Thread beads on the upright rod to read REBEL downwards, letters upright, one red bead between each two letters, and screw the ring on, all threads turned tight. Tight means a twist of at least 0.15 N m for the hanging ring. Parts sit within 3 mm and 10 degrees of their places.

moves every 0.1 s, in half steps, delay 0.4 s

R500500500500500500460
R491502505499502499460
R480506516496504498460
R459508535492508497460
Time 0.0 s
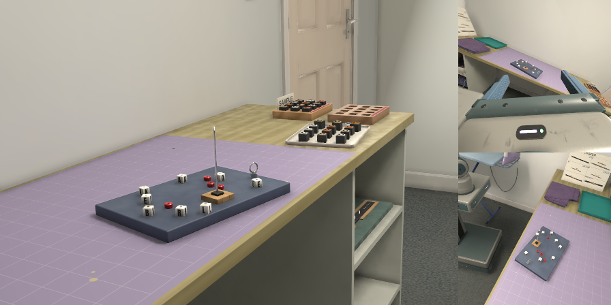C515 R619515442408509539532457585110e629438393

R444512558487512495465
R430512571483516494500
R424512580479518492500
R419512581478522491500
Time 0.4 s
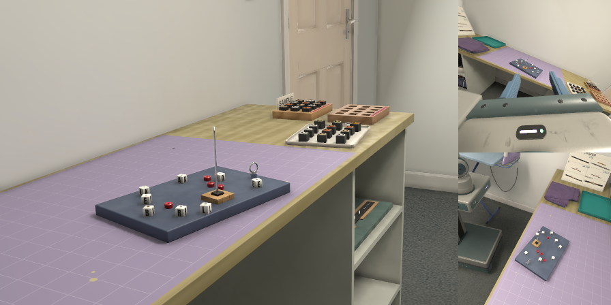C515 R615516445410511541534459585032e626437393

R417516578476524489500
R413520571473524489500
R410522565473526489500
R406526555473528489500
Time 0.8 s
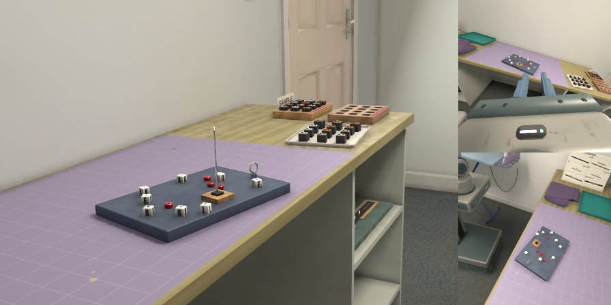C515 R600518461416521550542469585026e615434393

R405532545472528488500
R404536532472528488500
R402540521472528488500
R401544508472528488500
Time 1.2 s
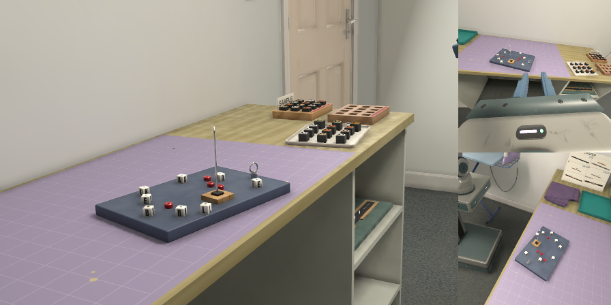C515 R584522474426535557554479582026e606433391

R401546500472528488500
R410544491473524489500
R424540483479518492500
R436536481483516494500
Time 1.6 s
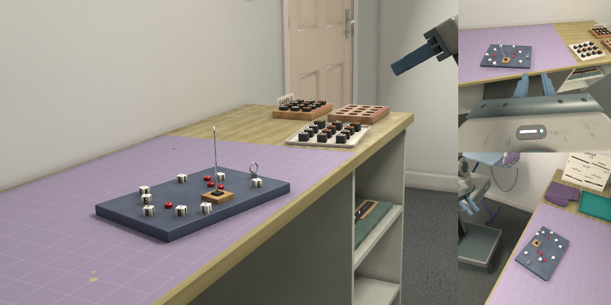C515 R563530480441552562568490573026e598432387

R450528484487512495500
R465520489492508497500
R480512494494506497500
R486510494496504498500
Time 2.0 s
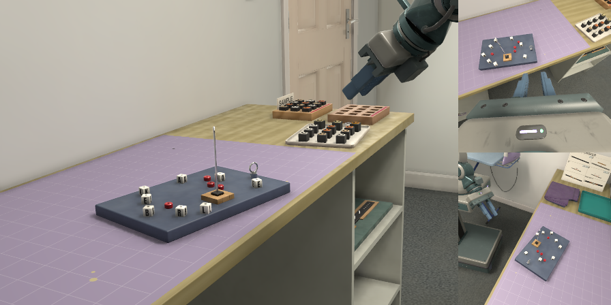C515 R545538478454566560578497563026e594432390

R485508495497504500500
R485508495497504500500
R485508495497504497500
R485508495497504497500
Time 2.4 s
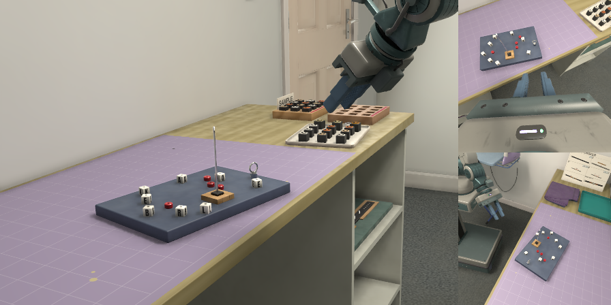C515 R538542476460570558581498558026e591433394

R483508494
R485508492497502500500
R482510492496504498500
R479512495496504498500
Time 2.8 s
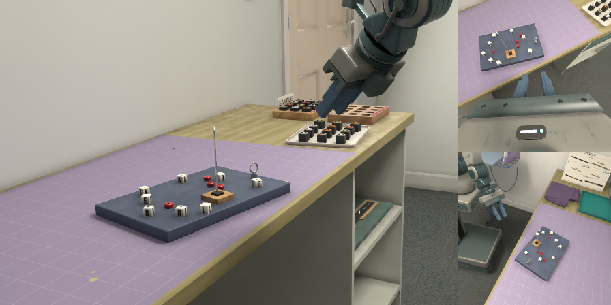C515 R535544475462572558583499556026e586433393

R480510497
R492504500
R497500500
R497500500
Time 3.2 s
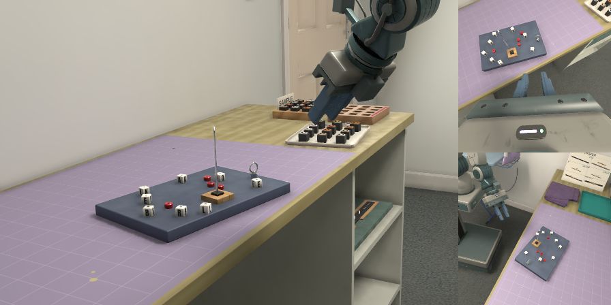C515 R532546474464574557584500554026e580434392

hold
hold
hold
R486506500499494499500e486504505
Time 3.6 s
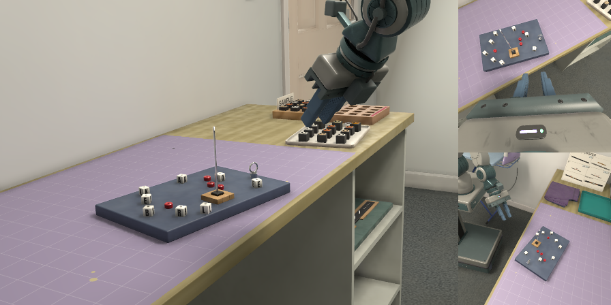C515 R529547473464574557584500554026e576434392

R469516502499488499500e474510516
R443530504499478499500e458518534
R428542505497468497500e452526551
R415552503496462498500e450534563
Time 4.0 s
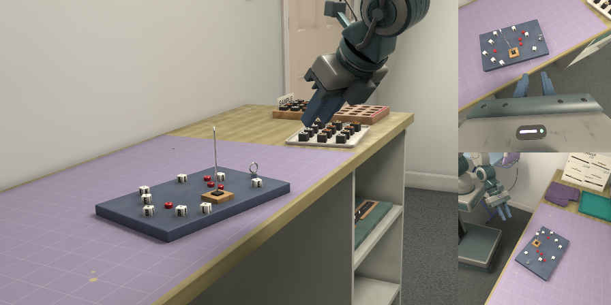C515 R529547474464574556584500554026e576434392

R412556503496462498500e454540568
R411558501497462497500e455544569
R412556500497462497500
R422552502499464499500
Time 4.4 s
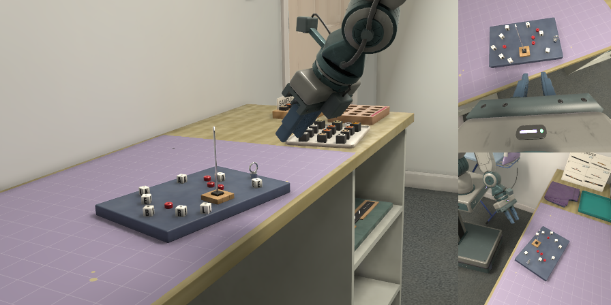C515 R517554474456576548573499568026e568438398

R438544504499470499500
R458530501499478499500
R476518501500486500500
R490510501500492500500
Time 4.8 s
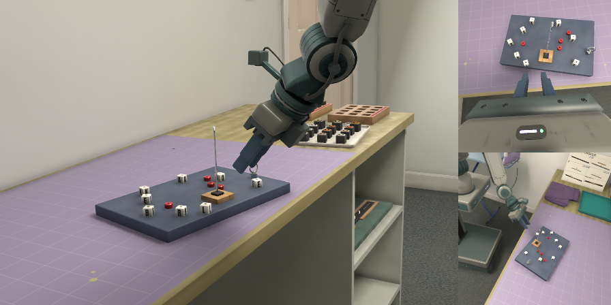C515 R499566475446578533552500586026e559446412

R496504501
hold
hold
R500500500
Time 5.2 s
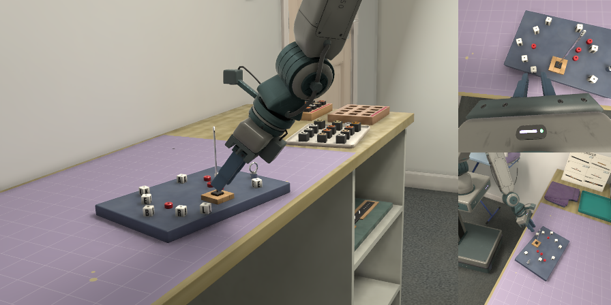C515 R491572475443578524539500592026e555454421

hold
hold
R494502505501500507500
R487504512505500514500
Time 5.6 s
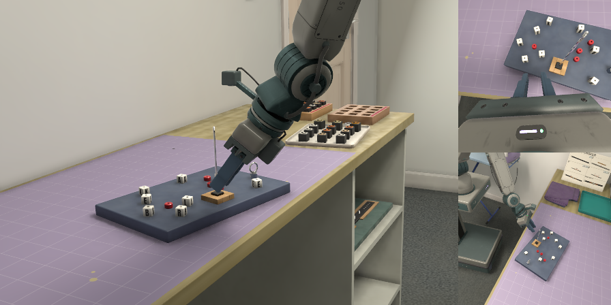C515 R490572475443579524539500592026e555454422

R484506518509500522500
R484504521513502529500
R484502524515502530500
R482502528512502527500
R484504524508502520500
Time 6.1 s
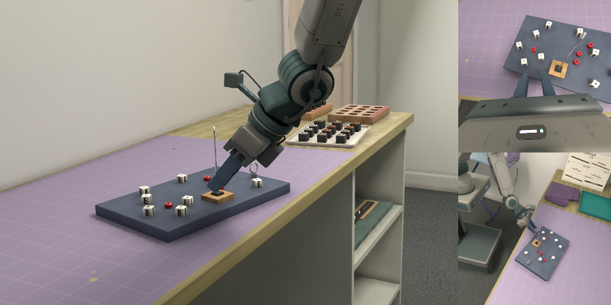C515 R489573477438574526538500592026e553455422

R488506517507502513500
R491504508504500507500
R494502503501500504500
hold
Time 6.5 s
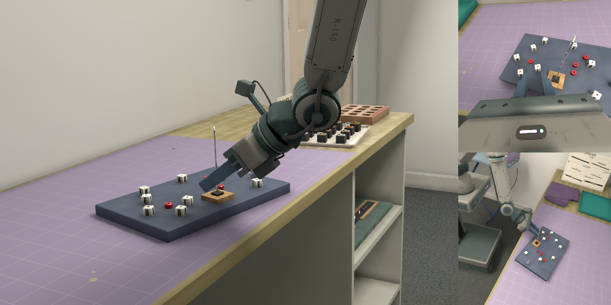C515 R485574482425558532539500592026e547461425

hold
hold
hold
hold
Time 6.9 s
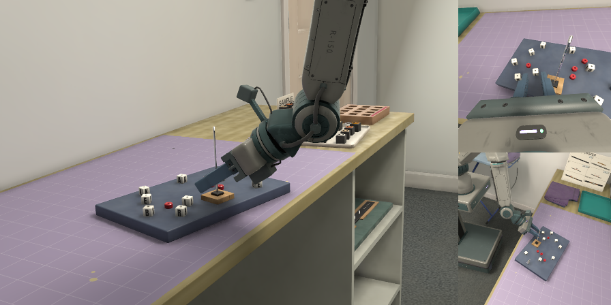C515 R484575483423554534540500592026e545464427

R491508505
R480518511
R468526516500498500500
R466528516
R474522513
R483514508
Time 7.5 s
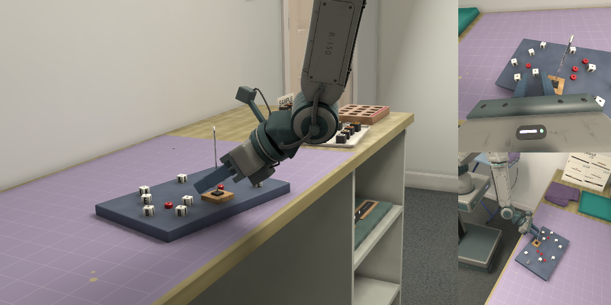C515 R483576484423554534540500592026e545465427

R491506503
R496504501
hold
hold
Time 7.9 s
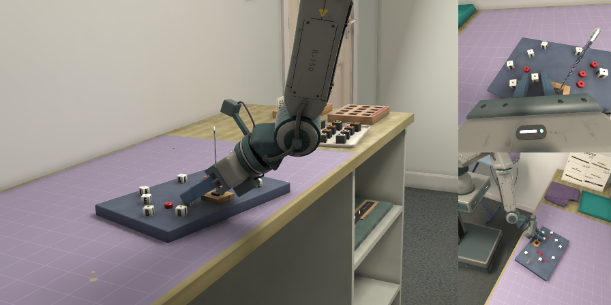C515 R476581487422554533539500592026e541471430

R500500500500500500474
hold
hold
hold
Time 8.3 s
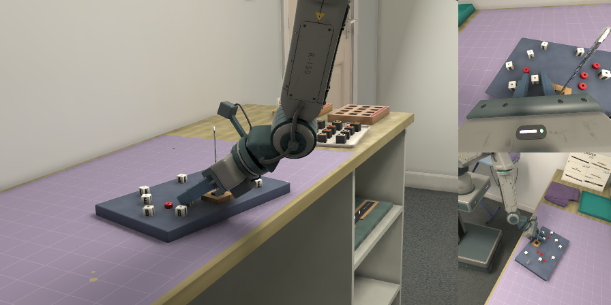C515 R476581487422554533539500592026e540472430

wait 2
R506488497500504500500
R514472495500508500500
R529450492500516500500
R538434491500524500500
R546422490501530499500
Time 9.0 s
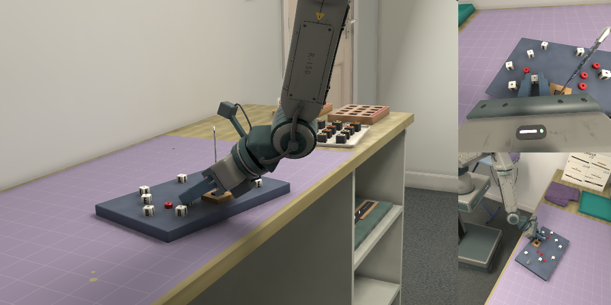C515 R476581487422554533539500592014e540472430

R548416490501530499500
R548412496500526500500
R545414504500524500500
R535428511500520500500
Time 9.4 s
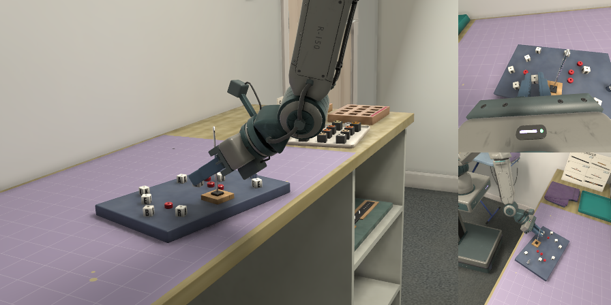C515 R482570486427554543551500586014e543463424

R522446515500516500500e521472461
R512468516500510500500e504488472
R504482513500506500500e496496481
R503490509500504500500e492500488
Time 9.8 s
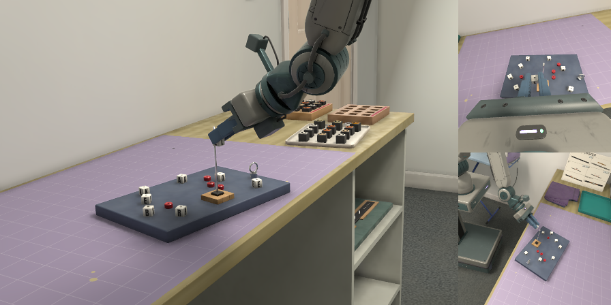C515 R492551485437553557567500574014e553447408

R500494506e492500491
R500498503
hold
hold
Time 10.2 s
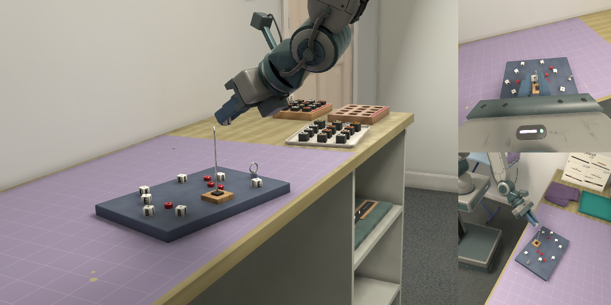C515 R494546488440554560571500570014e554446404

hold
hold
R491502508
R484502518e481512504
R478504523e473516503
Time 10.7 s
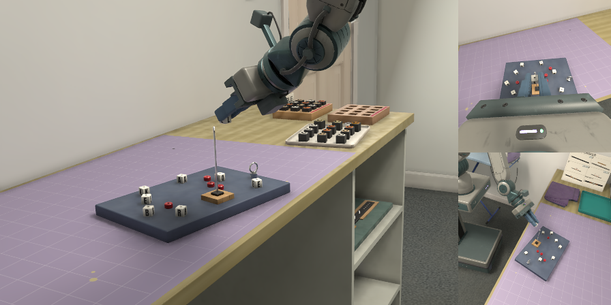C515 R494546488441553560571500570014e553446403

R478506523
R485506516
R493508510
R497510503
R500516500
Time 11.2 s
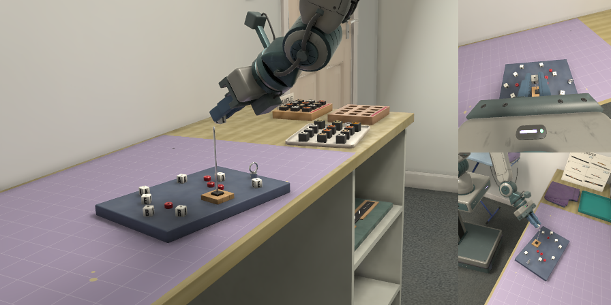C515 R491546491441554560571500570014e550448404

R500532500
R500548500
R500570500
R500582500
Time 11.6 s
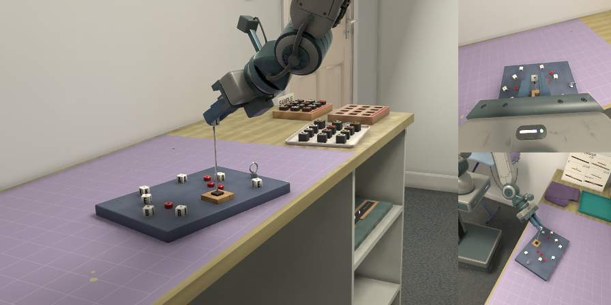C515 R489548494441554560571500570014e547450406

R500588500
R500584500
R501566501e453554508
R503544500e459542494
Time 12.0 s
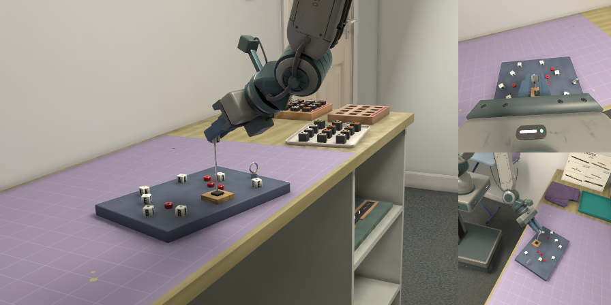C515 R489557494441554560571500570014e541455408

R501522499
R500510500501502499512
R501504501
hold
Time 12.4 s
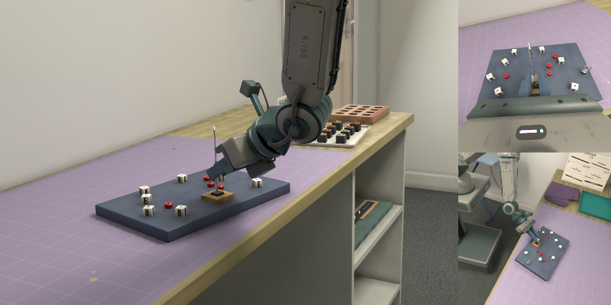C515 R489574494441554560571500570014e531468413

hold
hold
hold
R507496490496504498500e498492483
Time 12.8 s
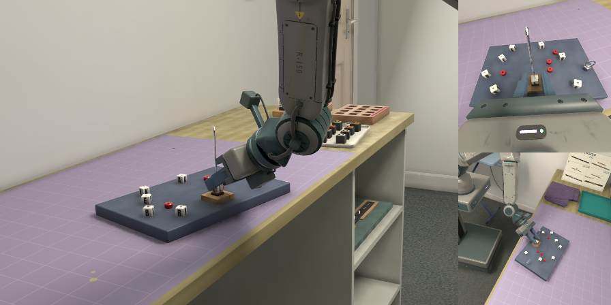C515 R489578494441554561572500570026e527471411

R513492479493508496500e494486464
R504490466489512491500e485484440
R486490461486516488500e483484429
R456490453482520484500e481486419
R432488451479522484500e484492424
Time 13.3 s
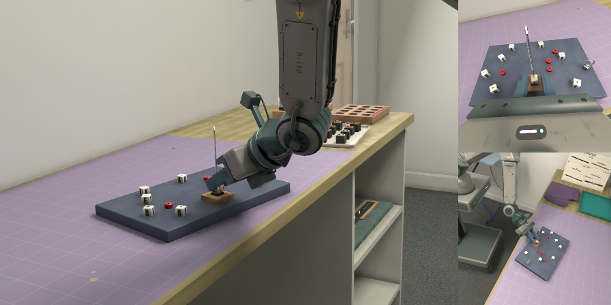C515 R490578493442554561572500569026e527471410

R424492459481520485500e489498450
R432498474483518488500e498500486
R454502491489512491500
R473504501493508496500
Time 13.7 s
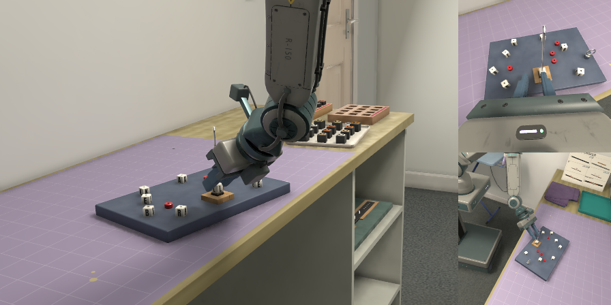C515 R485575484455567560580500559026e523467393

R490506504
R494504503497502500500
hold
R499500501500500500500
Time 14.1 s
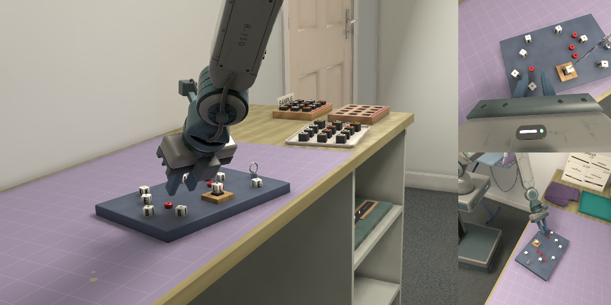C515 R472575479467575557586500550026e523468393

R500500500
hold
hold
R496508507
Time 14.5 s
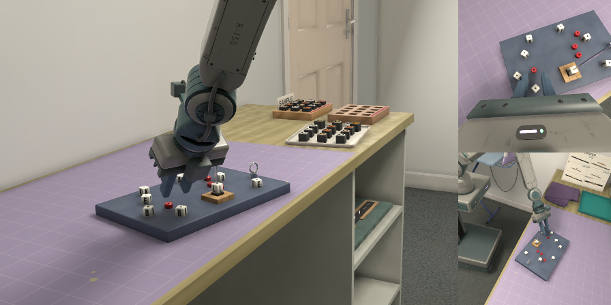C515 R471576480469577556587500549026e523468394

R487518515
R484528524
R484530526
R488524522
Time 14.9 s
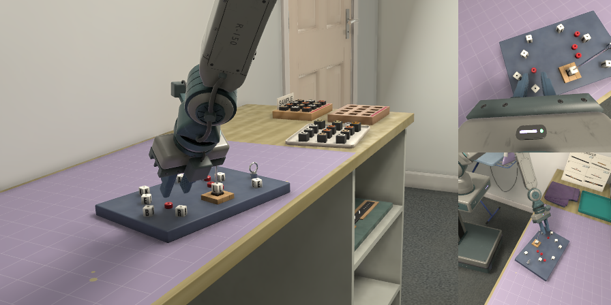C515 R471576480468576556587500549026e523468394

R491514514
R496506507
R497504503
hold
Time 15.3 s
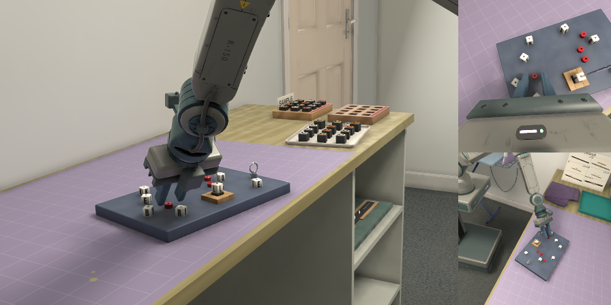C515 R468581485468576556587500549026e520473398

hold
R500498500500500500474
hold
hold
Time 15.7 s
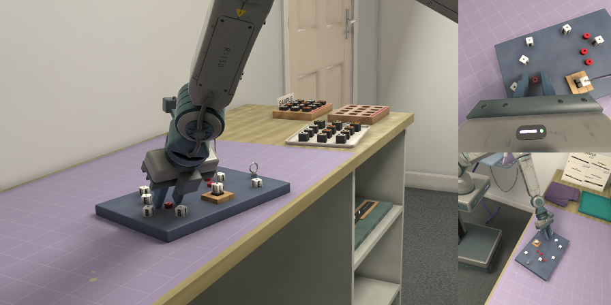C515 R467583486468576556587500549026e519475400

hold
hold
hold
R509486497
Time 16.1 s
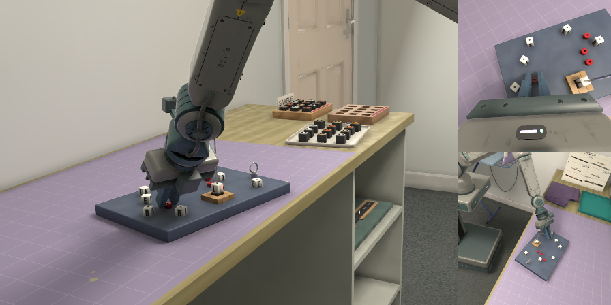C515 R467583486468576556587500549013e519475400

R520470495500498500500
R538450491500494500500
R554436488500492500500
R567424487500488500500
R573420490500486500500e588416506
R566424501497482500500e604422526
R558428509497480500500e620432549
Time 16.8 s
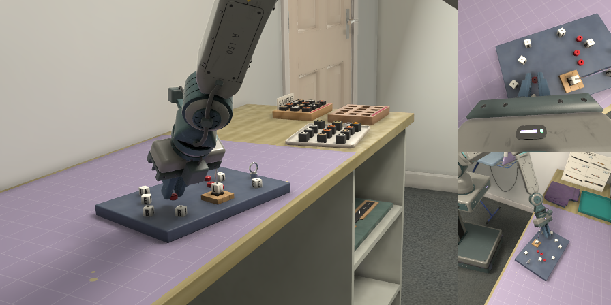C515 R472575485467576556586500551013e526466399

R539438518499482499500
R522450526500484500500
R508464529500486500500
R503474527499490501500
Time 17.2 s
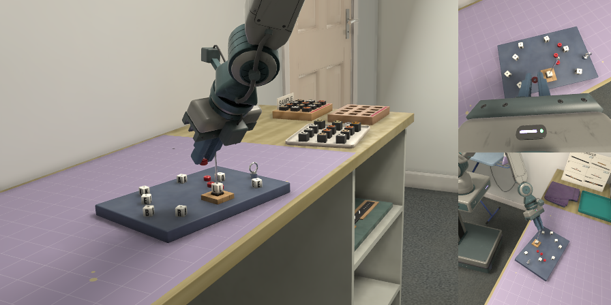C515 R485561483462576552581500559013e540453401

R502480520499494501500
R500490511
R498496504500498500500
hold
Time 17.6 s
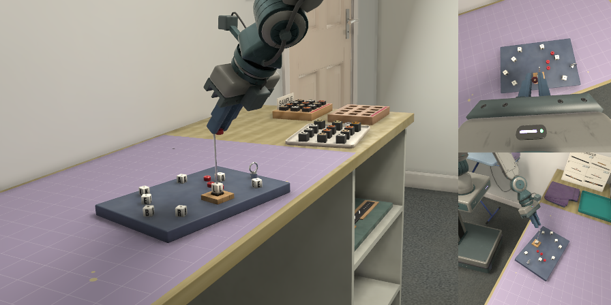C515 R491550488457577548574499568013e562446414

hold
hold
hold
hold
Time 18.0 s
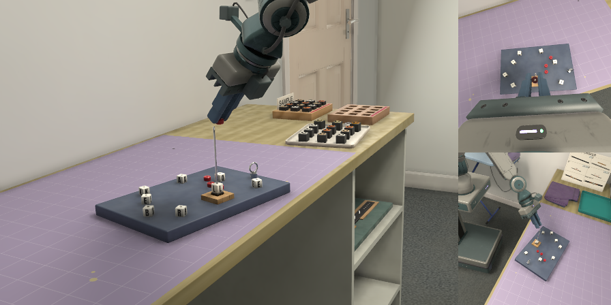C515 R491547491455576546572500570013e570446420

R496502504
R490502510
R487502515
R487502515e488508508
R493504510e487506504
R496506504e490504501
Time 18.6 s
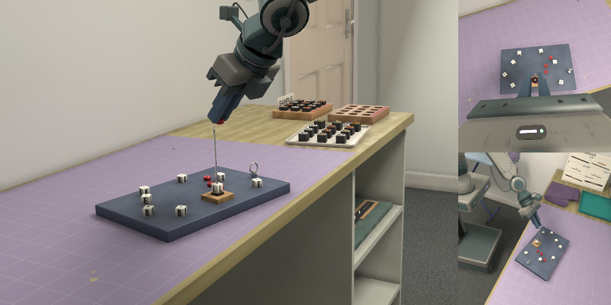C515 R491547492455577546572500570013e570447421

R499510501
R500516500
R500528500
R501542501
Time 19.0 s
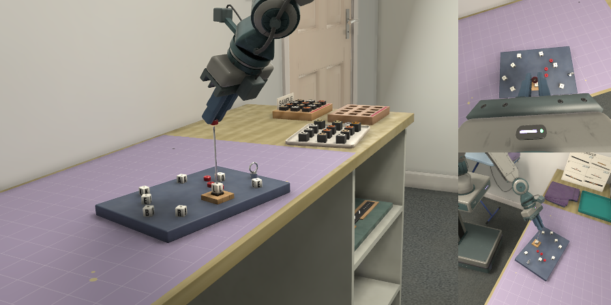C515 R489548494455577546572500570013e568448423

R500562500
R500576500
R500578500
R501570501
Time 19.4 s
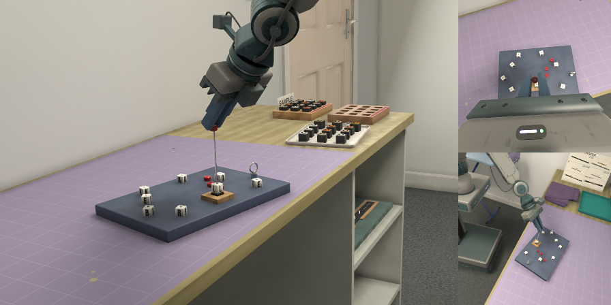C515 R489552494455577546572500570013e565450423

R501552501
R501534501
R503518500
R503510500501502501513
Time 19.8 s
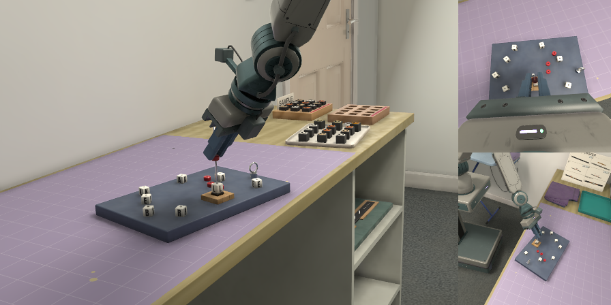C515 R488566494455577546571500570013e549456419

hold
R499502499500500500500
hold
hold
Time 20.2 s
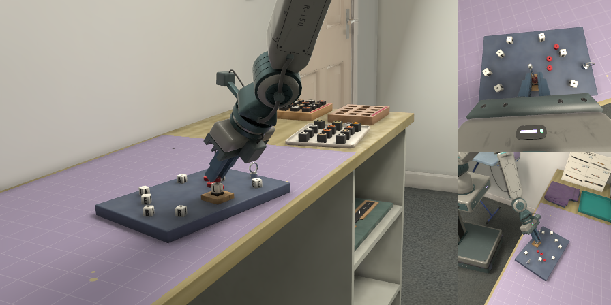C515 R488575495455577546571500570013e541461419

hold
hold
hold
hold
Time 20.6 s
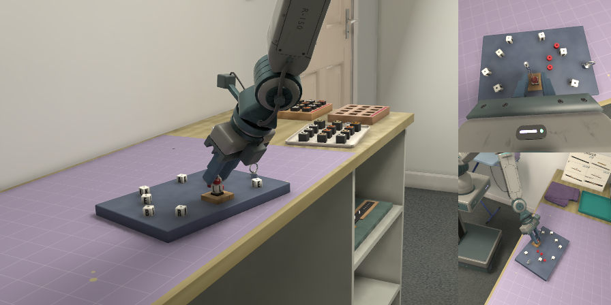C515 R488575494455576546572500570026e540462418

hold
R512496492500506500500
R525492485500512500500
R542492483500518500500
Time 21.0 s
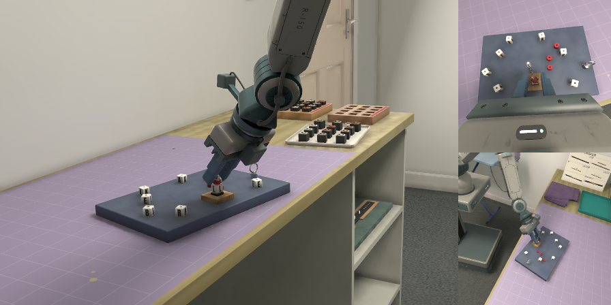C515 R488575494455576546572500570026e540462418

R557496493499526499500
R572500512499532499500
R575500528499532499500e489502485
R564502539499528499500e487510498
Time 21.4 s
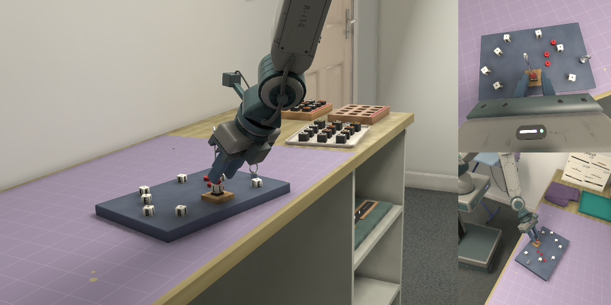C515 R492574492457576549575500566026e539461415

R545504540499524499500e489514505
R524506532500516500500
R512506522501510499500
R502504511
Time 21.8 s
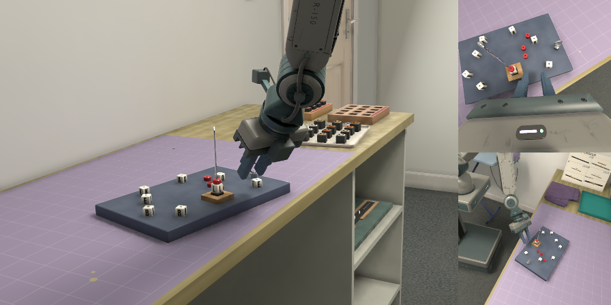C515 R506574496469577555587500549026e537459410

R497502506500502500500
hold
R501500501
hold
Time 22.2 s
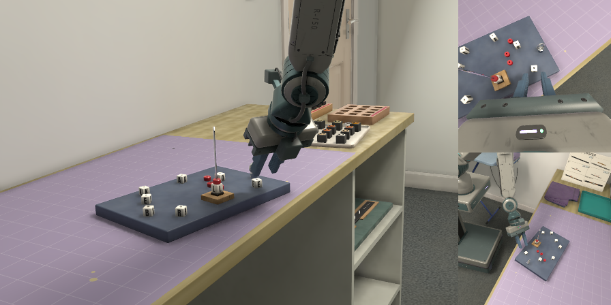C515 R511575501475577558592500539026e535462411

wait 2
R494508508
R491518517
R488528525
R488530528
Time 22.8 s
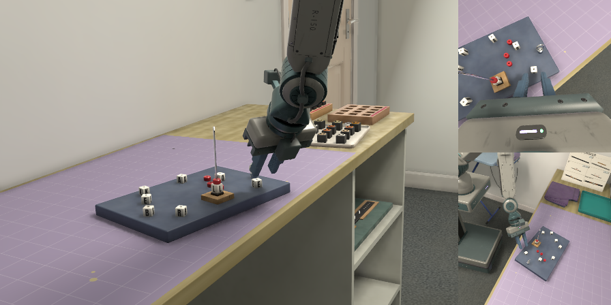C515 R511576502475577558592500539026e535463412

R489522524
R492514515
R497508506
R500504503
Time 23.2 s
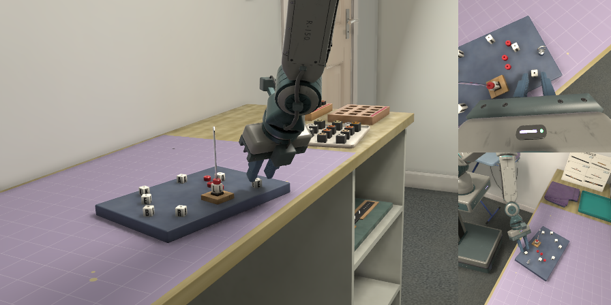C515 R509580506475577558592500539026e534466414

hold
hold
R499498501500500500474
hold
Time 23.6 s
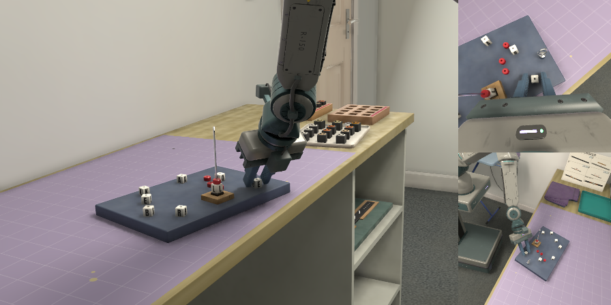C515 R508583508475577558592500539026e532470418

R500500500
hold
hold
hold
R499486496500496500500
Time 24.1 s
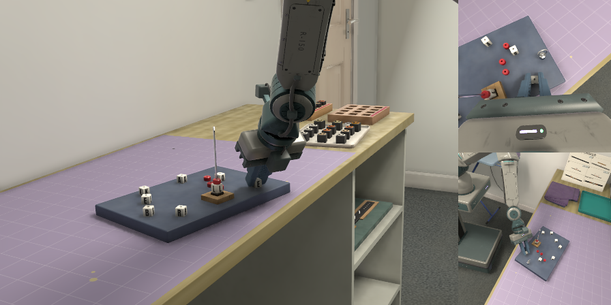C515 R507582509475577558592500539015e532470418

R496470490500490500500
R491446478500480500500
R484430468499474499500
R477418458499470499500
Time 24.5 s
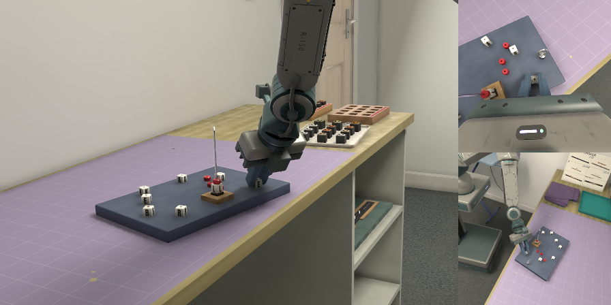C515 R507582509475577558592500539015e532470418

R473416451499468501500
R469424452499472501500
R467434456499478501500
R466442463500484500500e593474526
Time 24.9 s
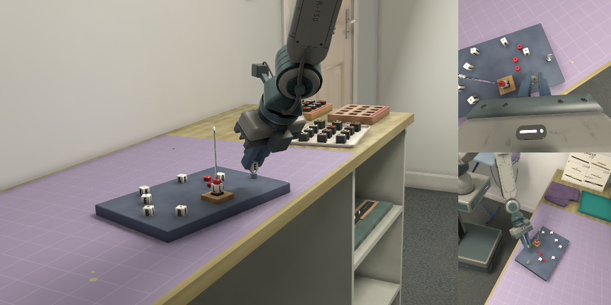C515 R504568502466578553584499554015e546457417

R463448472500488500500e570486525
R462460480500492500500
R471478489499494501500
R482488495
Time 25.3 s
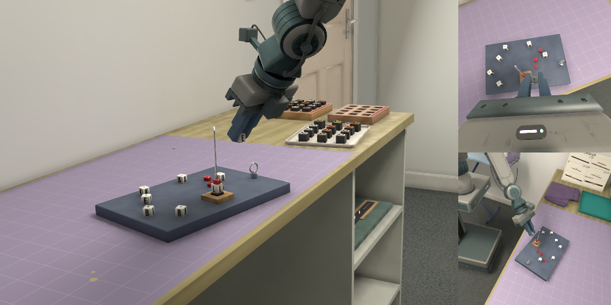C515 R499555494458577547575500566015e562448418

R492494500
R494498500
R497500500
hold
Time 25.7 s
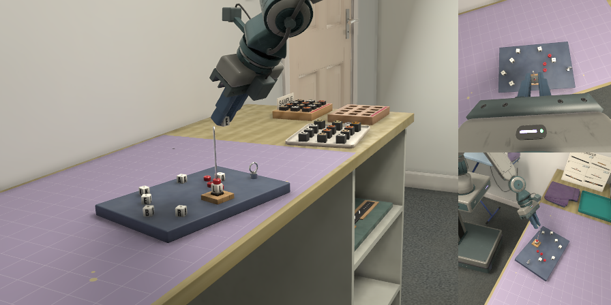C515 R493548491456577545572500570015e572447422

hold
hold
hold
R494500505
R490502510
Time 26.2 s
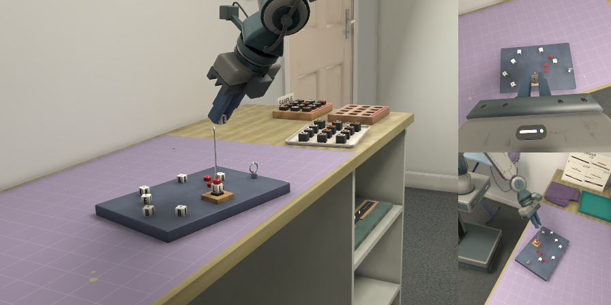C515 R492547491456577545571500570015e572447423

R487504515
R487504515
R490504510
R494504505
R499508501
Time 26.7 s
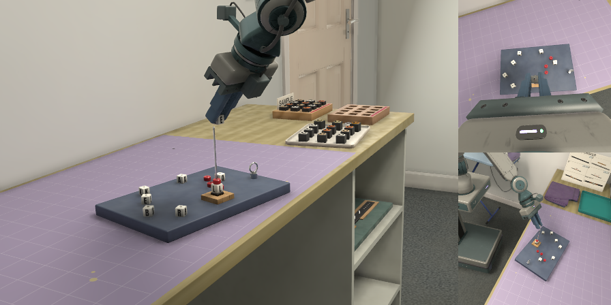C515 R490547493456577545571500570015e572448424

R500514500
R500528500
R500540500
R500558500
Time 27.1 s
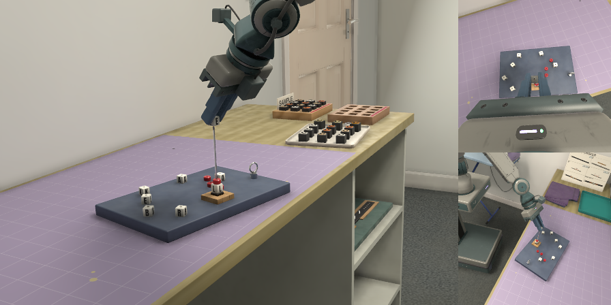C515 R489548495456577545571500570015e571450426

R501570499
R500570500e395532458
R500560503501502499500
R505546506
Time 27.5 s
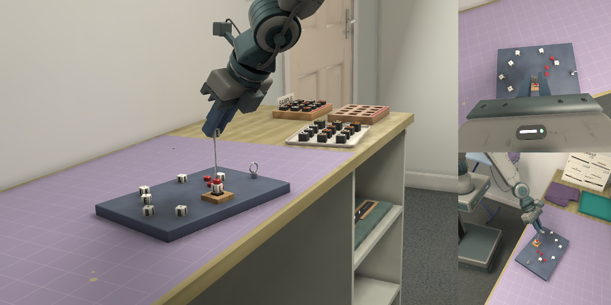C515 R489555495455577545571500570015e566451426

R503532503
R501518499
R500508500500500500512
hold
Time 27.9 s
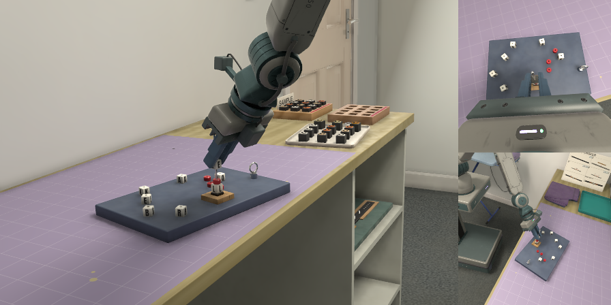C515 R489569494456578545571500570015e547457419

hold
hold
hold
hold
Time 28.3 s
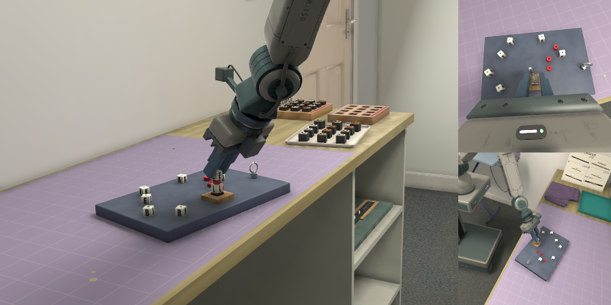C515 R489573495456578545571500570027e542460418

R512494489500498500500
R523486481500494500500
R533480480500488500500
R538480491500484500500
R535486511497480500500
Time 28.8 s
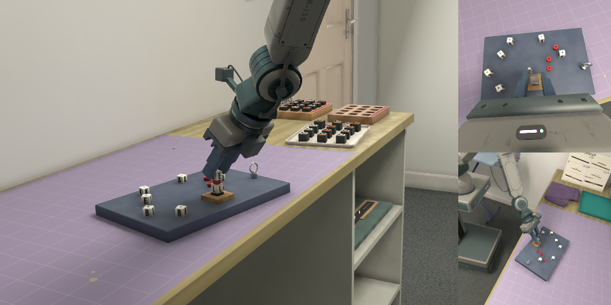C515 R489573494456578545571500570027e542460418

R527492532497478500500
R513498564500476500500
R503506582499472499500
R490514592499472499500
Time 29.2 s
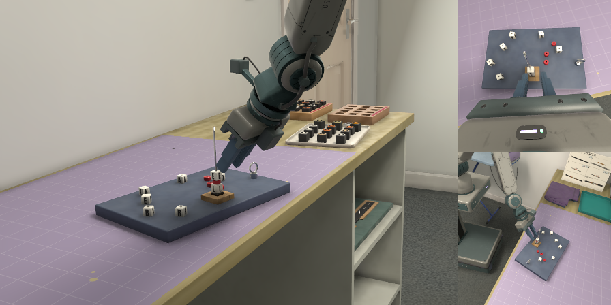C515 R496569492451578540563500578027e551455419

R480520590499474499500
R471524571500478500500
R469526551500484500500
R475522529500490500500
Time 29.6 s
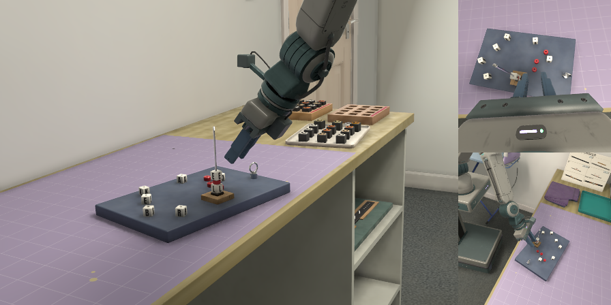C515 R498569505446578531550500587027e555459429

R480516513
R489508505
R494502503
hold
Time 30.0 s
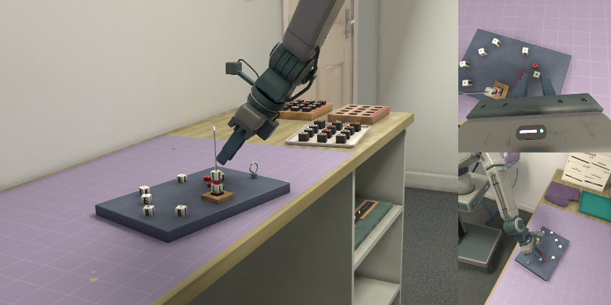C515 R493574519443579523537500593027e551472439

hold
R500500500500498500500
R500500500
hold
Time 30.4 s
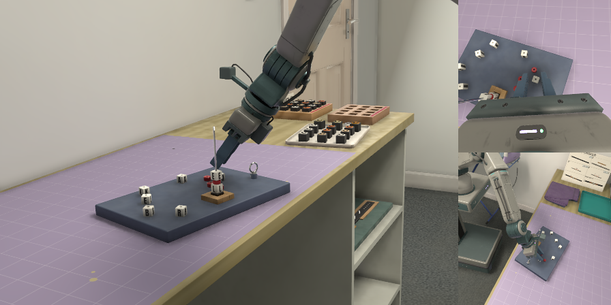C515 R490576520443579522536500593027e549476441

hold
R491508503
R481518506
R473528509
R470530509
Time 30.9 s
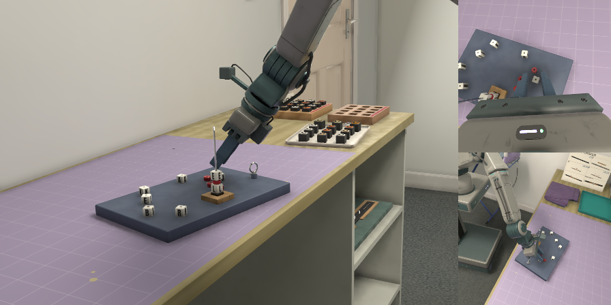C515 R490576520443579522536500593027e549476441

R477524508
R486514505
R493504504
R496502501
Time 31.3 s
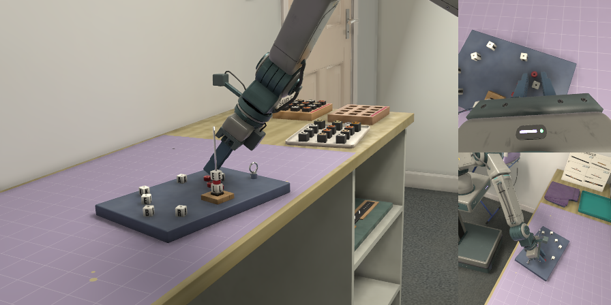C515 R486580521443579521536500593027e547480443

hold
hold
R501500499500500500474
hold
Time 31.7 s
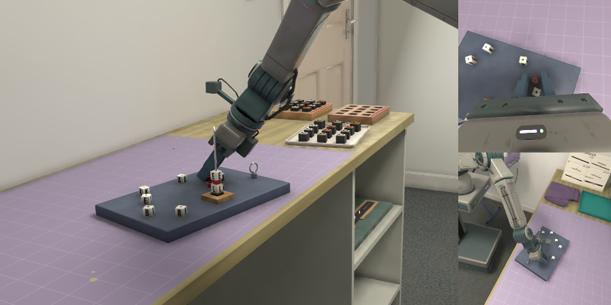C515 R483582522443579521536500593027e545484444

R500500500
hold
hold
hold
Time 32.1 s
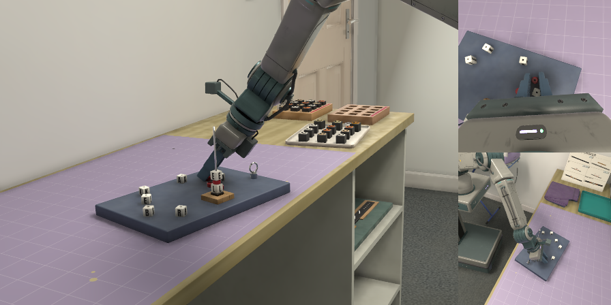C515 R483583522443579521536500593013e545484444

R501484499
R506466497500502500500
R514440492500506500500
R523420484500510500500e507436458
R529408473500514500500
R534408460500516500500
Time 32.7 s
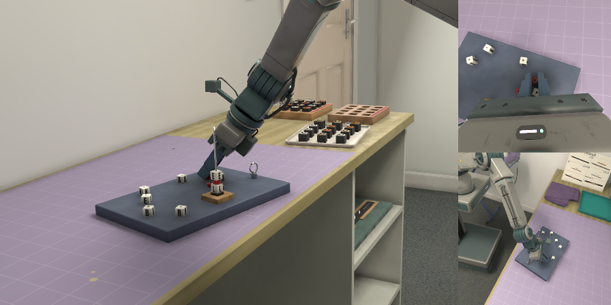C515 R484579522443579522536500593013e545482443

R539414448501522499500
R539424436501526499500
R525442422499528499500
R513462417499530499500
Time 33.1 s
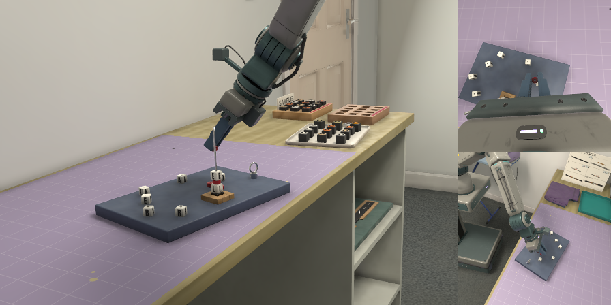C515 R488564518444579526543500590013e547471436

R497482423499528499500
R484492436500524500500
R482496460500516500500
R485496478500510500500
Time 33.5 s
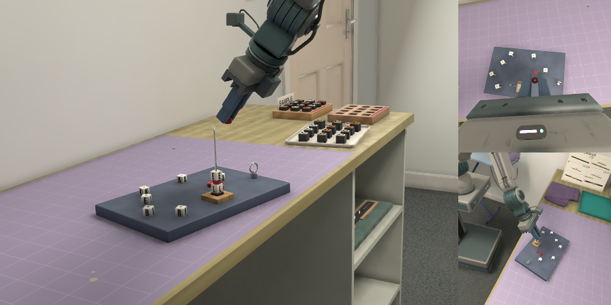C515 R495549502451579538561500579013e552451414

R492496491
R494498497499502499500
R497498500
hold
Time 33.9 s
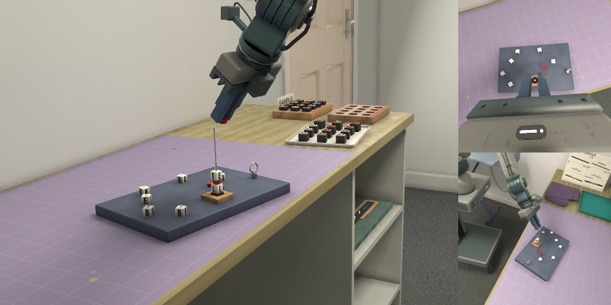C515 R492548492456579543571500571013e551448405

hold
hold
hold
R496500504
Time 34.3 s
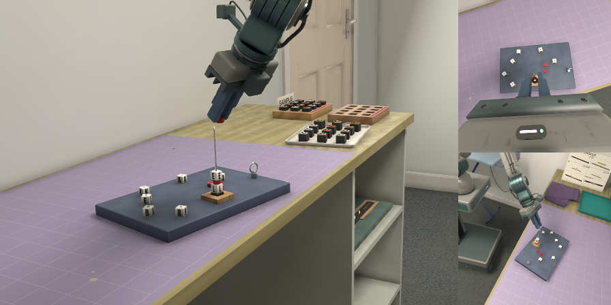C515 R491547492457579543571500570013e549448403

R491502508
R487504512
R488504511
R491506508
R496508504
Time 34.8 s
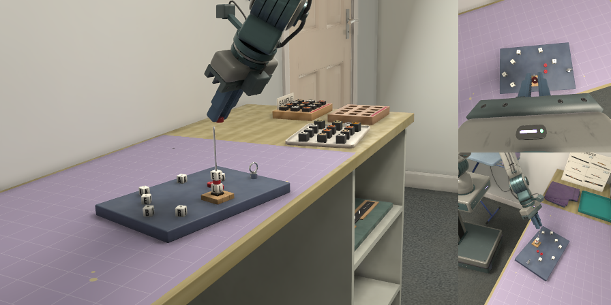C515 R490547493457579543571500570013e548449404

R499510501
R500516500
R501532499
R500548500
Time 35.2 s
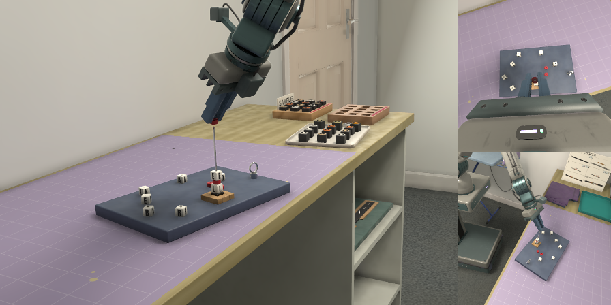C515 R488549494457579543571500570013e546451405

R500564500
R500572500
R501562499e516520559
R501544499500500500500e488520522
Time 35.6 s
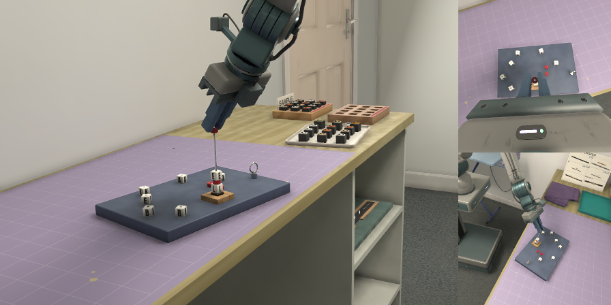C515 R488553494457579543571500570013e546452407

R497526497e475516496
R499514499501500499513e482510492
Re493504496
hold
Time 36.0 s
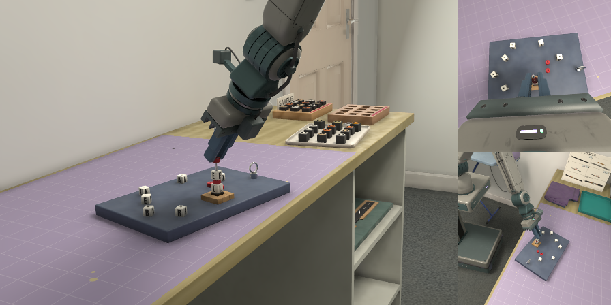C515 R489566495457579543572501570013e549456419

hold
hold
hold
R510494485501496501500
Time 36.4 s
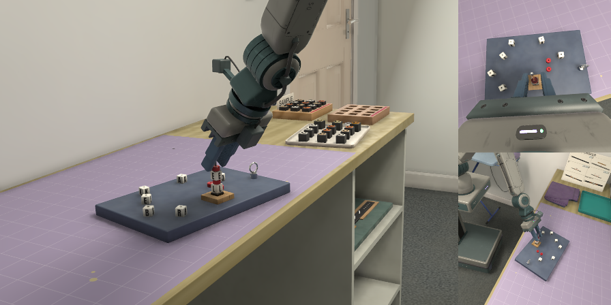C515 R488569494458579544572500570026e546458418

R519488468501492501500
R515482445501484501500
R504486434501476501500
R477496431500468503500
R451504439500464503500
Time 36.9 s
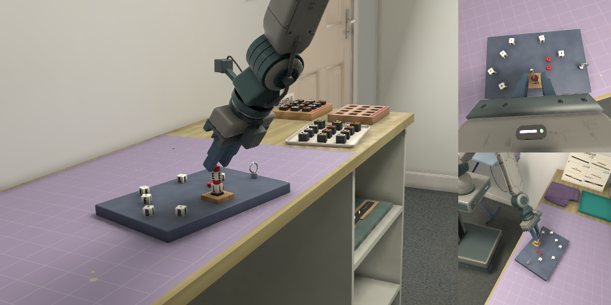C515 R490568491456579543570500572026e545456414

R428512458501460501500
R412520476501460501500
R408526496500464503500
R416530507500468503500
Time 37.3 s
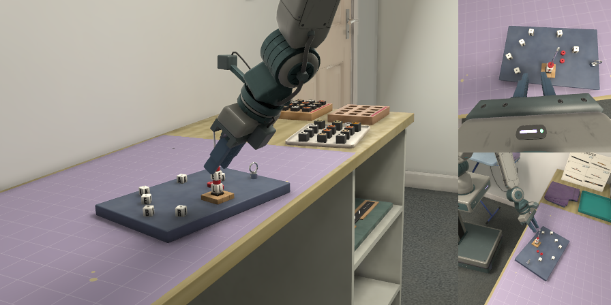C515 R486567478447578534553500585026e545453409

R442526508500476503500
R467520506500486503500
R486510505500494503500
R493504504500496500500
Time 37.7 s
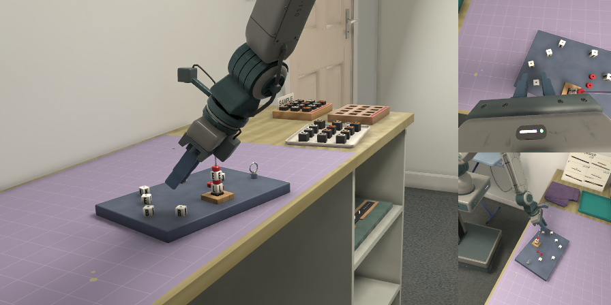C515 R470571475440577521532500595026e541459413

hold
R500500500500500500500
hold
hold
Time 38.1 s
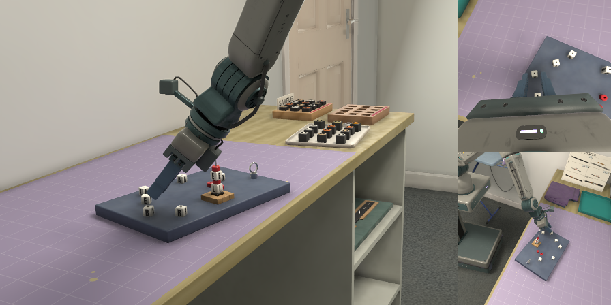C515 R464575477437576514522500597026e536466418

hold
R494510500
R487520501
R483530502500502500500
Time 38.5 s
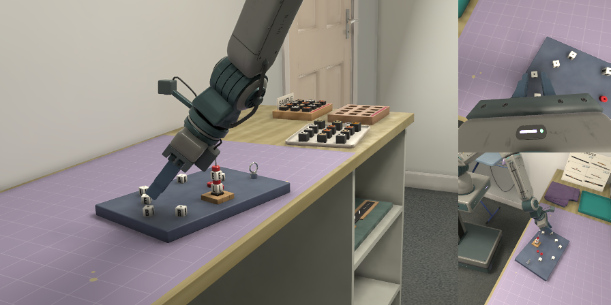C515 R463575477437576514522500598026e536466418

R481532504
R486526502
R491516503
R496506501
R499504501
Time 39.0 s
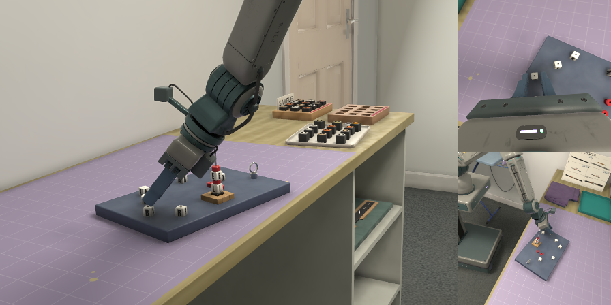C515 R461579477437576515523500597026e533471420

hold
hold
R500498500500500500474
hold
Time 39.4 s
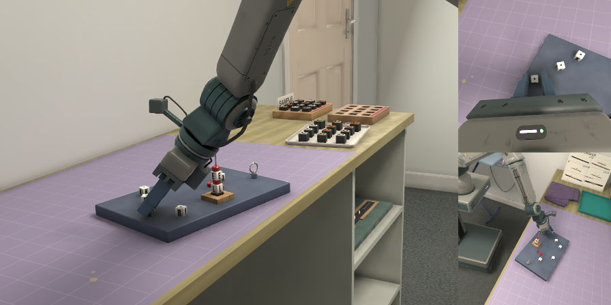C515 R459582478437576515523500597026e532473421

hold
hold
hold
hold
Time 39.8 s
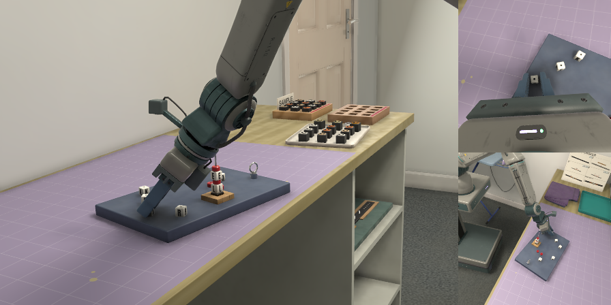C515 R459582478437576515523500597015e532473421

R507488499500504500500
R516474496500510500500
R531452493500518500500
R543438493500524500500
R557428499500530500500
R566426506500532500500
R570428517501534499500
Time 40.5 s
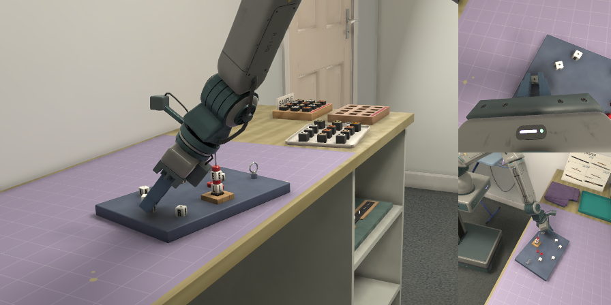C515 R461579477438576518528500596015e535467418

R573432525500534497500
R571438538499532499500
R568446546500532500500
R554458546500526500500
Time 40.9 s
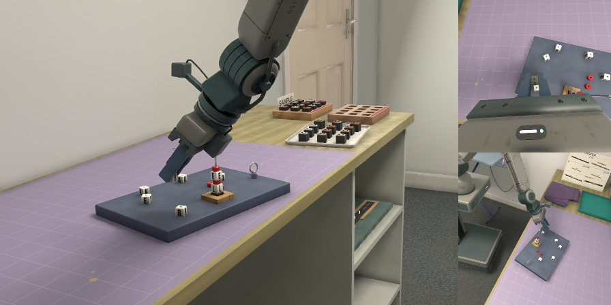C515 R471566477442576529545500589015e542457412

R536468538500518500500
R520478528500510500500
R509488519500506500500
R502494511
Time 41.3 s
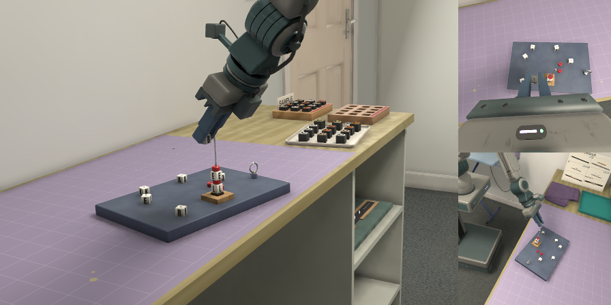C515 R488552485452576543566500575015e554447407

R501496507
hold
hold
hold
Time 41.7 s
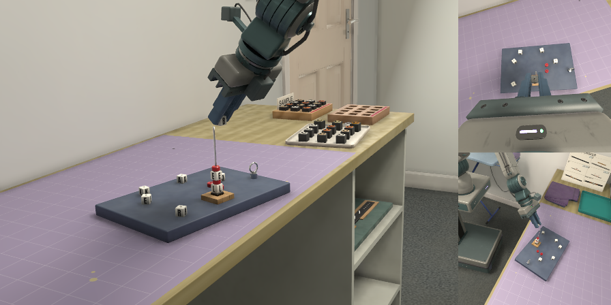C515 R491547490454576546571500570015e554446405

hold
hold
R496502504
R490502510
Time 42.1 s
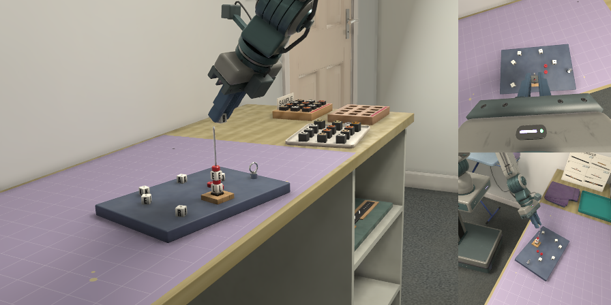C515 R492547491455576546571500570015e553447405

R485504514
R484504512
R490506510
R494506505
R500508503
R500514500
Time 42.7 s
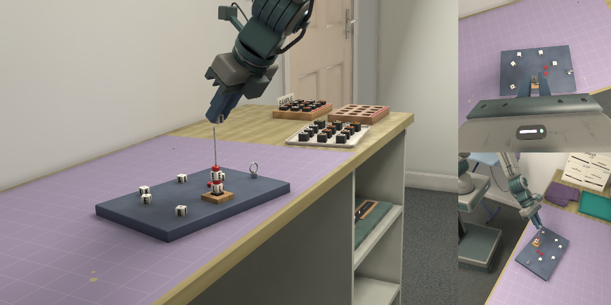C515 R490548493455576546571500570015e551448406

R500530500
R500544500
R500554500
R501558499
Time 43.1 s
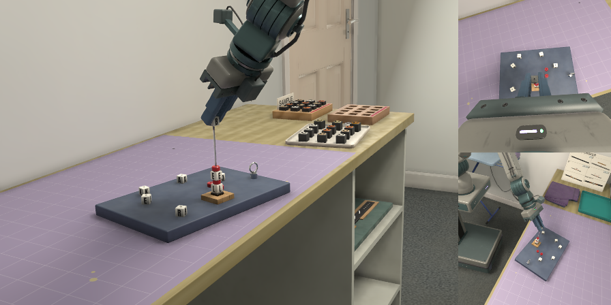C515 R488549494455576546571500570015e550450408

R501554499
R499540499
R501524501
R501514501
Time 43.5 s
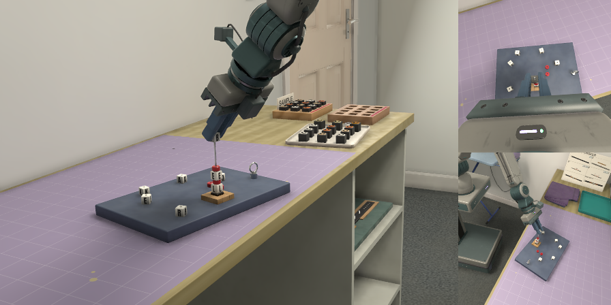C515 R488557494455576546571500570015e551452414

R500506500500502500512
hold
hold
hold
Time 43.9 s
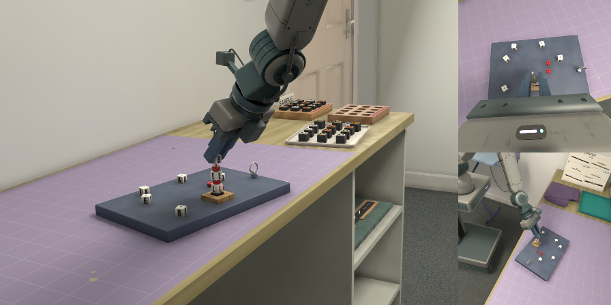C515 R488566494454576546571500570015e543457413

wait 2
R509496492500494500500
R518492484500488500500
R529494481500478500500
R534502484500472500500
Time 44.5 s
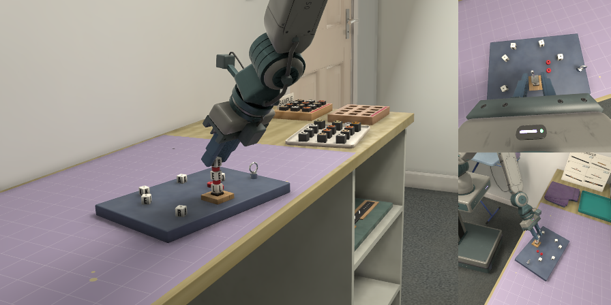C515 R488567494455576546572500570027e542458413

R535512500500468500500
R532518517500466500500
R524522538500464500500
R518524552499464501494
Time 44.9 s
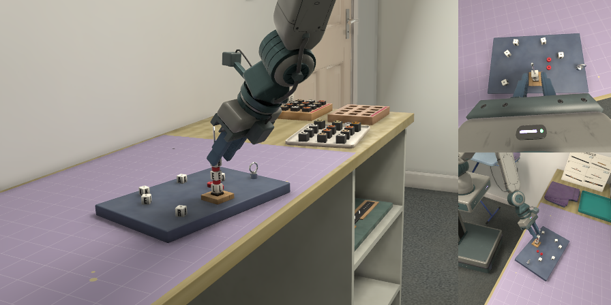C515 R492566491451576542566500575027e544456412

R504528554499470501500
R493528548500476500500
R485522531500484500500
R487514518500490500500
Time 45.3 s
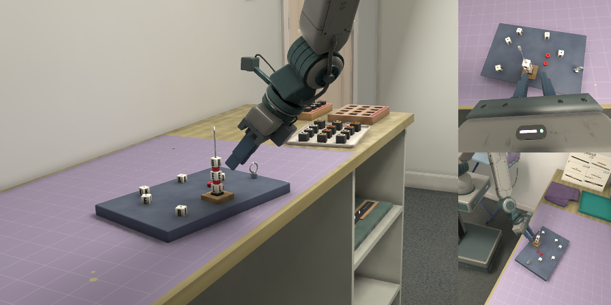C515 R499570496442576528543499590027e548460424

R490508507
R494504503
R497502500
hold
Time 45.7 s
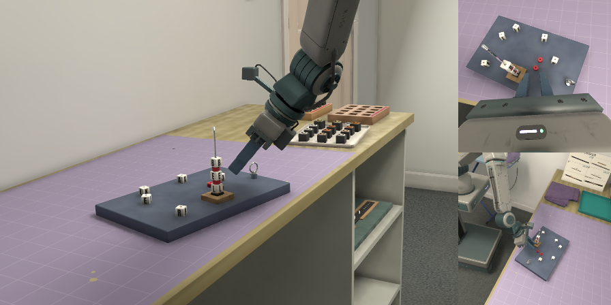C515 R497575504438576518528500596021e546468432

hold
hold
hold
R491508503
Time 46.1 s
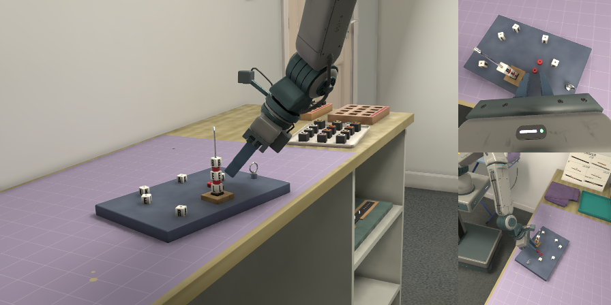C515 R496576505438576517527500596021e546469433

R481518506
R473528509
R470528509
R476522506
R484514504
R493506501
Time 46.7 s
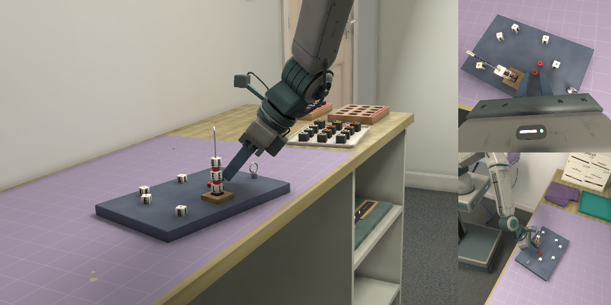C515 R494578506438576517527500596021e545471433

R497504500
hold
hold
R500500500500500500480
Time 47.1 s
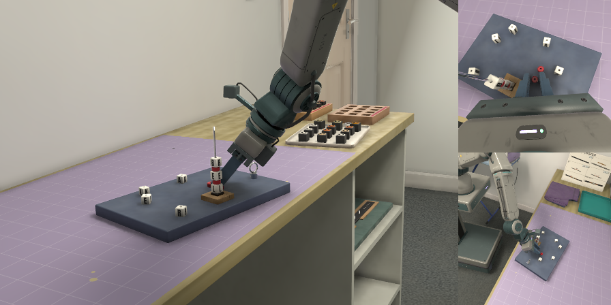C515 R489583507438576517527500596021e542476435

hold
hold
hold
hold
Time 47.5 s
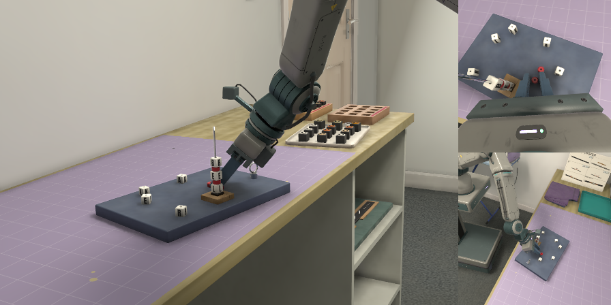C515 R489583507438576518527500596014e542476435

hold
R507484499500502500500
R513468493500504500500
R525444482500512500500
R532430470500518500500
R535418456500526500500
R531416449500532500500e528416416
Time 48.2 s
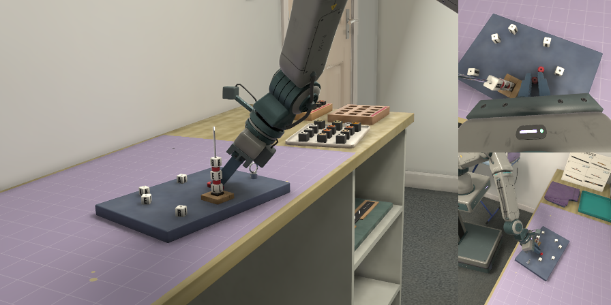C515 R490582507438576518528500596013e542475435

R516420450499534499500
R499428458499532499500
R480438472501528499500
R468448486501522499500
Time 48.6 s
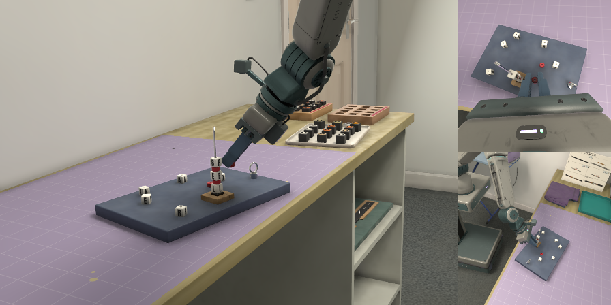C515 R496566500441576527542500591013e549457421

R469466496500514500500
R479480501500508500500
R490490501500504500500
R494494500
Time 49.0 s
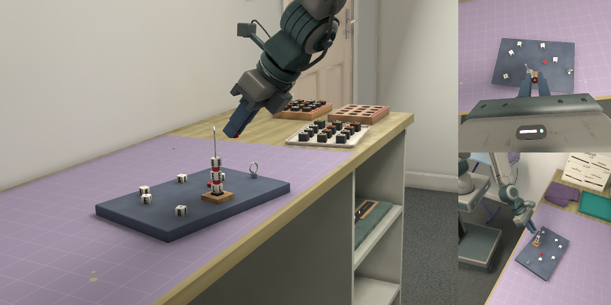C515 R495552492448576539560500580013e552448407

hold
R499500499
hold
hold
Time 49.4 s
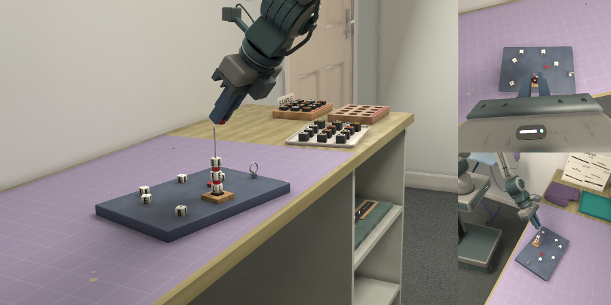C515 R491548492451576542565500576013e551448405

hold
R496500504
R491502508
R485504511
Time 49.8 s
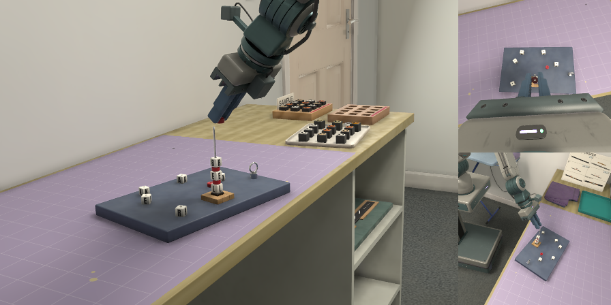C515 R491548492451576542565500576013e551448405

R485504511
R491504508
R497506506
R500510503
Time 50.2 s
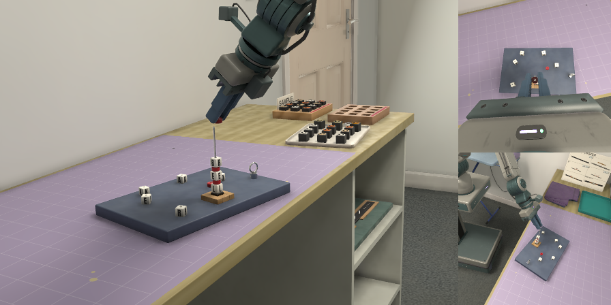C515 R490548493451576542565500576013e550448405

R500514500
R500526497
R501538499
R501548501
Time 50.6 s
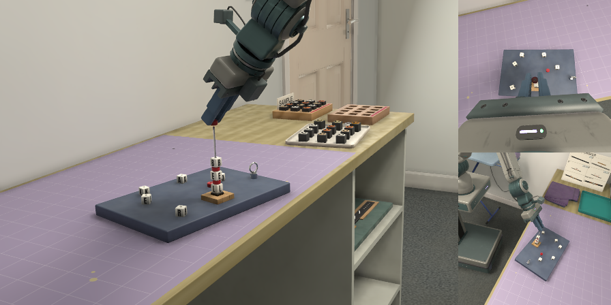C515 R488549494451576542565500576013e548450407

R500552500
R500540500
R500526500
R500512500
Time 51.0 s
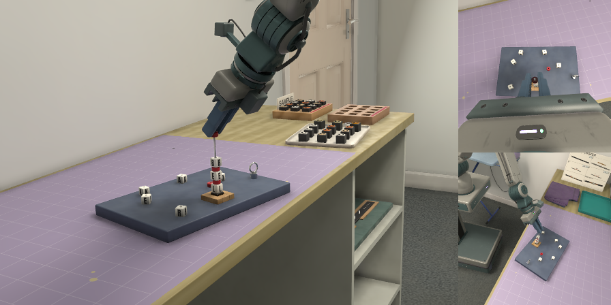C515 R488555494451576542565500576013e547452409

R500508500500500500513
hold
hold
hold
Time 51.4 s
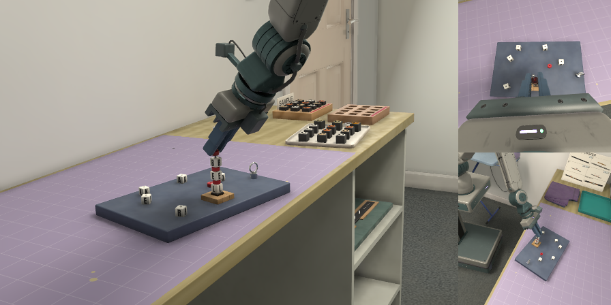C515 R488563494451576542565500576013e544456413

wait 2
R506496495500506500500
R509494489500514500500
R511494479500524500500
R509496472500532500500
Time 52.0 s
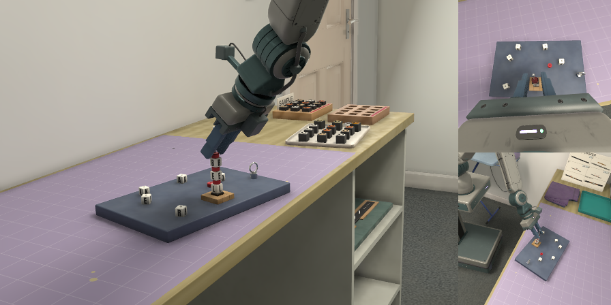C515 R488563494451576542565500576026e544456413

R501500466501536499500
R491504464501538499500
R473512468501538499500
R456518473503538500500
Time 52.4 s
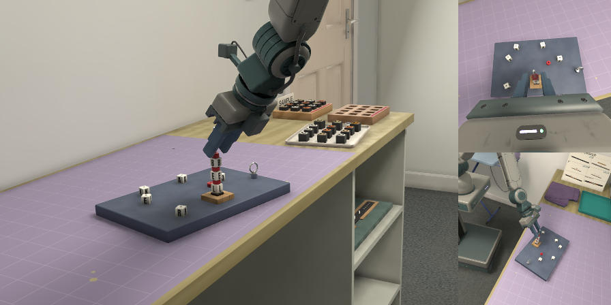C515 R490562492455576546572500570026e543455409

R437524479503538500500
R424526486500538500500
R417528499500538500500
R416528507501538499500e454566527
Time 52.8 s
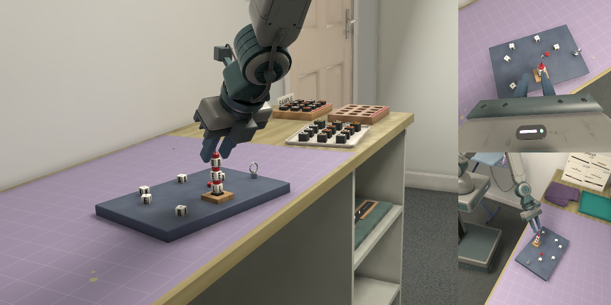C515 R488563485468576557587500549026e535456396

R419530510503538500500e456572538
R433526516503538500500e462574544
R453522517501534501500e470568544
R470516515500528500500e482556539
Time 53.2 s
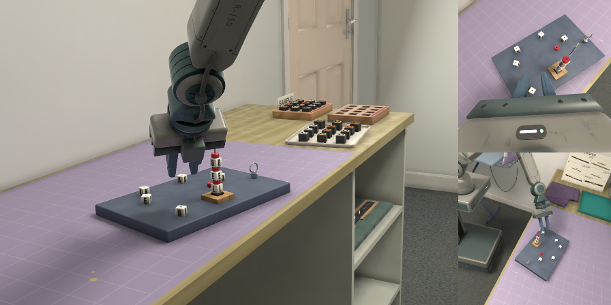C515 R471569482487576564598500520026e521470394

R485508511500520500500e491536528
R496504507500512500500e497520517
R500502503501506501500e500508508
hold
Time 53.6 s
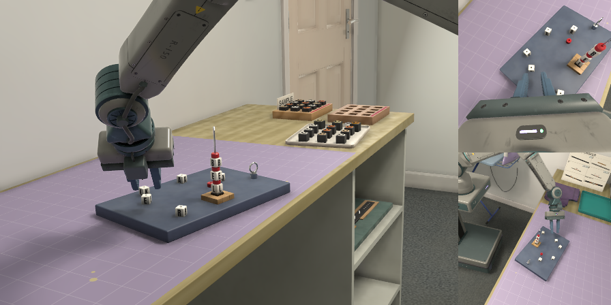C515 R459574485502575566600500497026e516481401

R501500501
hold
hold
hold
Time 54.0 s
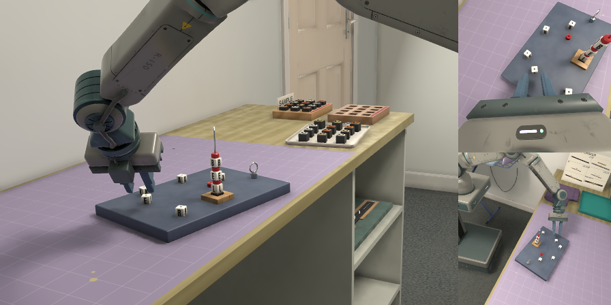C515 R457576486509575565599500486026e515487405

hold
R501508510
R502516520
R505526528
R505528531
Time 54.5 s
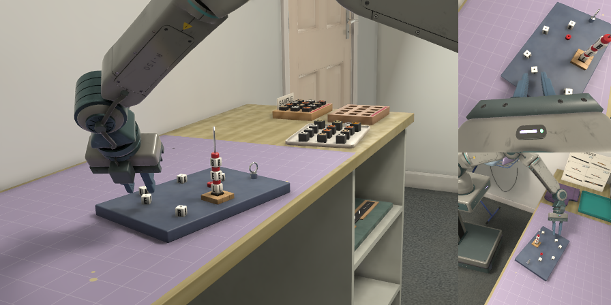C515 R457576487509575566599501486026e515487405

R502522526500500500500
R502514517
R501506507
R500504503
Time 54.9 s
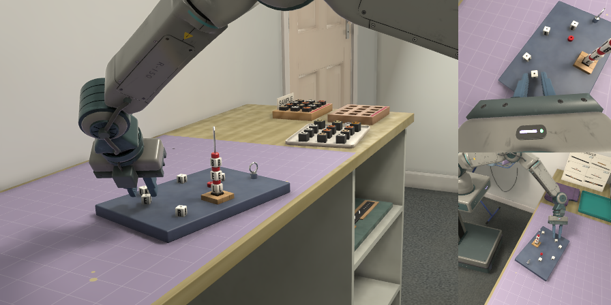C515 R458579491509575566599500486026e514490408

hold
hold
R500500500500500500474
hold
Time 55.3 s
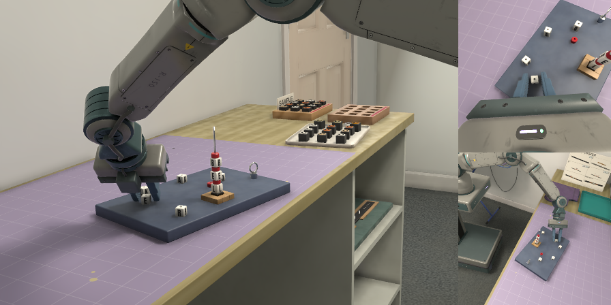C515 R458582494509575565599500486026e514493411

hold
hold
hold
hold
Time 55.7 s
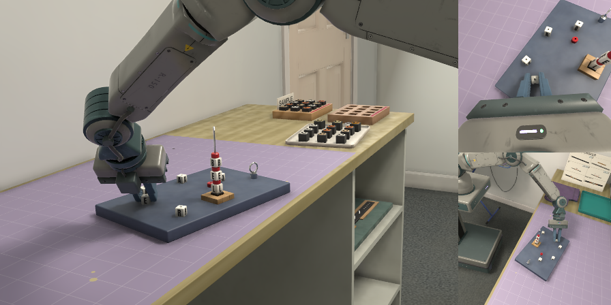C515 R458582494509575565599500486015e514493411

R503492497500496500500
R509484495500490500500
R523468487500480500500
R537456481500472500500
R555446476500468500500
R567442475499466499500
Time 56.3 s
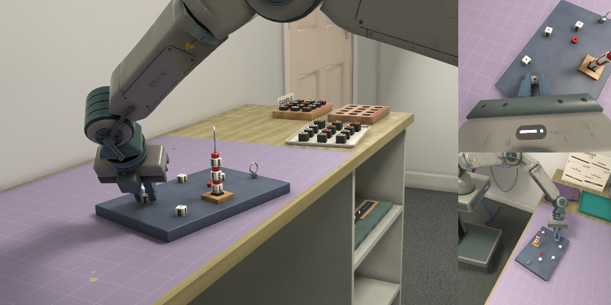C515 R458582494508575566599500488015e514493410

R573440476499464499500
R576440478500464500500
R573444484499464501500
R567446490497464500500
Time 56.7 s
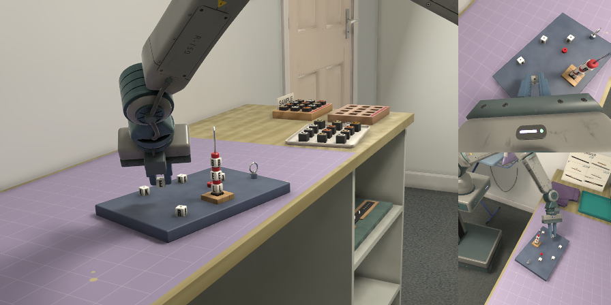C515 R469571489493575566599500511015e523471404

R559448499499464499500
R548454507500464500500
R531464512500466500500
R519474518497470500500
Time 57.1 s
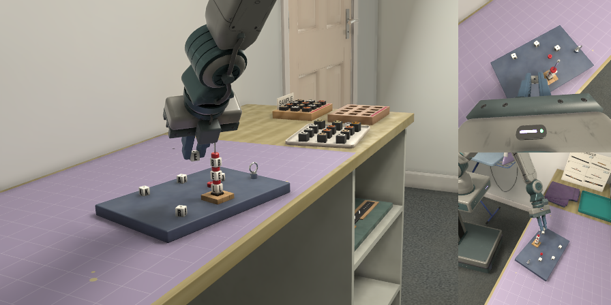C515 R482560486477575562594500534015e533458398

R509478519499474501500
R505480517499476501500e583488571
R498488507500480500500e571496565
R503490509500488500500
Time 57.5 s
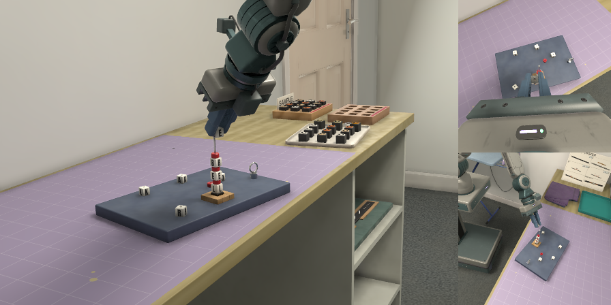C515 R490551487463575555583500556015e547448400

R501496504500492500500
hold
R499500501500498500500
R500500500
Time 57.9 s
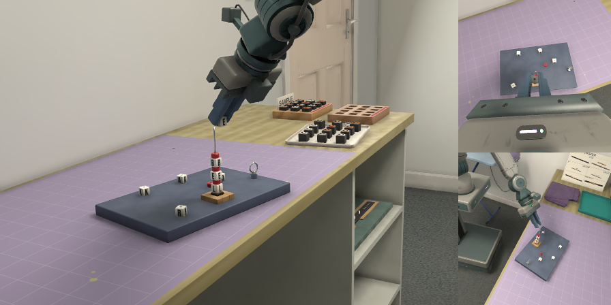C515 R492548491455575548573500568015e566445416

hold
hold
hold
hold
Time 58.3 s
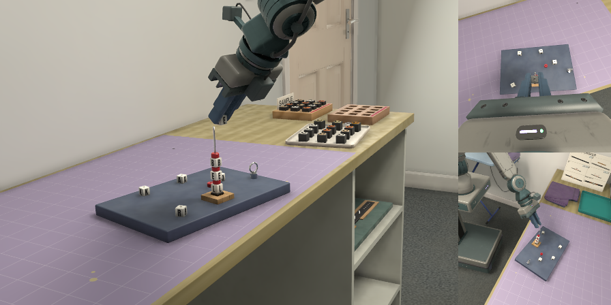C515 R492547491454575548572500570015e569446418

R494500505
R490500512
R487502518
R485504516
R488504511
R493506507
R498508504
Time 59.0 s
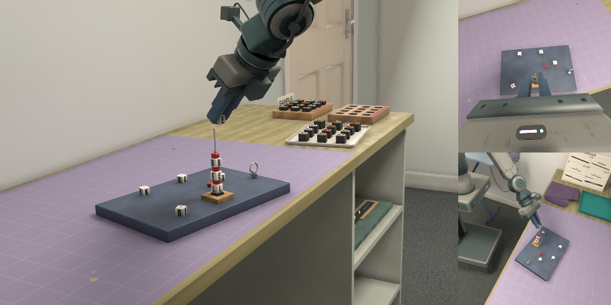C515 R491547492454575548572500570015e569447420

R499514501
R500526500
R501540499e421510456
R501542499e406516446
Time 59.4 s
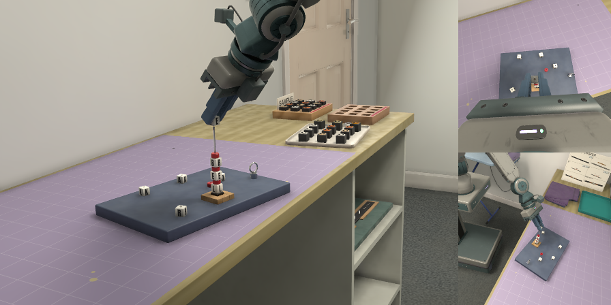C515 R489548494454575548572500570015e569449424

R500536500e419520455
R503530503
R504520504
R501508501500500500512
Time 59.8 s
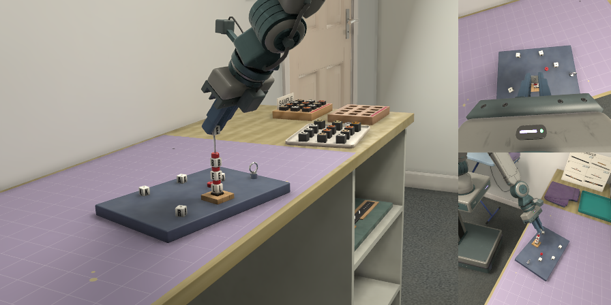C515 R489554494454575547572500570015e560450420

R500502500
hold
hold
hold
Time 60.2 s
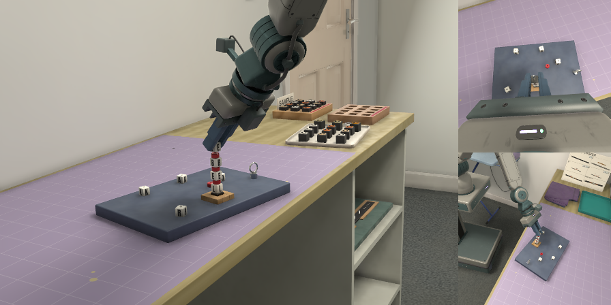C515 R488560494454575547571500570015e548453413

hold
R509496492500494500500
R520492484500486500500
R532492478500474500500
R536496480500466500500
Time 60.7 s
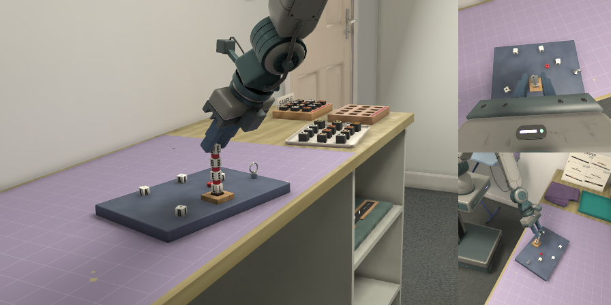C515 R488561494454575547571500570027e548454414

R534506490499462501500
R531514504499460501500
R520522522500460500500
R510524537500460500500
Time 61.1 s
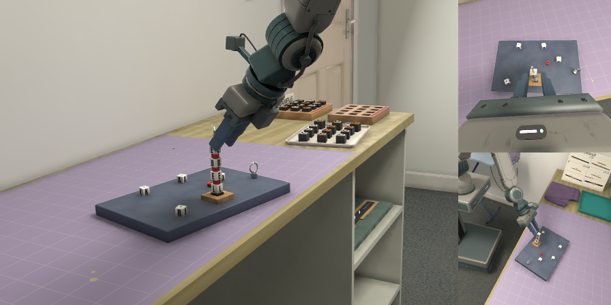C515 R493559491448575541562499579027e551451414

R498526551497460500500
R490528559497460500500
R479526563500458500500
R471526563501460501500
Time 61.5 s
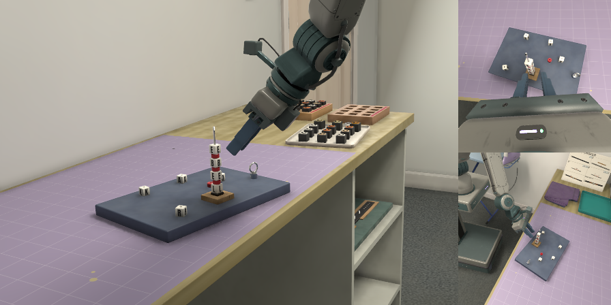C515 R498562493439575525537499593027e556453421

R467528553500464500500
R469530537500468500500
R475524520501476501500
R484516509501486501500
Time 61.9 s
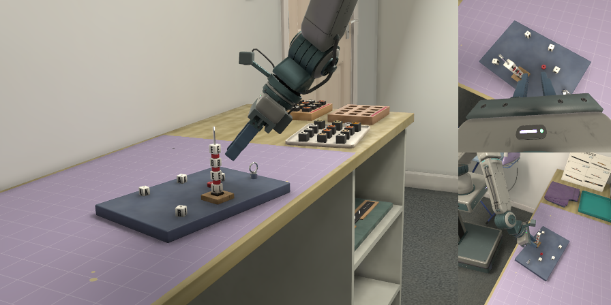C515 R495569507435576503505500600027e552470438

R491508503500492500500
R496504498500496500500
R499502501
hold
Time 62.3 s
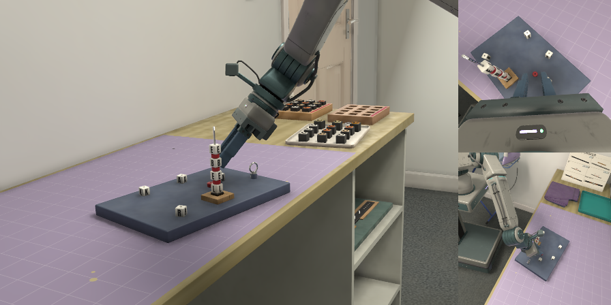C515 R490574512435576492488500599027e550481445

hold
hold
hold
R494510497
R489522497
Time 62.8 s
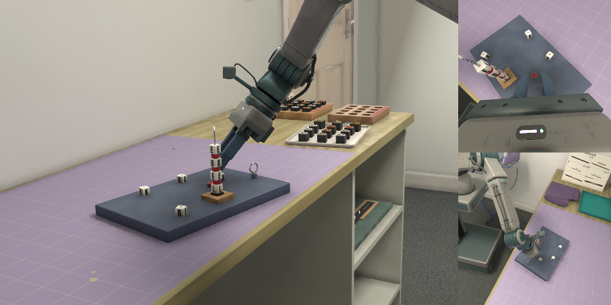C515 R490575512435576490485500599027e550483446

R483532497
R483534497
R486526497
R492516497
R496506498
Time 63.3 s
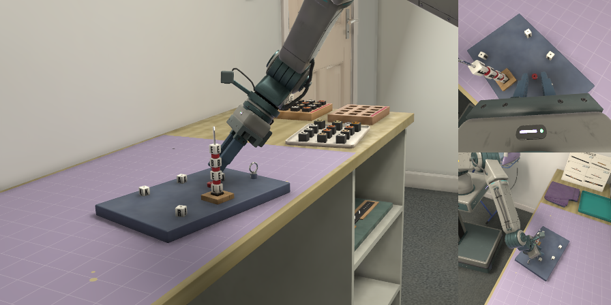C515 R488579512435576490485500599027e548486447

R497504500
hold
R500500500500500500474
hold
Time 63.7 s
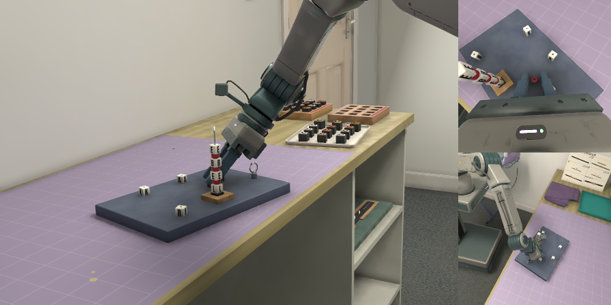C515 R486583511435576490485500599027e547489448

hold
hold
hold
hold
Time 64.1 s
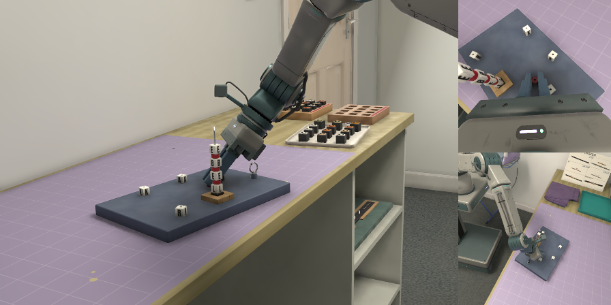C515 R485583511435576490485500599013e547489448

R507488496500504500500
R516472491500508500500e502464482
R532450478500516500500
R544438467500524500500
R550424456500530500500
R544420451500534500500
R526416449499536499500
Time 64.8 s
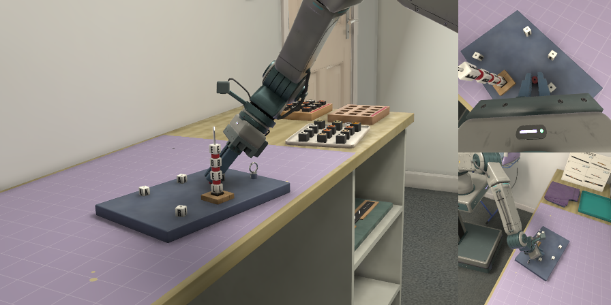C515 R487580511435576492488500599013e548485446

R509418451499536499500
R487426460500530497500
R474442469501524499500
R475462482500516500500
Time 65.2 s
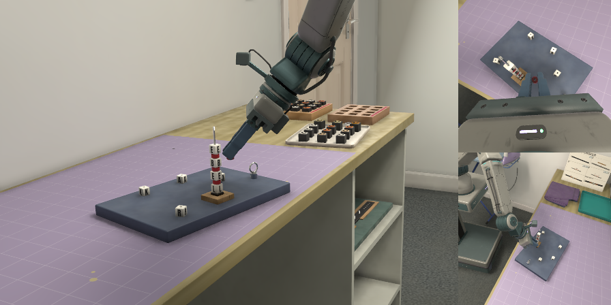C515 R497563501434575508512500599013e555460430

R483480491500510500500
R492490497500506500500
R493494498
hold
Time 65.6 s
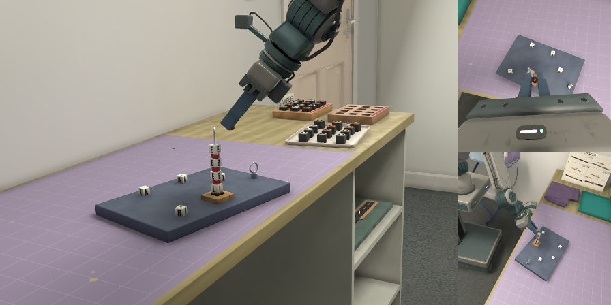C515 R494550494438576520530499595013e556451418

hold
hold
hold
hold
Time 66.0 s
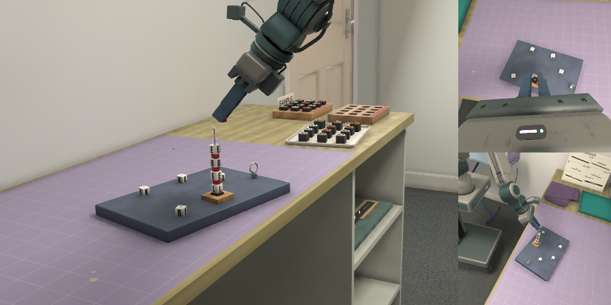C515 R492547493439576523535500594013e556449415

R494502503
R487504504
R483504505
R484506504
R489506502
R494508503
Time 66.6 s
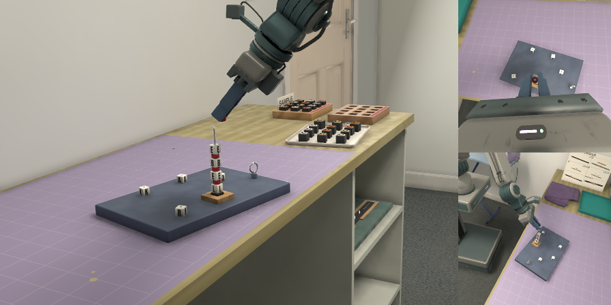C515 R491547493439576523535500594013e556450415

R499510501
R501514501
R500526500
R500534500
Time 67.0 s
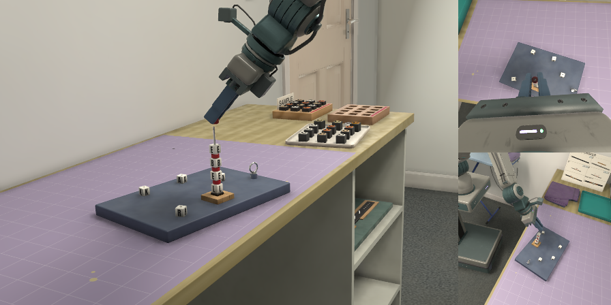C515 R488549494439576523535500594013e554451416

R500532500
R501524499
R501514499
R500508500500500500514
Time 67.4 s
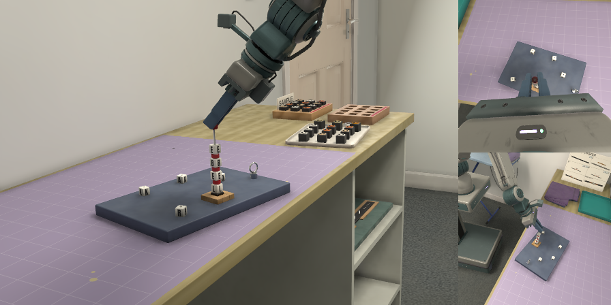C515 R488552494439576523535500594013e553452417

hold
hold
hold
hold
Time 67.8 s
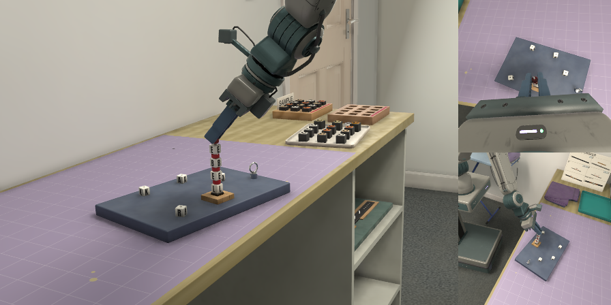C515 R488557494439575523535500594013e552454420

hold
R512496492
R525496482
R531502468
R525514457499500499500
R509530448
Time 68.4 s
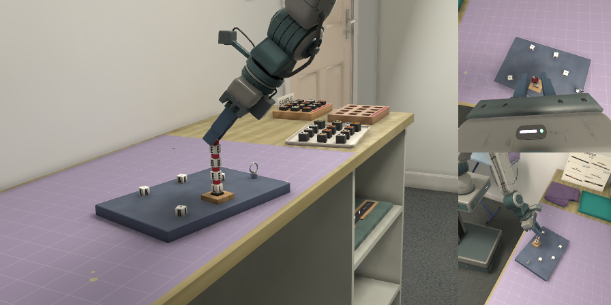C515 R488557494439576523535500594027e552455420

R489544442
R467556441499500499500e463516493
R454560448499500496500
R450554462
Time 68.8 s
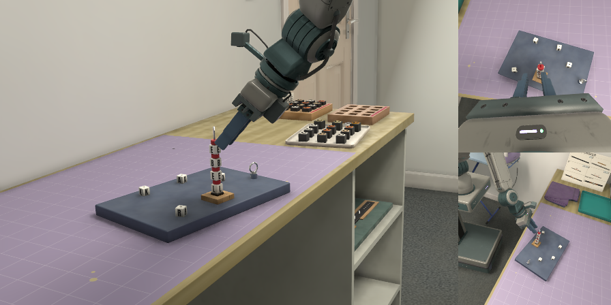C515 R494559487439576523535500594027e556451418

R457544477
R469528488
R480516494499498499500
R490508498
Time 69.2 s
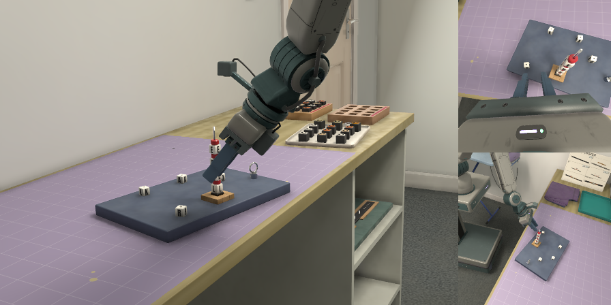C515 R485571475440577523535500594027e547455416

R496504501
hold
hold
R500500500
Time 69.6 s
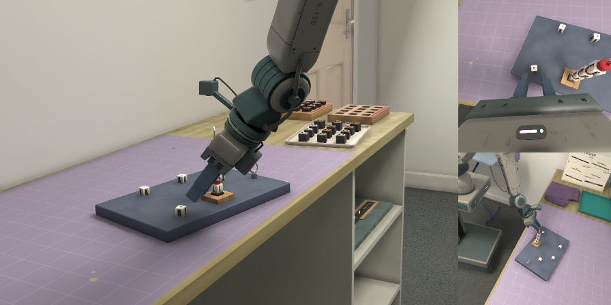C515 R480576473441578522534500594027e543459417

hold
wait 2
R490508504
R481516506
R473526509
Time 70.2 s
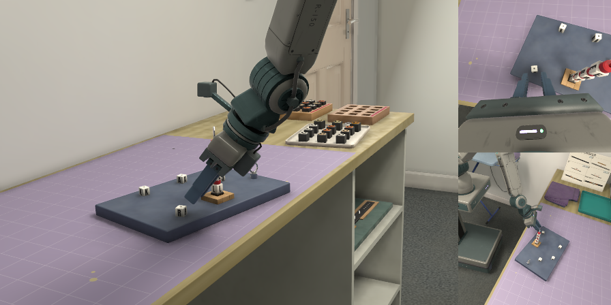C515 R480576473441578522534500594027e543459417

R470528512
R476522509
R484514507
R493506501
R496502501
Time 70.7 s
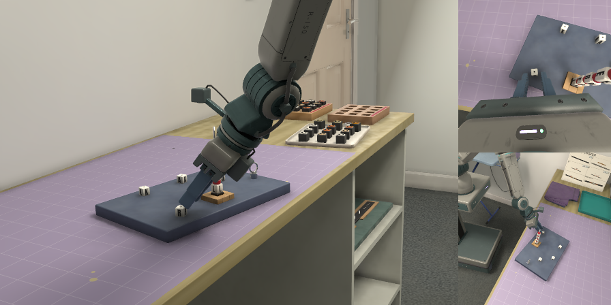C515 R477579474441578521534500594027e540462418

hold
hold
R500500500500500500474
hold
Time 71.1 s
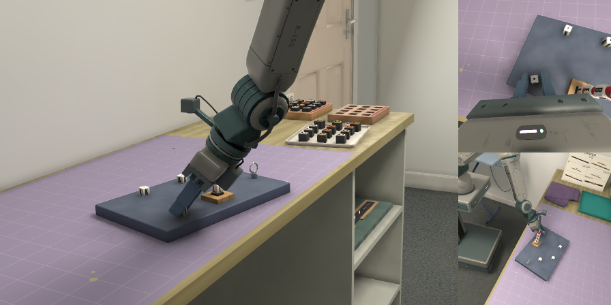C515 R473582475441578521534500594027e537466420

hold
hold
hold
hold
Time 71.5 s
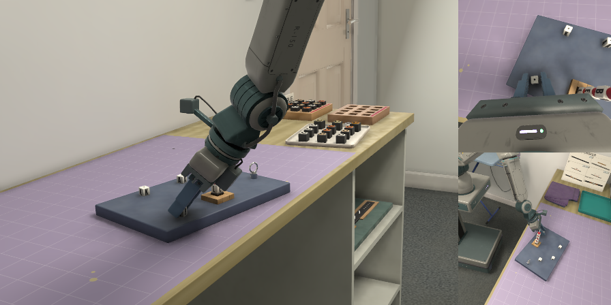C515 R473582476441578521534500594015e537466420

R507486499500504500500
R514470498500510500500
R527446499500516500500
R539430504501522499500
R550418516501528499500
R553416524500532500500
R548424534499530499500
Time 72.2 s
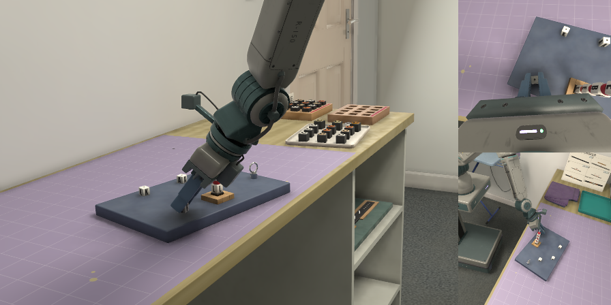C515 R474578475442578524539500592015e540461417

R538434538500528500500e560466496
R531440545501526501500e525478480
R521450543500522500500e487490463
R516460540499516499500e473498462
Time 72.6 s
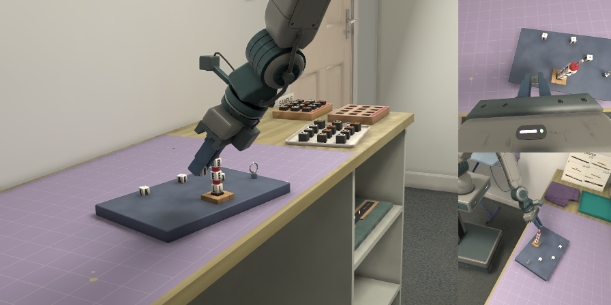C515 R484562479448577536556500583015e553449412

R509476530e477502475
R504486519500504500500
R501494510
hold
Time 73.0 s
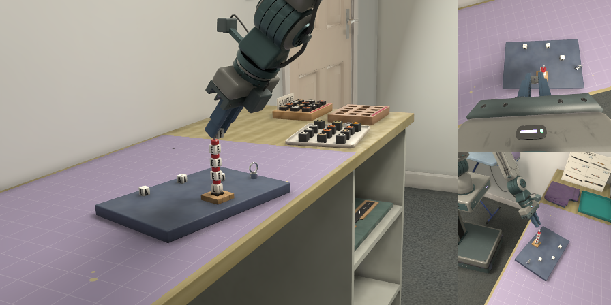C515 R490551487454577543568500573015e556446408

hold
hold
hold
hold
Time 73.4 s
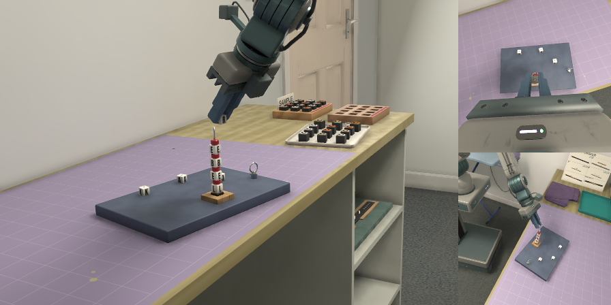C515 R491547491456578545571500570015e553447405

hold
R496500504
R491502511
R487504515
R485504514
R490504510
R496506504
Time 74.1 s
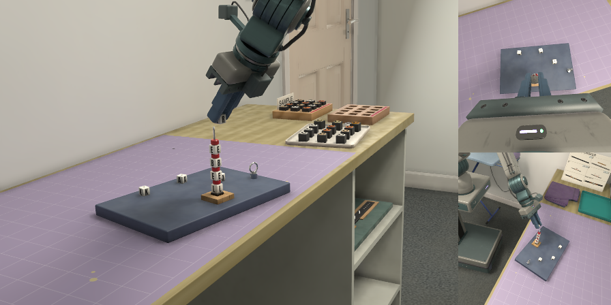C515 R491547492456578545571500570015e551448406

R500510503
R500514500
R500520500
R500524500
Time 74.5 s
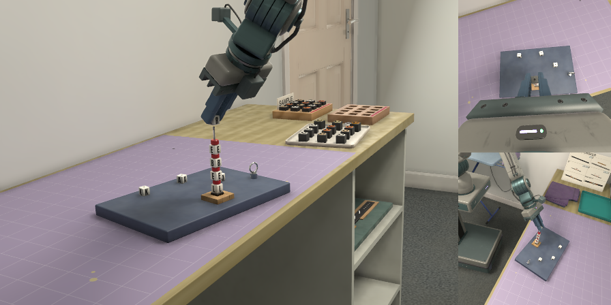C515 R488548494456578545571500570015e549449406

R500522500
R500516500
R501510499
R500506500500500500512
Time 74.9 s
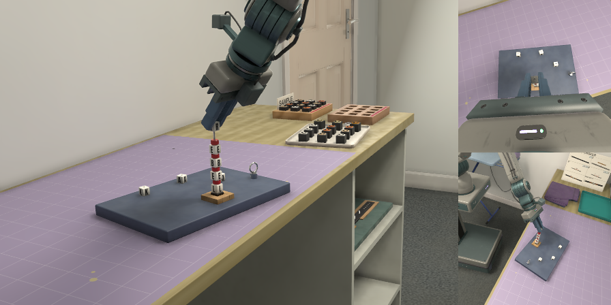C515 R488552494456578545571500570015e549450409

hold
R500500500
hold
hold
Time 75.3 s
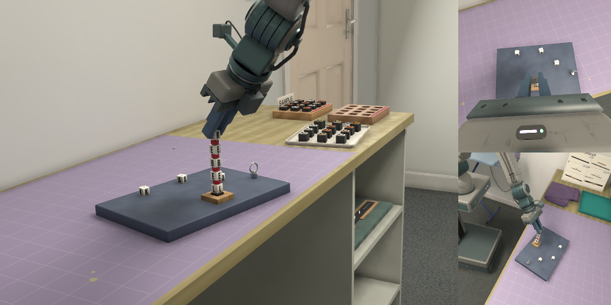C515 R488555494456578545571500570016e550451412

hold
R503496497499496499500
R507494493496488496500
R512492489493480493500
R515494486492472491500
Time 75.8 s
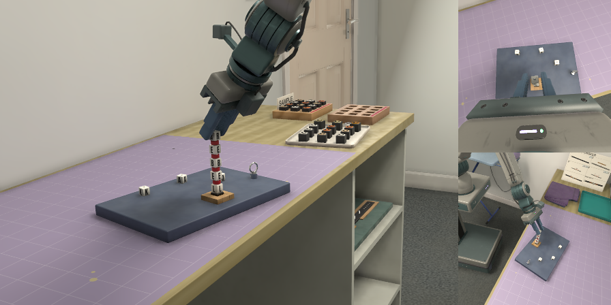C515 R488555494456578545571500570027e550451412

R519496488492468488500
R520498492491466487500
R520502498491466484500
R522508506492466486500
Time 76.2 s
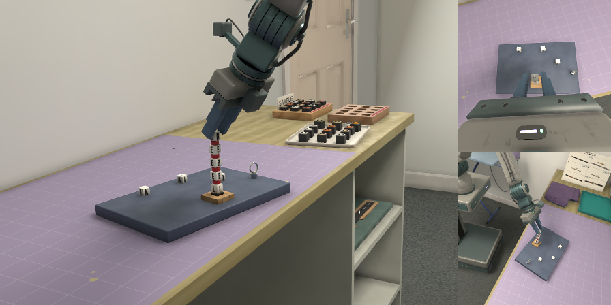C515 R490554493455581538564500577027e550451411

R522512518493466484500
R524516529493466484500
R525524545493466484500
R529528558496466484500
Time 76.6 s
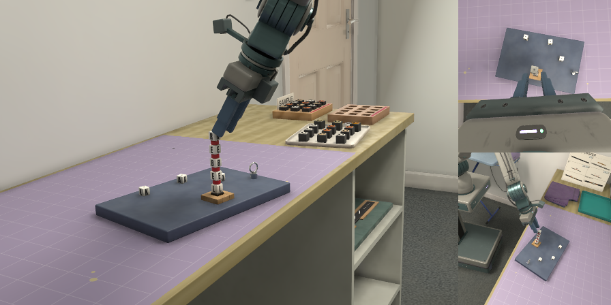C515 R494554491455586523546500589027e550451413

R529532566498466486500
R525532567499466484500
R522532564499466484500
R518530557501466483500
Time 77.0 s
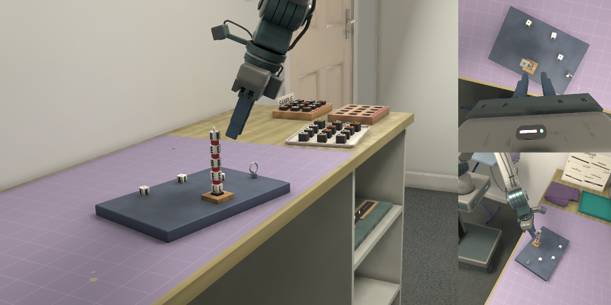C515 R500558499463592508520500598027e548460424

R515526546502466484500
R512522536503466483500
R508520529505466485500
R505518523505466485500
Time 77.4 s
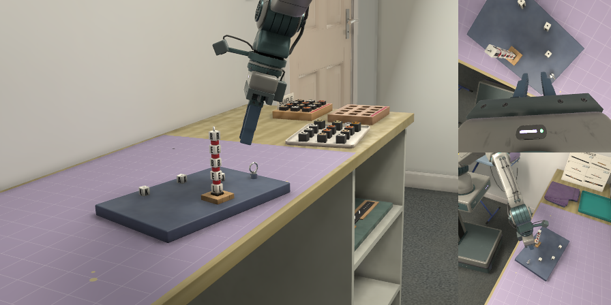C515 R504564511472596499498500600027e546471434

R505518517506466486500
R502516511506468486500
R501512507506470486500
R501510504507474488500
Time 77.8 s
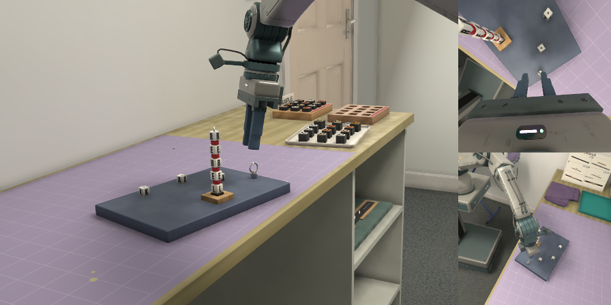C515 R507569519485599496471500596027e544485443

R501506501506480492500
R500504500503488494500
R500502500501494499500
hold
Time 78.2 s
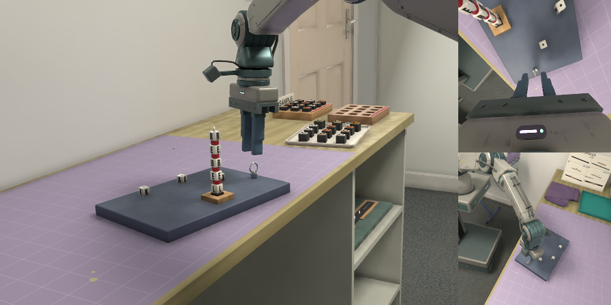C515 R508572521495600497452500588027e542489444

R499500499500498500500
hold
hold
hold
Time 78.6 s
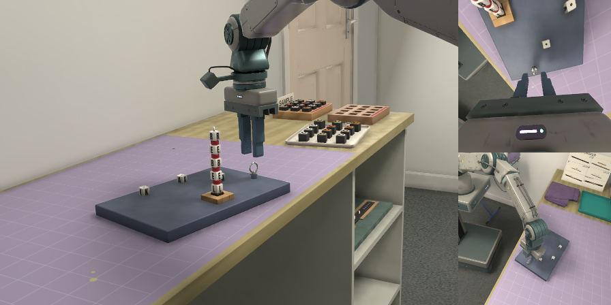C515 R508573522500600500443500582027e540489443

hold
R503512500
R503526500
R503542500
R500544500
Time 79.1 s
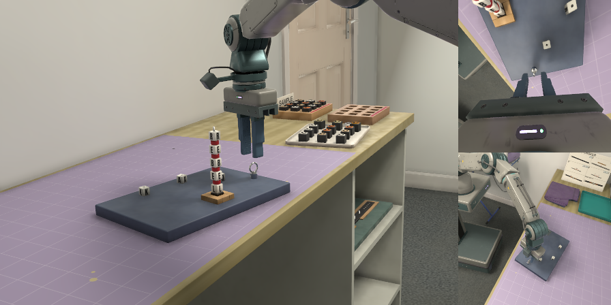C515 R508573522500600500443500582027e540490443

R501536499
R500522500
R500510500
R500506500
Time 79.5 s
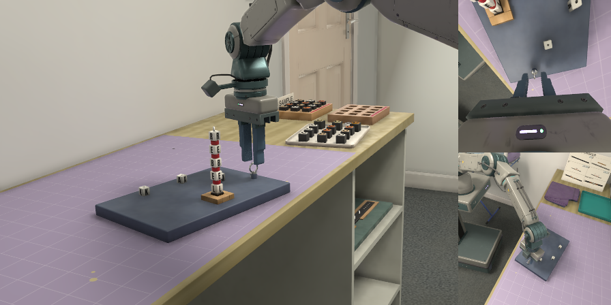C515 R508578522500600500443500582027e540492444

hold
hold
R500498500500500500474
hold
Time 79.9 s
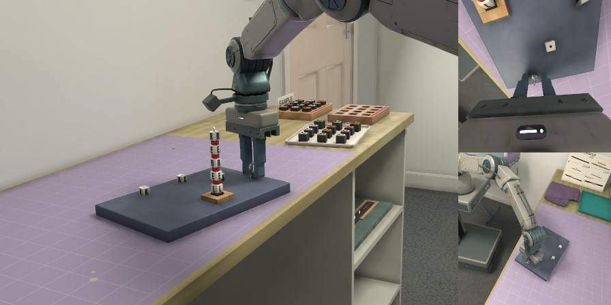C515 R508583522500600500443500582027e539494445

hold
R500500500
hold
hold
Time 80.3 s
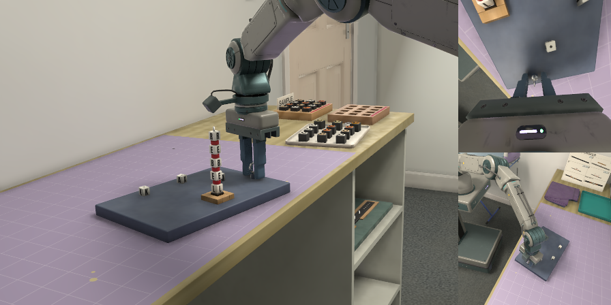C515 R508584522500600500443500582014e539494445

R499494499500494500500
R497486494500488500500
R491472487500478500500
R481458477500470500500
R471444464500464500500
R466434455500462500500
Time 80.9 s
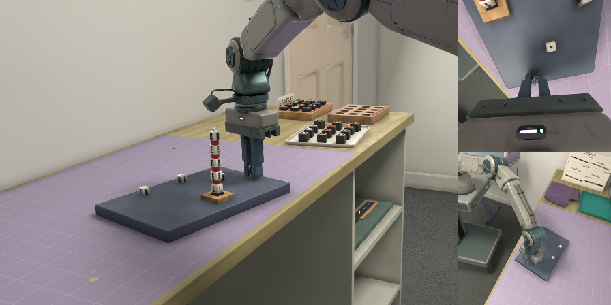C515 R508583521500600500440500580013e540494445

R462428448500460500500
R461426446500460500500
R461426444500462500500
R465428445499462499500
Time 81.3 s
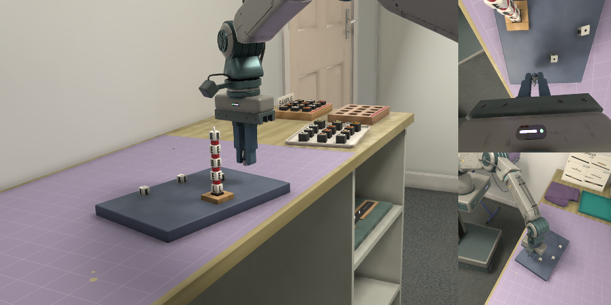C515 R504574516500600500425500566013e539488441

R471436451499460499500
R475446455499462501500
R481462465499466501500
R487476474500472500500
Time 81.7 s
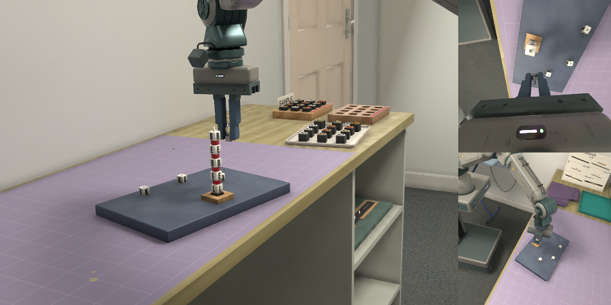C515 R495557503500600501408500539013e539474430

R492490483499480499500
R496496490500488500500
hold
R499500499500498500500
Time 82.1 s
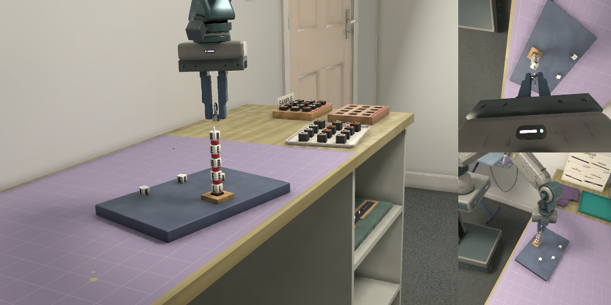C515 R491548496500600500401500517013e540469426

hold
hold
hold
hold
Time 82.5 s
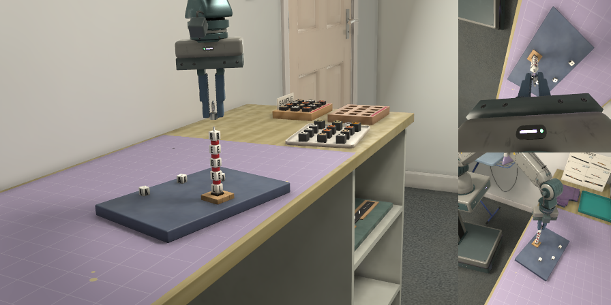C515 R490548494500600500400500509013e540467425

hold
R500500497
R500502494
R500504494
R500506494
R502508496
R500510497
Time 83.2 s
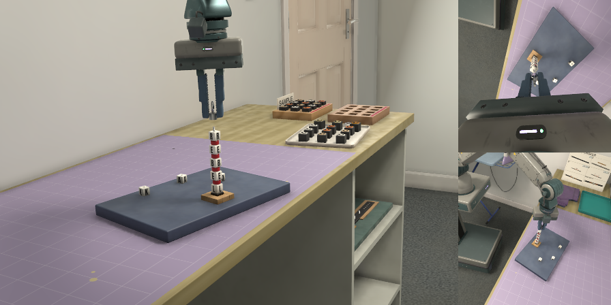C515 R490548494500600500400500509013e540467424

R501512499
R500512500
R500510500
R500508500
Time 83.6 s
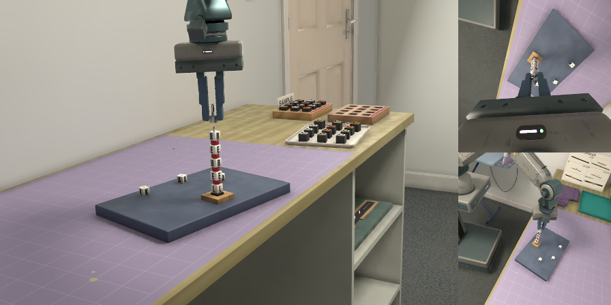C515 R490549493500600500400500509013e540467424

hold
R500502500
hold
hold
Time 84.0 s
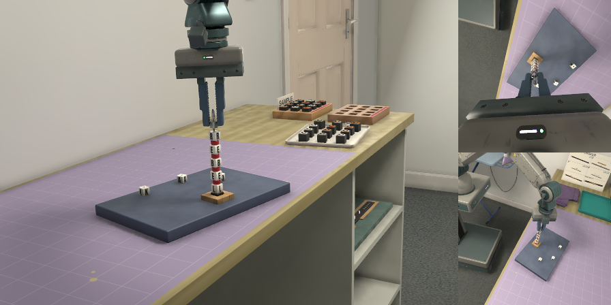C515 R490552493500600500400500509013e539467424

R500500500500538500500
R500500500500578500500
R500500500500596500500
R499500501501596499500
R499500501501598499500
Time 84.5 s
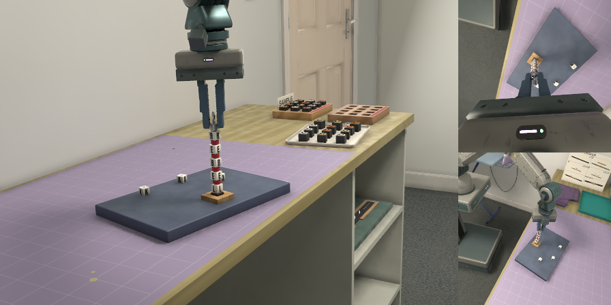C515 R490552493500600500400500509013e539468424

R500500503501598499500
R501500501503598500500
R501500501503598500500
R501500501501598499500
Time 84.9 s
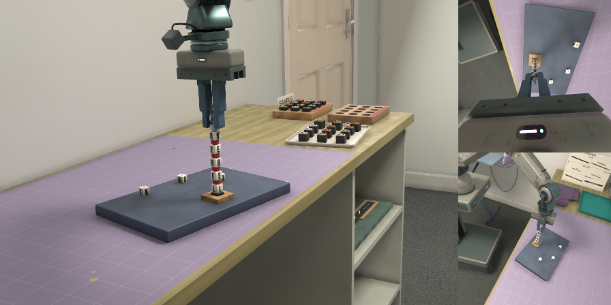C515 R490552493500600500429500571013e535469421

R500500503501596499500
R500500503501596499500
R501500501503598500500
R501500501503598500500
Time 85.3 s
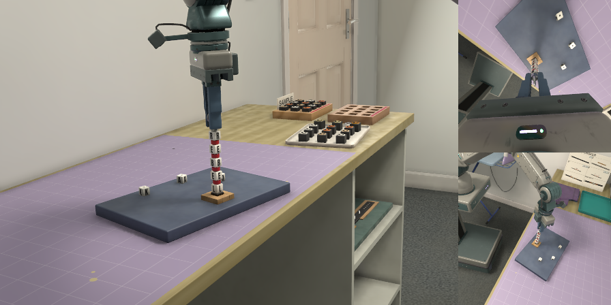C515 R490552493500600500483500599013e532470419

R501500501501592499500
R500500503501558499500
R501500501501522499500
hold
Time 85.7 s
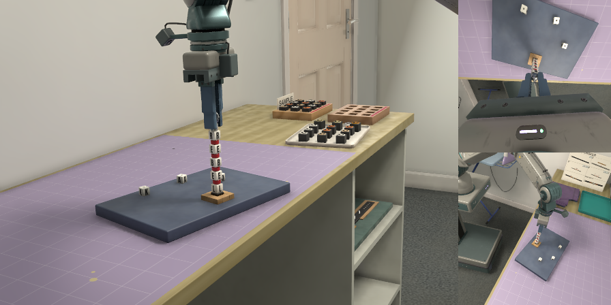C515 R490552493500600500550500587013e529473417

hold
R501500501501500499520
hold
hold
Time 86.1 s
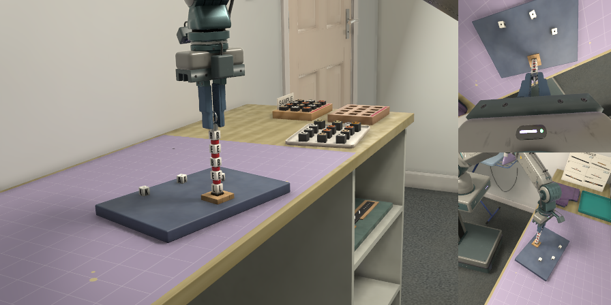C515 R490552493500600500582500557013e527474415

hold
R499500499500494500500
R499500499500458500500
R500500500500418500500
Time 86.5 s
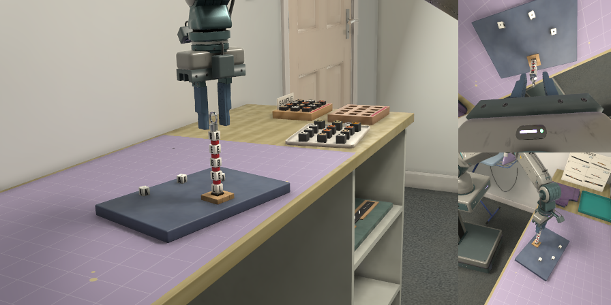C515 R490552494500600500582500557033e527474415

R501500501500396500500
R501500501499392501500
R500500497499390501500
R501500499500390500500
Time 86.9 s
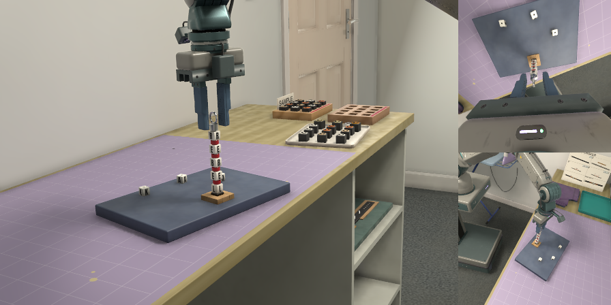C515 R490552493500600500575500566033e527474415

R500498500500392500500
R500500500500392500500e514494512
R500500500500392500500
R500500497500392500500
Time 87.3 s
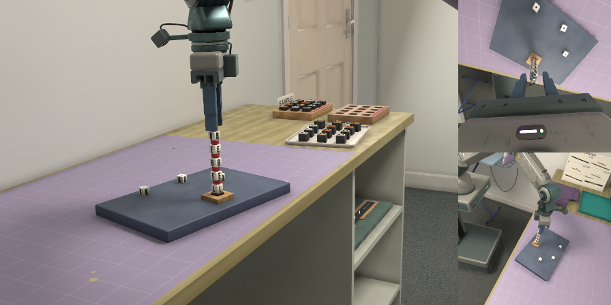C515 R490552493500600500509500600033e531471419

R500500500499392501500
R500500500499392501500
R500500500500392500500
R500500497500392500500
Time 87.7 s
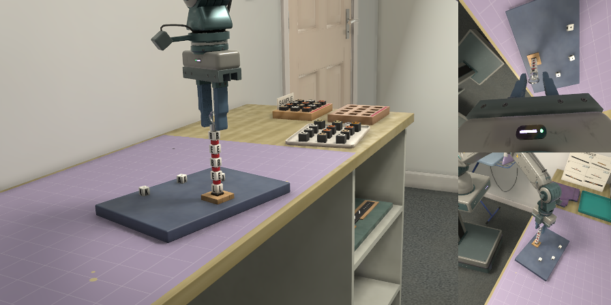C515 R490552493500600500437500577033e535469421

R500500500499390501500
R501500501499390501500
R500500500500392500500
R500500497500392500500
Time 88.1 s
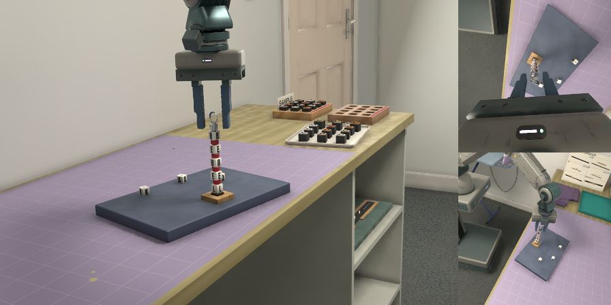C515 R490552493500600500401500511033e539468424

R499500499500392500500
R500500500499392501500
R500500500499392501500
R500500500500392500500
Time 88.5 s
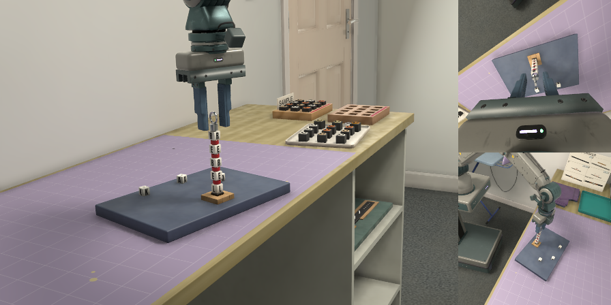C515 R490552493500600500428500431033e544467429

R500500500500392500500
R499500499499392501500
R501500499499392501500
R500498500500392500500
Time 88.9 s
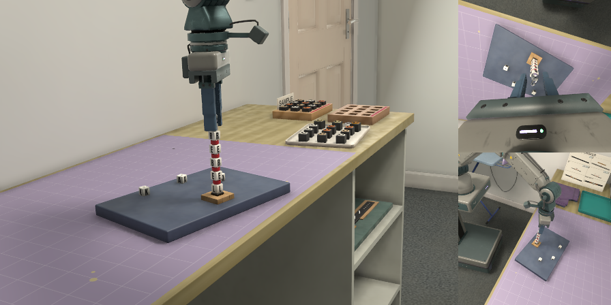C515 R490552493500600500487500401033e547467432

R500498500500390500500
R500500500499390501500
R500500500499392501500
R499500499499392501500
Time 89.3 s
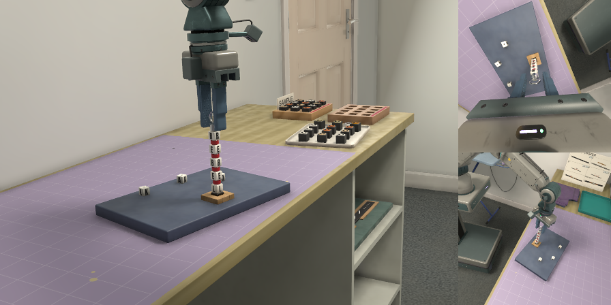C515 R490552493500600500568500426033e552468436

R499500499499392501500
R500500500500398503500
R500500500501434501500
hold
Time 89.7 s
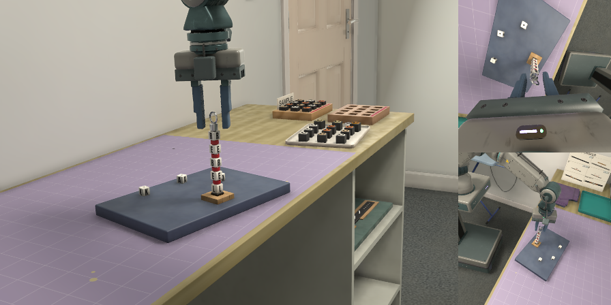C515 R490552493500600500599500485033e554469439

R499500499
R500500500500500500467
hold
hold
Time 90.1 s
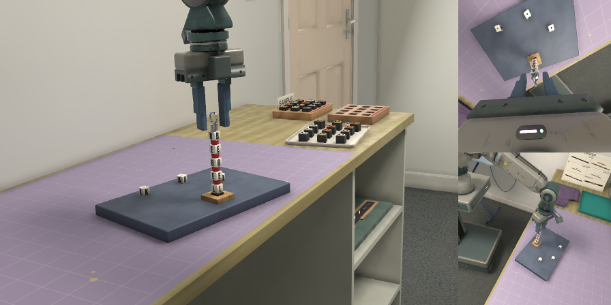C515 R490552493500600500587500549033e558470442

hold
hold
hold
R501500501500544500500
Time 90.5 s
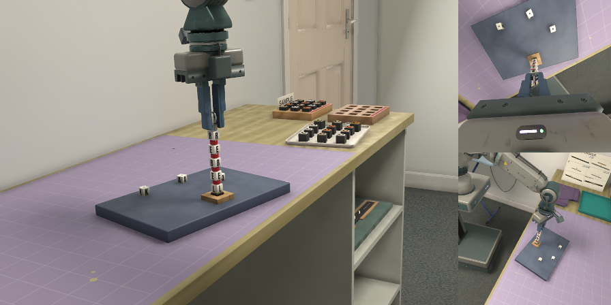C515 R490552493500600500586500551013e558470442

R501500501500588500500
R500500500501610499500
R501500499500610497500
R501500499500610497500
R503500500500610497500
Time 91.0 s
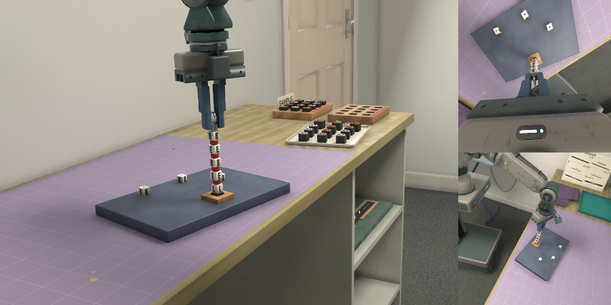C515 R490552493500600500594500533013e557470441

R501500501500610497500
R500500500500610497500
R501500499500610497500
R501500499501610499500
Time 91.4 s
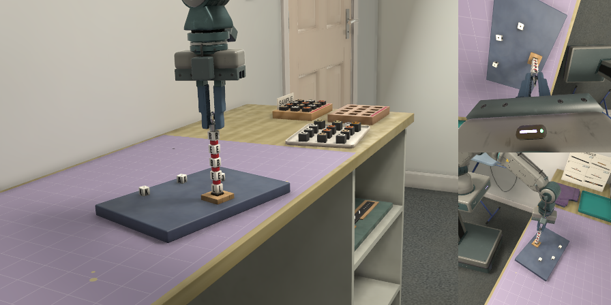C515 R490552493499600500590500456013e554468438

R501500499500608500500
R500500500499608499500
R500500500499610499500
R500500500500610497500
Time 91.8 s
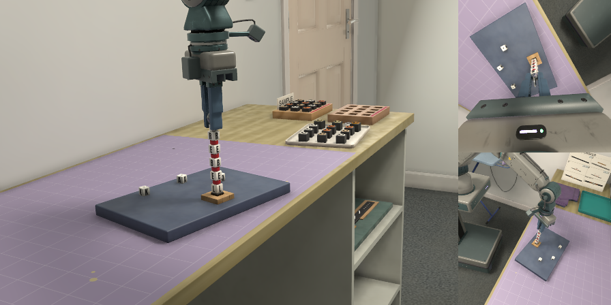C515 R490552493500600500533500405013e550467434

R501500499500610497500
R503500500500610500500
R501500501500610500500
R501500501501610499500
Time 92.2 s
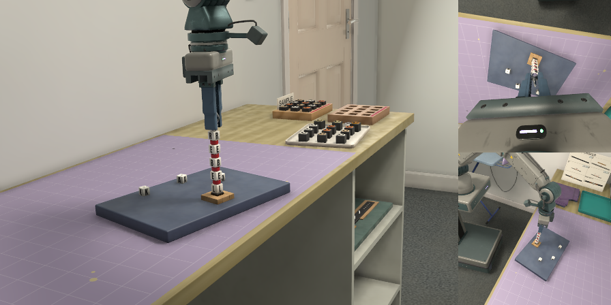C515 R490552493500600500457500410013e546467430

R500500500500610497500
R500500500501610499500
R501500501501610499500
R501500501500610497500
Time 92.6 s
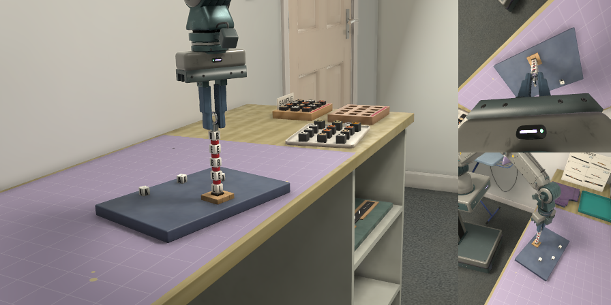C515 R490552493499600500406499467013e542467427

R501500501500610497500
R501500499501610499500
R501500499501610499500
R500500500500610500500
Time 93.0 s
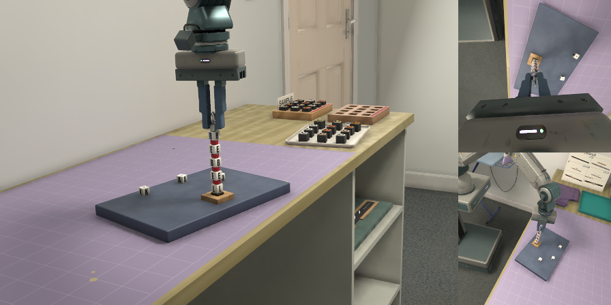C515 R490552493500600500410500544013e538468423

R501500501499610499500
R501500501501610499500
R500500500501610499500
R500500500501610499500
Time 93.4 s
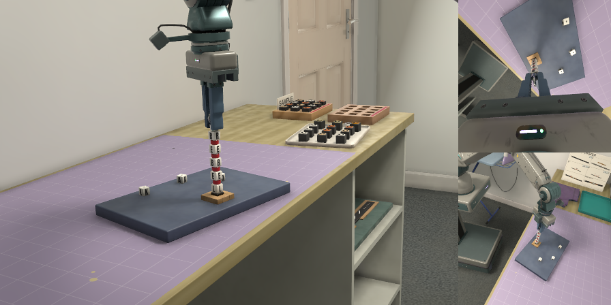C515 R490552493500600500467500594013e533470420

R501498501501610499500
R501498501501602499500
R501498501501566499500
hold
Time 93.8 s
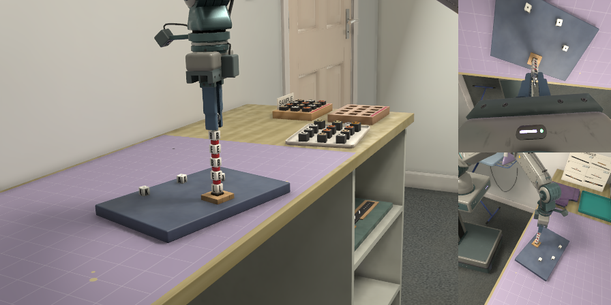C515 R490553493500600500544500590013e529472417

hold
hold
hold
R501500501501500499520
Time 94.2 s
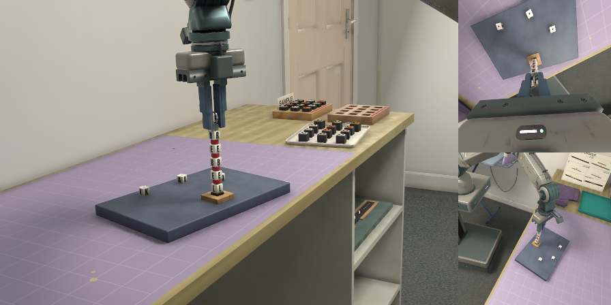C515 R490552493500600500586500551013e526475415

hold
hold
R499500499500500500500
R499500499500494500500
R500500500500456500500
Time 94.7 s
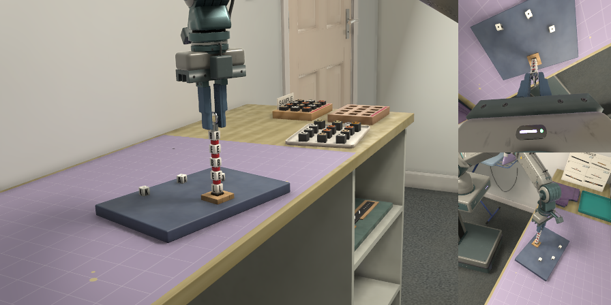C515 R490552493500600500586500551031e526475415

R500500500500416500500
R500500500499394501500
R499500499499390501500
R500498500499390501500
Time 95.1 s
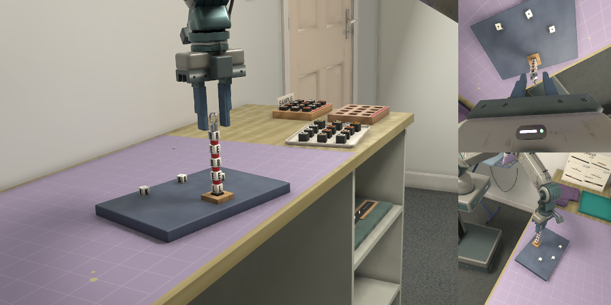C515 R490553493500600500584500554033e526475415

R500500500501392501500
R500500500501392501500
R500500497499390501500
R500500500497390500500
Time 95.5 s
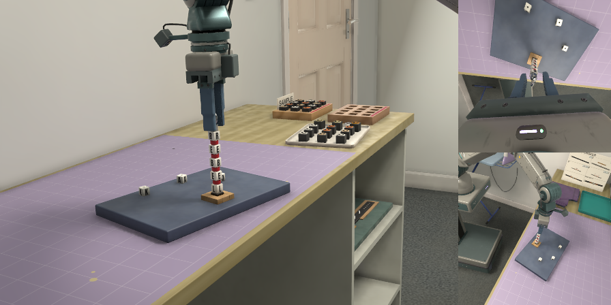C515 R490553493500600500525500597033e530472417

R500500500500390500500
R500500500500390500500
R500500497499390501500
R501500501499390501500
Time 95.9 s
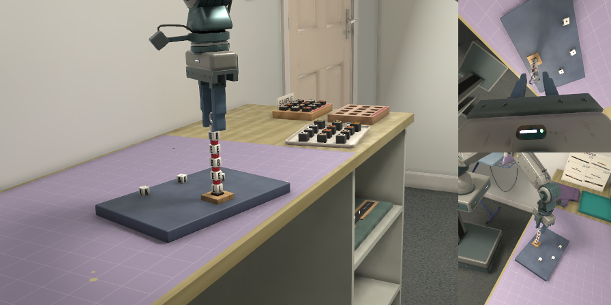C515 R490552493500600500441500581033e535469421

R500500500499390501500
R499498499500390500500
R500500500500390500500
R500500500500390500500
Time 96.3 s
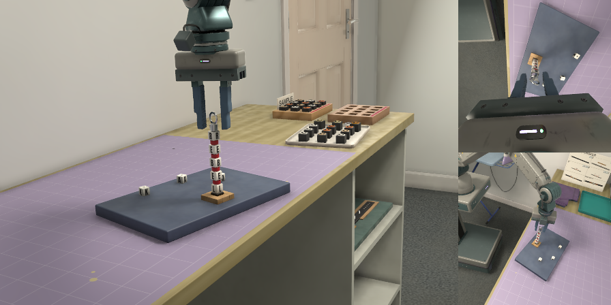C515 R490553493500600500401500516033e539468424

R500500500499390501500
R499500499499390501500
R501500499499392501500
R501500499500392500500
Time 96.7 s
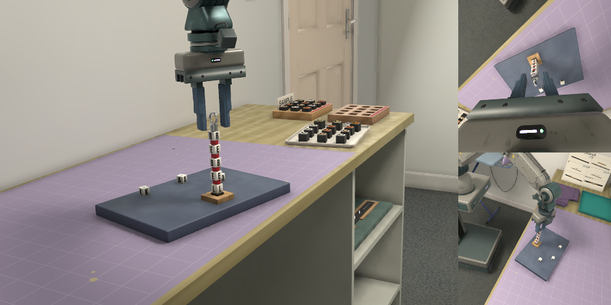C515 R490552493500600500414500449033e542467427

R500500500500390500500
R499500499499390501500
R500500500499390501500
R500500500499390501500
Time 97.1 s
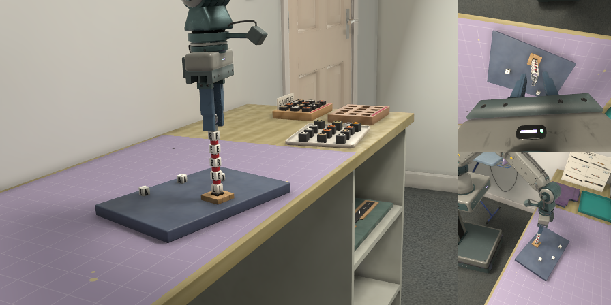C515 R490552493500600500484500401033e547467432

R500500500500390500500
R500500500500390500500
R500500500500390503500
R500500500499390501500
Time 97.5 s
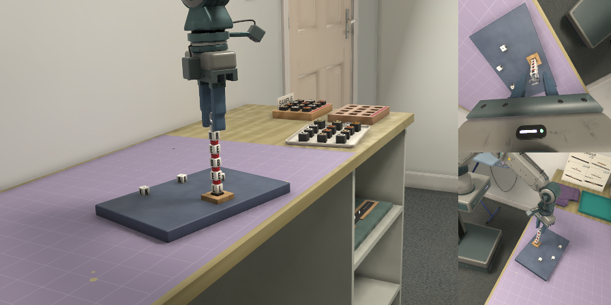C515 R490552493500600500559500419033e551468435

R500500500499390501500
R499500499500390500500
R500500500500398500500
R500498500499434501500
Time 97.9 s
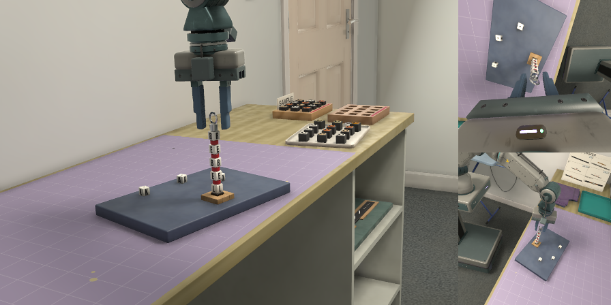C515 R490552493500600500597500475033e554468438

R500500500499474501500
hold
R499500499500500500467
hold
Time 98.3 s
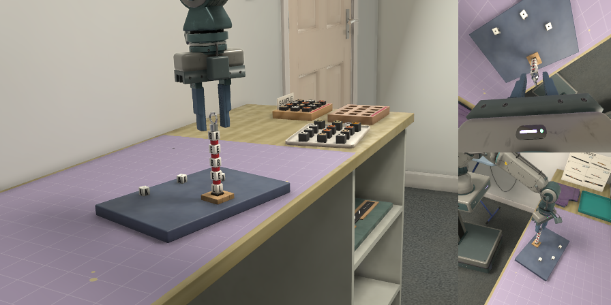C515 R490552493501600500588499547033e557470442

hold
hold
hold
hold
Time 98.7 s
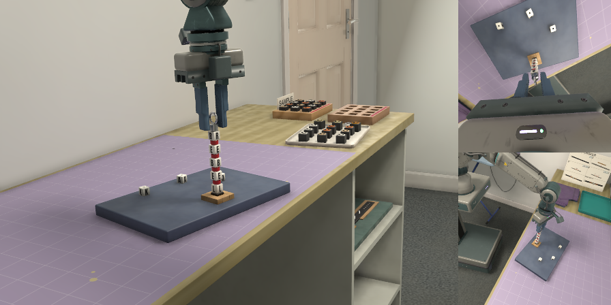C515 R490552493500600500586500551014e558470442

R500500500501544499500
R501500501501588499500
R501500501501610499500
R503500500501610499500
R501500499501610499500
R501500499500610497500
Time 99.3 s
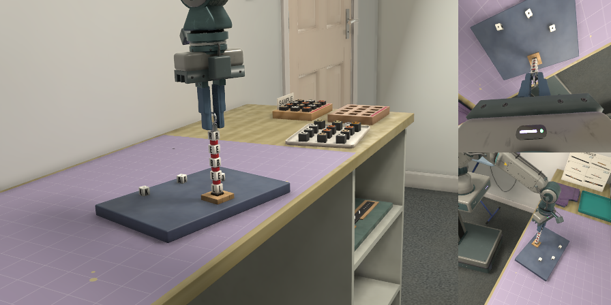C515 R490552493500600500591500542013e557470442

R500500500500610497500
R500500500500610497500
R501500499500610497500
R503500500499610499500
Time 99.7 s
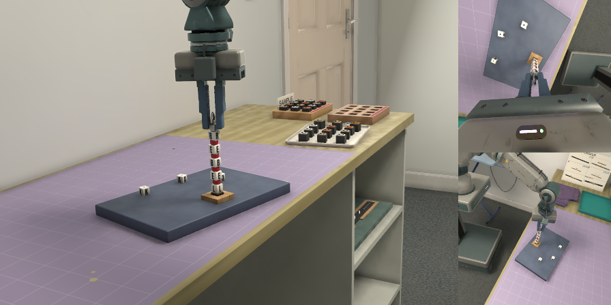C515 R490552493499600500594501465013e554468438

R503500500499610499500
R501500499500610497500
R500500500500608497500
R500500500501608499500
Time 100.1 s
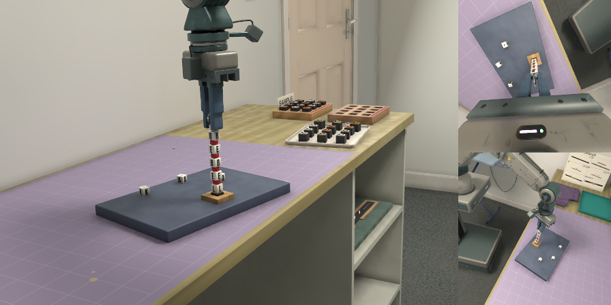C515 R490552493500600500542500409013e550467434

R500500500500610500500
R500500500500610500500
R500500500501610499500
R500500500501610499500
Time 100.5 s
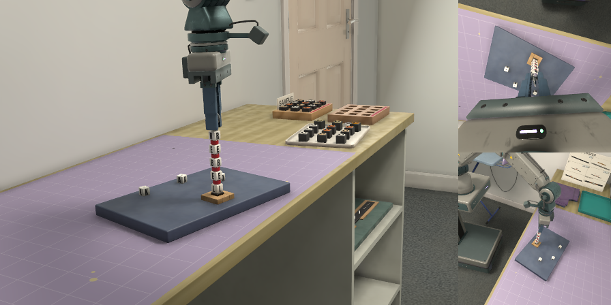C515 R490552493500600500466500406013e546467430

R501500501501610499500
R501500501500610500500
R501500501501610499500
R501500501500610497500
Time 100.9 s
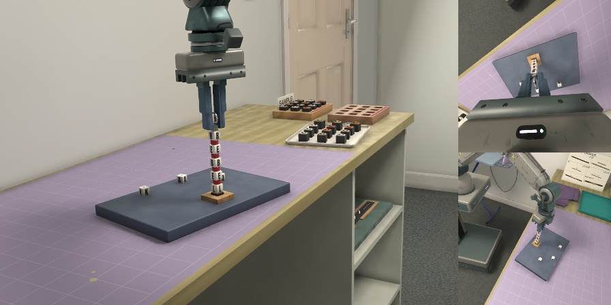C515 R490552493500600500406500467013e541467426

R501500501500610497500
R503500500501610499500
R501500499501610499500
R500500500501610499500
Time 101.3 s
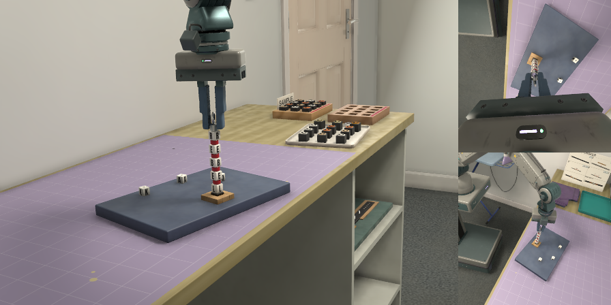C515 R490552493499600500406499534013e538468423

R500500500499610499500
R500500500500610500500
R500500500501610499500
R500500500501610499500
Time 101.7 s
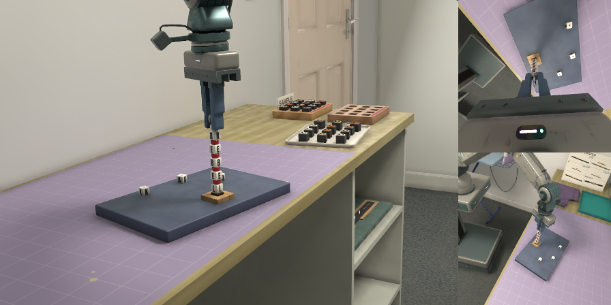C515 R490553493500600500467500594013e533470419

R501500501501610499500
R501500501501602499500
R501500501501566499500
hold
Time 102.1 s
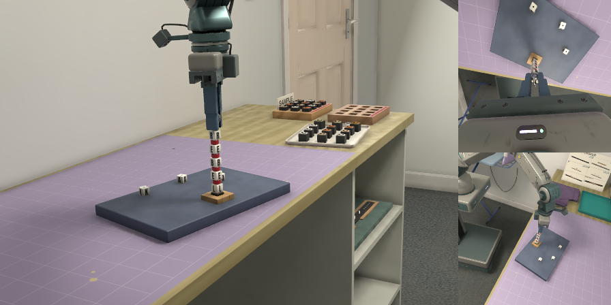C515 R490553493500600500544500590013e529473416

hold
hold
hold
hold
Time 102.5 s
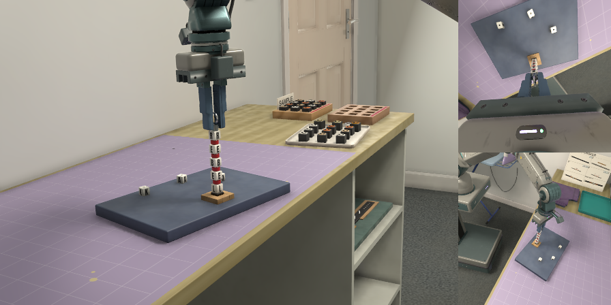C515 R490553493500600500585500552013e526475415

R503500503
hold
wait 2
R501500501501502499520
hold
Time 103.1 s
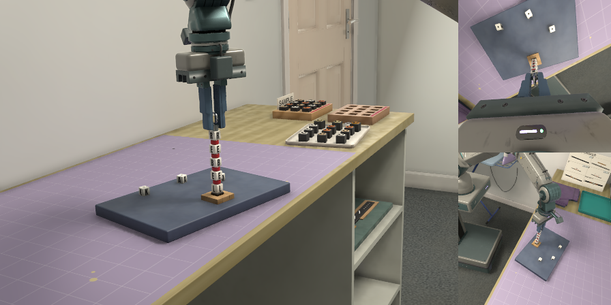C515 R490553493500600500586500551013e526475415

hold
hold
R499500499500492500500
R500500500500456500500
R500500500500416500500
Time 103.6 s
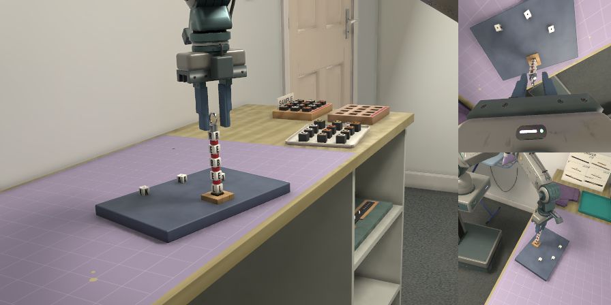C515 R490553493500600500586500550033e526475415

R499500499499394501500
R499498499499390501500
R500498500499390501500
R500500500500390500500
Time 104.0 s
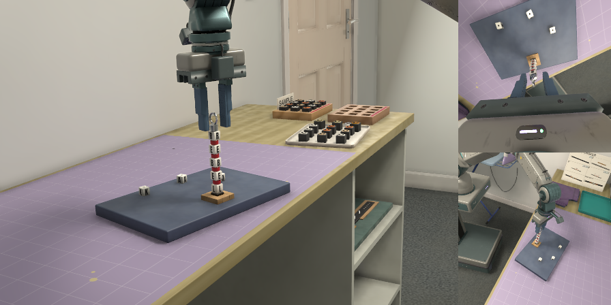C515 R490553494500600500575500567033e528474416

R500500500500390500500
R500500500499390501500
R500500500499390501500
R500500500499390501500
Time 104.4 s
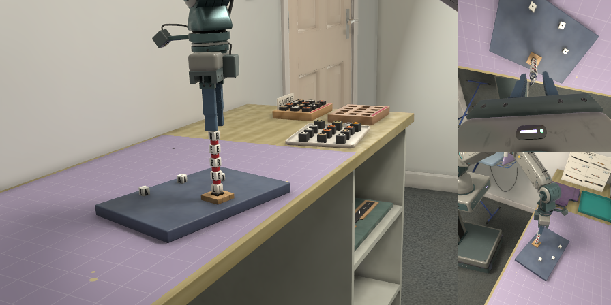C515 R490553493500600500506500600033e532471419

R500500497500390500500
R501500499500390500500e515494510
R500500500499390501500
R500500500499392501500
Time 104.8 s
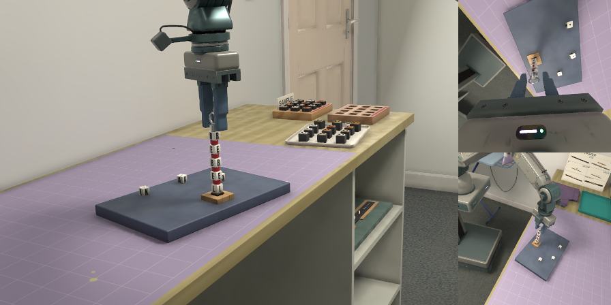C515 R490553494500600500441500581033e535469421

R500498500499392501500
R499498499500390500500
R500500500500390500500
R500502500499390501500
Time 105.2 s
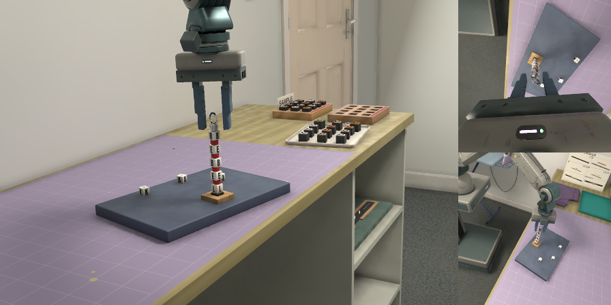C515 R490553493500600500401500515033e539468424

R501500499499390501500
R500500500499390501500
R500500500500390500500
R500500500500390500500
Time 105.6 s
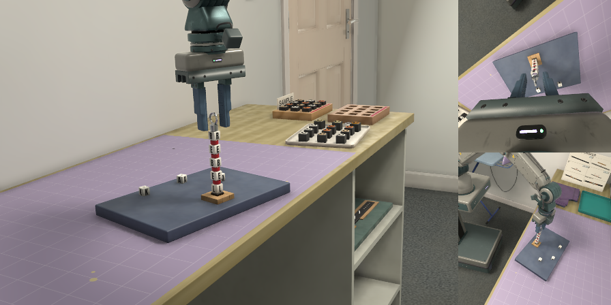C515 R490553493500600500425500434033e544467429

R499500499499390501500
R501500499499390501500
R500500500499390501500
R500498500500390500500
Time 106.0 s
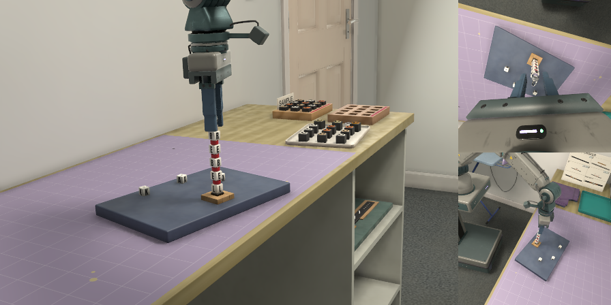C515 R490553493500600500485500401033e547467431

R499500499500392500500
R500500500499392501500
R500500500499390501500
R500500500500390503500
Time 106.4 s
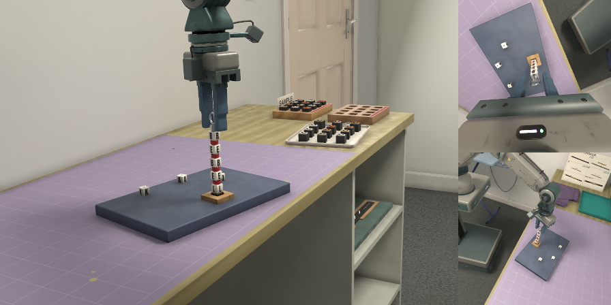C515 R490553493500600500559500419033e551468435

R499500499499390501500
R500500500499398501500
R500500500500434500500
R500500500500474500500
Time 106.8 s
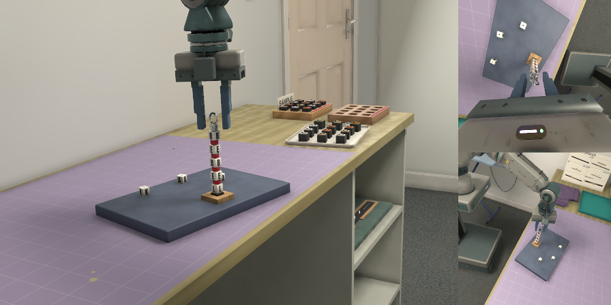C515 R490552493500600500600500494033e555469440

hold
R500500500500500500467
hold
hold
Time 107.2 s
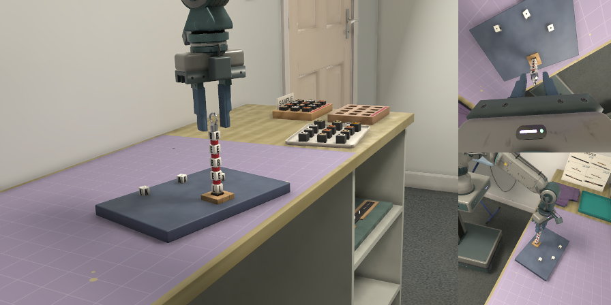C515 R490553494500600500587500549033e558470442

hold
hold
hold
hold
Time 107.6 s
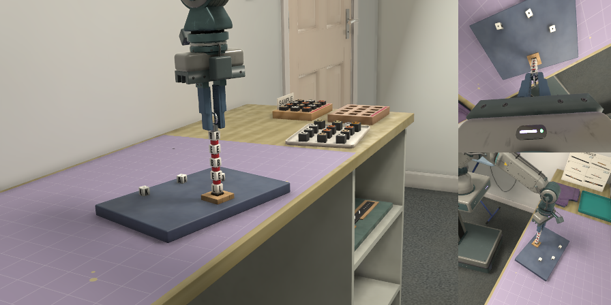C515 R490552493500600500586500551013e558470442

hold
R499500499
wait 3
R500500500500544500500
R500500500500588500500
R500500500500608500500
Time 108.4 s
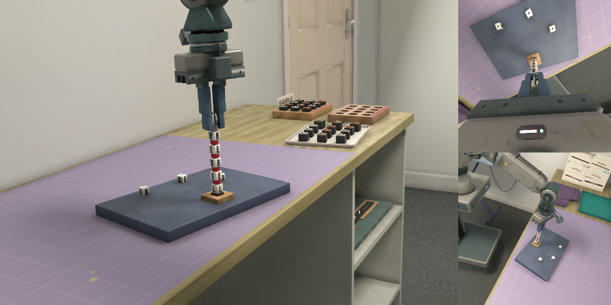C515 R490552493501600500586499551013e557470442

R500500500501608499500
R500500500501610499500
R501500499501610499500
R503500500501610499500
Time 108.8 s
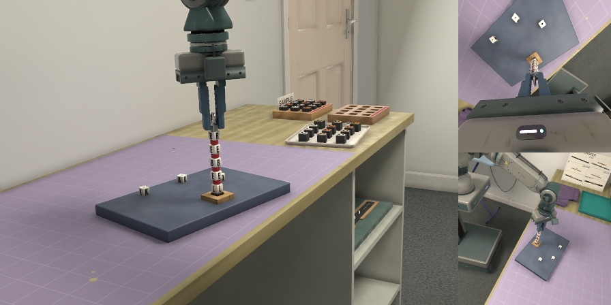C515 R490552493500600500599500514013e556470441

R501500501500610497500
R500500500500610497500
R501500499500610497500
R501500499501610499500
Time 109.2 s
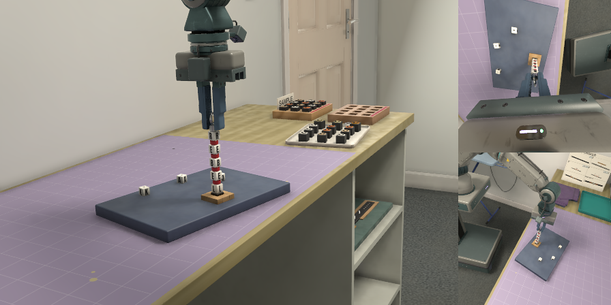C515 R490552493499600500580501440013e553468437

R501500499499610499500
R500500500499610499500
R500500500499610499500
R500500500501610499500
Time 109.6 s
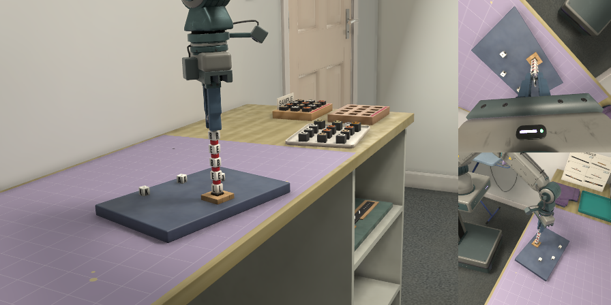C515 R490553493500600500504500400013e548467432

R501500499501610499500
R501500501501610499500
R501500501499610499500
R501500501499610499500
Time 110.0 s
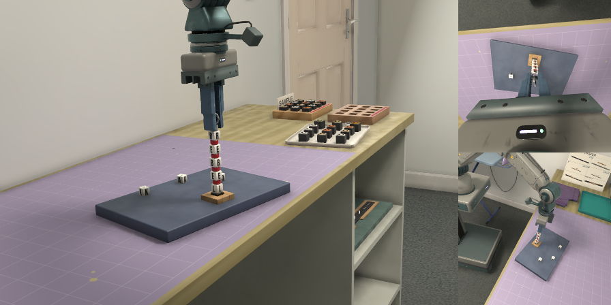C515 R490553493500600500432500427013e544467428

R501500501501610499500
R501500499501608499500
R501500501500608497500
R501500501500610497500
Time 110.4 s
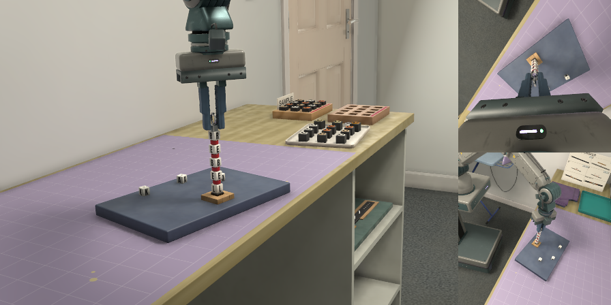C515 R490553493499600499401499486013e541468426

R500500500500610497500
R501500499501610499500
R501500499501610499500
R500500500501610499500
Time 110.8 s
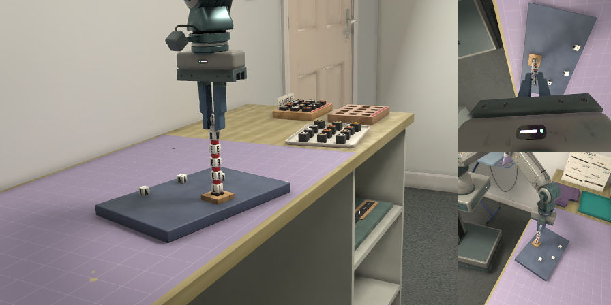C515 R490553493499600500420500560013e537469422

R501500501499610499500
R501500501500610500500
R501500501501610499500
R500500500501610499500
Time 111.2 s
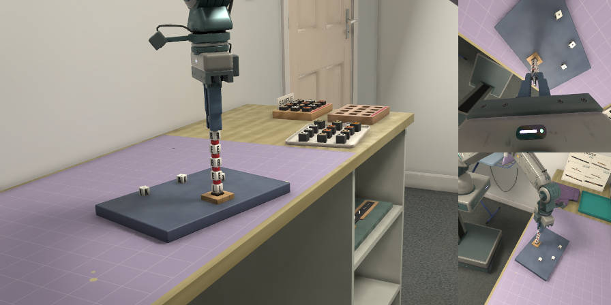C515 R490553493500600500486500599013e532470419

R499498501501602499500
R501498501501566499500
R501498501501526499500
hold
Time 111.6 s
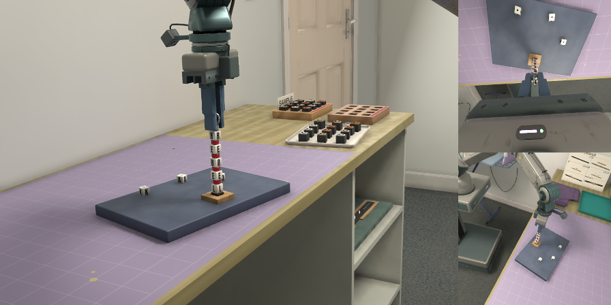C515 R490553493500600500568500574013e527474416

hold
R501498501500502500520
hold
R500500500501500499500
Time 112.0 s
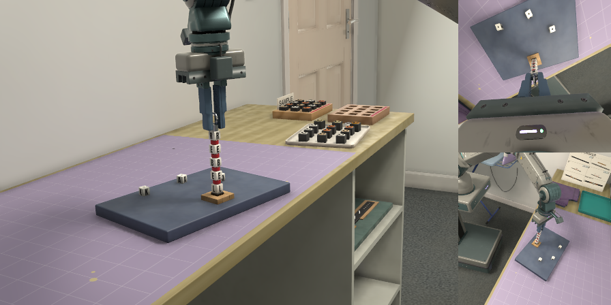C515 R490553493500600500586500551013e526475415

hold
R499502499500492500500
R500500500500456500500
R503498500500416500500
R500500500500396500500
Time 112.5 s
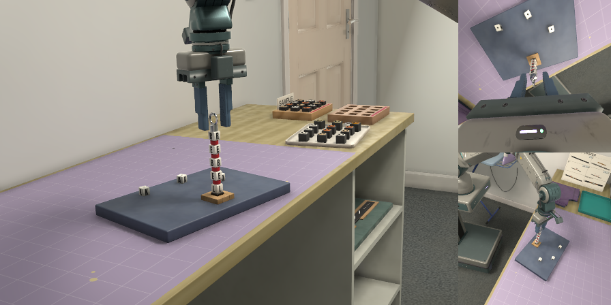C515 R490553493500600500586500550033e526475415

R500500500499392501500
R500500500499390501500
R500500500499390501500
R500500497500390500500
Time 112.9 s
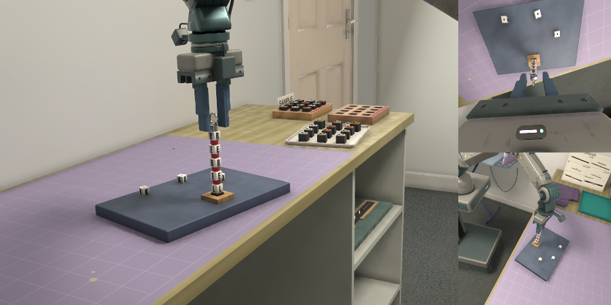C515 R490553493500600500568500574033e527474415

R499500499500390500500
R499500499499390501500
R500498500499390501500
R500498500499390501500
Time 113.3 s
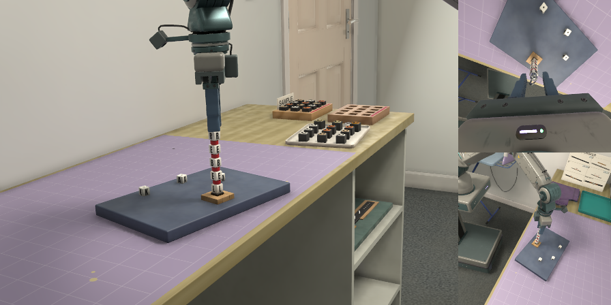C515 R490553493500600500487500599033e533471419

R501500499500390500500
R500502500500390500500
R500500500499390501500
R500498500499390501500
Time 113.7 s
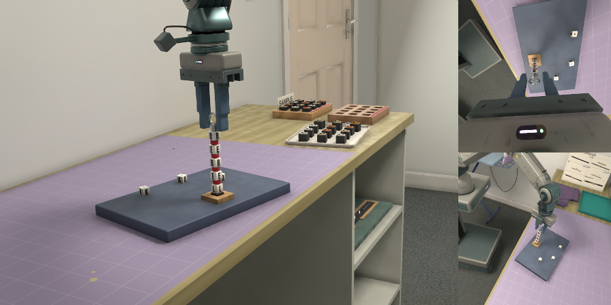C515 R490553493500600500420500560033e537469423

R500498500499390501500
R500500500500390500500
R500500500500392500500
R501500499499392501500
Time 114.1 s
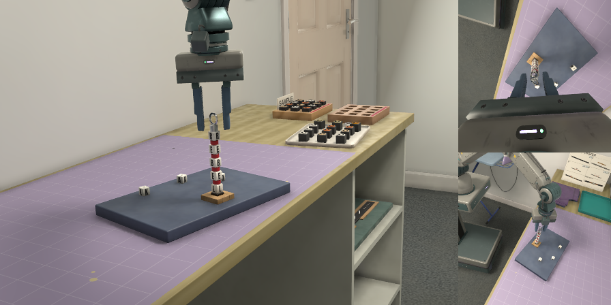C515 R490553493500600500400500496033e540468425

R500500497499390501500
R500500500499390501500
R499500499499390501500
R500500500500390500500
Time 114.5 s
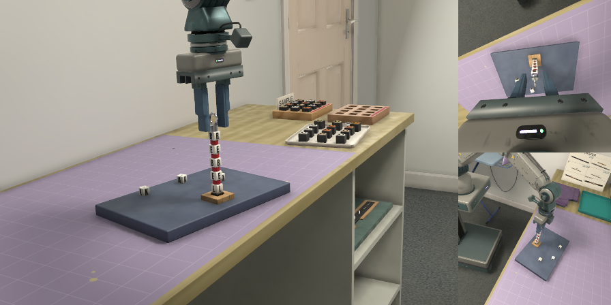C515 R490553493500600500432500427033e544467429

R500500500500390500500
R500500500499390501500
R500500500499390501500
R500500500500390503500
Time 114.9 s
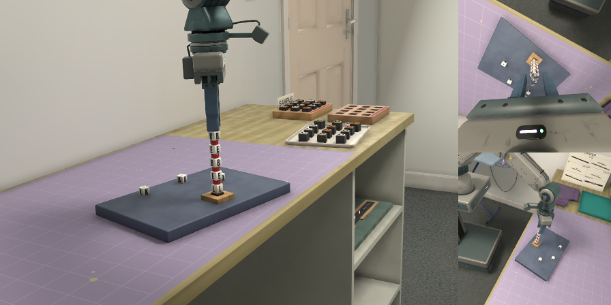C515 R490553493500600500504500400033e548467433

R499500499500390503500
R500500500500390500500
R500500500500390500500
R499500499499390501500
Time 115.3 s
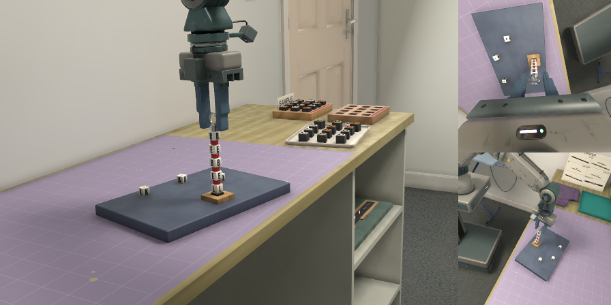C515 R490553493500600500574499432033e552468436

R500500500499398501500
R500500500500434500500
hold
hold
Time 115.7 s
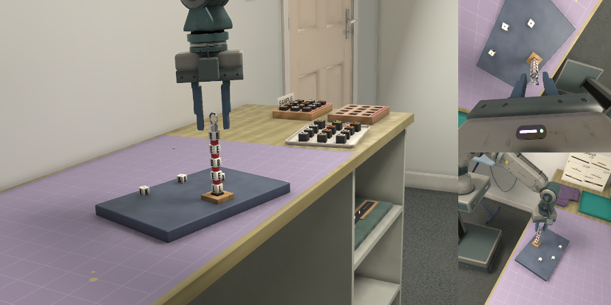C515 R490553493500600500600500504033e556469440

R500500500500500500467
hold
hold
hold
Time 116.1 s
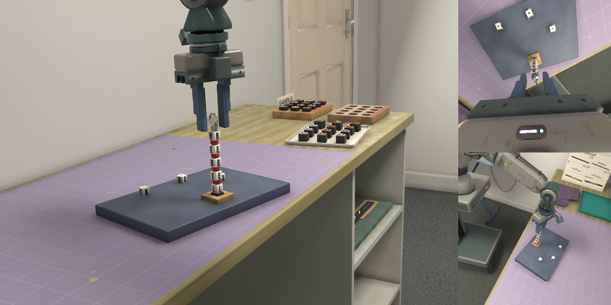C515 R490553493500600500586500551033e558471442

hold
hold
R500500500500544500500
R500500500500588500500
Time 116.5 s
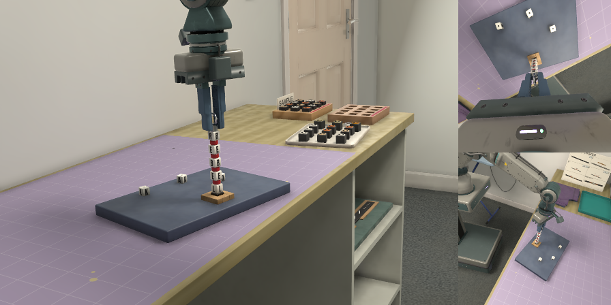C515 R490553493500600500586500551013e558471442

R500500500500610500500
R500500500501610499500
R501500499501610499500
R503500500501606499500
R501500501500582500500
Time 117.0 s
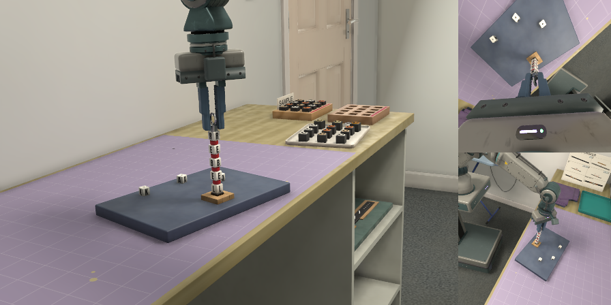C515 R490553493500600500599500514013e556470441

R500500500499556499500
R500500500499542499500
R500500500501538499500
R500500500501538499500
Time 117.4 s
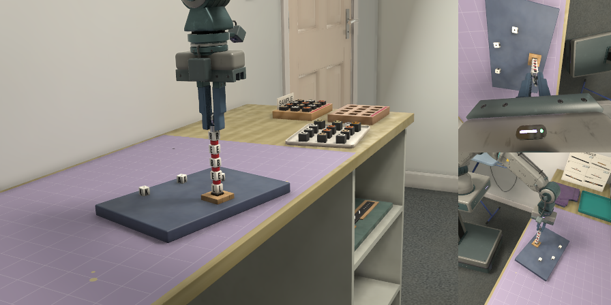C515 R490553493500600500582501443013e553468437

R500500500500538500500
R500500500500538500500
R500500500500538500500
R500500500500538500500
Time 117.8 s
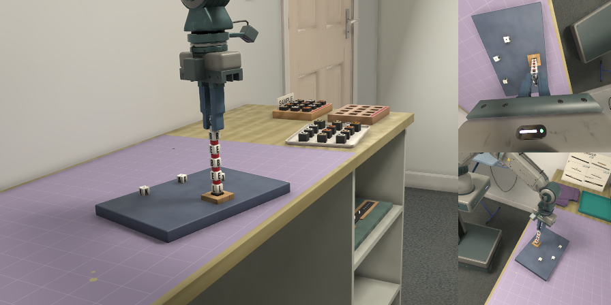C515 R490553493500600500562500422013e551468435

R500500500500494500500
hold
hold
hold
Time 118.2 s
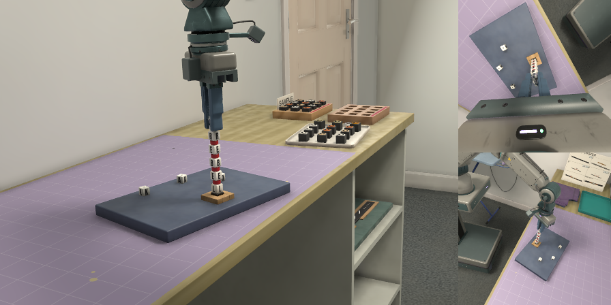C515 R490553493500600500540500408013e550467434

hold
R500500500500500500527
hold
hold
hold
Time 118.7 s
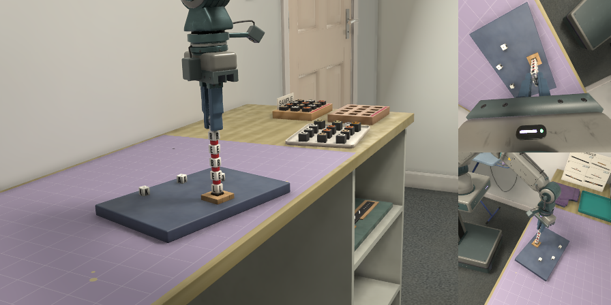C515 R490553493500600500545500411013e550467434

R500498500
R500488500
R500474500
R500452500
R501436499
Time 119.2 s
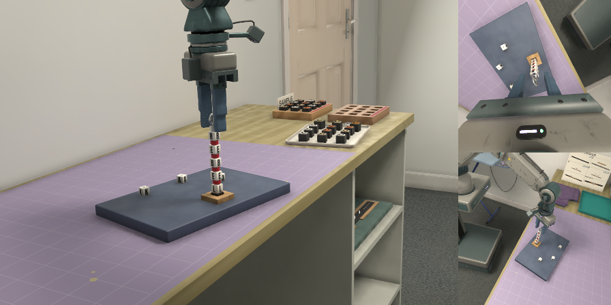C515 R490553493500600500545500411040e550467434

R504420496
R507416493
R510426488
R512446486
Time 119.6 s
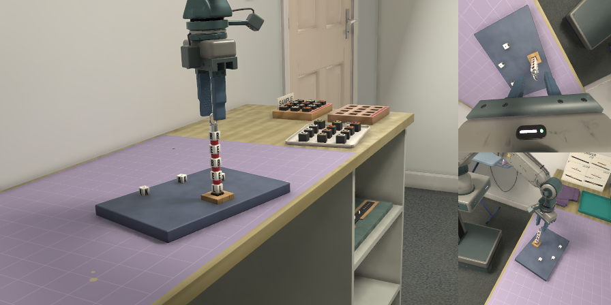C515 R490546493500600500545500411040e551466433

R509470489
hold
hold
hold
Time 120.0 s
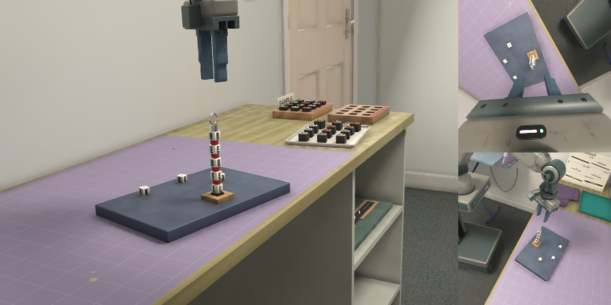C515 R492530491500600500545500411040e553461430

hold
hold
hold
hold
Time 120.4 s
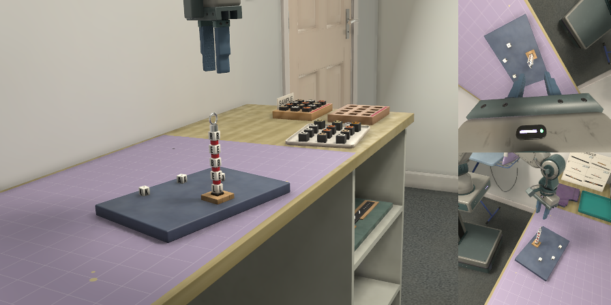C515 R493528490500600500545500411040e555459428

hold
hold
hold
hold
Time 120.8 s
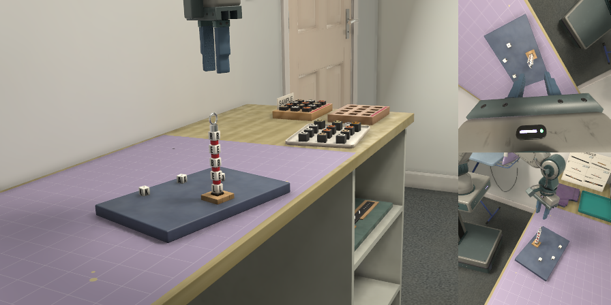C515 R492528490500600500545500411040e555459428

hold
hold
hold
hold
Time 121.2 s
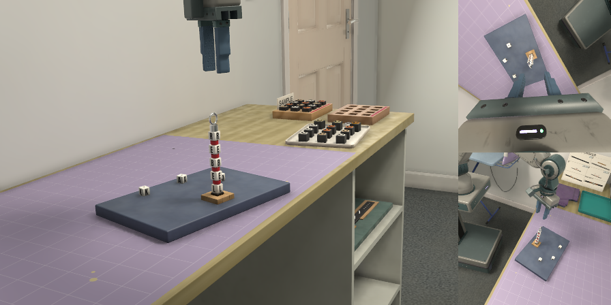C515 R492528490500600500545500411040e555459428

done
